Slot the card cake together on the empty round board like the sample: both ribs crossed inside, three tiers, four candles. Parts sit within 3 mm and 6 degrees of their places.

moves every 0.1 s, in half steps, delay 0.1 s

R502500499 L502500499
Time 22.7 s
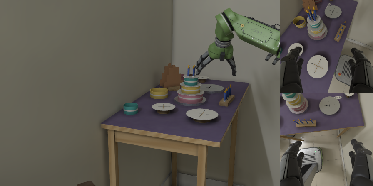C516 R661575642460589520548502587126t518426647i518574647m482574647r482426647e665538558 L577574581500581558600503496126t518574647i518426647m482426647r482574647e636541499

hold
Re501510502 Le500498500
hold
R491498501t500505500i500495500m500495500r500505500 L493498493500498500500
R472496501501496502500t500510500i500490500m500490500r500510500 L477498479500492500500
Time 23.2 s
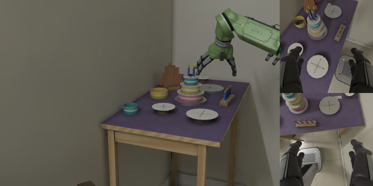C516 R661575642460589520549502587126t518426647i518574647m482574647r482426647e666539558 L577575581500581558600503496126t518574647i518426647m482426647r482574647e636541499

R447494503501492502500t500511500i500489500m500489500r500511500 L458500463500484500500
R424490503501490502500t500510500i500489500m500489500r500511500 L440500446500476500500
R408488504502488503500t500507500i500489500m500489500r500511500 L431500432500470500500
R399488505503488505500t500506500i500489500m500489500r500511500 L428500425498468501500
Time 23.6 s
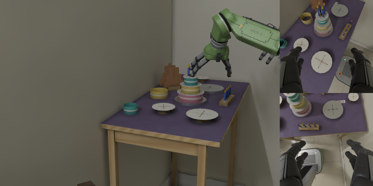C516 R645573643458589518542502591101t518441647i518558647m482558647r482442647e677539558 L565575570491581558599502512126t518574647i518426647m482426647r482574647e637541498

R502500499500500500500t500505500i500489500m500489500r500511500 L502500499500500500500
Rt500506500i500489500m500489500r500511500
Rt500507500i500489500m500489500r500511500
Rt500508500i500489500m500489500r500511500
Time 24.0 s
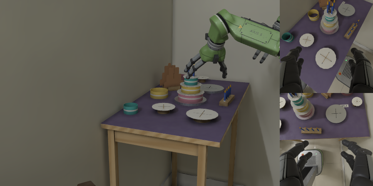C516 R645573643458589518542502591083t518447647i518547647m482547647r482453647e677539558 L565575569491581558599502512126t518574647i518426647m482426647r482574647e637541498

Rt500509500i500489500m500489500r500511500
Rt500509500i500488500m500488500r500512500
Rt500509500i500488500m500488500r500512500
Rt500509500i500487500m500487500r500513500
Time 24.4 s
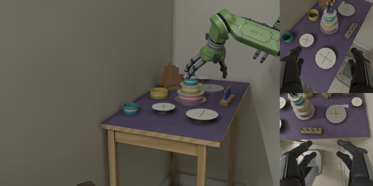C516 R645573643458589518542502591059t518458647i518533647m482533647r482467647e677539558 L565575569491581558599502512126t518574647i518426647m482426647r482574647e637541498

Rt500512499i500487499m500487499r500513499
Rt500512499i500494499m500494499r500506499
Rt500512500i500494500m500494500r500506500
Rt500512500 L500498500
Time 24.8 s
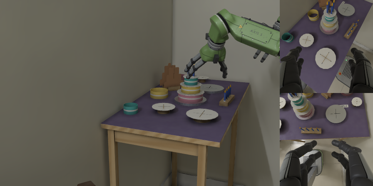C516 R645573643458589518542502591033t518472646i518521646m482521646r482479646e677539558 L565575569491581558599502512126t518574647i518426647m482426647r482574647e637541498

Rt500502500i500494499m500494499r500506499
Rt500509497i500484494m500484494r500516494
R501498513500498500500t500501500i500499500m500499500r500501500 L495500492500496500500
R501498535501496502500t500508499i500493498m500493498r500507498 L481502477500490500500
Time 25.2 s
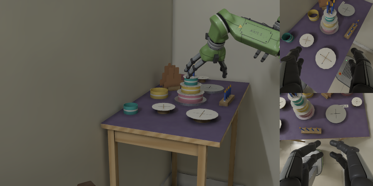C516 R645573643458589518542502591014t518481645i518511644m482511644r482489644e677540559 L565575569491581558599502513126t518574647i518426647m482426647r482574647e637541498

R503500560501492502500t500500502i500508503m500508503r500492503 L463502460498484501500
R500498585502488503500t500500501 L447502443498478501500
R491494601502486503500 L441502429499472503500
R475490603502484503500 L441500419499470503500
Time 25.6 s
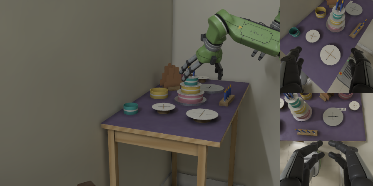C516 R643573661454588515534502594018t518483647i518517646m482517646r482483646e675543579 L554575557481581555596503529126t518574647i518426647m482426647r482574647e637541499

R454482591503482505500 L446500411498468501500
R431474574503482505500e490500596 L452500405500468500500
R414470555503484505500e483498582 L456500400500468500500
R404468539503486505500e477492569 L461498397498468501500
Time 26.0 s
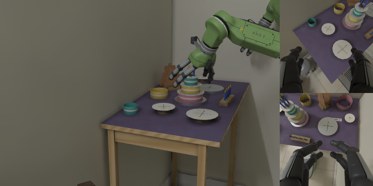C516 R632569676450586510523502597019t518482647i518518647m482518647r482482647e673543601 L544575540471581551588502547126t518574647i518426647m482426647r482574647e637541499

R398466529503486505500e474488559 L465498397498468501500
R395466522503488505500e467488556 L472500397498468501500e501498502
R395466517503488505500e479494527 L480500397498468501500e501500502
R394468513503486505500e457482548 L485498394498468501500e503500501
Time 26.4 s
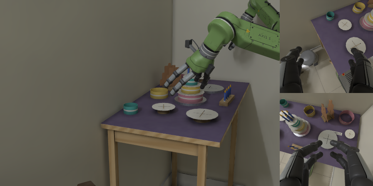C516 R609562682447585506513501599019t518482647i518518647m482518647r482482647e666540613 L537575518460581542575503566126t518574647i518426647m482426647r482574647e637541499

R393470504500486504500e474488530 L491498392498468501500e498502501
R392472490500486504500 L497500391498468501500
R394478475500486504500 L504498391498468501500
R399482460503486505500 L510500392499470498500
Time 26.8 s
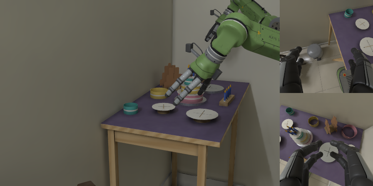C516 R586556682444583501502501600019t518482647i518518647m482518647r482482647e656535621 L536575495451581532558503582126t518574647i518426647m482426647r482574647e637541500

R405488444502486506500 L515500393499470498500
R410492434502486506500 L521498394498468501500
R418496427500488504500 L529500396498468501500
R422500422500488504500 L534500398497468499500
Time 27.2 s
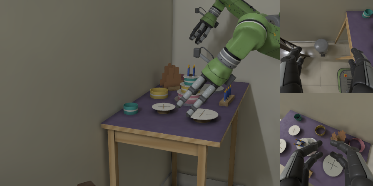C516 R566554670442581496492500600019t518482647i518518647m482518647r482482647e648534619 L539575472445581520538503593126t518574647i518426647m482426647r482574647e637541500

R424500421500488504500 L538498403499470498500
R424500421499486506500 L539498412500472500500
R424500421499486506500 L536500425498476501500
R422502422500488504500 L528500447497482499500
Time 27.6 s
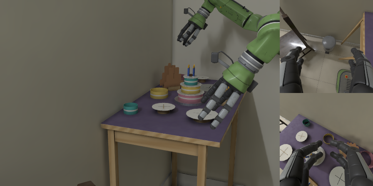C516 R549555652441580490482500598019t518482647i518518647m482518647r482482647e642533614 L547575452442581508518502598126t518574647i518426647m482426647r482574647e637541500

R422500422500488504500 L517498468499488498500
R425500422500488504500 L510498486
R428500425499488506500
R431500428499488506500
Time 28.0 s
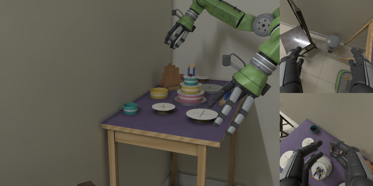C516 R532555635440578485474499596019t518482647i518518647m482518647r482482647e633531610 L550575446442582504510503599126t518574647i518426647m482426647r482574647e637540500

R443498439500490504500
R458498456500494504500
R476498473499496503500
hold
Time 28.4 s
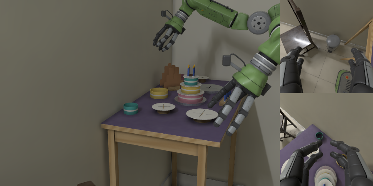C516 R520555623439577481468498595019t518482647i518518647m482518647r482482647e628529608 L550575446442582504510503599126t518574647i518426647m482426647r482574647e637540500

R502498499
hold
hold
L500500500
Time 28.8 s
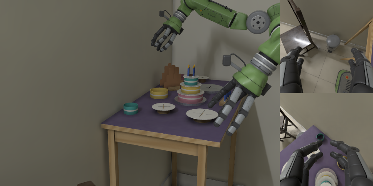C516 R520555622439577480467498594019t518482647i518518647m482518647r482482647e627529608 L550575446442582504511503599126t518574647i518426647m482426647r482574647e637540500

hold
R504498500
hold
hold
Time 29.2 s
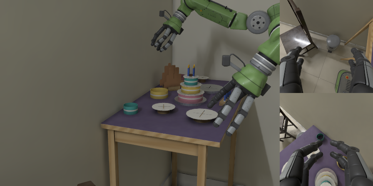C516 R520555622439577480467498594019t518482647i518518647m482518647r482482647e628529608 L550575446442582504511503599126t518574647i518426647m482426647r482574647e636541500

hold
B500498500
R503498501 B499491500
B499480500
B498469500
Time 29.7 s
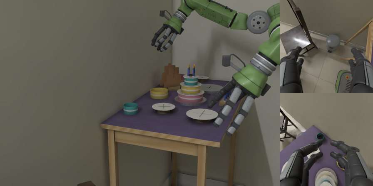C516 R521555623439577480467498594019t518482647i518518647m482518647r482482647e629529612 L551576447443582504511503599126t518574647i518426647m482426647r482574647e638541503

B498459500
B497452500
L506494506 B497446500
B497441500
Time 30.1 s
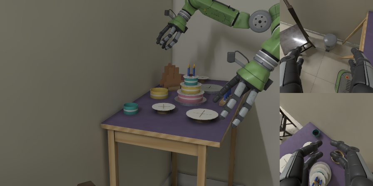C516 R530555641439577480467498594019t518482647i518518647m482518647r482482647e638529629 L560575465442582504511503599126t518574647i518426647m482426647r482574647e647540521

R500498496 B497438501
B497437501
B496438500
B497440500
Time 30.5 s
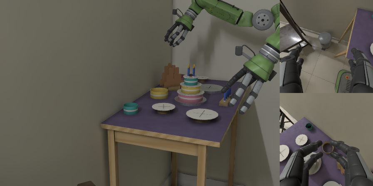C516 R541555664439577480467498594019t518482647i518518647m482518647r482482647e650529654 L571575488442582504510503599126t518574647i518426647m482426647r482574647e659541545

B497445500
B497451500
B497459500
B498468500
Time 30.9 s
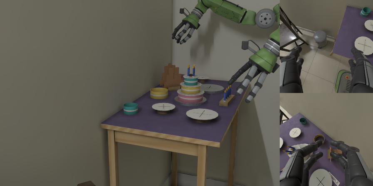C516 R552555686439576480467499594019t518482647i518518647m482518647r482482647e660529673 L582575510442581503510503599126t518574647i518426647m482426647r482574647e669541565

B499478500
B500488500
hold
hold
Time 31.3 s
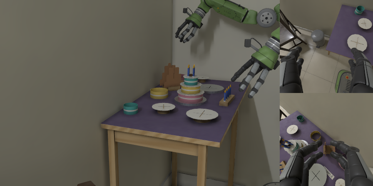C516 R555555693439576480467499594019t518482647i518518647m482518647r482482647e662529679 L586575517442581503510503599126t518574647i518426647m482426647r482574647e671541570

hold
hold
hold
hold
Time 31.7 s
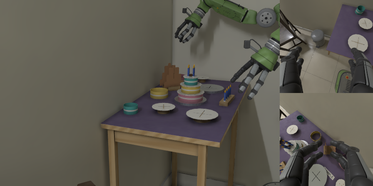C516 R554555692439577480467498594019t518482647i518518647m482518647r482482647e662529678 L585576516442582504510503599126t518574647i518426647m482426647r482574647e671541570

hold
hold
hold
hold
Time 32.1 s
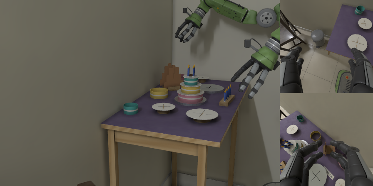C516 R555555693439577480467499594019t518482647i518518647m482518647r482482647e662529679 L585575516442582503510503599126t518574647i518426647m482426647r482574647e671541570

R502502499 L502502499
R503512501e498514501 L503512501e500514500
R504528502e498530501 L503528501e500530500
R503542501e500540500 L503542501e500542500
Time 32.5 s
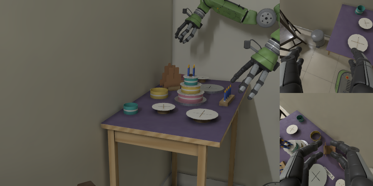C516 R555557693439577480467498594019t518482647i518518647m482518647r482482647e662532679 L585578516442582504510503599126t518574647i518426647m482426647r482574647e671544570

R502550499e502544499 L503550501e501544502
R502550499e500544500 L503550501e501544502
R503542501e500542500 L503544501e500544500
R503538501e498542501 L502540499e500542500
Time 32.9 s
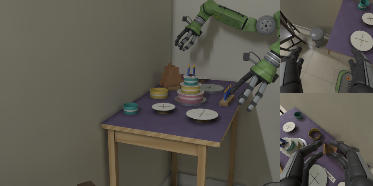C516 R555568693439577480467499594019t518482647i518518647m482518647r482482647e662541679 L585588516442582504510503599126t518574647i518426647m482426647r482574647e671553571

R504538500e498542501 L503538501e499542498
R503538501e498542501 L503538501e500542500
R503540501e498542501 L503538501e499542498
R503542501e498542501 L503542501e500544500
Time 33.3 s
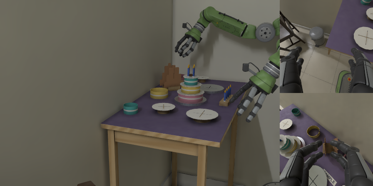C516 R555577693439577480467498594019t518482647i518518647m482518647r482482647e662551679 L585597516442582504510503599126t518574647i518426647m482426647r482574647e671562571

R502534499e498540501 L500536500e499542498
R502524499e497534502 L502524499e498536497
hold
L503500501
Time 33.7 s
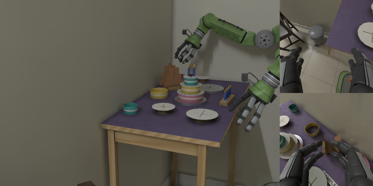C516 R555584693439577480467498594019t518482647i518518647m482518647r482482647e662558679 L585604516442582504510503599126t518574647i518426647m482426647r482574647e671569570

R503498501
hold
hold
R495516496
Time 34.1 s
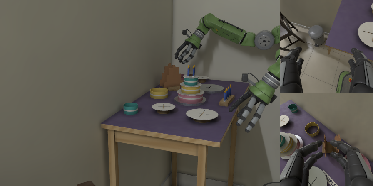C516 R555583693439577480467498594019t518482647i518518647m482518647r482482647e662557679 L585604516442582504510503599126t518574647i518426647m482426647r482574647e671569570

R488532489
R483542485
R481544486
R481542488
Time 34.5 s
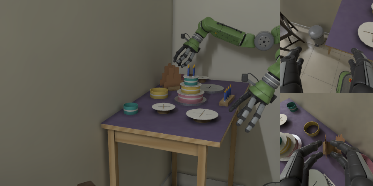C516 R551592690439577480467499594019t518482647i518518647m482518647r482482647e661558677 L585604516442582504510503599126t518574647i518426647m482426647r482574647e671569570

R483536492
R488528496
R491522496t500503500i500497500m500497500r500503500
R496512498t500505500i500495500m500495500r500505500
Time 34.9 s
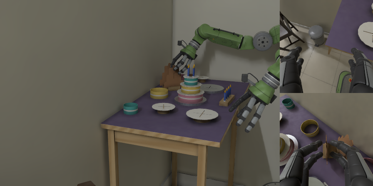C516 R547599688439577480467499594018t518483647i518517647m482517647r482483647e659558677 L585604516442582504510503599126t518574647i518426647m482426647r482574647e671569570

R500506500t500505500i500495500m500495500r500505500
Rt500505500i500495500m500495500r500505500
R502498499t500505500i500495500m500495500r500505500
Rt500505500i500495500m500495500r500505500
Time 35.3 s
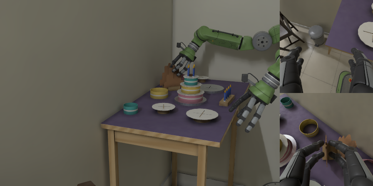C516 R547600688439577480467498594006t518490647i518511647m482511647r482489647e659558677 L585604516442582504510503599126t518574647i518426647m482426647r482574647e671569570

Rt500505500i500495500m500495500r500505500
R503498501t500505500i500494500m500494500r500506500
Rt500505498i500492497m500492497r500508497
Rt500514492i500479488m500479488r500521488
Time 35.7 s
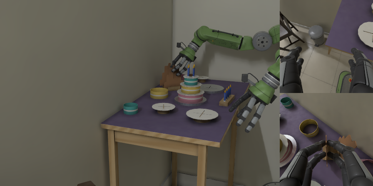C516 R547600688439577480467498594000t518493647i518508648m482508648r482493647e659558677 L585604516442582504510503599126t518574647i518426647m482426647r482574647e671569570

Rt500523485i500467477m500467477r500532478
Rt500525484i500466475m500465475r500534476
R503496501i500466476m500466476
R503480501r500533477
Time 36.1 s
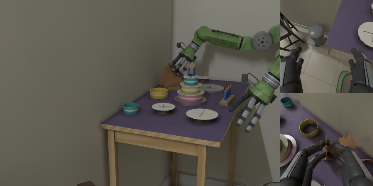C516 R547600688439577480467498594000t518495646i518506646m482506646r482495646e659558677 L585604516442582504510503599126t518574647i518426647m482426647r482574647e671569570

R504462500500498500500i500467477
R517456501500492500500
R535464499500484500500
R555480501500474500500
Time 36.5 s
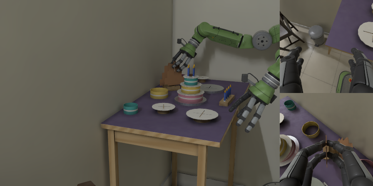C516 R549593688440577478463498593000t518495646i518506646m482506646r482495646e660558678 L585604516442582504510503599126t518574647i518426647m482426647r482574647e671569570

R568494502497468499500
R572502502497464499500
R574504501499462498500
R575504499499462498500
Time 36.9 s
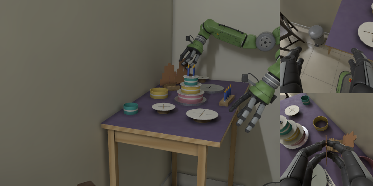C516 R563591688447576464443498582000t518495646i518506646m482506646r482495646e667560680 L585604516442582504510503599126t518574647i518426647m482426647r482574647e671569570

R575504499499462498500
R574504501499462498500
R573504499499462498500
R573504499499464498500
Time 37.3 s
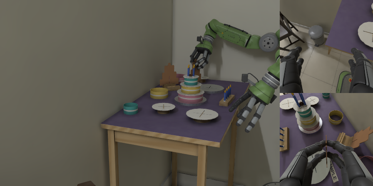C516 R581592688460577450421499561000t518495646i518506646m482506646r482495646e672561682 L585604516442582504510503599126t518574647i518426647m482426647r482574647e671569570

R571504500499464498500
R559504500499470498500
R545502500499476498500
R525502498
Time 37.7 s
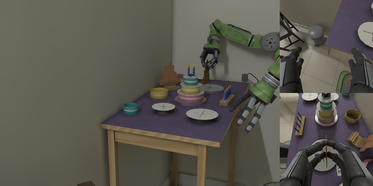C516 R593593688471577443410499544000t518495646i518506646m482506646r482495646e675560683 L585604516442582504510503599126t518574647i518426647m482426647r482574647e671569570

R509500499
R502500499499498498500
hold
hold
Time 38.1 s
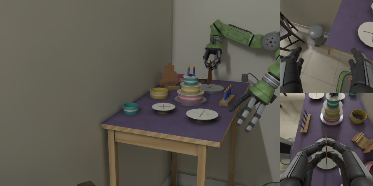C516 R595593688474577441408500540000t518495646i518506646m482506646r482495646e674559683 L585604516442582504510503599126t518574647i518426647m482426647r482574647e671569570

R503512501495500503500
R504522502489500505500e504520507 Le500498500
R504522502e505516504
R502516503497500502500
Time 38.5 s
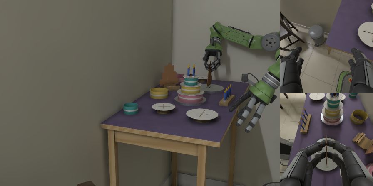C516 R595596688473573438408501540000t518495646i518506646m482506646r482495646e675562684 L585604516442582504510503599126t518574647i518426647m482426647r482574647e671569570

R503510501
R506504498
hold
hold
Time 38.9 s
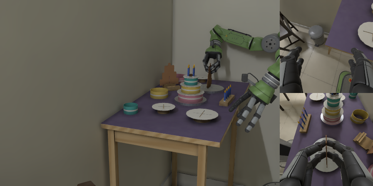C516 R595598688473573437408500540000t518495646i518506646m482506646r482495646e676562684 L585604516442582504510503599126t518574647i518426647m482426647r482574647e671569570

R503502501
R501504502
R500504500503500498500
R501504497506500498500
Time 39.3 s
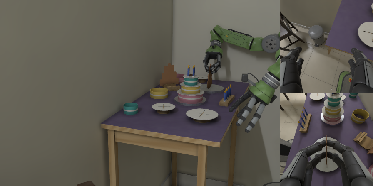C516 R595599688473573437408500540000t518495646i518506646m482506646r482495646e675562684 L585604516442582504510503599126t518574647i518426647m482426647r482574647e671569570

R501504494508500497500
R500506493
R500508496
R502508499502500499500
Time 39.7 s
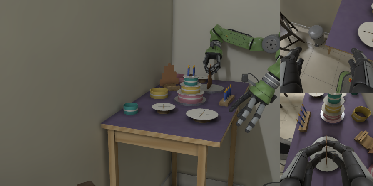C516 R595600687474576440408500540000t518495646i518506646m482506646r482495646e675563683 L585604516442582504510503599126t518574647i518426647m482426647r482574647e671569570

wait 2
Rt500518490i500473484m500474484r500525485
Rt500506497i500490496m500490496r500509496
Rt500499500i500501500m500501500r500499500
Rt500499500i500501500m500501500r500499500
Rt500499500i500502500m500502500r500499500
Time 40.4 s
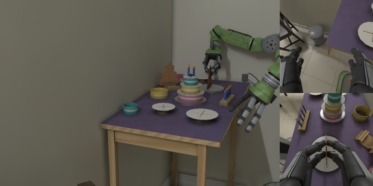C516 R595601687474576441408500540000t519493646i518508646m482508646r482493646e675563683 L585604516442582504510503599126t518574647i518426647m482426647r482574647e671569570

R502502499t500498500i500502500m500502500r500499500
Rt500494500i500505500m500505500r500494500
Rt500493500i500506500m500506500r500493500
Rt500495500
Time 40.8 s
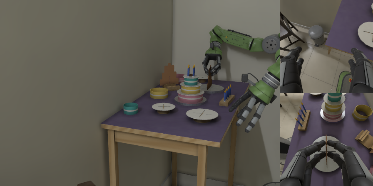C516 R595601687474576441408500540006t519489646i518511646m482511646r482490646e675563683 L585604516442582504510503599126t518574647i518426647m482426647r482574647e671569570

hold
R502496503
R506484510
R512468519t500497500i500503500m500503500r500497500
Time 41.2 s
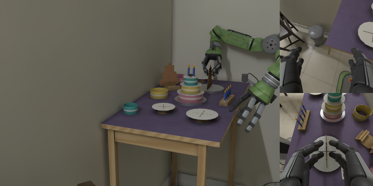C516 R595601688474576441408500540013t519485646i518515647m482515646r482485646e675562683 L585604516442582504510503599126t518574647i518426647m482426647r482574647e671569570

R518456521500504500500
R521454518498508501500
R511466495498518501500
R496482474498528501500
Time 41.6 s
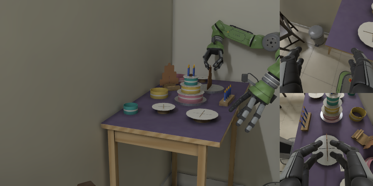C516 R598591691469576442412500547019t519483646i518518647m482518646r482482646e678561683 L585604516442582504510503599126t518574647i518426647m482426647r482574647e671569570

R471486480498534501500
R447482498498534504500
R427478516498534504500
R419478525498534504500
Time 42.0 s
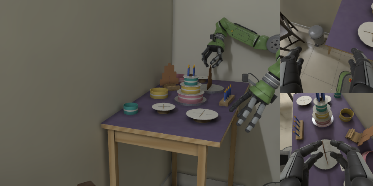C516 R590589689457575450424500565019t519482646i518518647m482518646r482481647e678562681 L585604516442582504510503599126t518574647i518426647m482426647r482574647e671569570

R415478530497534507500
R418480531497534507500r500504499
R426486533500534507500
R434494535500534507500r500505499
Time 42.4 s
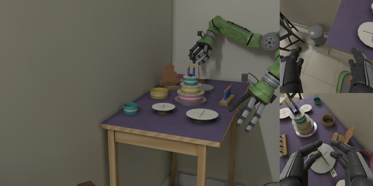C516 R569584697442572462445500583019t519482646i518518647m482518646r482481647e670559683 L585604516442582504510503599126t518574647i518426647m482426647r482574647e671569570

R446510539498534508500r500502500
R457518541498532508500
R469520536500524507500r500499500
R477516527500516504500
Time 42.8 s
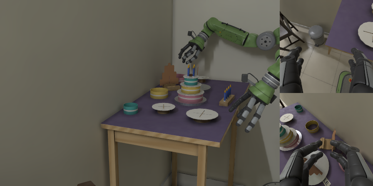C516 R559587704433569473462499593019t519482646i518518647m482518646r482483647e667559684 L585604516442582504510503599126t518574647i518426647m482426647r482574647e671569571

R488508515
hold
hold
hold
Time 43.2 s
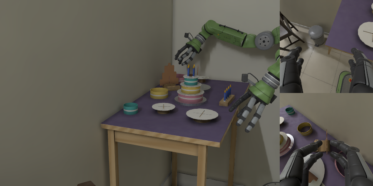C516 R556588707431568477467499594019t519482646i518518647m482518646r482482646e666559685 L585604516442582504510503599126t518574647i518426647m482426647r482574647e671569571

hold
R492514498
R482530495
R477538493
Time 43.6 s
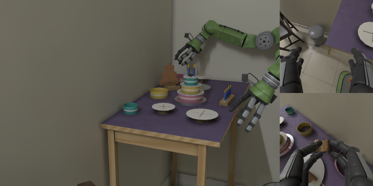C516 R554592707431568477467499594019t519482646i518518647m482518646r482482646e665559685 L585604516442582504510503599126t518574647i518426647m482426647r482574647e671569570

R477538493498502501500
R480536494
R484532494
R485524495500500500500
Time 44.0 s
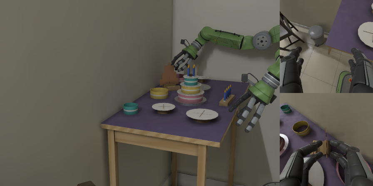C516 R549599705430568477468499595019t519482646i518518647m482518646r482482646e662558685 L585604516442582504510503599126t518574647i518426647m482426647r482574647e671569571

R490522495t500502500i500497500m500497500r500502500
R493512497t500504500i500495500m500495500r500505500
R499506498t500504500i500495500
Rt500504500i500495500m500495500r500505500
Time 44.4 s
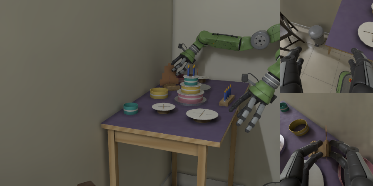C516 R547603705431568476467500595014t519485646i518515647m482515647r482484646e660558685 L585604516442582504510503599126t518574647i518426647m482426647r482574647e671569571

Rt500504500i500495500m500495500r500505500
Rt500504500i500495500m500495500r500505500
Rt500504500i500495500m500495500r500505500
Rt500504500i500495500m500495500r500505500
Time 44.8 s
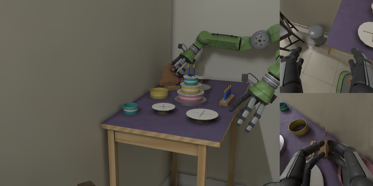C516 R547603705431568476468500595003t519490646i518509647m482509647r482490647e660558685 L585604516442582504510503599126t518574647i518426647m482426647r482574647e671569571

Rt500504500i500495500m500495500r500505500
Rt500501500i500498499m500498499r500502499
Rt500509495i500484492m500485492r500515492
Rt500519489i500471482m500472482r500528482
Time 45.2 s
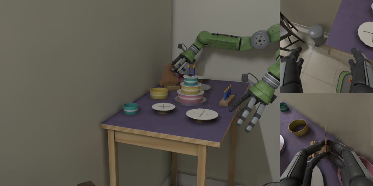C516 R547603705431568477468500595000t519492646i518506647m482507647r482493647e660558685 L585604516442582504510503599126t518574647i518426647m482426647r482574647e671569571

R503496501t500525484i500464474m500464474r500535475
R503478501t500524485i500466475m500466476r500534476
R504458500i500466476r500534477
R513442494500502500500t500523486
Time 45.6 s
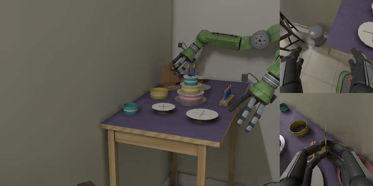C516 R547599705431568477468499595000t519494645i518505646m482505645r482494645e660557685 L585604516442582504510503599126t518574647i518426647m482426647r482574647e671569571

R527434490500506500500e520514487 Le500498500
R548428482500512500500
R565422475500516500500
R573418470500518500500
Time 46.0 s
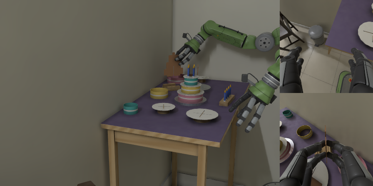C516 R556584702429568483476499597000t519494645i518505646m482505645r482494645e668561680 L585604516442582504510503599126t518574647i518426647m482426647r482574647e671568571

R576420471500520500500
R579426468497522499500
R583432466497524499500
R588448463500528500500
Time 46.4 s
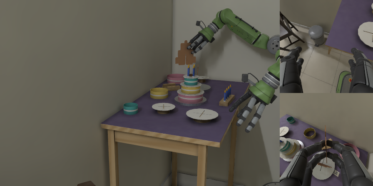C516 R573568696427568494492500600000t519494645i518505646m482505645r482494645e681563673 L585604516442582504510503599126t518574647i518426647m482426647r482574647e671568571

R592466458500532500500
R587486459499536498500
R578502462499536498500
R564512466499536498500
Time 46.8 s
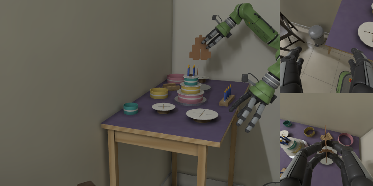C516 R592564688428568513517499598000t519494645i518505646m482505645r482494645e697566664 L585604516442582504510503599126t518574647i518426647m482426647r482574647e671568571

R552516470499536498500
R539514475500532500500
R527510483500524500500
R515506490500512500500
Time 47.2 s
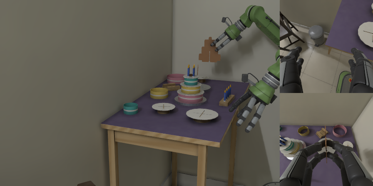C516 R600566683433568529539500592000t519494645i518505646m482505645r482494645e706567661 L585604516442582504510503599126t518574647i518426647m482426647r482574647e671568570

hold
hold
hold
hold
R485490510500494500500
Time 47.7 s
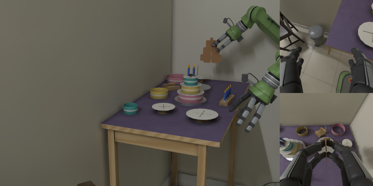C516 R601567683433568530541499591000t519494645i518505646m482505645r482494645e707567661 L585604516442582504510503599126t518574647i518426647m482426647r482574647e671568571

R464480518500488500500
R444486528500480500500
R435498532500476500500
R444510528499480503500
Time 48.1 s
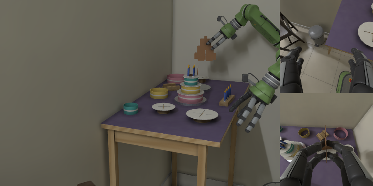C516 R590565688430568521528499596000t519494645i518505646m482505645r482494645e696566663 L585604516442582504510503599126t518574647i518426647m482426647r482574647e671568570

R463518521499486503500
R483512511
hold
hold
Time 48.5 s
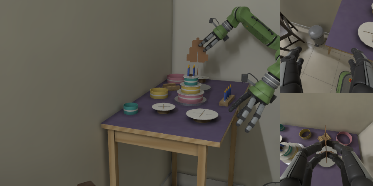C516 R584567690428568517522500597000t519494645i518505646m482505645r482494645e692566665 L585604516442582504510503599126t518574647i518426647m482426647r482574647e671568571

hold
R504516500
R509534499501498502500
R507546500
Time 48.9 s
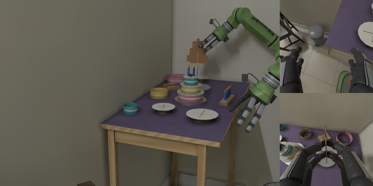C516 R585571690428567516522500598000t519494645i518505646m482505645r482494645e695567664 L585604516442582504510503599126t518574647i518426647m482426647r482574647e671568570

R504552500
R503556498
R504558500
R503550501
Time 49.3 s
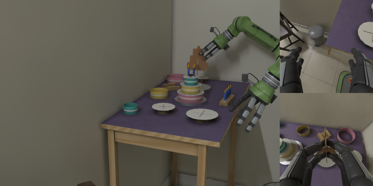C516 R585581690427567516522500598000t519494645i518505646m482505646r482494645e699570663 L585604516442582504510503599126t518574647i518426647m482426647r482574647e671568571

R501540502i500466476r500533478
R501534502
R503532501
R502536499
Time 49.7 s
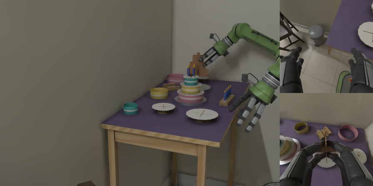C516 R585589690427567516522499598000t519494645i518505646m482505645r482494645e702572662 L585604516442582504510503599126t518574647i518426647m482426647r482574647e671568571

R500540500
R498546501
R498548501
R500542500
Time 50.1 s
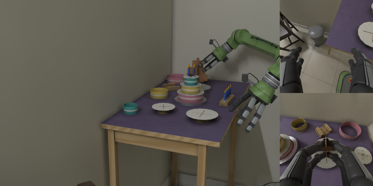C516 R585597690427567517522499598000t519494645i518505646m482505645r482494645e703573662 L585604516442582504510503599126t518574647i518426647m482426647r482574647e671568571

R501532502
R501524502
R502520499
R502518499
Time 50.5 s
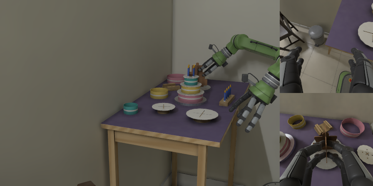C516 R584602690427567517522499598000t519494645i518505646m482505645r482494645e704574662 L585604516442582504510503599126t518574647i518426647m482426647r482574647e671568570

R503516501
R503510501
hold
hold
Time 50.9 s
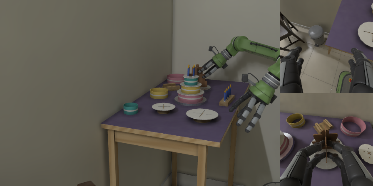C516 R584604690427567516522499598000t519494645i518505646m482505645r482494645e704574662 L585604516442582504510503599126t518574647i518426647m482426647r482574647e671568571

R514502496
R526500493
R536500489
R540500489
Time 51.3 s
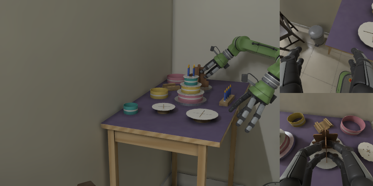C516 R588604689427567516522499598000t519494645i518505646m482505646r482494645e708574661 L585604516442582504510503599126t518574647i518426647m482426647r482574647e671568570

R537500488
R532500491
R520500494
hold
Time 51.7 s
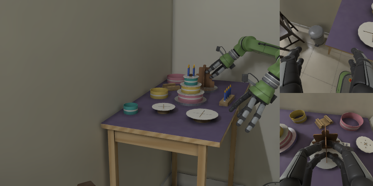C516 R595604687427567517522499598000t519494645i518505646m482505646r482494645e714574659 L585604516442582504510503599126t518574647i518426647m482426647r482574647e671568570

hold
hold
Rt500512494i500481490m500482491r500518491
Rt500499500i500499500m500499500r500501500
Ri500501500m500501500r500499500
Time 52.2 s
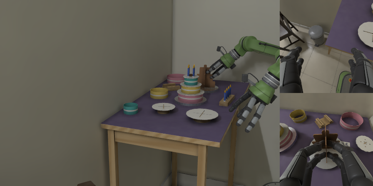C516 R595604687427567516522499598000t519493646i518506646m482506646r482493646e714574659 L585604516442582504510503599126t518574647i518426647m482426647r482574647e671568571

Rt500499500i500501500m500501500r500499500
Rt500499499i500501499m500501499r500499499
Rt500498499i500502499m500502499r500498499
Rt500494500i500507500m500507500r500494500
Rt500494501i500508500
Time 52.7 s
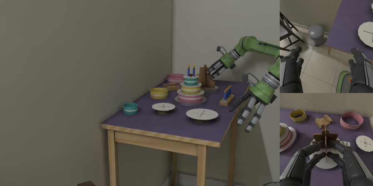C516 R595604687428567516522499598004t519489645i518509646m482510646r482490645e714574659 L585604516442582504510503599126t518574647i518426647m482426647r482574647e671568570

Rt500496501i500506501
Rt500499501
R506494498t500494501i500506501m500507501r500493501
R515486498t500489500i500511500m500512500r500488500
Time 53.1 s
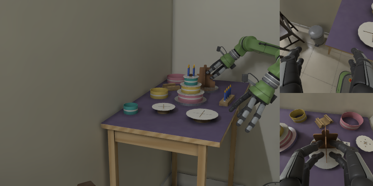C516 R595604687428567516522499598016t519484647i518516647m482516646r482485646e714574659 L585604516442582504510503599126t518574647i518426647m482426647r482574647e671568570

R519478497t500484500i500516500m500516500r500483500
R521474496t500482500i500518500m500518500r500482500
R523472495t500482500i500519500m500519500r500481500
R525472494t500482500i500519500m500519500r500481500
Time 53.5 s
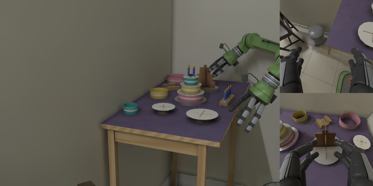C516 R599599686428567516522499598056t519463647i518535647m482535647r482465647e718573658 L585604516442582504510503599126t518574647i518426647m482426647r482574647e671568571

R519470497t500482500i500519500m500519500r500481500
R514468503499500498500t500482500i500519500m500519500r500481500
R506466510t500485500i500519500m500519500r500481500
R499466517t500485500i500519499m500518499r500482499
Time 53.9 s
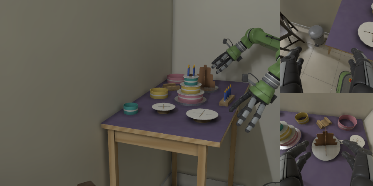C516 R602591687428568516522500598106t519439647i518562647m482562647r482438647e719571658 L585604516442582504510503599126t518574647i518426647m482426647r482574647e671568571

R489466524501498497500t500487500i500515499m500515499r500485499
R478468533500498496500
R468468539500498496500t500494500i500504500r500495500
R465470541500500496500
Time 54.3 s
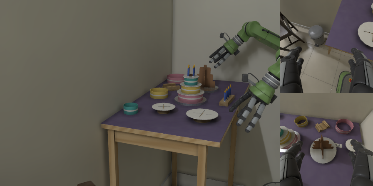C516 R598585693429569515520499598126t519428647i518574646m482574646r482426646e710570660 L585604516442582504510503599126t518574647i518426647m482426647r482574647e671568571

R464472544500500496500
R462476545498498497500
R463482547498498497500
R463486547498500494500
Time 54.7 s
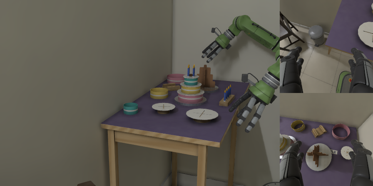C516 R589580702432572513519500598126t519426647i518574647m482574646r482426646e696567666 L585604516442582504510503599126t518574647i518426647m482426647r482574647e671568571

R461492546498500494500
R461498546500498496500
R462506545501498497500
R466516543501500497500
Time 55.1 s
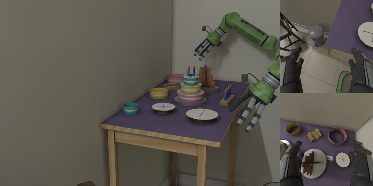C516 R580580712435575512518500598126t519426647i518574647m482574646r482426646e685564673 L585604516442582504510503599126t518574647i518426647m482426647r482574647e671568570

R467524542500500496500
R468532539
R470536538499498498500
R474542533499498498500
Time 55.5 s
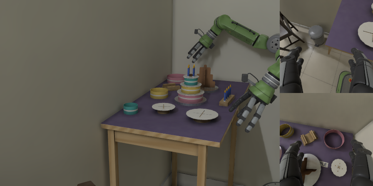C516 R572587721437577511517500598126t519426647i518574647m482574646r482426646e677561678 L585604516442582504510503599126t518574647i518426647m482426647r482574647e671568571

R476544529501500497500
R478546528501500497500
R478544528
R479542527499500498500
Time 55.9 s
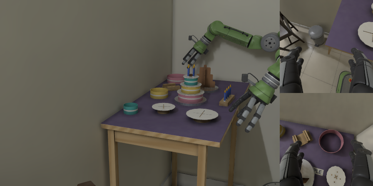C516 R567597727438578510517500599126t519426647i518574647m482574646r482426646e671560683 L585604516442582504510503599126t518574647i518426647m482426647r482574647e671568571

R483538522
R487530517502500499500
R490524514
R491520513500500500500
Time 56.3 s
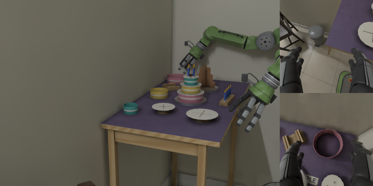C516 R563604731439579510516500599126t519426647i518574647m482574646r482426646e667559686 L585604516442582504510503599126t518574647i518426647m482426647r482574647e671568571

R495514508
R498504504500500500500
hold
hold
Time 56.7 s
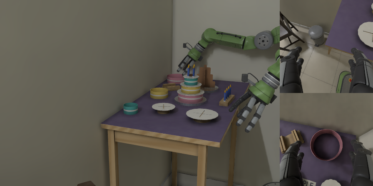C516 R562607733440579510516500599126t519426647i518574647m482574646r482426646e666558687 L585604516442582504510503599126t518574647i518426647m482426647r482574647e671568571

hold
R494518502
R485536502
R481544503
R481542503501498502500
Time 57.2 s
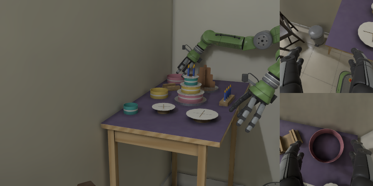C516 R560612733440579510516500599126t519426647i518574647m482574646r482426646e663558688 L585604516442582504510503599126t518574647i518426647m482426647r482574647e671568571

R483538504
R488530503
R496516500
hold
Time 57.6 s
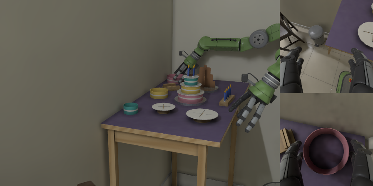C516 R556619734439579509515500599126t519426647i518574647m482574646r482426646e660556689 L585604516442582504510503599126t518574647i518426647m482426647r482574647e671568571

R502498499
Rt500503500i500497500m500496500r500503500
R502498499t500509500i500492500m500494500r500509500
Rt500510500i500490500m500494500r500511500
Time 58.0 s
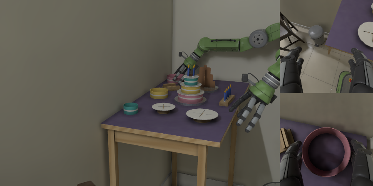C516 R556620734439579510515500599126t519428647i518572647m482571646r482428647e660556689 L585604516442582504510503599126t518574647i518426647m482426647r482574647e671568571

Rt500503499i500496499m500495500r500505499
Rt500501499i500497499m500495500r500504500
Rt500498500i500497501m500496501r500503501
R502494499t500499501
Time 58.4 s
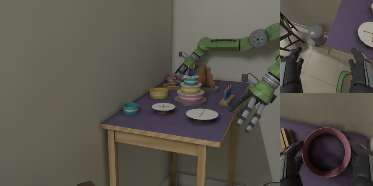C516 R556620734439579510515500599115t519434646i518565646m482565646r482435646e660556689 L585604516442582504510503599126t518574647i518426647m482426647r482574647e671568571

R502478499
R505458497
R519440485500496500500
R532428472500490500500e531516482
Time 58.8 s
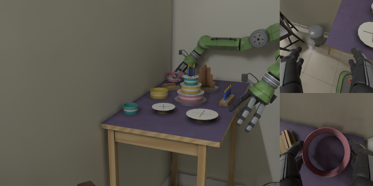C516 R557612732439579509514500599115t519433647i518564647m482564647r482435647e662557688 L585604516442582504510503599126t518574647i518426647m482426647r482574647e671568571

R542420462500486500500e536518482
R547414458500482500500
R549414454500482500500
R551418453499480498500r500503501
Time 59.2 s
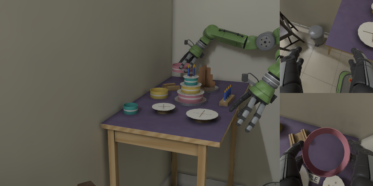C516 R565597725438579504505499600115t519433647i518564647m482564647r482435647e671560683 L585604516442582504510503599126t518574647i518426647m482426647r482574647e671568571

R552422448497478499500
R555430444497476499500
R558448435499470498500
R558468430499466498500
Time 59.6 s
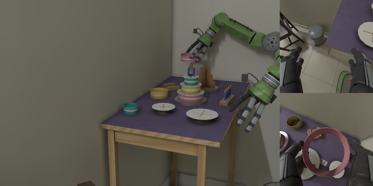C516 R578580711439579492485499599115t519433647i518564647m482564647r482436647e678559679 L585604516442582504510503599126t518574647i518426647m482426647r482574647e671568571

R549488428499464498500
R540500432497462499500
R528510435497462499500
R517516442499464498500
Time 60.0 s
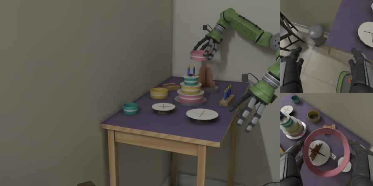C516 R587579698443579478463499593115t519433647i518564647m482564647r482436647e684560676 L585604516442582504510503599126t518574647i518426647m482426647r482574647e671568571

R509514454499470498500
R505510466498476501500
R504504481
hold
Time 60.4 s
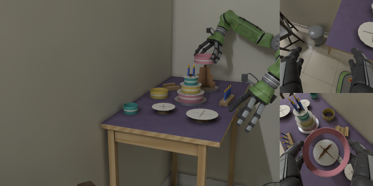C516 R589582689448579467445500584115t519433647i518564647m482564647r482436647e684561675 L585604516442582504510503599126t518574647i518426647m482426647r482574647e671568571

hold
hold
hold
hold
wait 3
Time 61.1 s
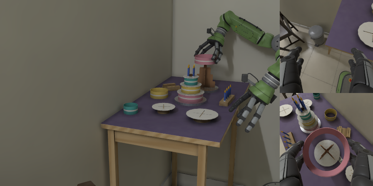C516 R589582689448579466445500584115t519433647i518564647m482564647r482436647e684561675 L585604516442582504510503599126t518574647i518426647m482426647r482574647e671568571

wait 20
R502520499
R502542499
R500558500
R501564502498500501500
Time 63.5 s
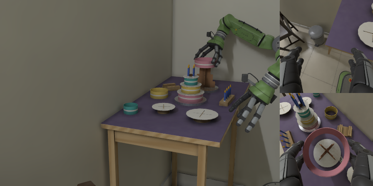C516 R589592689448579466445500584115t519433647i518564647m482564647r482436647e685563674 L585604516442582504510503599126t518574647i518426647m482426647r482574647e671568571

R501568502
R503566501
R502556499
R502542499
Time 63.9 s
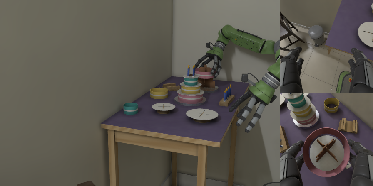C516 R588605689448578465445501584115t519433647i518564647m482564647r482436647e687567673 L585604516442582504510503599126t518574647i518426647m482426647r482574647e671568571

R502528499
R503518501498500501500
R503518501
R502520499
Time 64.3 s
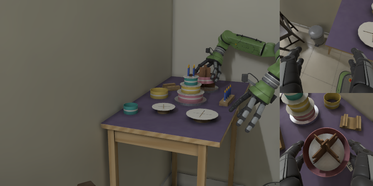C516 R589609689448578465445501584115t519433647i518564647m482564647r482436647e688568673 L585604516442582504510503599126t518574647i518426647m482426647r482574647e671568571

R502526499
R502530499e500512500
R503530501e502512499
R503524501e500510500 Le500502500
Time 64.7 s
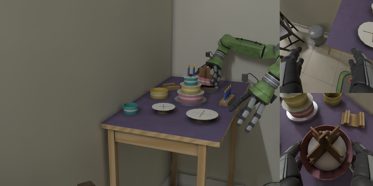C516 R589616689448578465445501584118t519430647i518565647m482563647r482437647e688571673 L585604516442582504510503599126t518574647i518426647m482426647r482574647e671569570

R501512502
R501504502
Ri500499500
hold
hold
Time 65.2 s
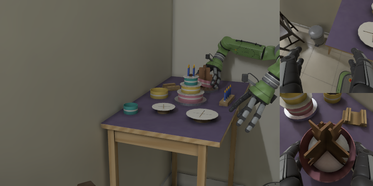C516 R588616689448578465445501583120t519430647i518566647m482564647r482438647e688571673 L585604516442582504510503599126t518574647i518426647m482426647r482574647e671569570

hold
Ri500497501
hold
Rt500502500i500498500
Rt500499500i500500499m500499500
Ri500501500m500501500r500499500
Rt500498500i500502500m500502500r500498500
Rt500498500i500503501m500503500r500497500
Rt500497500i500503500m500504500r500496500
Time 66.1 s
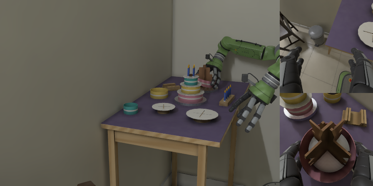C516 R588617689448578465445500583126t519427646i518569646m482566647r482435647e688571673 L585604516442582504510503599126t518574647i518426647m482426647r482574647e671569570

Rt500497500i500505500m500509500r500492500
Ri500504500m500510499r500493499
Rm500508499r500495499
Rt500501500
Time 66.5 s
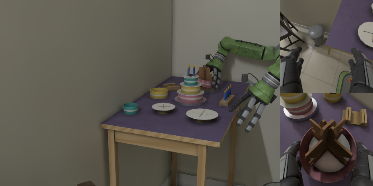C516 R588617689448578465445501584126t519425646i518575646m482577646r482428647e688571673 L585604516442582504510503599126t518574647i518426647m482426647r482574647e671569570

Rm500499501r500498500
Rm500497501
Ri500499501
Rm500498500
R502500499
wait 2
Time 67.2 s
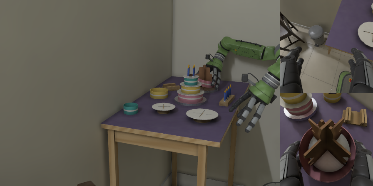C516 R588617689448578465445501584126t519426646i518574647m482574647r482426647e688571673 L585604516442582504510503599126t518574647i518426647m482426647r482574647e671569570

R502500499
hold
R502500499i500499500
hold
R502500499
R502498499501500502500e502490499 Le501490502
R503494498504500507500
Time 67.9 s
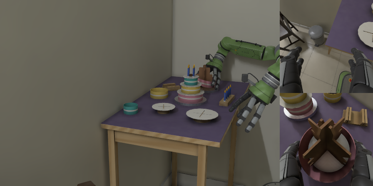C516 R588617689448578465445501584126t519426646i518573647m482574646r482426647e688570672 L585604516442582504510503599126t518574647i518426647m482426647r482574647e671568571

R506488498507500515500i500501500
R508482497509500518500
R508478497511500521500
R506482498510500520500
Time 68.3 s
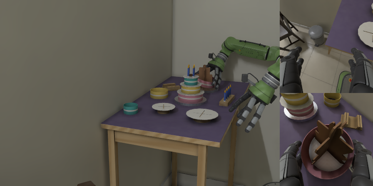C516 R589613688438573470446488583126t519426646i518575647m482574646r482426647e695572669 L585604516442582504510503599126t518574647i518426647m482426647r482574647e671568571

R504488500507500515500
R503492501504500510500
hold
hold
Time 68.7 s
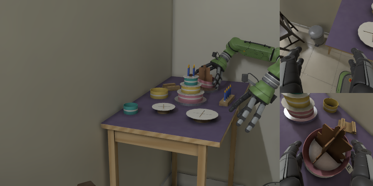C516 R590612688433569472447482583126t519426646i518574647m482574646r482426647e698573667 L585604516442582504510503599126t518574647i518426647m482426647r482574647e671568571

R502498499t499504500i500497500m500497500r500503500
Rt499509500i500491500m500491500r500509500
Rt500505501i500496501m500497501r500503501
Rt500502501i500497501m500497501r500503501
Rt500502500i500498499m500497499r500502499
Ri500497499m500497499r500503499
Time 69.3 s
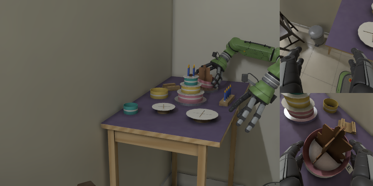C516 R590612688433569472447482583120t518432647i518569648m482569647r482431648e698573667 L585604516442582504510503599126t518574647i518426647m482426647r482574647e671568571

Rt500503499i500498499m500497499r500502499
Rt500499500m500499500
R502498499499500498500t500501501i500497501m500496501r500503501
R498494501497500492500
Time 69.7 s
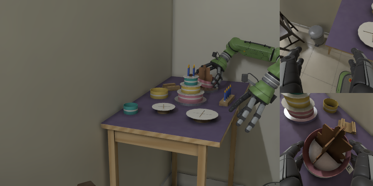C516 R590612688433569472447482583116t518434646i518566647m482566646r482434647e698573667 L585604516442582504510503599126t518574647i518426647m482426647r482574647e671568571

R497488502496500486500t500503501i500496501m500495501r500503501
R495486503493500481500
R493488504492500479500i500498500
R493494504492500479500m500497501r500503500
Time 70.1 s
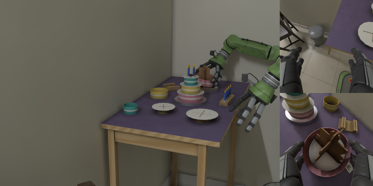C516 R588610689441575469445491583113t518434647i518564647m482564647r482435647e691570671 L585604516442582504510503599126t518574647i518426647m482426647r482574647e671568571

R497500502492500484500
R501502502
hold
hold
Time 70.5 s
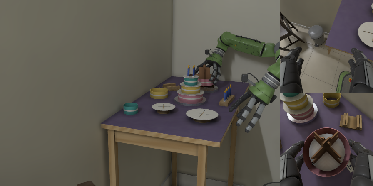C516 R588610689448579466445500583113t518434647i518563647m482564647r482436647e687568673 L585604516442582504510503599126t518574647i518426647m482426647r482574647e671568571

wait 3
R501498502
hold
hold
R501506502498500497500
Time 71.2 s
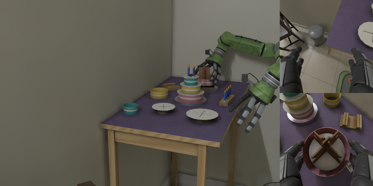C516 R588610689448579466445500583113t518435647i518563647m482564647r482436647e687568673 L585604516442582504510503599126t518574647i518426647m482426647r482574647e671568571

R501512502494500494500
R501518502495500496500
R503524501
R503522501500500500500
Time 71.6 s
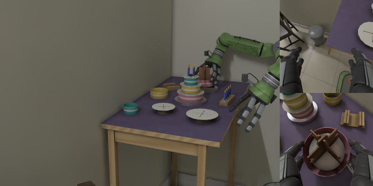C516 R588613689451579464445504583113t518435647i518563647m482564647r482436647e686568674 L585604516442582504510503599126t518574647i518426647m482426647r482574647e671568571

R503518501
R503510501
hold
hold
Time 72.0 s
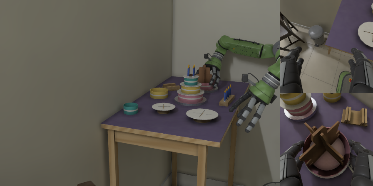C516 R588616689450579464445503583113t518435647i518563647m482564647r482436647e686568674 L585604516442582504510503599126t518574647i518426647m482426647r482574647e671567571

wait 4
Rt500501500m500499500r500502501
Rt500501500i500499500m500499500r500501500
Rt500499500i500501500m500501500r500499500
Rt500498500i500502500m500502500r500498500
Rt500497500i500503500m500503500r500497500
Rt500497500i500503500m500503500r500497500
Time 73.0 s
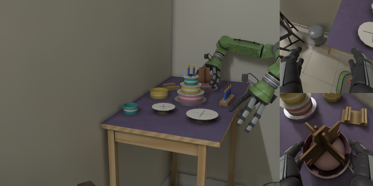C516 R588616689450579464445503583116t518433647i518565647m482565647r482434647e686568674 L585604516442582504510503599126t518574647i518426647m482426647r482574647e671568571

Rt500495500i500506500m500507500r500494500
Rm500508500
Ri500504500m500507500
Rm500503500r500499500
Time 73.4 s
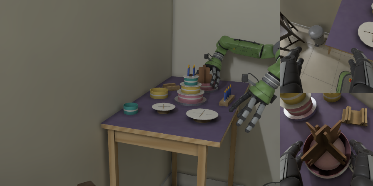C516 R588617689451579464445503583126t518428647i518571647m482573647r482428647e686569674 L585604516442582504510503599126t518574647i518426647m482426647r482574647e671568571

R506492501
R514476508
R519458512t500498500i500502500r500498500
R519440507501498497500
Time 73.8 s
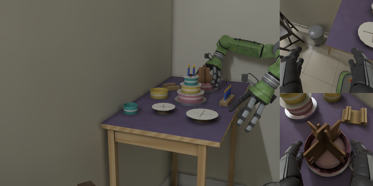C516 R590613690451579464445504583126t518428647i518572647m482575647r482428647e687568674 L585604516442582504510503599126t518574647i518426647m482426647r482574647e671568571

R511424495502496496500i500501500m500499500r500499500
R497408481504494495500
R490404461505490492500
R489408445510486489500
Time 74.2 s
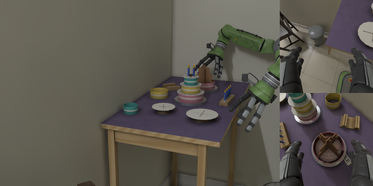C516 R591597688454581464442503582126t518426647i518574647m482574647r482426647e684562674 L585604516442582504510503599126t518574647i518426647m482426647r482574647e671568571

R494424428512484485500
R501444412515480483500
R507464403517478482500e473474469
R511484398520476483500e476482466
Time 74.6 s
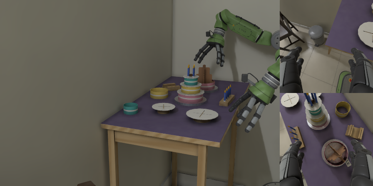C516 R590582672468589469433501574126t518426647i518574647m482574647r482426647e679554669 L585604516442582503510503599126t518574647i518426647m482426647r482574647e672567571

R514498399520476483500e479486463
R520512397520476483500
R525524401518478484500
R531536407518478484500
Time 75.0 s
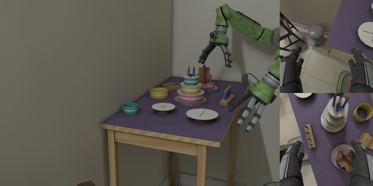C516 R595583650484596479421500561126t518426647i518574647m482574647r482426647e676552660 L585604516442582504510503599126t518574647i518426647m482426647r482574647e672567571

R538546414518480487500
R542558421517482489500
R543564430515484490500
R541562438514486491500
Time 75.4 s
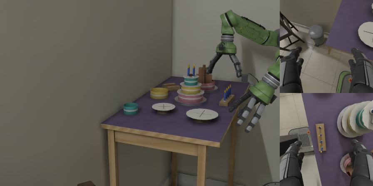C516 R603595632495600492413500549126t518426647i518574647m482574647r482426647e679555653 L585604516442582504510503599126t518574647i518426647m482426647r482574647e672567571

R536554449510488494500
R528542461507490496500
R520526475505494497500
R510510489
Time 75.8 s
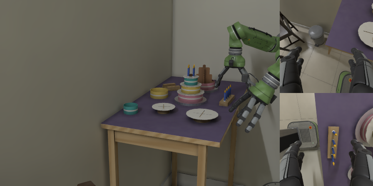C516 R610606622500600500409500542126t518426647i518574647m482574647r482426647e681558649 L585604516442582504510503599126t518574647i518426647m482426647r482574647e672567571

hold
hold
hold
R503498501 B501504500
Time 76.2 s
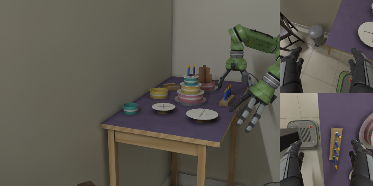C516 R610606622501600500409501542126t518426647i518574647m482574647r482426647e681558649 L585604516442582504510503599126t518574647i518426647m482426647r482574647e672567571

B504512500
B509523499
B512533499
B515542499
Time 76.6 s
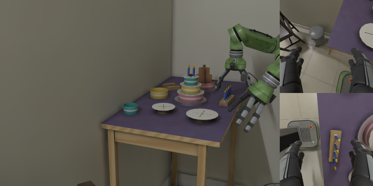C516 R605606616500600499409500542126t518426647i518574647m482574647r482426647e674558643 L580603511442581503510503599126t518574647i518426647m482426647r482574647e665567564

B517548499
B519553499
B520556499
B521557498
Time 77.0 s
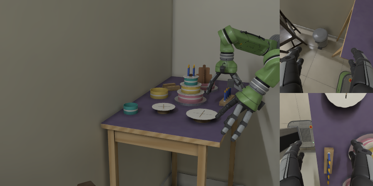C516 R588606598501600500409501542126t518426647i518574647m482574647r482426647e658558625 L562604492442582504511503599126t518574647i518426647m482426647r482574647e649567547

B520556498
B519553499
B517548499
B515541499
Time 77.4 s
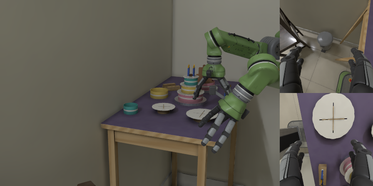C516 R573606582501600500409501542126t518426647i518574647m482574647r482426647e642558608 L547604477442582504511503599126t518574647i518426647m482426647r482574647e632567529

B511532499
B508523500
B505513500
hold
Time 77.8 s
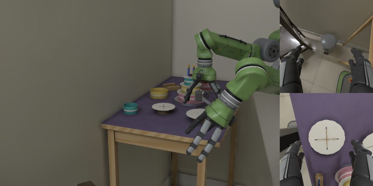C516 R564606572501600500410501543126t518426647i518574647m482574647r482426647e635558600 L537604467442582504511503599126t518574647i518426647m482426647r482574647e625567521

hold
hold
hold
hold
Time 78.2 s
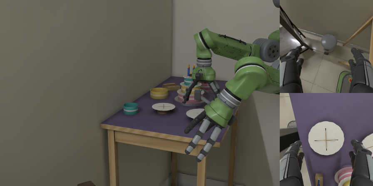C516 R564606573500600500410501543126t518426647i518574647m482574647r482426647e634558600 L538603468442582504511503599126t518574647i518426647m482426647r482574647e624567521

R498508494
R500516493500498500500
R500516493
R501512494501498502500
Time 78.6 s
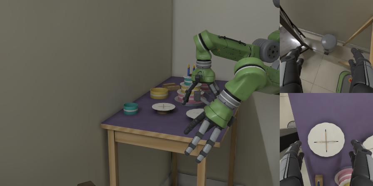C516 R563608571501600500409501542126t518426647i518574647m482574647r482426647e634559599 L537604467442582504511503599126t518574647i518426647m482426647r482574647e624567521

R502508499501498502500
R502502499
hold
hold
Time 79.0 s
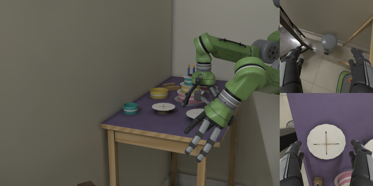C516 R563610571500600500409500541126t518426647i518574647m482574647r482426647e634559599 L537604467442582504511503599126t518574647i518426647m482426647r482574647e624567521

R503518501
R504534502
R504538502
R501530502
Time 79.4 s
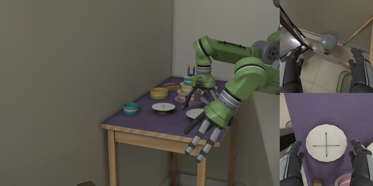C516 R563615571500600500409500541126t518426647i518574647m482574647r482426647e634561599 L537604467442582504511503599126t518574647i518426647m482426647r482574647e624567521

R502518499
hold
hold
Rt500503500i500497500m500497500r500503500
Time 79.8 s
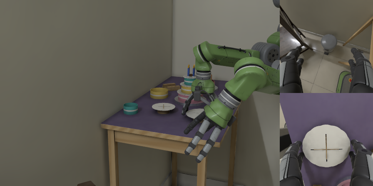C516 R563618571500600500409500541126t518426647i518574647m482574647r482426647e634562599 L537604467442582504511503599126t518574647i518426647m482426647r482574647e624567521

Rt500509500i500492500m500492500r500508500
Rt500507501i500497501m500497501r500503501
Rt500504501i500494502m500494502r500506502
Rt500506502i500488504m500487504r500512504
Rt500507502i500484504m500484504r500514504
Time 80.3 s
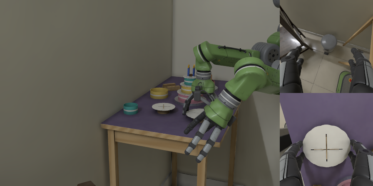C516 R563618571500600500409500541122t518431647i518569647m482570647r482431648e634562599 L537604467442582504511503599126t518574647i518426647m482426647r482574647e624567521

R501496502i500486503
R502478503i500487503m500487503
R498458508498502501500t500508502i500488503r500514503
R482444528498506501500i500489503
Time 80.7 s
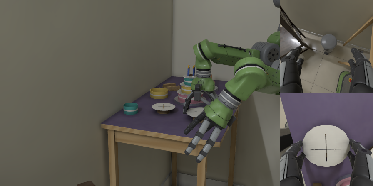C516 R562612572500600500409500542120t519431648i518568648m482568648r482431648e634561599 L537604467442582504511503599126t518574647i518426647m482426647r482574647e624567521

R466438550498512501500
R454434565498516501500
R449434573498518501500
R447434576498520501500
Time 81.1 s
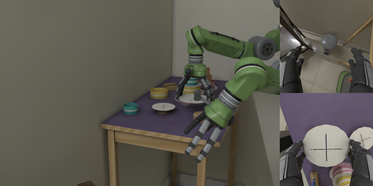C516 R551598586499600498415500553120t519432648i518568648m482568648r482432648e627554602 L537604467442582504511503599126t518574647i518426647m482426647r482574647e624567521

R447434576499520503500e451462519
R448434575499518503500e448462523
R450434574499518503500e445458525
R448434575499520503500
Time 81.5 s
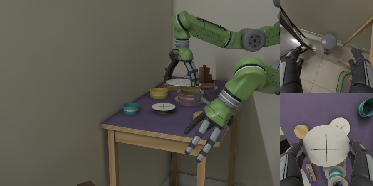C516 R541586600498600497422500563120t519432648i518568648m482568648r482432648e616545607 L537604467442582504511503599126t518574647i518426647m482426647r482574647e624567521

R451436576499520503500
R461438584499522503500
R474442593499526503500
R495452600498530504500
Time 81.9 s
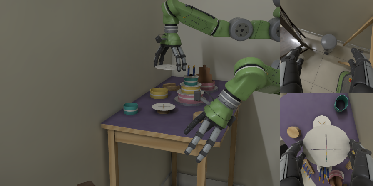C516 R531573617496600497434500575120t519432648i518568648m482568648r482432648e607534614 L537604467442582504511503599126t518574647i518426647m482426647r482574647e624567521

R516464604499532506500
R535476603499534506500
R550488601499536506500
R558494598500536504500
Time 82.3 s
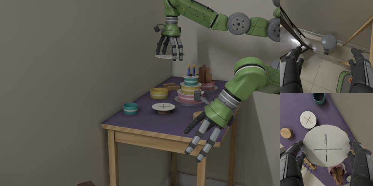C516 R536568640491600496455500589120t519432648i518568648m482568648r482432648e612531624 L537604467442582504511503599126t518574647i518426647m482426647r482574647e624567521

R561498596499534503500
R562500593499534503500
R562500593500534504500
R563502592500534504500
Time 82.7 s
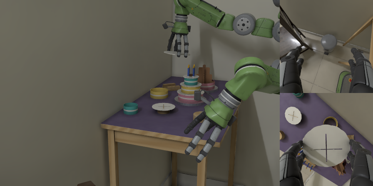C516 R549568661487599498480499598120t519432648i518568648m482568648r482432648e622533630 L537604467442582504511503599126t518574647i518426647m482426647r482574647e624567521

R567506590499534503500e536514527
R574516583499532503500e538524523 Le499502498
R580524574499528503500e545528514
R585536560499524503500e550536504 Le500498500
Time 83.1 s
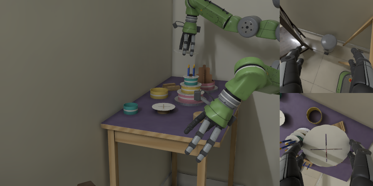C516 R564571679484599500504500600120t519432648i518568648m482568648r482432648e631537635 L537604467442582504511503599126t518574647i518426647m482426647r482574647e624567521

R587548544501522502500
R586554531501518502500
R578554519501512502500
R562544512502508499500
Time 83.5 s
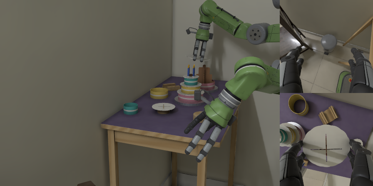C516 R581582687482598502517501599120t519432648i518568648m482568648r482432648e642546633 L537604467442582504511503599126t518574647i518426647m482426647r482574647e624567521

R543530508502506499500
R522514505
R507504500
R502500499
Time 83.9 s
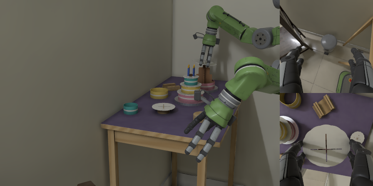C516 R587587689483598504519500598120t519432648i518568648m482568648r482432648e645549631 L537604467442582504511503599126t518574647i518426647m482426647r482574647e624567521

hold
hold
R502504499
R502512499
R502514499
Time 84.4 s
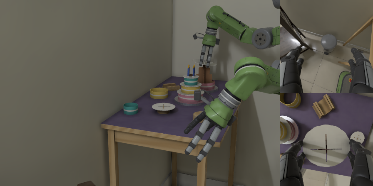C516 R587588689483598504519500598120t519432648i518568648m482568648r482432648e645550631 L537604467442582504511503599126t518574647i518426647m482426647r482574647e624567521

R502510499500502500500
R502506499
R500502500500500500500
R501502502
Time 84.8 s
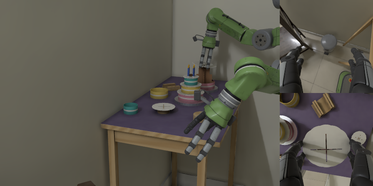C516 R587590689483599504520500598120t519432648i518568648m482568648r482432648e645550631 L537604467442582504511503599126t518574647i518426647m482426647r482574647e624567521

hold
R502500503
R502500503499500498500
R498502501499500491500
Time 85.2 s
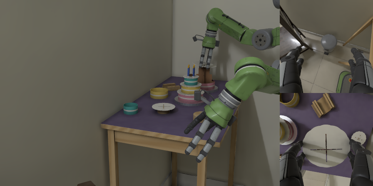C516 R587589689483599503520500598120t519432648i518568648m482568648r482432648e645550631 L537604467442582504511503599126t518574647i518426647m482426647r482574647e624567521

R494500499498500485500
R496498498497500488500
R502498499
Rt499508502i501489502m501488503r501514503
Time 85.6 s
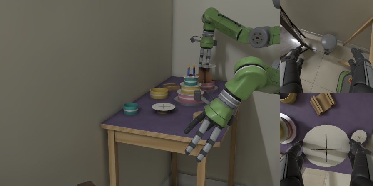C516 R586590689492600502520500598120t519432648i518568648m482568648r482432648e642548633 L537604468442582504511503599126t518574647i518426647m482426647r482574647e624567521

R506498498
R506498498499500498500
R506500498500500496500
R500502500498500489500
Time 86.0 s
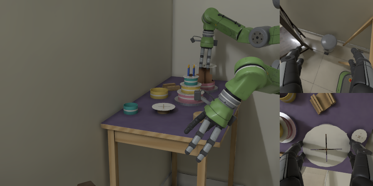C516 R587590689493600501520500598120t518432648i518568648m482568648r482432648e642547633 L537604467442582504511503599126t518574647i518426647m482426647r482574647e624567521

R496502500496500486500
R496502500498500489500
R500500500
R503498498
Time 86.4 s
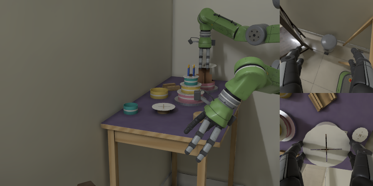C516 R586591689501600500520500598120t518432648i518568648m482568648r482432648e638545635 L537604468442582504511503599126t518574647i518426647m482426647r482574647e624567521

hold
hold
hold
R502506499
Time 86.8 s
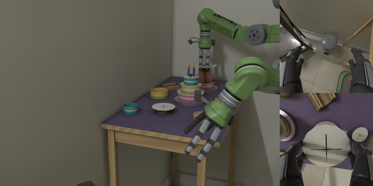C516 R587591689500600500520500598120t518432648i518568648m482568648r482432648e639545635 L537604467442582504511503599126t518574647i518426647m482426647r482574647e624567521

R502514499
R503524498
R502528499498500501500
R502532499
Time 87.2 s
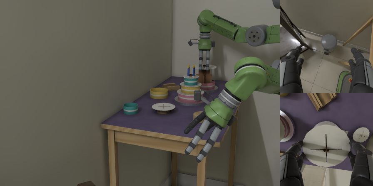C516 R587595689500600500520500598120t518432648i518568647m482568648r482432648e639547635 L537604467442582504511503599126t518574647i518426647m482426647r482574647e624567521

R503536501
R502536499
R502536499
R502536499
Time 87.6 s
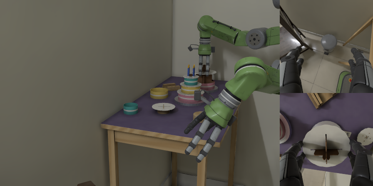C516 R587603689500600499520501598120t518432648i518568647m482569648r482432648e639551635 L537604467442582504511503599126t518574647i518426647m482426647r482574647e624567521

R502536499
R502536499
R502536499
R502528499
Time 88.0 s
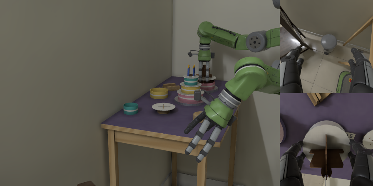C516 R587611689500600499520501598120t518432648i518568647m482569648r482432648e640554634 L537604467442582504511503599126t518574647i518426647m482426647r482574647e624567521

R503518501
R502508499
R502504499
hold
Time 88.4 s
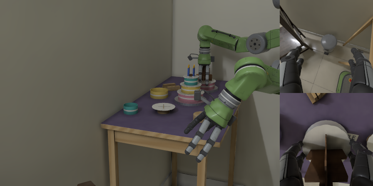C516 R587613689500600500520500598120t518432648i518568647m482569648r482432648e640555634 L537604467442582504511503599126t518574647i518426647m482426647r482574647e624567521

hold
Rt500506502i500491503m500491503r500510503
Rt500502501i500497501m500497501r500503501
Rt500499500i500501500m500501500r500499500
Rt500499500i500501500m500501500r500499500
Rt500498500i500502500m500501500r500498500
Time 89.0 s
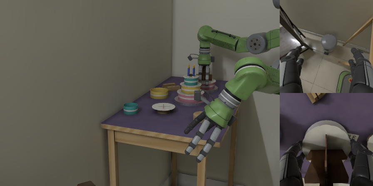C516 R587613689500600499520501598124t518430648i518570647m482571647r482430647e640555634 L537604467442582504511503599126t518574647i518426647m482426647r482574647e624567521

Rt500498500
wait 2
R502494499
R502476499
R500452500t500501499i500498499m500499499r500501499
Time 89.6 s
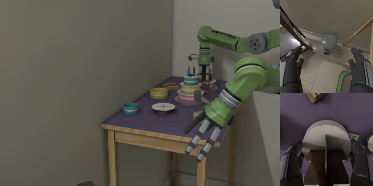C516 R587613689500600499520501598126t518428648i518572647m482571647r482429647e640555634 L537604467442582504511503599126t518574647i518426647m482426647r482574647e624567521

R500426500t500507499i500493499m500493499r500507499e494478506 Le500498500
R501408497500498500500t500511499i500489499m500490499r500510499e491470508
R487400491500496504500t500506501i500496501m500497501r500503501 Le500502500
R470404483499492510500t500511502i500482503m500483503r500517503
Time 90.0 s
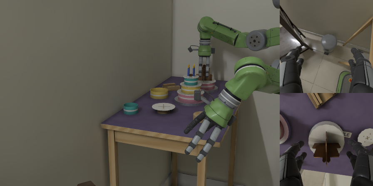C516 R586596689499600500519500598109t518437647i518563646m482563647r482437647e639548635 L537604468442582504511503599126t518574647i518426647m482426647r482574647e624566521

R448426471499484517500t500499500i500498500m500497500r500503500
R429450462500478526500t500499499m500499499r500501499
R421474458499476529500t500498498i500505498
R418490457499476529500t500510501i500485501m500486501r500514501
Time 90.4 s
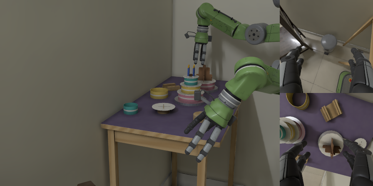C516 R571582681482598498504502600104t518438647i518559647m482559647r482441647e637545633 L537604467442582504511503599126t518574647i518426647m482426647r482574647e624567521

R418502457500476531500t500501499i500501499m500501499r500499499
R419510459500476531500i500504499
R418520457499476532500t500496499
R419534459498478530500
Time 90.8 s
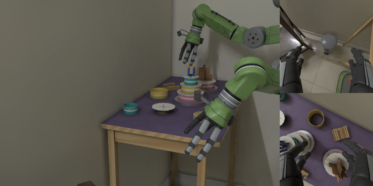C516 R552583671463592493485502599102t518440646i518559647m482559647r482441647e634550632 L537604467442582504511503599126t518574647i518426647m482426647r482574647e624567521

R424554463497478528500r500499500
R428568465497478528500
R439576470496482524500
R451576474497486521500
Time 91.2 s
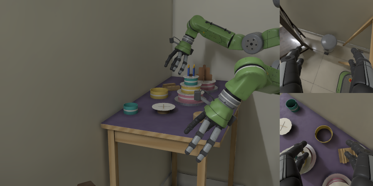C516 R538595664450585484471501596104t518440647i518560646m482560646r482440647e632557631 L537604467442582504511503599126t518574647i518426647m482426647r482574647e624567521

R464562480498490515500
R475544487498494511500
R489522493500496507500
hold
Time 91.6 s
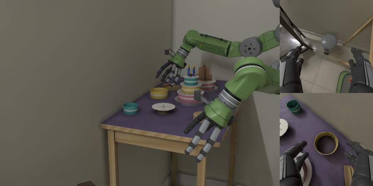C516 R530606659443579478465500594104t518440647i518560646m482560646r482440647e631560631 L537604467442582504511503599126t518574647i518426647m482426647r482574647e624567521

hold
hold
R493518497
R484538494498500501500
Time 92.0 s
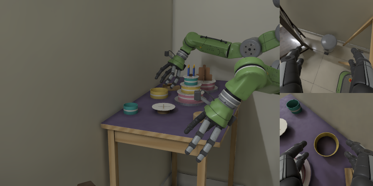C516 R530607659442579479464499593104t518440647i518560646m482560646r482440647e630561631 L537604467442582504511503599126t518574647i518426647m482426647r482574647e624567521

R481544493
R482542495500502500500
R487538494
R490528495
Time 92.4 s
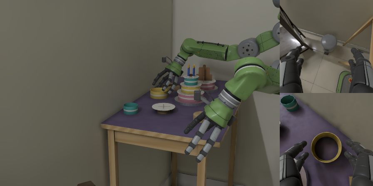C516 R526616658443579478465500594104t518440647i518560646m482560646r482440647e627561632 L537604467442582504511503599126t518574647i518426647m482426647r482574647e624567521

R495516496
hold
hold
Rt500503500i500496500m500497500r500503500
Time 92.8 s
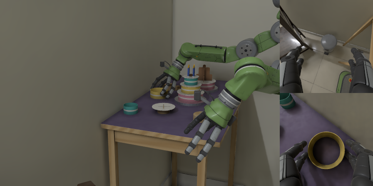C516 R524620657442579478465500594104t518440647i518560646m482560646r482440647e627562632 L537604467442582504511503599126t518574647i518426647m482426647r482574647e624567521

Rt500509500i500491500m500491500r500508500
Rt500512500i500487500m500487500r500512500
Ri500494500m500494500r500511500
Rt500505500i500494500m500494500r500505500
Rt500494500i500497500m500497500r500501500
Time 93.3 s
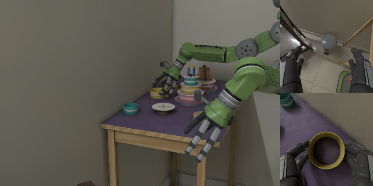C516 R524619657442579478465500594085t518450646i518551646m482551646r482450646e627562632 L537604467442582504511503599126t518574647i518426647m482426647r482574647e624567521

R502496499t500495500i500494500m500494500r500503500
R502480499i500496500m500496500
R504460502
R517442508500498500500i500497501m500497501
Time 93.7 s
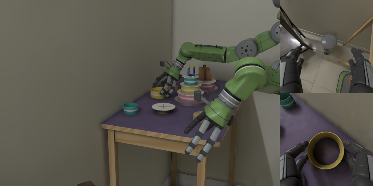C516 R525617657442579478465500594087t518445647i518549646m482549646r482449646e627561631 L537604467442582504511503599126t518574647i518426647m482426647r482574647e624567521

R530428514500496500500
R543422520498496501500e519492504
R551416524498496501500e520494509 L503498501
R555414527500494500500i500498500e518484510 Le500502500
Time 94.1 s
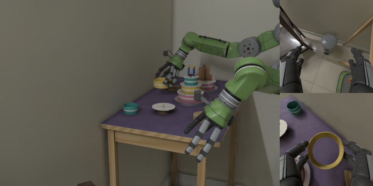C516 R531602661442578477463500593087t518445647i518548647m482548647r482449646e632560632 L537604467442582504511503599126t518574647i518426647m482426647r482574647e624567521

R556416528500494500500e515476512 Le500504500
R561422530499492498500m500498500
R568430533499492498500
R578446538499492498500
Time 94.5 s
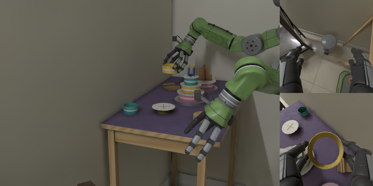C516 R544585667444579475459500591086t518445647i518548647m482548647r482449646e636555634 L537604467442582504511503599126t518574647i518426647m482426647r482574647e624567521

R586462542500492500500
R592482544500490500500
R593498545499490498500
R593506545499490498500
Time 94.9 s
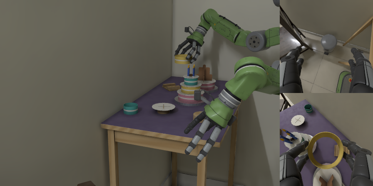C516 R564578677445579471453500588086t518445647i518548647m482548647r482449646e643552637 L537604468442582504511503599126t518574647i518426647m482426647r482574647e624567521

R593510545499490498500
R588512541500490500500
R578512538500492500500
R560510528499494498500
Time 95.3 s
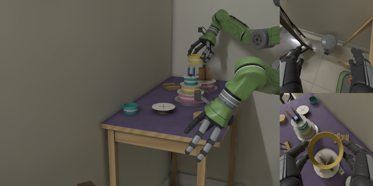C516 R580580686447578467447500585086t518445647i518548647m482548647r482449646e648550640 L537604468442582504511503599126t518574647i518426647m482426647r482574647e624567521

R542506518
R523504509502496499500
hold
R502498499
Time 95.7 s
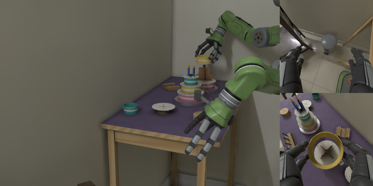C516 R588582690448579466445500583086t518445647i518548647m482548647r482449646e649549642 L537604468442582504511503599126t518574647i518426647m482426647r482574647e624567521

hold
hold
hold
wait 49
R502518499
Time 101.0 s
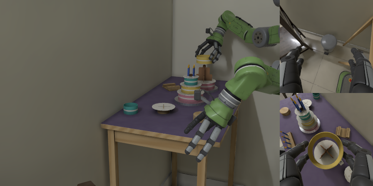C516 R588582690449579466445500583086t518445647i518548647m482548647r482449646e649549642 L537604468442582504511503599126t518574647i518426647m482426647r482574647e624567521

R500540500e501530497 Le500498500
R501554502
R501556502
R501548502
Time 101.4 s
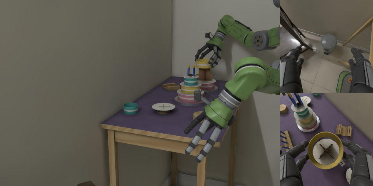C516 R587592690449579466445500583086t518445647i518548647m482548647r482449646e649555642 L537604468442582504511503599126t518574647i518426647m482426647r482574647e624567521

R502534499
R502522496
R502516496
R502518499
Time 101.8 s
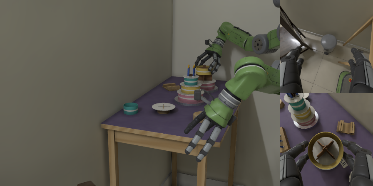C516 R587598690449579466445500583086t518445647i518548647m482548647r482449646e650558641 L537604468442582504511503599126t518574647i518426647m482426647r482574647e624567521

R502522499
R502528499
R500528500
R502526499
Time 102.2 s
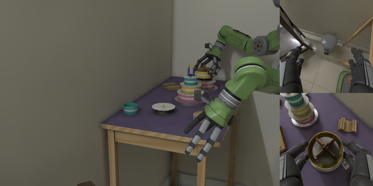C516 R587604690449579466445500583086t518445647i518548647m482548647r482449646e650560641 L537604468442582504511503599126t518574647i518426647m482426647r482574647e624567521

R502520499
R502510499
hold
R502502499
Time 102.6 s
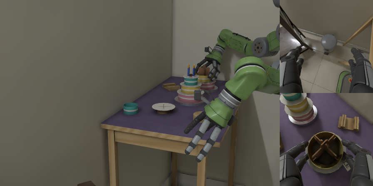C516 R587607690449579466445500583086t518445647i518547647m482548647r482449646e650561641 L537604468442582504511503599126t518574647i518426647m482426647r482574647e624567521

R502502499500502500500
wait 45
Ri500501500m500501500r500502501
Rt500498500i500506500m500506500r500497501
Rt500497500i500510500m500510500r500494500
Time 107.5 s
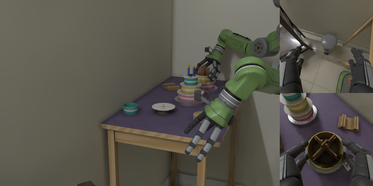C516 R587607690448579467445500584087t518445647i518548647m482548647r482449646e650561640 L537604468442582504511503599126t518574647i518426647m482426647r482574647e624567521

Ri500509500m500510500r500493500
Rm500508500r500493500
Rm500506499r500494500
Rm500503499r500495499
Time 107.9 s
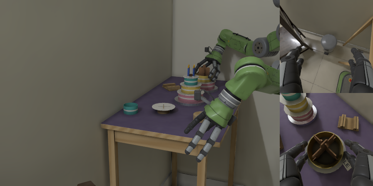C516 R587607690448579466445500584099t518442647i518557647m482559647r482443647e650561641 L537604468442582504511503599126t518574647i518426647m482426647r482574647e624567521

R503500498m500499500
R511486502r500496499
R518466510t500503500i500499499r500501500
R507450503502500499500t500505500i500496500m500495500r500506501
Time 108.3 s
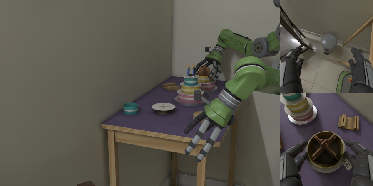C516 R589605691448579466445500584099t518442647i518557647m482559647r482439646e650560641 L537604468442582504511503599126t518574647i518426647m482426647r482574647e624567521

R485444488504502495500i500496500
R453442471505502492500i500496500m500495500r500506500
R429444455505504490500m500497500r500504500
R417446448505504490500t500498500i500498500m500497500e469486484
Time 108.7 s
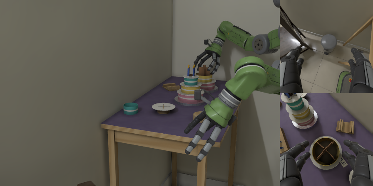C516 R583594687451582469447500585090t518447647i518553647m482554647r482446647e647555638 L538604468442582504511503599126t518574647i518426647m482426647r482574647e624567521

R415448448505504490500t500506500i500488500m500487500r500512500e463486490
R416450447505504490500t500501500i500499500m500499500r500501500e460482492
R418448445507506489500i500502500m500502500
R419454440507506489500
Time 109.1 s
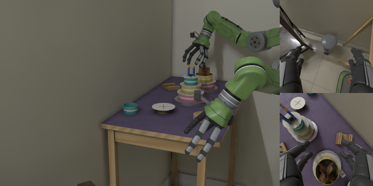C516 R562582674459588476450500587084t518449647i518549647m482549647r482451647e638551636 L537604468442582504511503599126t518574647i518426647m482426647r482574647e624567521

R419460433507506489500
R422470426506506487500
R425476422506506487500r500499500
R430486416508506486500
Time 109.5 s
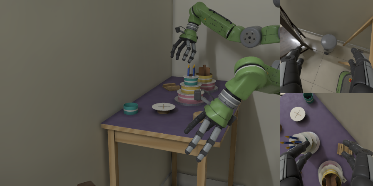C516 R548576661466592482454501589088t518448647i518552647m482552647r482449647e627545632 L537604468442582504511503599126t518574647i518426647m482426647r482574647e624567521

R434494411508506486500e447482469
R442506409508506486500e450486466
R447516406506506484500e452488462
R457530406506506484500e458492460
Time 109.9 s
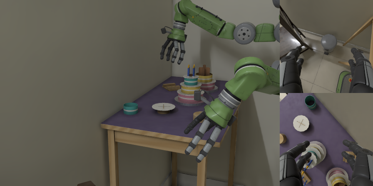C516 R534576642477597489458500591088t518448647i518552647m482552647r482448647e616541624 L537604467442582504511503599126t518574647i518426647m482426647r482574647e624567521

R464542407506506487500e464500459
R474554410506506487500e472508459 Le499500498
R483560414504506488500
R490566417504506488500
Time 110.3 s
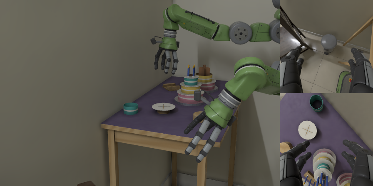C516 R527586622488599495463500593088t518448647i518552647m482552647r482448647e609542615 L537604467442582504511503599126t518574647i518426647m482426647r482574647e624567521

R492570417504504488500
R493568422504504491500
R494562428504504491500
R497550443503504493500
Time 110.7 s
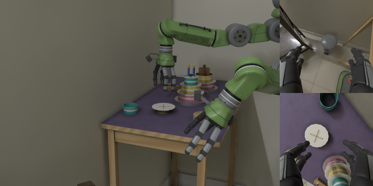C516 R526601604497600498466500594088t518448647i518552647m482552647r482448647e604543607 L537604467442582504511503599126t518574647i518426647m482426647r482574647e624567521

R498534459502502496500
R500518478501502497500
hold
hold
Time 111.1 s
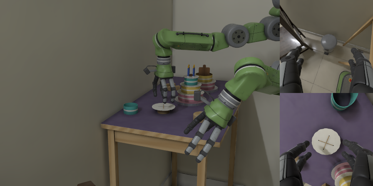C516 R525608596501600500468500595088t518448647i518552647m482552647r482448647e602542604 L537604467442582504511503599126t518574647i518426647m482426647r482574647e624567521

hold
hold
hold
hold
hold
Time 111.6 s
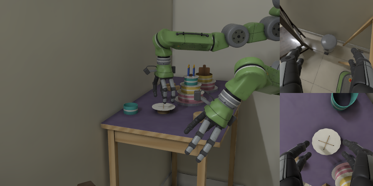C516 R525608596500600500468500595088t518448647i518552647m482552647r482448647e602542604 L537604467442582504511503599126t518574647i518426647m482426647r482574647e624567521

R504518502
R504536502501498502500
R503540501
R502532499
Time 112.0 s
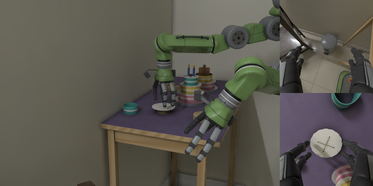C516 R525614597500600500467500595088t518448647i518552647m482552647r482448647e602544604 L537604467442582504511503599126t518574647i518426647m482426647r482574647e624567521

R503520501
R501504502498500501500
R503502501
Rt500502500i500498500m500498500r500503500
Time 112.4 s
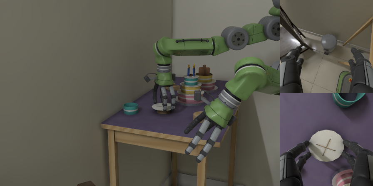C516 R525616597500600500467500594089t518448647i518552647m482552647r482448646e602545604 L537604467442582504511503599126t518574647i518426647m482426647r482574647e624567521

Rt500506500i500492500m500492500r500509500
R503498501t500508500i500490500m500490500r500510500
R504480502i500490500m500490500r500510500
R504462507t500507500i500490500m500490500r500510500
R504442528t500506500i500489500m500489500r500512500
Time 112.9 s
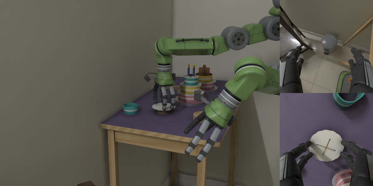C516 R525614597500600500467500594077t518454647i518547647m482547646r482452646e602544604 L537604467442582504511503599126t518574647i518426647m482426647r482574647e624567521

R507434552501502502500
R506426569500504504500e509488530
R507424578e509484532
R509426582501502502500e503480534
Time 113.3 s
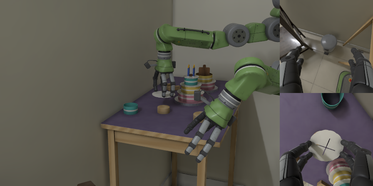C516 R525599608497600500469499595076t518454647i518546647m482546647r482452647e604541610 L537604467442582504511503599126t518574647i518426647m482426647r482574647e624567521

R510428583501504502500
R519436585500504504500
R529440586500504504500
R542450589502504503500
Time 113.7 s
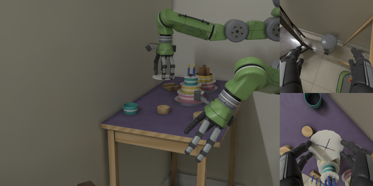C516 R529583629494600500472498596076t518454647i518546647m482546647r482452647e607537618 L537604467442582504511503599126t518574647i518426647m482426647r482574647e624567521

R551460588502504503500
R560474587500504504500
R568486585
R574494583501504502500e551520524
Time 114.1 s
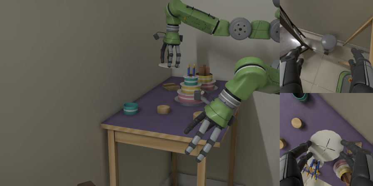C516 R539577646491600501474497596076t518454647i518546647m482546647r482452647e617537625 L537604467442582504511503599126t518574647i518426647m482426647r482574647e624567521

R576498579502504503500e549526521 Le499504498
R578500578502504503500
R577500577500504504500
R578502578500504504500
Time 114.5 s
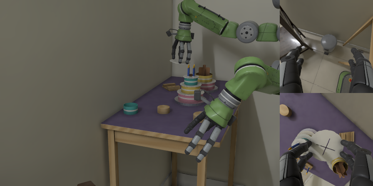C516 R554577663488599502477495597076t518454647i518546647m482546647r482452647e628542630 L537604467442582504511503599126t518574647i518426647m482426647r482574647e624567521

R579504576502504503500
R583508571501504502500
R585514567501504502500
R584522553
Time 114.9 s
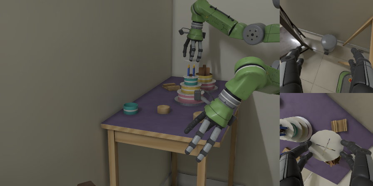C516 R571578680485599502480495598076t518454647i518546647m482546647r482452647e637545633 L537604468442582504511503599126t518574647i518426647m482426647r482574647e624567521

R580528540501502502500
R564524526501502502500
R543518515
R523510507
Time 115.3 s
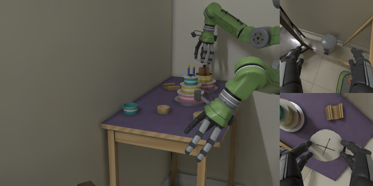C516 R586584688483598503481494598076t518454647i518546647m482546647r482452647e644549632 L537604468442582504511503599126t518574647i518426647m482426647r482574647e624567521

hold
hold
hold
hold
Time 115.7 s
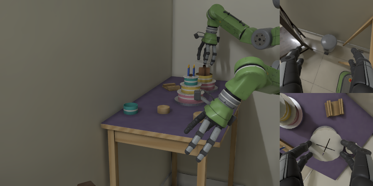C516 R587585689483599503481494598076t518454647i518546647m482546647r482452647e645550632 L537604468442582504511503599126t518574647i518426647m482426647r482574647e624567521

hold
Re498514501
R501498497
hold
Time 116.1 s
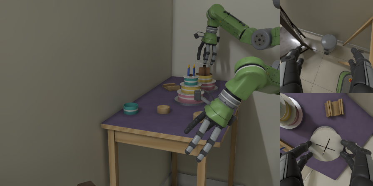C516 R587585688483599503481494598076t518454647i518546647m482546647r482452647e645550632 L537604468442582504511503599126t518574647i518426647m482426647r482574647e624567521

hold
hold
R503504501501500502500
R503510501
R503512501501502502500
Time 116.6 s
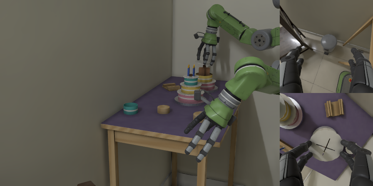C516 R587586689483598504481493598076t518454647i518546647m482546647r482452647e645551631 L537604468442582504511503599126t518574647i518426647m482426647r482574647e624567521

R502510499
R503506501
hold
hold
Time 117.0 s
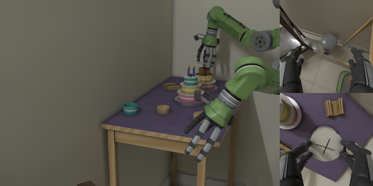C516 R587587689482598504482493598076t518454647i518546647m482546647r482451647e645552631 L537604467442582504511503599126t518574647i518426647m482426647r482574647e624567521

R502500503
hold
R502500503501500497500
R498500501499500491500
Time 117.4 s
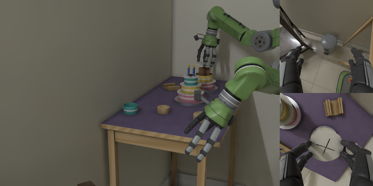C516 R587587689483598504482493598076t518454647i518546647m482546647r482451647e645552632 L537604468442582504511503599126t518574647i518426647m482426647r482574647e624567521

R494498499498500485500
R496498498497500488500
hold
R503500498
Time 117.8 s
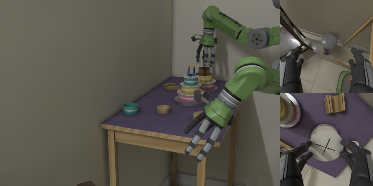C516 R587587689491600502482496598076t518454647i518546647m482546647r482451647e642549634 L537604468442582504511503599126t518574647i518426647m482426647r482574647e624567521

R505500497
R506500498499500498500
R504500500500500496500
R498502501498500489500
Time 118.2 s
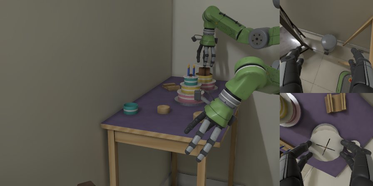C516 R587588689492600502481496598076t518454647i518546647m482546647r482451647e642549634 L537604467442582504511503599126t518574647i518426647m482426647r482574647e624567521

R496502500496500486500
R497500499498500489500
hold
hold
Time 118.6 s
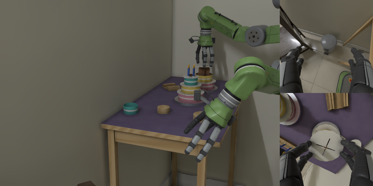C516 R587588689500600501481499598076t518454647i518546647m482546647r482451647e639547635 L537604468442582504511503599126t518574647i518426647m482426647r482574647e624567521

hold
R502504499
R500512500500498500500
R502520499
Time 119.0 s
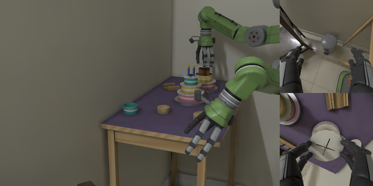C516 R587590689500600501481499598076t518454647i518546647m482546647r482451647e639547635 L537604467442582504511503599126t518574647i518426647m482426647r482574647e624567521

R502522499
R502526499
R502532499
R503534501
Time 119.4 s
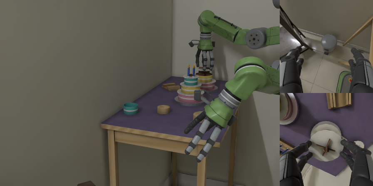C516 R587595689500600501481499598076t518454647i518546647m482546647r482451647e639550635 L537604467442582504511503599126t518574647i518426647m482426647r482574647e624567521

R502532499
R502524499
R502518499
hold
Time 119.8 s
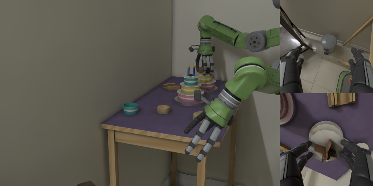C516 R587601689500600501481499598076t518454647i518546647m482546647r482451647e639553634 L537604468442582504511503599126t518574647i518426647m482426647r482574647e624567521

R502504499
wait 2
Rt500505500i500491500m500491500r500511500
Rt500501500i500497500m500497500r500506500
Rt500496500i500503500m500503500r500499500
Rt500494500i500505500m500505500r500497500
Rt500494500i500506500m500506500r500496500
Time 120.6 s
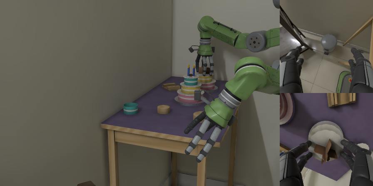C516 R587601689500600501481499598082t518450647i518549647m482549647r482451646e639553635 L537604467442582504511503599126t518574647i518426647m482426647r482574647e624567521

Rt500495500i500506500m500506500
Ri500503500r500496501
Ri500501500m500501500
R503490498i500499500m500499500r500496501
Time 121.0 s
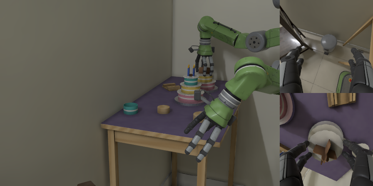C516 R587601689500600500481500598090t518447647i518553647m482553647r482450647e639553635 L537604468442582504511503599126t518574647i518426647m482426647r482574647e624567521

R503470498500500500500r500496500
R493448493499500503500t500506500i500496500m500496500r500503500e493486504 Le500498500
R479432482500500504500i500496500m500496500r500503500
R456440469500500507500i500496500m500496500r500504500
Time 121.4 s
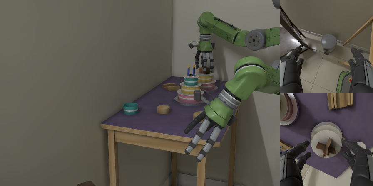C516 R585591688498600500481499598083t518451647i518550647m482550647r482449647e638550635 L537604468442582504511503599126t518574647i518426647m482426647r482574647e624567521

R431464451498502511500i500496500m500496500r500504500
R416484442497502514500t500501500
R412494440497502514500t500501500r500504500
R413498437498502515500t500502500i500494500m500494500r500506500
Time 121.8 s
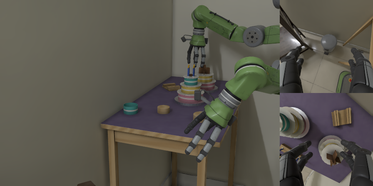C516 R568586676490599499482499598077t518453647i518546647m482546647r482453647e633546633 L537604468442582504511503599126t518574647i518426647m482426647r482574647e624567521

R413500437498502515500t500514499i500478498m500478498r500522498
R414500439498502515500t500499500i500499500m500499500r500501500
R414498439496502517500t500498500i500506500m500506500r500495500
R411498438496502517500
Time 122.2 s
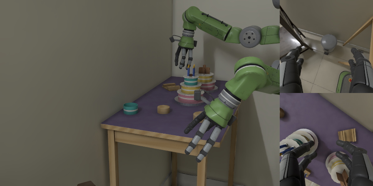C516 R549586662480598497483499599068t518456647i518540647m482540647r482460647e627547629 L537604467442582504511503599126t518574647i518426647m482426647r482574647e624567521

R411500438498502515500
R412500440498502515500m500502500
R414500439497502518500
R414500439497502518500
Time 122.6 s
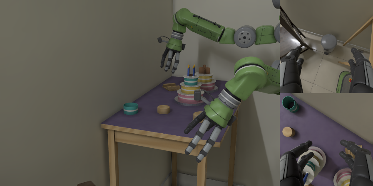C516 R529587648469595496485500599074t518455647i518545647m482545647r482455647e619546626 L537604467442582504511503599126t518574647i518426647m482426647r482574647e624567521

R415500438498502515500
R418504434498502515500
R422512429497502518500
R430522424498502520500
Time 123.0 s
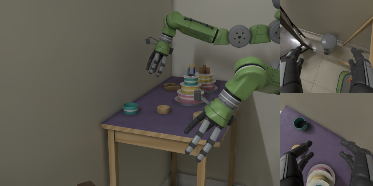C516 R511588633459591494487500599075t518455647i518545647m482545647r482455647e611545621 L537604467442582504511503599126t518574647i518426647m482426647r482574647e624567521

R441530419498502520500
R454540413498502520500
R466548413497502518500
R476550413499502517500
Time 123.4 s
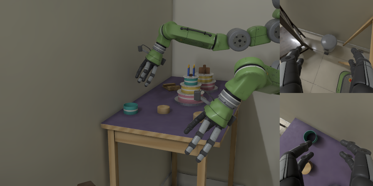C516 R500596614448585493488500599075t518455647i518545647m482545647r482455647e609549614 L537604467442582504511503599126t518574647i518426647m482426647r482574647e624567521

R481550417499502517500
R485544431498502515500
R489534450498500511500
R495520470500500507500
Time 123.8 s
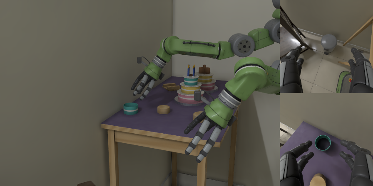C516 R496605599440580493489501599075t518455647i518545647m482545647r482455647e611554608 L537604467442582504511503599126t518574647i518426647m482426647r482574647e624567521

hold
hold
hold
R503500501
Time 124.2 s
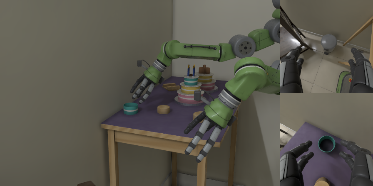C516 R495606598439579494489500599075t518455647i518545647m482545647r482455647e611555607 L537604467442582504511503599126t518574647i518426647m482426647r482574647e624567521

R497510499
R488526500
R483538499
R481544500
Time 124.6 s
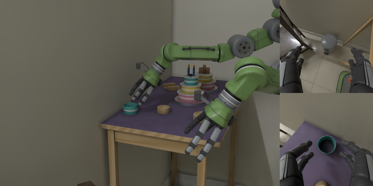C516 R493612597439579493489500599075t518455647i518545647m482545647r482455647e608554607 L537604467442582504511503599126t518574647i518426647m482426647r482574647e624567521

R483540499
R486532500
R491522501
hold
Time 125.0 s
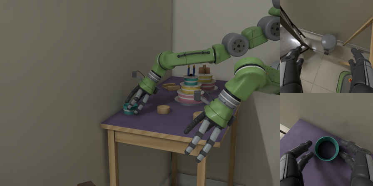C516 R489619597439579493489500599075t518455647i518545647m482545647r482455647e603552606 L537604467442582504511503599126t518574647i518426647m482426647r482574647e624567521

hold
Rt500503500i500497500m500497500r500502500
Rt500508500i500492500m500492500r500508500
Rt500512500i500488500m500488500r500512500
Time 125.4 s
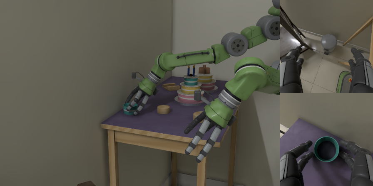C516 R489619597439579493489500599069t518458647i518543647m482543647r482456647e603552606 L537604467442582504511503599126t518574647i518426647m482426647r482574647e624567521

Rt500511500i500488500m500488500r500512500
Rt500503499i500496499m500496499r500504499
Rt500501499i500498499m500497499r500502499
R503496501
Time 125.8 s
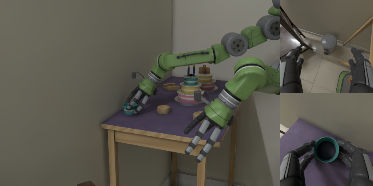C516 R489619597439579493489500599056t518464646i518536646m482536646r482463646e603552606 L537604467442582504511503599126t518574647i518426647m482426647r482574647e624567521

R504478502i500498500
R507456507m500498500
R519438526498498501500
R534430547498494501500
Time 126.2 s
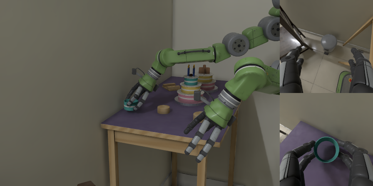C516 R491611599439579493489500599055t518464646i518536646m482536646r482463646e606553608 L537604467442582504511503599126t518574647i518426647m482426647r482574647e624567521

R546426561500492500500
R551424569500490500500
R552426571500490500500
R552426571500490500500
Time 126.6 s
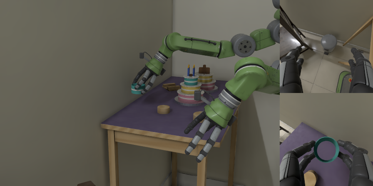C516 R500596613439578489482500598055t518464646i518536646m482536646r482464646e615554614 L537604467442582504511503599126t518574647i518426647m482426647r482574647e624567521

R556430573502490499500
R560438576501490497500
R566448579499488498500
R572458580500488500500
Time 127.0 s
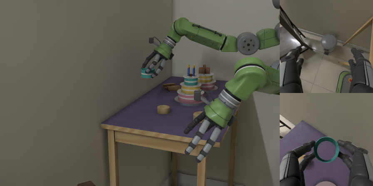C516 R512582629440578484475500597055t518464646i518536646m482536646r482464646e623553621 L537604467442582504511503599126t518574647i518426647m482426647r482574647e624567521

R579470580500488500500
R581480579499488498500
R583490578499488498500
R587496577499488498500
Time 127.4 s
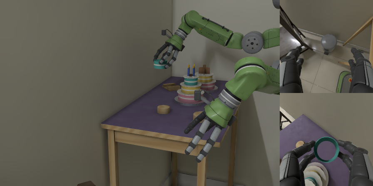C516 R529578646441578479467500594055t518464646i518536646m482536646r482464646e631553626 L537604467442582504511503599126t518574647i518426647m482426647r482574647e624567521

R589502576502488499500
R589504574502488499500
R592504570499488498500
R593506569499488498500
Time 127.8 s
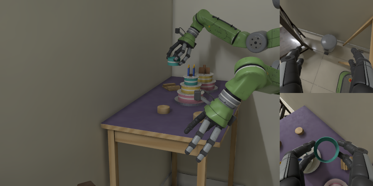C516 R550578664444578473458500591055t518464646i518536646m482536646r482464646e639552631 L537604467442582504511503599126t518574647i518426647m482426647r482574647e624567521

R594506566499490498500
R596506565500490500500
R596510562500488500500
R596508562501488497500
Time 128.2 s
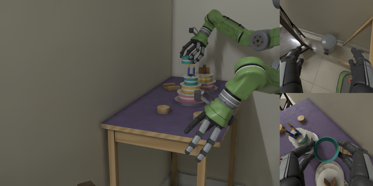C516 R567580676445578470451500587055t518464646i518536646m482536646r482464646e645551635 L537604468442582504511503599126t518574647i518426647m482426647r482574647e624567521

R591508558501490497500
R585508552500492500500
R569506541500494500500
R547504529499494498500
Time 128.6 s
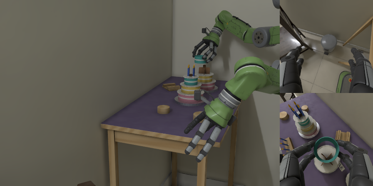C516 R586581688448578466446500584055t518464646i518536646m482536646r482464646e649548640 L537604468442582504511503599126t518574647i518426647m482426647r482574647e624567521

R525502513
R509500504502500499500
hold
hold
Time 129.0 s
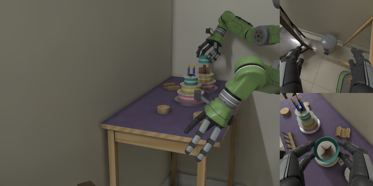C516 R588582690448579466445500584055t518464646i518536646m482536646r482464646e650547641 L537604468442582504511503599126t518574647i518426647m482426647r482574647e624567521

hold
hold
R501514497502500499500
R501528494503500498500
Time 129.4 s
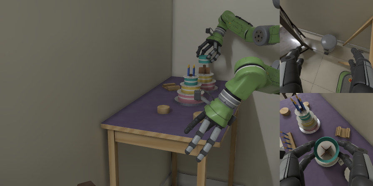C516 R587583689449579466445500583055t518464646i518536646m482536646r482464646e650548641 L537604468442582504511503599126t518574647i518426647m482426647r482574647e624567521

R501530494
R501522497503500501500
R502516499
R503514498
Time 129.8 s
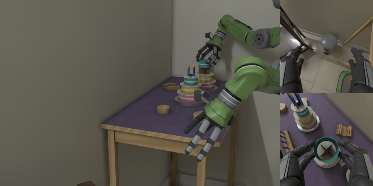C516 R587588689449580468445499583055t518464646i518536646m482536646r482464646e650551640 L537604468442582504511503599126t518574647i518426647m482426647r482574647e624567521

R502518499
R502524499
R502526499
R502528499
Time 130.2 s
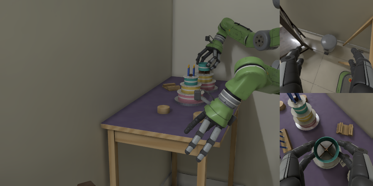C516 R587593689449580467445499583055t518464646i518536646m482536646r482464646e650553639 L537604468442582504511503599126t518574647i518426647m482426647r482574647e624567521

R502524499
R502518499
hold
R502502499r500501500
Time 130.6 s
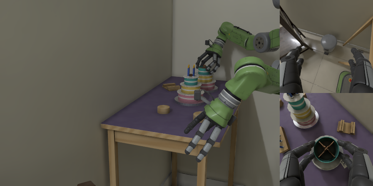C516 R587597689449580468445499583055t518464646i518536646m482536646r482464646e650555639 L537604468442582504511503599126t518574647i518426647m482426647r482574647e624567521

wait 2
Rt500501500i500499500m500499500
Rt500499500i500500501m500500501r500501500
Ri500501500m500501500r500499500
Rt500498500i500502500m500502500r500498500
Rt500497500i500502499m500503499r500497500
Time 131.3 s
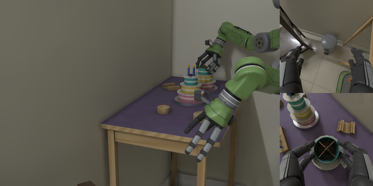C516 R587597689449580468445499584058t518463646i518537647m482538647r482464646e650555639 L537604468442582504511503599126t518574647i518426647m482426647r482574647e624567521

Rt500497500i500503500m500503500r500496500
Rt500494500i500505500m500505500r500492500
Rr500490501
Rr500490501
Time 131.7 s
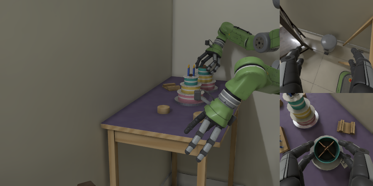C516 R587597689449580468445499584068t518458646i518542647m482542647r482460646e650555639 L537604468442582504511503599126t518574647i518426647m482426647r482574647e624567521

Rr500491501
R507492500i500501500
R518476505
R522460519502502496500t500504500i500496500m500496500r500503500
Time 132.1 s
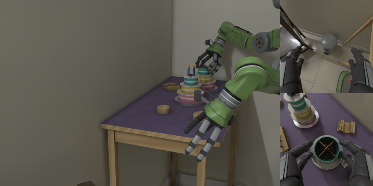C516 R589594690449580468445499584070t518457646i518543647m482543647r482451647e651554639 L537604468442582504511503599126t518574647i518426647m482426647r482574647e624567521

R523454533505506490500i500496500
R517458546508510483500r500505500
R508470554512516478500r500505500
R503480560514518474500r500505500
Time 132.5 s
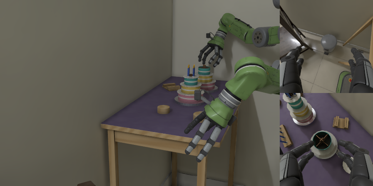C516 R592587700456587476451500587063t518460646i518539647m482540647r482456647e648548645 L537604468442582504511503599126t518574647i518426647m482426647r482574647e624567521

R501488561512518471500i500498500m500498500r500501500
R501494561512518471500t500505500i500493499m500492499r500506499
R501504558512518471500t500500501i500501500m500499500r500502500e468494535 Le500498500
R501524558512518471500i500502500m500502500
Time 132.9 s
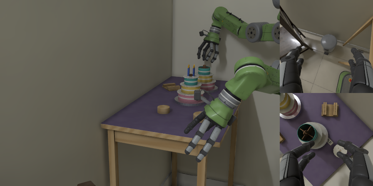C516 R592588715476597490465501594058t518462647i518537646m482536646r482461646e642544653 L537604468442582504511503599126t518574647i518426647m482426647r482574647e624567521

R501548558512518471500t500498500
R499566555511516472500
R501576549508514476500m500501500
R501570539506512480500
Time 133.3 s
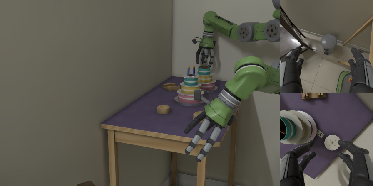C516 R593600726493600497475501597062t518461646i518539646m482539646r482461647e635545661 L537604468442582504511503599126t518574647i518426647m482426647r482574647e624567521

R503552527506510487500
R502530515506506491500
R500512504
R499502498
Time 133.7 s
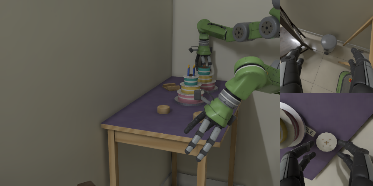C516 R593608730501600500480500598062t518461646i518539646m482539646r482461647e632545664 L537604468442582504511503599126t518574647i518426647m482426647r482574647e624567521

hold
hold
hold
R502518499
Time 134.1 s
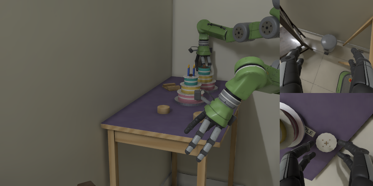C516 R593608730500600500480500598062t518461646i518539646m482539646r482461647e632545663 L537604468442582504511503599126t518574647i518426647m482426647r482574647e624567521

R502536499
R502540499
R502532499
R501518497
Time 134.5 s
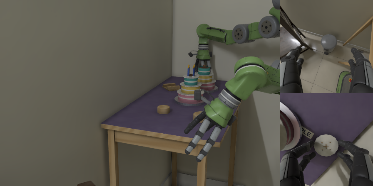C516 R593616730501600500480500598062t518461646i518539646m482539646r482461647e632547664 L537604468442582504511503599126t518574647i518426647m482426647r482574647e624567521

R501504497
hold
Rt500503500i500497500m500497500r500503500
Rt500508500i500492500m500492500r500508500
Rt500512500i500488500m500488500r500512500
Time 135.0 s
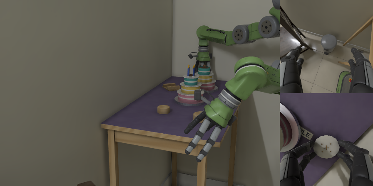C516 R593616730500600500479500598058t518463646i518537647m482537647r482463647e632548664 L537604468442582504511503599126t518574647i518426647m482426647r482574647e624567521

Rt500501500i500498500m500498500r500502500
R502502496498500501500t500503499i500492498m500492498r500508498
Rt500505499i500489498m500490498r500511498
R502500499
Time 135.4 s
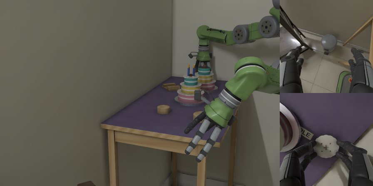C516 R593616730500600500479500598051t518467646i518534646m482534646r482464647e632548664 L537604468442582504511503599126t518574647i518426647m482426647r482574647e624567521

R502482499t500506499
R501460494
R498434482501504502500i500490498
R499418468499508503500
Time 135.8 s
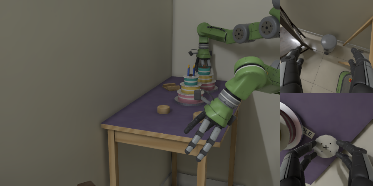C516 R593608729499600500481500598051t518467646i518534647m482534646r482465647e632546662 L537604468442582504511503599126t518574647i518426647m482426647r482574647e624567521

R497406457499512506500
R495404451499514506500
R494406442499516506500e507478467
R492416432497518507500
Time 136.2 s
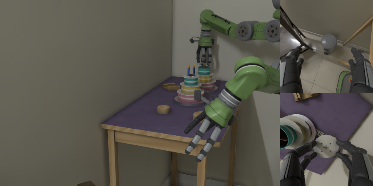C516 R591586717494600501492499600051t518467646i518534647m482534646r482465647e635542654 L537604468442582504511503599126t518574647i518426647m482426647r482574647e624566521

R490446417496524509500
R488476403498528511500
R488498399498528511500
R490512407498524511500
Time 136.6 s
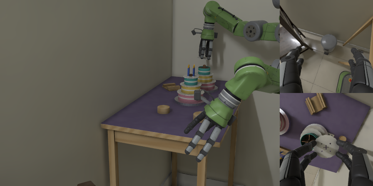C516 R589582700487599502509499600051t518467646i518534647m482534646r482465647e641543639 L537604468442582504511503599126t518574647i518426647m482426647r482574647e624566521

R492516427498520508500
R494514449499514506500e517524463 Le500498500
R496508474e508520483
R500504493498502501500
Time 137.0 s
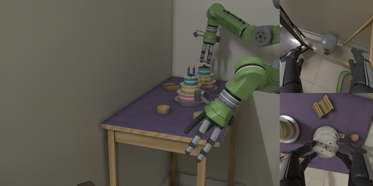C516 R588584688483599504520500598051t518467646i518534647m482534646r482465647e645548631 L537604467442582504511503599126t518574647i518426647m482426647r482574647e624566521

hold
hold
R503506501
R503512501501498502500
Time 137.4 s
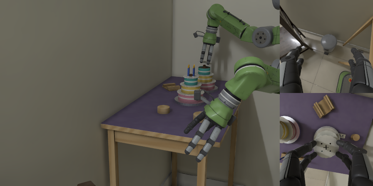C516 R587585688483599503520500598051t518467646i518534647m482534646r482465647e645548631 L537604468442582504511503599126t518574647i518426647m482426647r482574647e624566521

R503512501
R502510499
R503506501
hold
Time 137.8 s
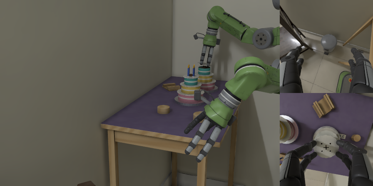C516 R588587689483598504519500598051t518467646i518534647m482534646r482465647e646549630 L537604468442582504511503599126t518574647i518426647m482426647r482574647e624566521

R503500501
R503500501
R502500503
R502500503499500498500
R498500501497500492500
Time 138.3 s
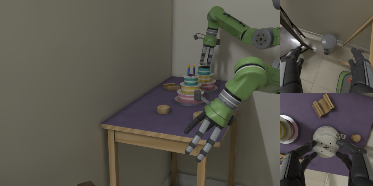C516 R588588689483598503519500598051t518467646i518534647m482534646r482464647e645549631 L537604467442582504511503599126t518574647i518426647m482426647r482574647e624566521

R494498499498500485500
R496498498499500487500
R501498497
hold
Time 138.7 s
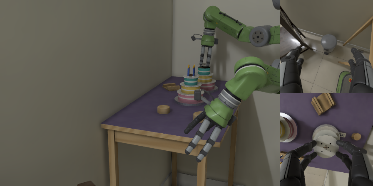C516 R587588689491600502519500598051t518467646i518534647m482534646r482465647e642546633 L537604468442582504511503599126t518574647i518426647m482426647r482574647e624566521

R506500498
R506500498499500498500
R504500500498500497500
R498502501496500490500
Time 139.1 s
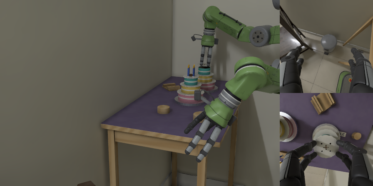C516 R588588689492600501519500598051t518467646i518534647m482534646r482465647e642546633 L537604467442582504511503599126t518574647i518426647m482426647r482574647e624566521

R496502500498500485500
R496500500498500489500
hold
hold
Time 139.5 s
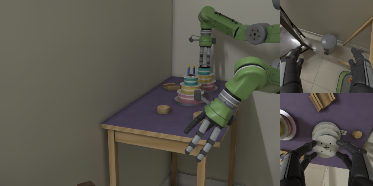C516 R587588689499600500519500598051t518467646i518534647m482534647r482465647e639544635 L537604468442582504511503599126t518574647i518426647m482426647r482574647e624566521

R503498498
R503500498
R502508499
R502514499502500499500
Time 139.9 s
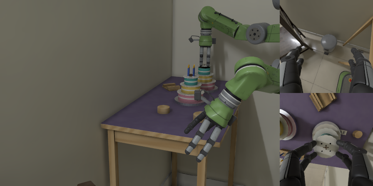C516 R587589689499600500519500598051t518467646i518534647m482534646r482465647e639544635 L537604468442582504511503599126t518574647i518426647m482426647r482574647e624566521

R502516499
R502512499
hold
R502504499
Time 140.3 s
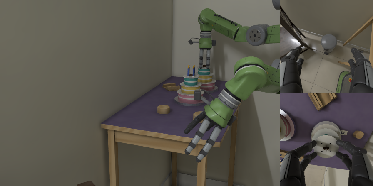C516 R587591689500600500519500598051t518467646i518534647m482534646r482465647e639546635 L537604467442582504511503599126t518574647i518426647m482426647r482574647e624566521

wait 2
Rt500505499i500491498m500491498r500510498
Rt500501499i500496499m500496499r500505499
Rt500496500i500502500m500502500r500499500
Rt500495500i500504500m500504500r500497500
Rt500494500i500505500m500505500r500497500
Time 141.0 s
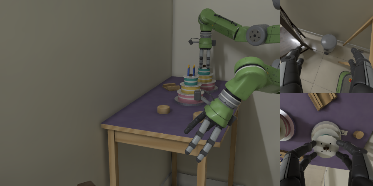C516 R587591689500600500519500598055t518465646i518535646m482535646r482464646e639546635 L537604467442582504511503599126t518574647i518426647m482426647r482574647e624566521

Rt500495500i500505500m500505500r500496500
Ri500502500m500502500
Rt500498501
R502490499i500499500
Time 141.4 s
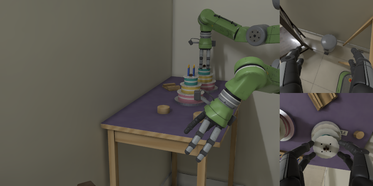C516 R587592689500600500519500598064t518459647i518539646m482539646r482460646e639546635 L537604468442582504511503599126t518574647i518426647m482426647r482574647e624566521

R503472498t500503500i500496500m500496500r500504500
R495460489502500506500t500508499i500490499m500490499r500511499
R483456470502500515500t500509499i500489499m500488499r500512499e512498481 Le500498500
R473462453505502523500t500503500i500497500m500498500r500502500
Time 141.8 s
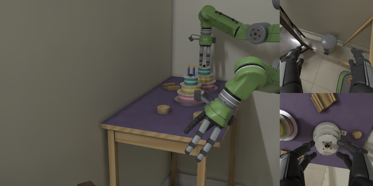C516 R585585686495600501519500598049t518466646i518532646m482531646r482469646e641544633 L537604468442582504511503599126t518574647i518426647m482426647r482574647e624566521

R467472445505504527500t500505501i500496501m500496501r500503501
R470480448504504526500t500509501i500492501m500492501r500507501
R477486460503502519500t500512500i500489500m500489500r500511500
R485492476502500511500t500509500
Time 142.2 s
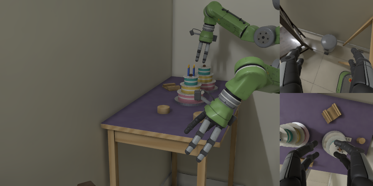C516 R578580676477597506522500598033t518475647i518524647m482524647r482475647e646547625 L537604467442582504511503599126t518574647i518426647m482426647r482574647e624566521

R494498490500500504500t500512496i500483495m500483495r500517495
Rt500502500i500499500m500499500r500501500
Rt500503499i500497499m500497499r500503499
Rt500510497i500488496m500488496r500512496
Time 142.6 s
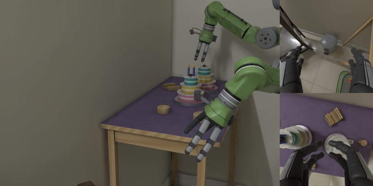C516 R577580675475597506522500598018t518482646i518516645m482516645r482483645e647548624 L537604468442582504511503599126t518574647i518426647m482426647r482574647e624566521

Rt500500501i500500501m500500501r500501500
Rt500505499i500491498m500491498r500509498 B499500499
Rt500494503i500509504m500509504r500492504 B495504493
B486512481
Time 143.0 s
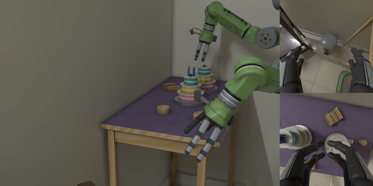C516 R578580675476597506523500597007t518487645i518510644m482510644r482490644e648548624 L537604468442582504512503599126t518574647i518426647m482426647r482574647e625566521

B477521466
B468529454
Rt500499500i500501500 B461536444
Rr500499500 B456541438
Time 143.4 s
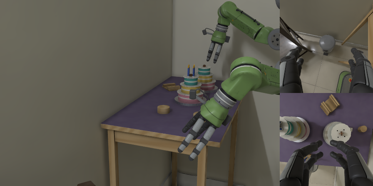C516 R601580669476597509535500594019t518483647i518518647m482518647r482483647e663548608 L534603469443582512525503597126t518574647i518426647m482426647r482574647e627566510

B455544434
B455544433
B456542435
B460539440
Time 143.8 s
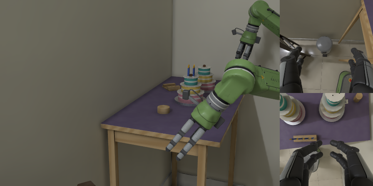C516 R637579650479597514555500584019t518482647i518518647m482518647r482482647e683548582 L527604470447582524545503589126t518574647i518426647m482426647r482574647e628566492

B465533448
B472525459
B481517473
B491508487
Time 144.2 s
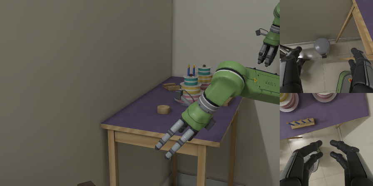C516 R653579638480597517563499578019t518482647i518518647m482518647r482482647e692548564 L524604471450581530554503584126t518574647i518426647m482426647r482574647e626566481

hold
hold
hold
hold
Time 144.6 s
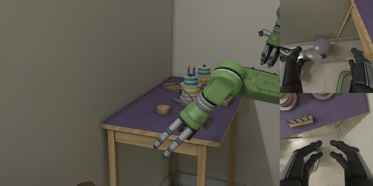C516 R653580640481597516563500577019t518482647i518518647m482518647r482482647e692548563 L524604473450582529555503584126t518574647i518426647m482426647r482574647e626566481

hold
hold
hold
hold
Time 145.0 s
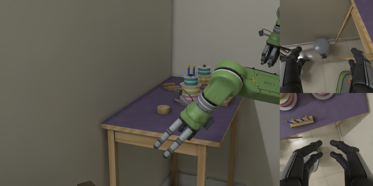C516 R653579639481597516563500577019t518482647i518518647m482518647r482482647e692548563 L524604472450582530555503584126t518574647i518426647m482426647r482574647e626566481

hold
R482504505502500503500
R460506509507500507500
R439510513512502511500
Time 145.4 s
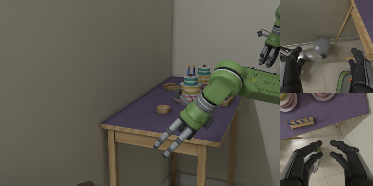C516 R649581640478596518563500577019t518482647i518518647m482518647r482482647e692549563 L524604472450582530555503584126t518574647i518426647m482426647r482574647e626566481

R421514514515502516500
R409516513517502520500
R404518509518502521500
R405522499521502525500
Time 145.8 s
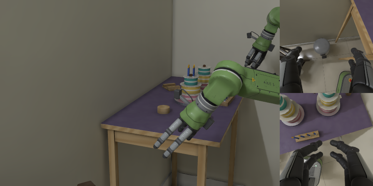C516 R630584643467590529565499576019t518482647i518518647m482518647r482482647e688554563 L524604472450582530555503584126t518574647i518426647m482426647r482574647e626566481

R408524485524502527500
R418524464525502529500
R432526446524502527500
R448526426524502527500
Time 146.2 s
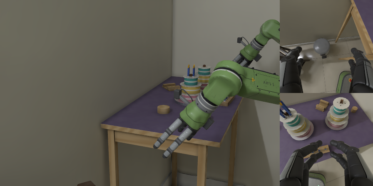C516 R611589637452576543566499575019t518482647i518518647m482518647r482482647e691562554 L524604472450582530555503584126t518574647i518426647m482426647r482574647e626566481

R463526415524502527500
R476524411522502524500
R487520416518502521500
R492516432515500516500
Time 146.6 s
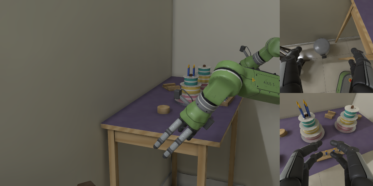C516 R605594619441559555568499573019t518482647i518518647m482518647r482482647e704568540 L524604472450582530555503584126t518574647i518426647m482426647r482574647e626566481

R496512453510500512500
R498506475
hold
hold
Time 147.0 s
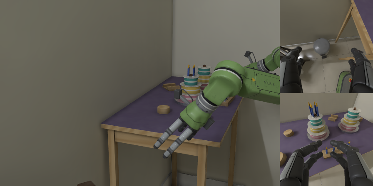C516 R605595613438553558568500573019t518482647i518518647m482518647r482482647e710569538 L524604472450582530555503584126t518574647i518426647m482426647r482574647e626566481

hold
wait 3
R501500502
hold
R502500499
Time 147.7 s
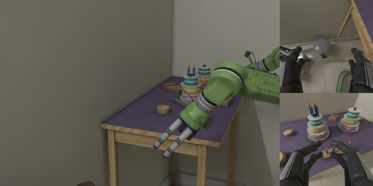C516 R605595613438553558568500573019t518482647i518518647m482518647r482482647e709569538 L524604472450582530555503584126t518574647i518426647m482426647r482574647e626566481

hold
R500502500
R492514510
R483526518
R479532523
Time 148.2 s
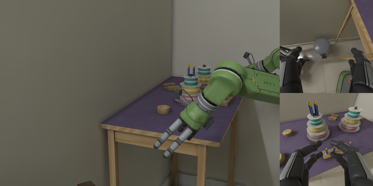C516 R603598615438553558568500573019t518482647i518518647m482518647r482482647e707570539 L524604472450582530555503584126t518574647i518426647m482426647r482574647e626566481

R477534524501500502500
R480530520
R485524514
R494512509
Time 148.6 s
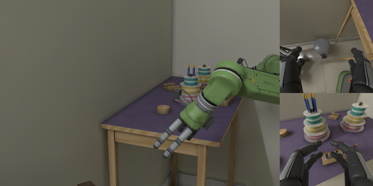C516 R598605619438553558568500573019t518482647i518518647m482518647r482482647e702571542 L524604472450582530555503584126t518574647i518426647m482426647r482574647e626566481

hold
hold
Rt500503500i500497500m500496500r500503500
R502500499t500505500i500495500m500494500r500506500
Rt500505500i500495500
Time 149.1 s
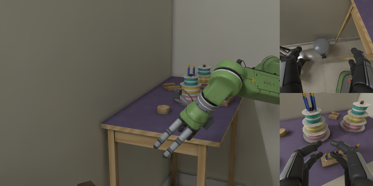C516 R598605620438553558568500573015t518485647i518516647m482515647r482484647e702571542 L524604472450582530555503584126t518574647i518426647m482426647r482574647e626566481

Rt500505500i500494500m500494500r500506500
R502498499t500505500i500494500m500494500r500506500
Rt500505500i500494500m500494500r500506500
Rt500505500i500494500m500498500r500501500
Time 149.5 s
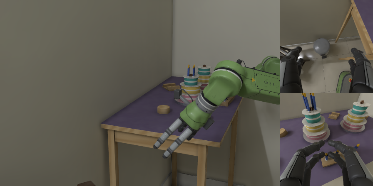C516 R598606620438553558568500573004t518490647i518510647m482510647r482489647e702571542 L524604472450582530555503584126t518574647i518426647m482426647r482574647e626566481

Ri500497500m500497499r500503499
R502496499t500503498i500495497m500492496r500508496
R502480499t500505496i500490494m500487494r500513494
R501462502t500506496i500489494m500486493r500514493
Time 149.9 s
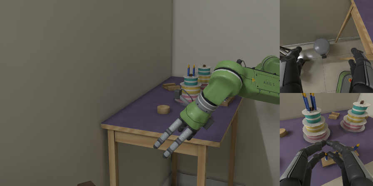C516 R598604620438552558568500573000t518493646i518506646m482509647r482490647e702571542 L524604472450582530555503584126t518574647i518426647m482426647r482574647e626566481

R496450512500502500500t500501499i500497498m500493497r500507497
R489444528i500498499
R478442552500504500500r500507498
R470444571
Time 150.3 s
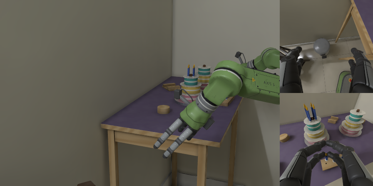C516 R596594624438553558569500573000t518493646i518506646m482509647r482490647e697569546 L524604472450582530555503584126t518574647i518426647m482426647r482574647e626566481

R463440580500504500500
R464440582500506500500
R465442584500506500500
R467444582500506500500
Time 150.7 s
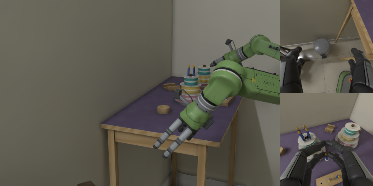C516 R587582641440553561571500570000t518493646i518506646m482509647r482490647e682564558 L524604472450582530555503584126t518574647i518426647m482426647r482574647e626566481

R469448586500506500500
R470454590500506500500
R473466595500508500500
R477476598500508500500
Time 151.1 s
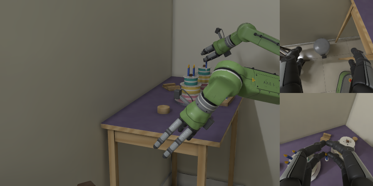C516 R580572660443553563574500567000t518493646i518506646m482509647r482490647e669556572 L524604472450582530555503584126t518574647i518426647m482426647r482574647e626566481

R486488601500510500500
R498500601501512502500
R518510593501512502500
R535516577500512500500
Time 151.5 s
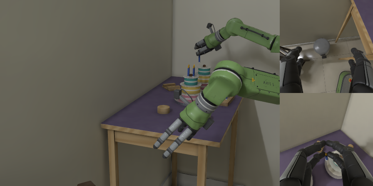C516 R577570682448553567579500561000t518493646i518506646m482509647r482490647e662547586 L524604472450582530555503584126t518574647i518426647m482426647r482574647e626566481

R540516555502512499500
R533512533503508501500e504514517 Le500498500
R521508515501504502500
R509502504500502500500
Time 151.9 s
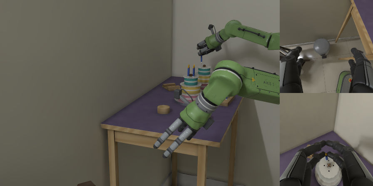C516 R584574694453553571583500556000t518493646i518506646m482509647r482490647e662548590 L524604472450582530555503584126t518574647i518426647m482426647r482574647e626566481

hold
hold
hold
hold
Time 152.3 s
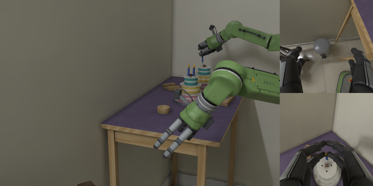C516 R584573694453553571583500555000t518493646i518506646m482509647r482490647e662548590 L524604472450582530555503584126t518574647i518426647m482426647r482574647e626566481

R501498497
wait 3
R504504500499500503500e503492501 Le500486500
R506512501499500506500
R504514500499500506500
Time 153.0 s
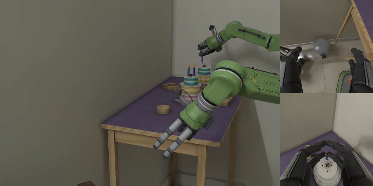C516 R584574694453553571583501555000t518493646i518506646m482509647r482490647e663547590 L524603472450582530555503584126t518574647i518426647m482426647r482574647e626564481

R502514499
hold
R502502499
hold
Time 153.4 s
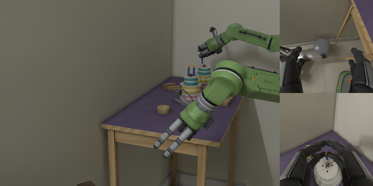C516 R584576694452552570583503555000t518493646i518506646m482509647r482490647e663548590 L524604472450582530555503584126t518574647i518426647m482426647r482574647e626564481

hold
R503506498
R503510498
R503512501
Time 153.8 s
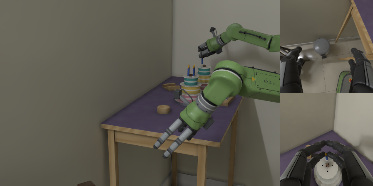C516 R584576694451552571583503555000t518493646i518506646m482509647r482490647e663548590 L524604472450582530555503584126t518574647i518426647m482426647r482574647e626564481

R503514501
R502514499
R503516498
hold
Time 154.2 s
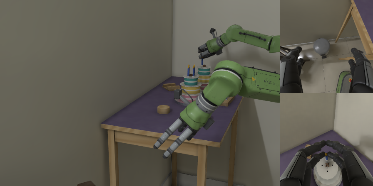C516 R584578694451552571583503555000t518493646i518506646m482509647r482490647e663548590 L524604472450582530555503584126t518574647i518426647m482426647r482574647e626564481

hold
hold
Rr500507497
Rt500499500i500500499m500497498r500504498
Rt500495501i500506501m500502500r500499499
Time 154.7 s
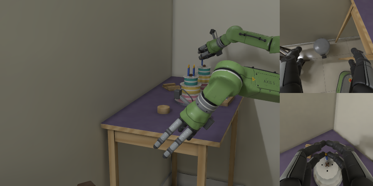C516 R584578694451552571583503555000t518493646i518506646m482509647r482490647e663548590 L524604472450582530555503584126t518574647i518426647m482426647r482574647e626564481

Rt500493501i500509501m500506500r500495500
Rt500493501m500506500r500494500
Rm500505500
Rr500498500
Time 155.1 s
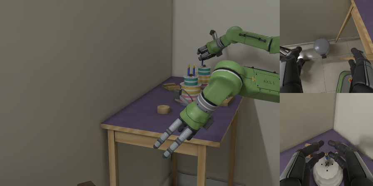C516 R584579694452552570583503555013t518485647i518514646m482515647r482485647e663549590 L524604472450582530555503584126t518574647i518426647m482426647r482574647e626564481

Ri500501500m500501500
R502496496
R510486486
R520478471t500498500i500503500m500502500r500498500
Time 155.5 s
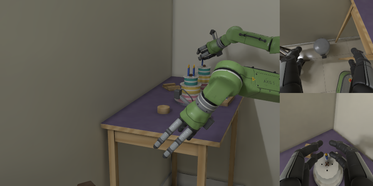C516 R585578693452552570583503555015t518484647i518515647m482516647r482484647e664549589 L524604472450582530555503584126t518574647i518426647m482426647r482574647e626564481

R524482449
R527494431
R527510416
R526522407501502497500
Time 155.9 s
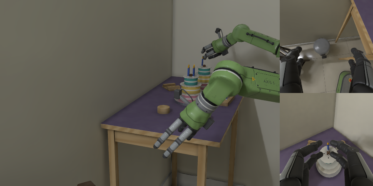C516 R590577679452552570583503555019t518482647i518518647m482518647r482482647e671557578 L524604472450582530555503584126t518574647i518426647m482426647r482574647e626564481

R524528404
R524530404
R524530404
R524530404499502498500
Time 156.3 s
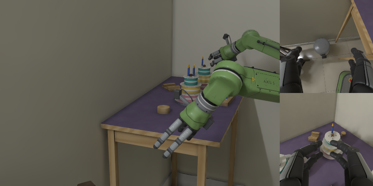C516 R596583659453552571584502554020t518482647i518518647m482518647r482482647e681564562 L524604472450582530555503584126t518574647i518426647m482426647r482574647e626564481

R527530405
R526528403501500497500
R524528404
R524528407
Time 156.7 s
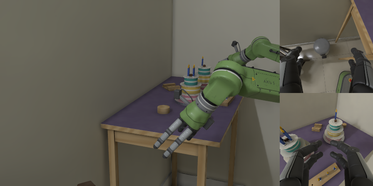C516 R602589639454553571584500554020t518482647i518518647m482518647r482482647e692568549 L524604472450582530555503584126t518574647i518426647m482426647r482574647e626564481

R524528411500502500500
R522526419
R518520439
R513514456501500497500
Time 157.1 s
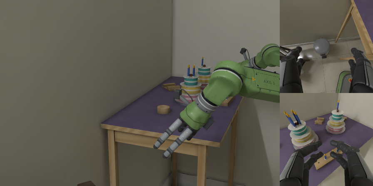C516 R606594622455553572585500553020t518482647i518518647m482518647r482482647e703569542 L524604472450582530555503584126t518574647i518426647m482426647r482574647e626564481

R505506478
R501502494
hold
R502500499
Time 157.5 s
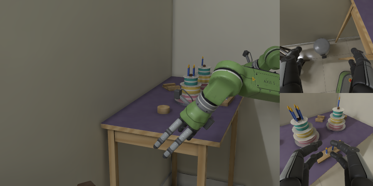C516 R607595619455553572585499553020t518482647i518518647m482518647r482482647e704569541 L524604472450582530555503584126t518574647i518426647m482426647r482574647e626564481

R500502500
R495514510
R489526524499500503500
R485532529
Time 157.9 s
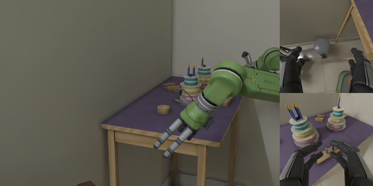C516 R605598622455553572585500553020t518482647i518518647m482518647r482482647e702570542 L524604472450582530555503584126t518574647i518426647m482426647r482574647e626564481

R485534529
R487530525
R491524520
R496512509
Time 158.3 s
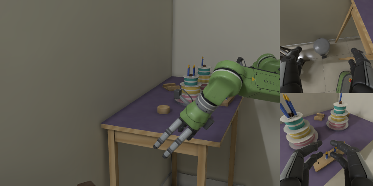C516 R602605627455553572585500553020t518482647i518518647m482518647r482482647e698571545 L524604472450582530555503584126t518574647i518426647m482426647r482574647e626564481

hold
hold
Rt500504500i500497500m500497500r500504500
Rt500506500i500495500m500494500r500506500
Rt500506500
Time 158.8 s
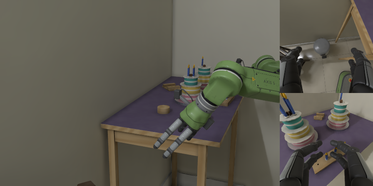C516 R602606627455553572585500553017t518484647i518517647m482517647r482484647e698572545 L524604472450582530555503584126t518574647i518426647m482426647r482574647e626564481

Rt500506500i500495500m500494500r500506500
Rt500506500i500495500m500494500r500506500
Rt500506500i500495500m500494500r500506500
R502496499t500505500i500495500m500499500r500501500
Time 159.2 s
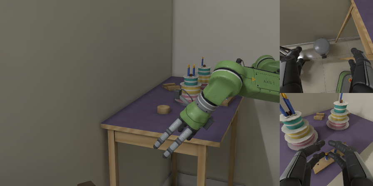C516 R602605627455553572585500553003t518492647i518511647m482511647r482490648e698572545 L524604472450582530555503584126t518574647i518426647m482426647r482574647e626564481

R502480499i500495500r500501499
R501462502t500502499i500498499m500495498r500505498
R496450509t500505497i500494497m500490496r500511496
R492442521t500504498i500495497m500491497r500509497
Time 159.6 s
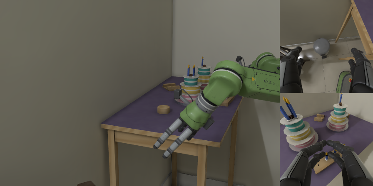C516 R602600628455553572585500553000t518495647i518508647m482510648r482490647e697570545 L524604472450582530555503584126t518574647i518426647m482426647r482574647e626564481

R482436542
R474432559
R468430570
R470432571
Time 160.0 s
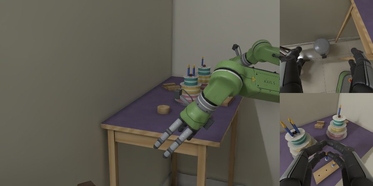C516 R597587638455553572585500553000t518495647i518508646m482510648r482491647e687567552 L524604472450582530555503584126t518574647i518426647m482426647r482574647e626564481

R469434574500498500500
R469438579
R470448583t500503498i500496498
R470460588
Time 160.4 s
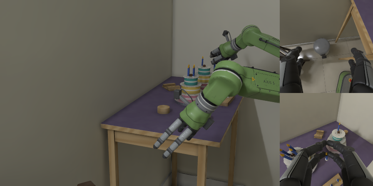C516 R589573655454553571584500554000t518495647i518508646m482510648r482491648e674560565 L524604472450582530555503584126t518574647i518426647m482426647r482574647e626564481

R474480593
R478496597500498500500t500502499
R488510593
R496514583i500497499
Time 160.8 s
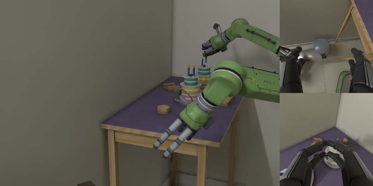C516 R583570675454554571584500555000t518495646i518508646m482510648r482491648e665552579 L524604472450582530555503584126t518574647i518426647m482426647r482574647e626564481

R502516563
R506512543501498502500
R504508521
R503502505
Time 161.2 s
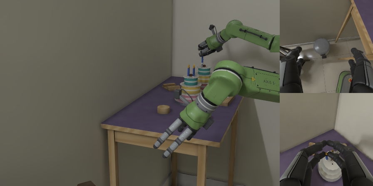C516 R583573688453553570583500555000t518495646i518508646m482510648r482491648e663548586 L524604472450582530555503584126t518574647i518426647m482426647r482574647e626564481

hold
hold
hold
R501506497
R501514494502502499500
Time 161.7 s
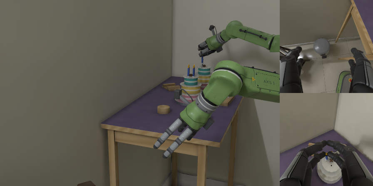C516 R582574688453553571583500555000t518495646i518508646m482510648r482491648e663549586 L524604472450582530555503584126t518574647i518426647m482426647r482574647e626564481

R502514496
R502508499
hold
hold
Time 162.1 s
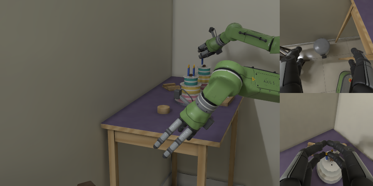C516 R582576687454553571584499555000t518495646i518508646m482510648r482491647e663549585 L524604472450582530555503584126t518574647i518426647m482426647r482574647e626564481

R502506499
R502510499
R502512499
R503512498
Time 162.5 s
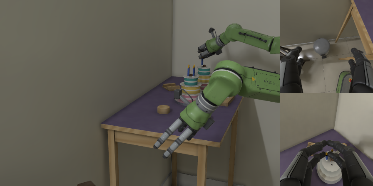C516 R582577687454553571584499555000t518495646i518508646m482510648r482491647e663550585 L524604472450582530555503584126t518574647i518426647m482426647r482574647e626564481

R503512498
R503512501
hold
hold
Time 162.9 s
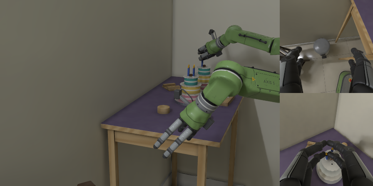C516 R582578688454553571584499555000t518495646i518508646m482510648r482491647e663550585 L524604472450582530555503584126t518574647i518426647m482426647r482574647e626564481

hold
Rt500501499i500497499m500493497r500507497
Rt500496500i500502500m500498498r500501498
Rt500491500i500507500m500504499r500496499
Rt500490500i500508500m500506499r500494499
Rm500506500r500494500
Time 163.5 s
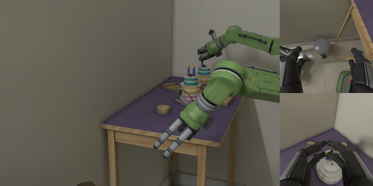C516 R582579688454553571584499555006t518489646i518511646m482512647r482489647e663550585 L524604472450582530555503584126t518574647i518426647m482426647r482574647e626564481

Ri500503500
R508490490m500501500r500498500
R516478476
R516468473498506501500
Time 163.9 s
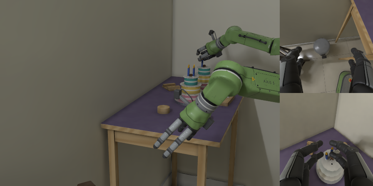C516 R583578686454553571584499555016t518484646i518516646m482516647r482484646e664551583 L524604472450582530555503584126t518574647i518426647m482426647r482574647e626564481

R514468481493518497500
R507472493490526495500
R499478503488532496500
R498480508488534496500
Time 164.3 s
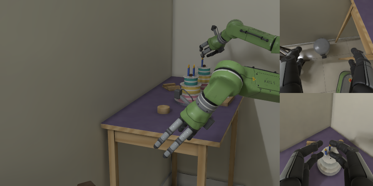C516 R586572683465558574590500543016t518484646i518516646m482516646r482484646e660547583 L524604472450582530555503584126t518574647i518426647m482426647r482574647e626564481

R499480510487534494500
R501482509488530496500
R500482504490524499500
R501490502493516500500
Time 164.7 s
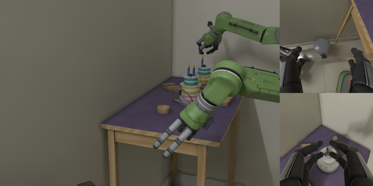C516 R586569686484565574598500520016t518484646i518516646m482516646r482484646e652537587 L524604472450582530555503584126t518574647i518426647m482426647r482574647e626564481

R503494501
hold
hold
hold
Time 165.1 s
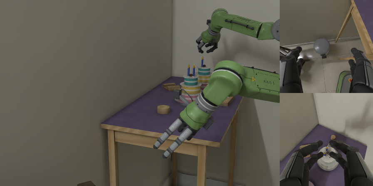C516 R586568686488567574599500516016t518484646i518516646m482516646r482484646e650535588 L524604472450582530555503584126t518574647i518426647m482426647r482574647e626564481

R500512514
R499524532499500498500
R498530534
R498532527
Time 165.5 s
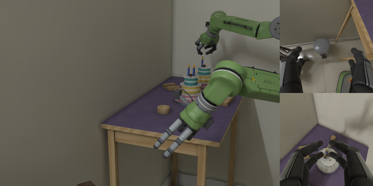C516 R585573691489567573599499515016t518484646i518516646m482516646r482484646e648532592 L524604472450582530555503584126t518574647i518426647m482426647r482574647e626564481

R500530519
R502522511
R502512503
hold
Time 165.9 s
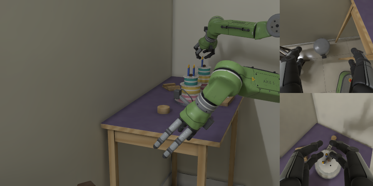C516 R585578694489567573599499515016t518484646i518516646m482516646r482484646e647531594 L524604472450582530555503584126t518574647i518426647m482426647r482574647e626564481

hold
Rt500502500i500498500m500497500r500502500
Rt500504500i500496500m500495500r500504500
Rr500504500
Rt500504500i500496500m500495500r500505500
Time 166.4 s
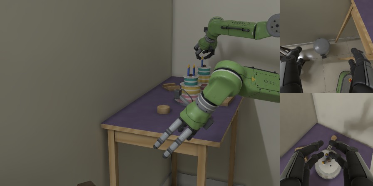C516 R584578694489567573599500516010t518487646i518513646m482512647r482487646e647531595 L524604472450582530555503584126t518574647i518426647m482426647r482574647e626564481

Rt500504500i500496500m500495500r500505500
Ri500496500m500495500r500505500
Rt500504501i500496501m500499500r500500499
Rt500504500i500496500m500500499r500500499
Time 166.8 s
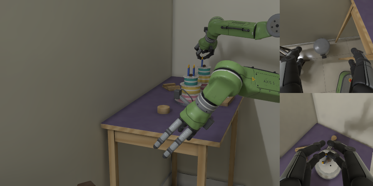C516 R584578694489567573599500516001t518491646i518509646m482510647r482489647e647531595 L524604472450582530555503584126t518574647i518426647m482426647r482574647e626564481

Rt500504500i500495500m500500499
R501500502t500501499i500496498m500494498r500506499
R499502503t500504497i500492496m500488496r500511496
R501504502t500502498i500496497m500493498r500507498
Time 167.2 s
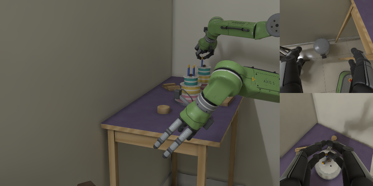C516 R584578695489567573599500516000t518493646i518506646m482509647r482490647e647530595 L524604472450582530555503584126t518574647i518426647m482426647r482574647e626564481

R504506500t500502499i500497498r500506498
Rm500494498
hold
R502504499
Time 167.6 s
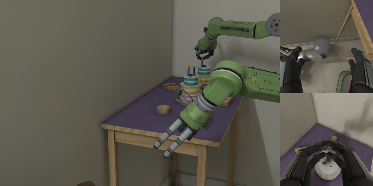C516 R584579695489567573599500516000t518493646i518506646m482509647r482490647e647530595 L524604472450582530555503584126t518574647i518426647m482426647r482574647e626564481

hold
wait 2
Ri500497499
Rt500499500i500500499m500497499r500503499
Rt500495500i500505500m500503499r500498499
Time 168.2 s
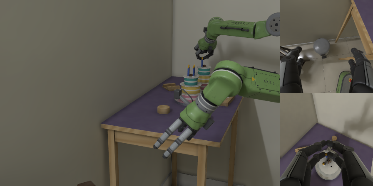C516 R584579695489567573599500516000t518493646i518506646m482509647r482490647e647530595 L524604472450582530555503584126t518574647i518426647m482426647r482574647e626564481

Rt500492501i500509501m500506500r500495500
Rm500507500r500495500
hold
hold
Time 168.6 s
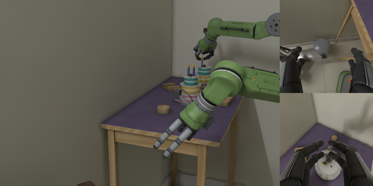C516 R584580695489567573599500516013t518485647i518514647m482515647r482485647e647530595 L524604472450582530555503584126t518574647i518426647m482426647r482574647e626564481

Rm500501500
R503494498
R505480492
R505462485500498500500t500498500i500502500m500502500r500498500
R505454466503494501500t500497500i500503500
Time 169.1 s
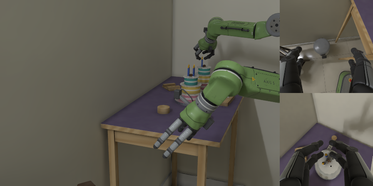C516 R584576693488567573599500516015t518485647i518515647m482516647r482484647e648531594 L524604472450582530555503584126t518574647i518426647m482426647r482574647e626564481

R508454445506488501500r500498500
R521470421508482502500
R532484404508480502500
R541498396508480502500
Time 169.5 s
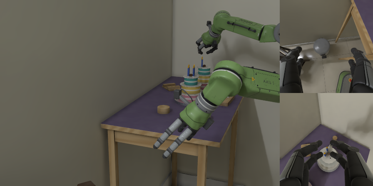C516 R588569678479563575596500528020t518482647i518518647m482518647r482482647e658544581 L524604472450582530555503584126t518574647i518426647m482426647r482574647e626564481

R541506396508480502500
R541520400508482502500
R540532403507484503500
R541544408506486501500
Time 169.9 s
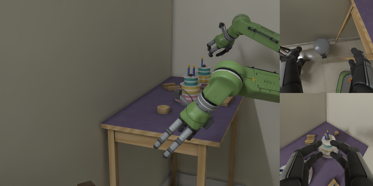C516 R595571659468559575592500539020t518482647i518518647m482518647r482482647e675557564 L524604472450582530555503584126t518574647i518426647m482426647r482574647e626564481

R541554412506488501500
R542562417504488502500
R542568421504490502500
R539566428504490502500
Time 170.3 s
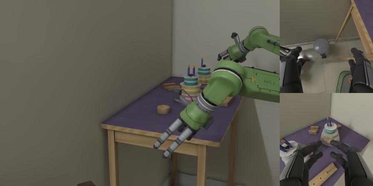C516 R604582641460555573588500548020t518482647i518518647m482518647r482482647e692565549 L524604472450582530555503584126t518574647i518426647m482426647r482574647e626564481

R535560435504492502500
R527546450503494501500
R519532467503494501500
R510516482
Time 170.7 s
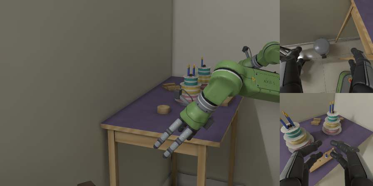C516 R611594628456553572585499553020t518482647i518518647m482518647r482482647e704568541 L524604472450582530555503584126t518574647i518426647m482426647r482574647e626564481

hold
hold
hold
R503500501
R501502502
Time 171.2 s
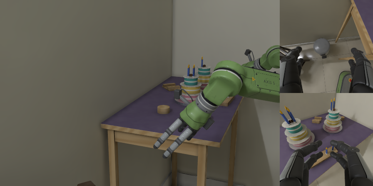C516 R611595627455553572584499554020t518482647i518518647m482518647r482482647e705568541 L524604472450582530555503584126t518574647i518426647m482426647r482574647e626564481

R495514510
R488526522498502501500
R483532530
R483534530
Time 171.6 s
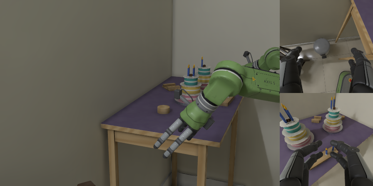C516 R609599630455553572585500553020t518482647i518518647m482518647r482482647e701569543 L524604472450582530555503584126t518574647i518426647m482426647r482574647e626564481

R487530525
R490522518
R496510509
R501504502
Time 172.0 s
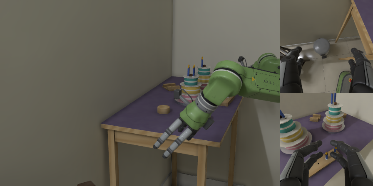C516 R606605635455553572585500553020t518482647i518518647m482518647r482482647e697570546 L524604472450582530555503584126t518574647i518426647m482426647r482574647e626564481

hold
Rt500504500i500497500m500497500r500503500
Rt500506500i500495500m500495500r500505500
Rt500506500i500495500m500495500r500505500
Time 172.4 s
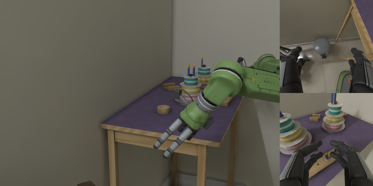C516 R606605635455553572585500553015t518485647i518516647m482516647r482484647e697570546 L524604472450582530555503584126t518574647i518426647m482426647r482574647e626564481

Rt500506500i500495500m500495500r500505500
Rt500506500i500495500m500495500r500505500
Rt500506500i500495500m500495500r500505500
Rt500505500i500494500m500495500r500505500
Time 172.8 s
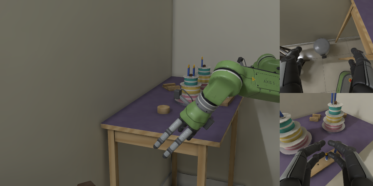C516 R606605635455553572585500553001t518493647i518510647m482511647r482489647e697570546 L524604472450582530555503584126t518574647i518426647m482426647r482574647e626564481

Ri500494500m500499500r500501500
R502496499t500503498i500497498m500496498r500504498
R502482499t500506497i500493496m500491496r500509496
R501464502t500504497i500496497m500493497r500507497
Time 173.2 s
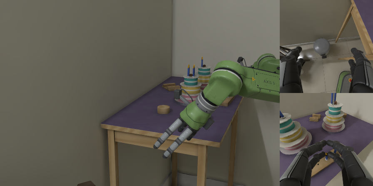C516 R606604635455553572585500553000t518495647i518508646m482510647r482490647e697570545 L524604472450582530555503584126t518574647i518426647m482426647r482574647e626564481

R498452508t500503498
R491446520m500494498
R479442542t500503499
R468440561
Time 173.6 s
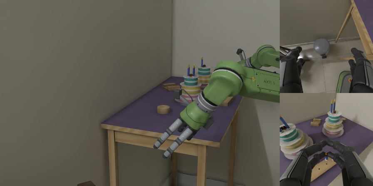C516 R603591642455553572585500553000t518495646i518508646m482509647r482490647e693568549 L524604472450582530555503584126t518574647i518426647m482426647r482574647e626564481

R464440570
R463438573
R466440574
R469440574500498500500
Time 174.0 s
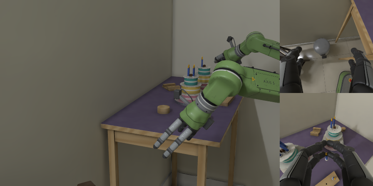C516 R595580656455553572585500553000t518495646i518508646m482509647r482490647e680562561 L524604472450582530555503584126t518574647i518426647m482426647r482574647e626564481

R473446581
R478454585t500502499i500497499
R487466591
R497478596500498500500
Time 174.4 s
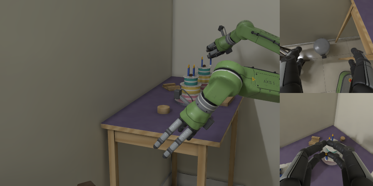C516 R589571674455553572584500553000t518495646i518508646m482509647r482490647e670554575 L524604472450582530555503584126t518574647i518426647m482426647r482574647e626564481

R504492592
R508502580499498503500
R508516554
R507522526
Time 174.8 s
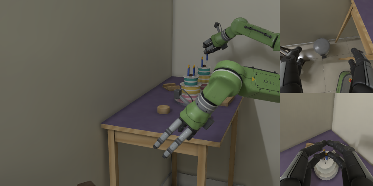C516 R589571691453553571584501555000t518495646i518508646m482509647r482490647e666547587 L524604472450582530555503584126t518574647i518426647m482426647r482574647e626564481

R505516508
R503504501
hold
hold
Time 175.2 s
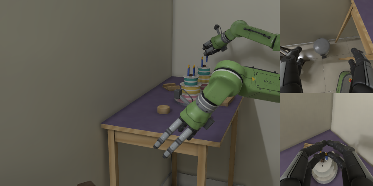C516 R590573693453553571584501555000t518495646i518508646m482509647r482490647e666548588 L524604472450582530555503584126t518574647i518426647m482426647r482574647e626564481

hold
R501508497502500499500
R502514496502498499500
R503514498
R504508500i500496498
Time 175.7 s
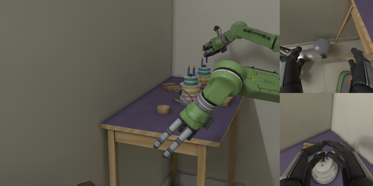C516 R590575692453553571583500555000t518495646i518508646m482509647r482490647e666549587 L524604472450582530555503584126t518574647i518426647m482426647r482574647e626564481

R502504499
hold
hold
hold
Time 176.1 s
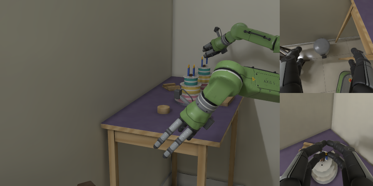C516 R590576692453553571583500555000t518495646i518508646m482509647r482491647e666549587 L524604472450582530555503584126t518574647i518426647m482426647r482574647e626564481

R502506499
R502510499
R502512499r500506498
R502514499i500497499
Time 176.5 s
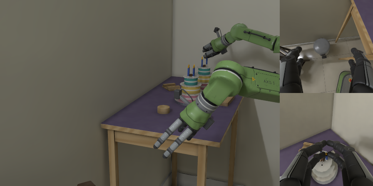C516 R590577692453553571583500555000t518495646i518508646m482509647r482491647e666549587 L524604472450582530555503584126t518574647i518426647m482426647r482574647e626564481

R502514499
R503514498
hold
hold
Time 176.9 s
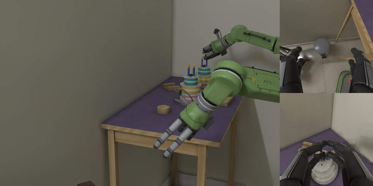C516 R590578692453553571583500555000t518495646i518508646m482509647r482490647e667549587 L524604472450582530555503584126t518574647i518426647m482426647r482574647e626564481

hold
R502506499
R502508499
R503508498
hold
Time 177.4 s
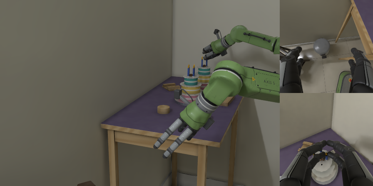C516 R590579692453553571583500555000t518495646i518508646m482509647r482490647e667550587 L524604472450582530555503584126t518574647i518426647m482426647r482574647e626564481

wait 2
Rt500501499i500498499m500495498r500505498
Rt500496500i500502500m500500499r500500499
Rt500491500i500507500m500504499r500496499
Rt500490501i500508501m500506500r500494500
Rt500494500m500506500r500495500
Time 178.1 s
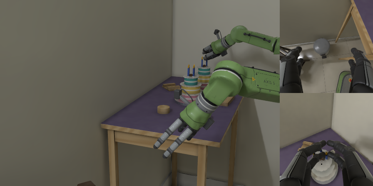C516 R590580692453553571583500555006t518489646i518511646m482512646r482488646e667550587 L524604472450582530555503584126t518574647i518426647m482426647r482574647e626564481

Ri500503500m500503500
Rm500501500r500499500
hold
R506490491
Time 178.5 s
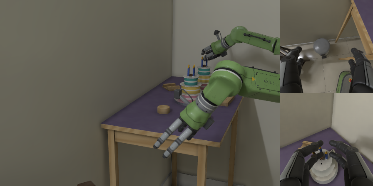C516 R590580692453553571583500555014t518485646i518516646m482516646r482484646e667550587 L524604472450582530555503584126t518574647i518426647m482426647r482574647e626564481

R516478476
R524478456t500497500i500502500m500502500r500498500
R533496432
R538514414500502500500m500502500r500498500
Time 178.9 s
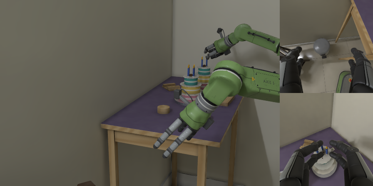C516 R595577683453553571583500556018t518483646i518517646m482517646r482483646e672554579 L524604472450582530555503584126t518574647i518426647m482426647r482574647e626564481

R540528406
R540536403
R539540402500502500500
R539538402e557538421 Le500498500
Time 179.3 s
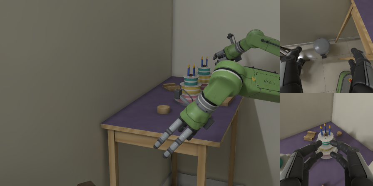C516 R604585660454553571584500554019t518482646i518518646m482518647r482482647e684563562 L524604472450582530555503584126t518574647i518426647m482426647r482574647e626564481

R539538402500502500500
R539538404
R538536410
R532530423500502500500
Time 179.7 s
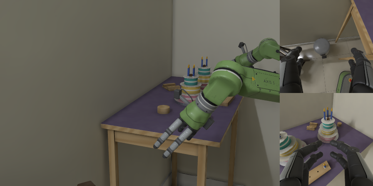C516 R612592643455553572584500554019t518482646i518518646m482518647r482482647e697568546 L524604472450582530555503584126t518574647i518426647m482426647r482574647e626564481

R523524443
R514516465
R508508486
hold
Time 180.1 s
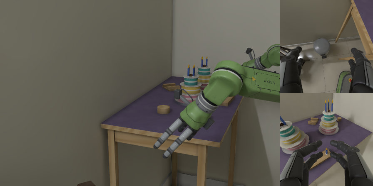C516 R615595634455553572585500553019t518482646i518518646m482518647r482482647e703568541 L524604472450582530555503584126t518574647i518426647m482426647r482574647e626564481

hold
hold
hold
R495512510
R486526523
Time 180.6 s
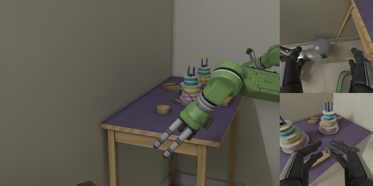C516 R615596635455553572585500553019t518482646i518518646m482518647r482482647e702569542 L524604472450582530555503584126t518574647i518426647m482426647r482574647e626564481

R483534530
R485534529
R487530525
R490524518
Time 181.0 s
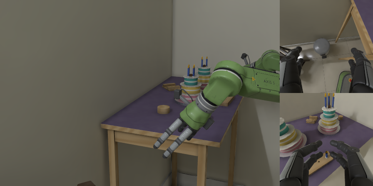C516 R611604642455553572585500553019t518482646i518518646m482518647r482482647e697570546 L524604472450582530555503584126t518574647i518426647m482426647r482574647e626564481

R496512509
hold
hold
Rt500502500i500498500m500497500r500503500
Rt500504500i500496500m500495500r500505500
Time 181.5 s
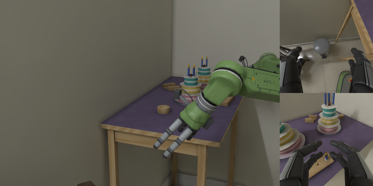C516 R610605643455553572585500553019t518482646i518518646m482518647r482482647e696571547 L524604472450582530555503584126t518574647i518426647m482426647r482574647e626564481

Rt500504500i500496500
Rt500504500i500496500m500495500r500505500
Rt500504500i500495500m500495500r500505500
Rt500504500m500495500r500505500
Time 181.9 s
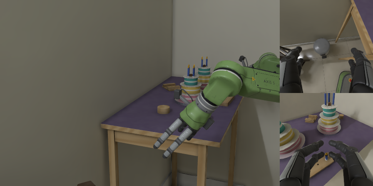C516 R610605643455553572585500553010t518487646i518513646m482512647r482488647e696571547 L524604472450582530555503584126t518574647i518426647m482426647r482574647e626564481

Rt500504500i500495500m500495500r500505500
Rt500504500i500495500m500499500r500501500
R502500499t500504500i500495500
Rt500504500i500496500m500500499r500500499
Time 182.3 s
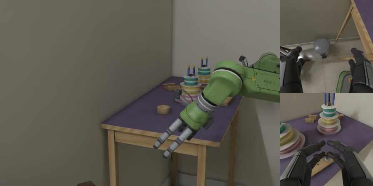C516 R610605643455553572585500553000t518492646i518507647m482510647r482490647e696571547 L524604472450582530555503584126t518574647i518426647m482426647r482574647e626564481

R502496499t500501499i500497498m500494497r500507497
R502480499t500504497i500492495m500489495r500512495
R500460500t500502499i500496498m500493498r500507498
R495444510t500502499
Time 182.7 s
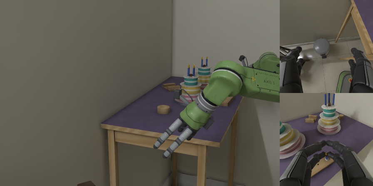C516 R610603643455553572585500553000t518493646i518506646m482509646r482491646e696570547 L524604472450582530555503584126t518574647i518426647m482426647r482574647e626564481

R486434526r500506498
R474430545
R466426562500498500500i500497498
R461424572
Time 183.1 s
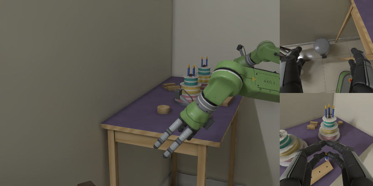C516 R606589650455553572585500553000t518493646i518506646m482509647r482491647e688566555 L524604472450582530555503584126t518574647i518426647m482426647r482574647e626564481

R459430578
R459440585
R461454591500498500500
R465474591
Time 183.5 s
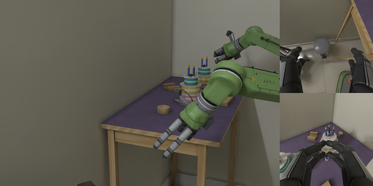C516 R596575668455553572584500554000t518493646i518506646m482509647r482491647e675558570 L524604472450582530555503584126t518574647i518426647m482426647r482574647e626564481

R469490586
R477498569501498502500
R486498549
R496500524
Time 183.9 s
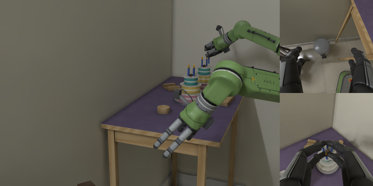C516 R589573686453553571583500555000t518493646i518506646m482509647r482491647e668551582 L524604472450582530555503584126t518574647i518426647m482426647r482574647e626564481

R500498504500500500500
hold
hold
hold
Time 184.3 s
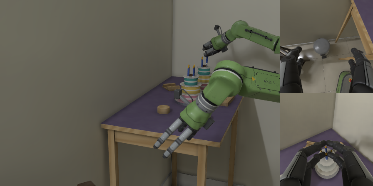C516 R589573686453553571583500555000t518493646i518506646m482509647r482491647e667551583 L524604472450582530555503584126t518574647i518426647m482426647r482574647e627564481

hold
R503502501
hold
R502500499
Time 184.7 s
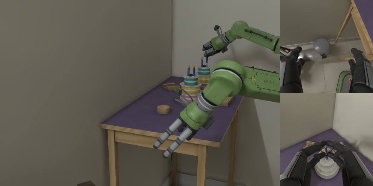C516 R589573686453553571583500555000t518493646i518506646m482509647r482491647e667551583 L524604472450582530555503584126t518574647i518426647m482426647r482574647e626564481

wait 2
R502498499
R502502499
R502510499
R502512499498500501500
R502510499
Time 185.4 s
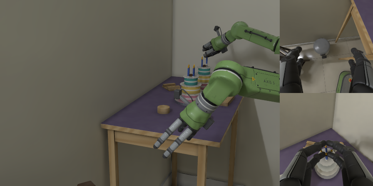C516 R589575686453553571583500555000t518493646i518506646m482509647r482491647e667551583 L524604472450582530555503584126t518574647i518426647m482426647r482574647e626564481

R502506499
R503504498
hold
hold
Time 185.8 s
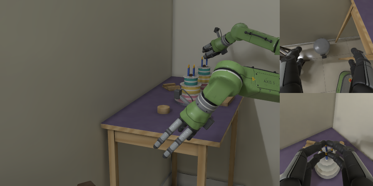C516 R589576686453553570583500555000t518493646i518506646m482509647r482491647e667551583 L524604472450582530555503584126t518574647i518426647m482426647r482574647e626564481

hold
R502504499
R503506501
R503508501
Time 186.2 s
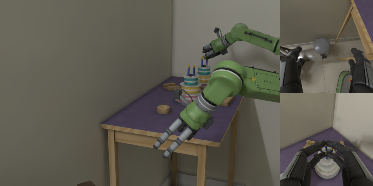C516 R589577686453553570583500555000t518493646i518506646m482509647r482491647e667551583 L524604472450582530555503584126t518574647i518426647m482426647r482574647e626564481

R502508499
R502510499
R502510499
hold
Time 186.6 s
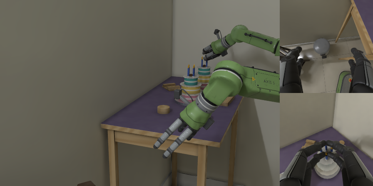C516 R589578686453553570583501555000t518493646i518506646m482509647r482491647e667552583 L524604472450582530555503584126t518574647i518426647m482426647r482574647e626564481

hold
R502506499
hold
R502508499
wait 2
Ri500497499
R503506501t500499499i500500499m500497498r500503498
Rt500495500i500505500m500502499r500498499
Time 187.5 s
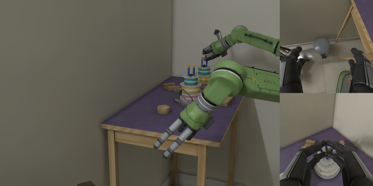C516 R589579686453553571583501555000t518493646i518506646m482509647r482491647e667552583 L524604472450582530555503584126t518574647i518426647m482426647r482574647e626564481

Rt500492501i500509501m500506500r500494500
Rm500506500r500494500
R502496499
R504494495m500502500r500498500
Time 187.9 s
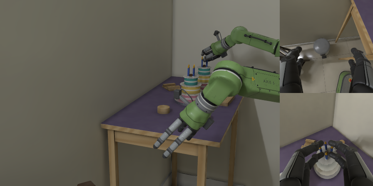C516 R589580687453554570583501555013t518485647i518514646m482515646r482485646e667552583 L524604472450582530555503584126t518574647i518426647m482426647r482574647e626564481

R510484486
R517474475t500497500i500503500m500502500r500498500
R526466460t500492500i500509500m500508500r500492500
R535464447t500486500i500514500m500513500r500487500
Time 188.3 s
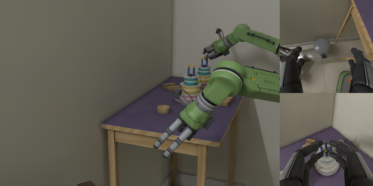C516 R592575681453553570583501555020t518482647i518518647m482518646r482482647e671554579 L524604472450582530555503584126t518574647i518426647m482426647r482574647e626564481

R545464436t500485500i500515500m500515500r500485500
R549466428i500511500
R552468425
R553470426
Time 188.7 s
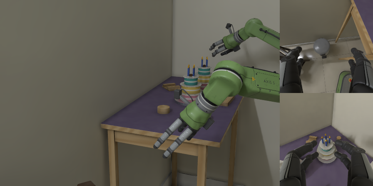C516 R602568667453553570583500555049t518467647i518532647m482532647r482468647e680558567 L524604472450582530555503584126t518574647i518426647m482426647r482574647e626564481

R549472431500500500500
R542474440
R532480454
R522486467
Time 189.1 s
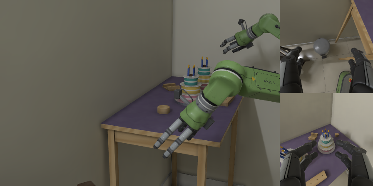C516 R612563653453553571583500555050t518467647i518533647m482533647r482467647e688559557 L524604472450582530555503584126t518574647i518426647m482426647r482574647e626564481

R513492483
hold
hold
hold
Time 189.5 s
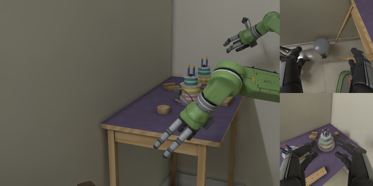C516 R613562652453553570583500555050t518467647i518533647m482533647r482467647e689559555 L524604472450582530555503584126t518574647i518426647m482426647r482574647e626564481

hold
hold
hold
hold
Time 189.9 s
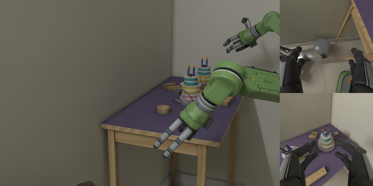C516 R613562652453553570583500555050t518467647i518533647m482533647r482467647e689559556 L524604472450582530555503584126t518574647i518426647m482426647r482574647e626564481

hold
hold
hold
hold
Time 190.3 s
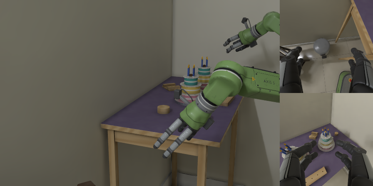C516 R613562652453553570583500555050t518467647i518533647m482533647r482467647e689559556 L524604472450582530555503584126t518574647i518426647m482426647r482574647e626564481

done
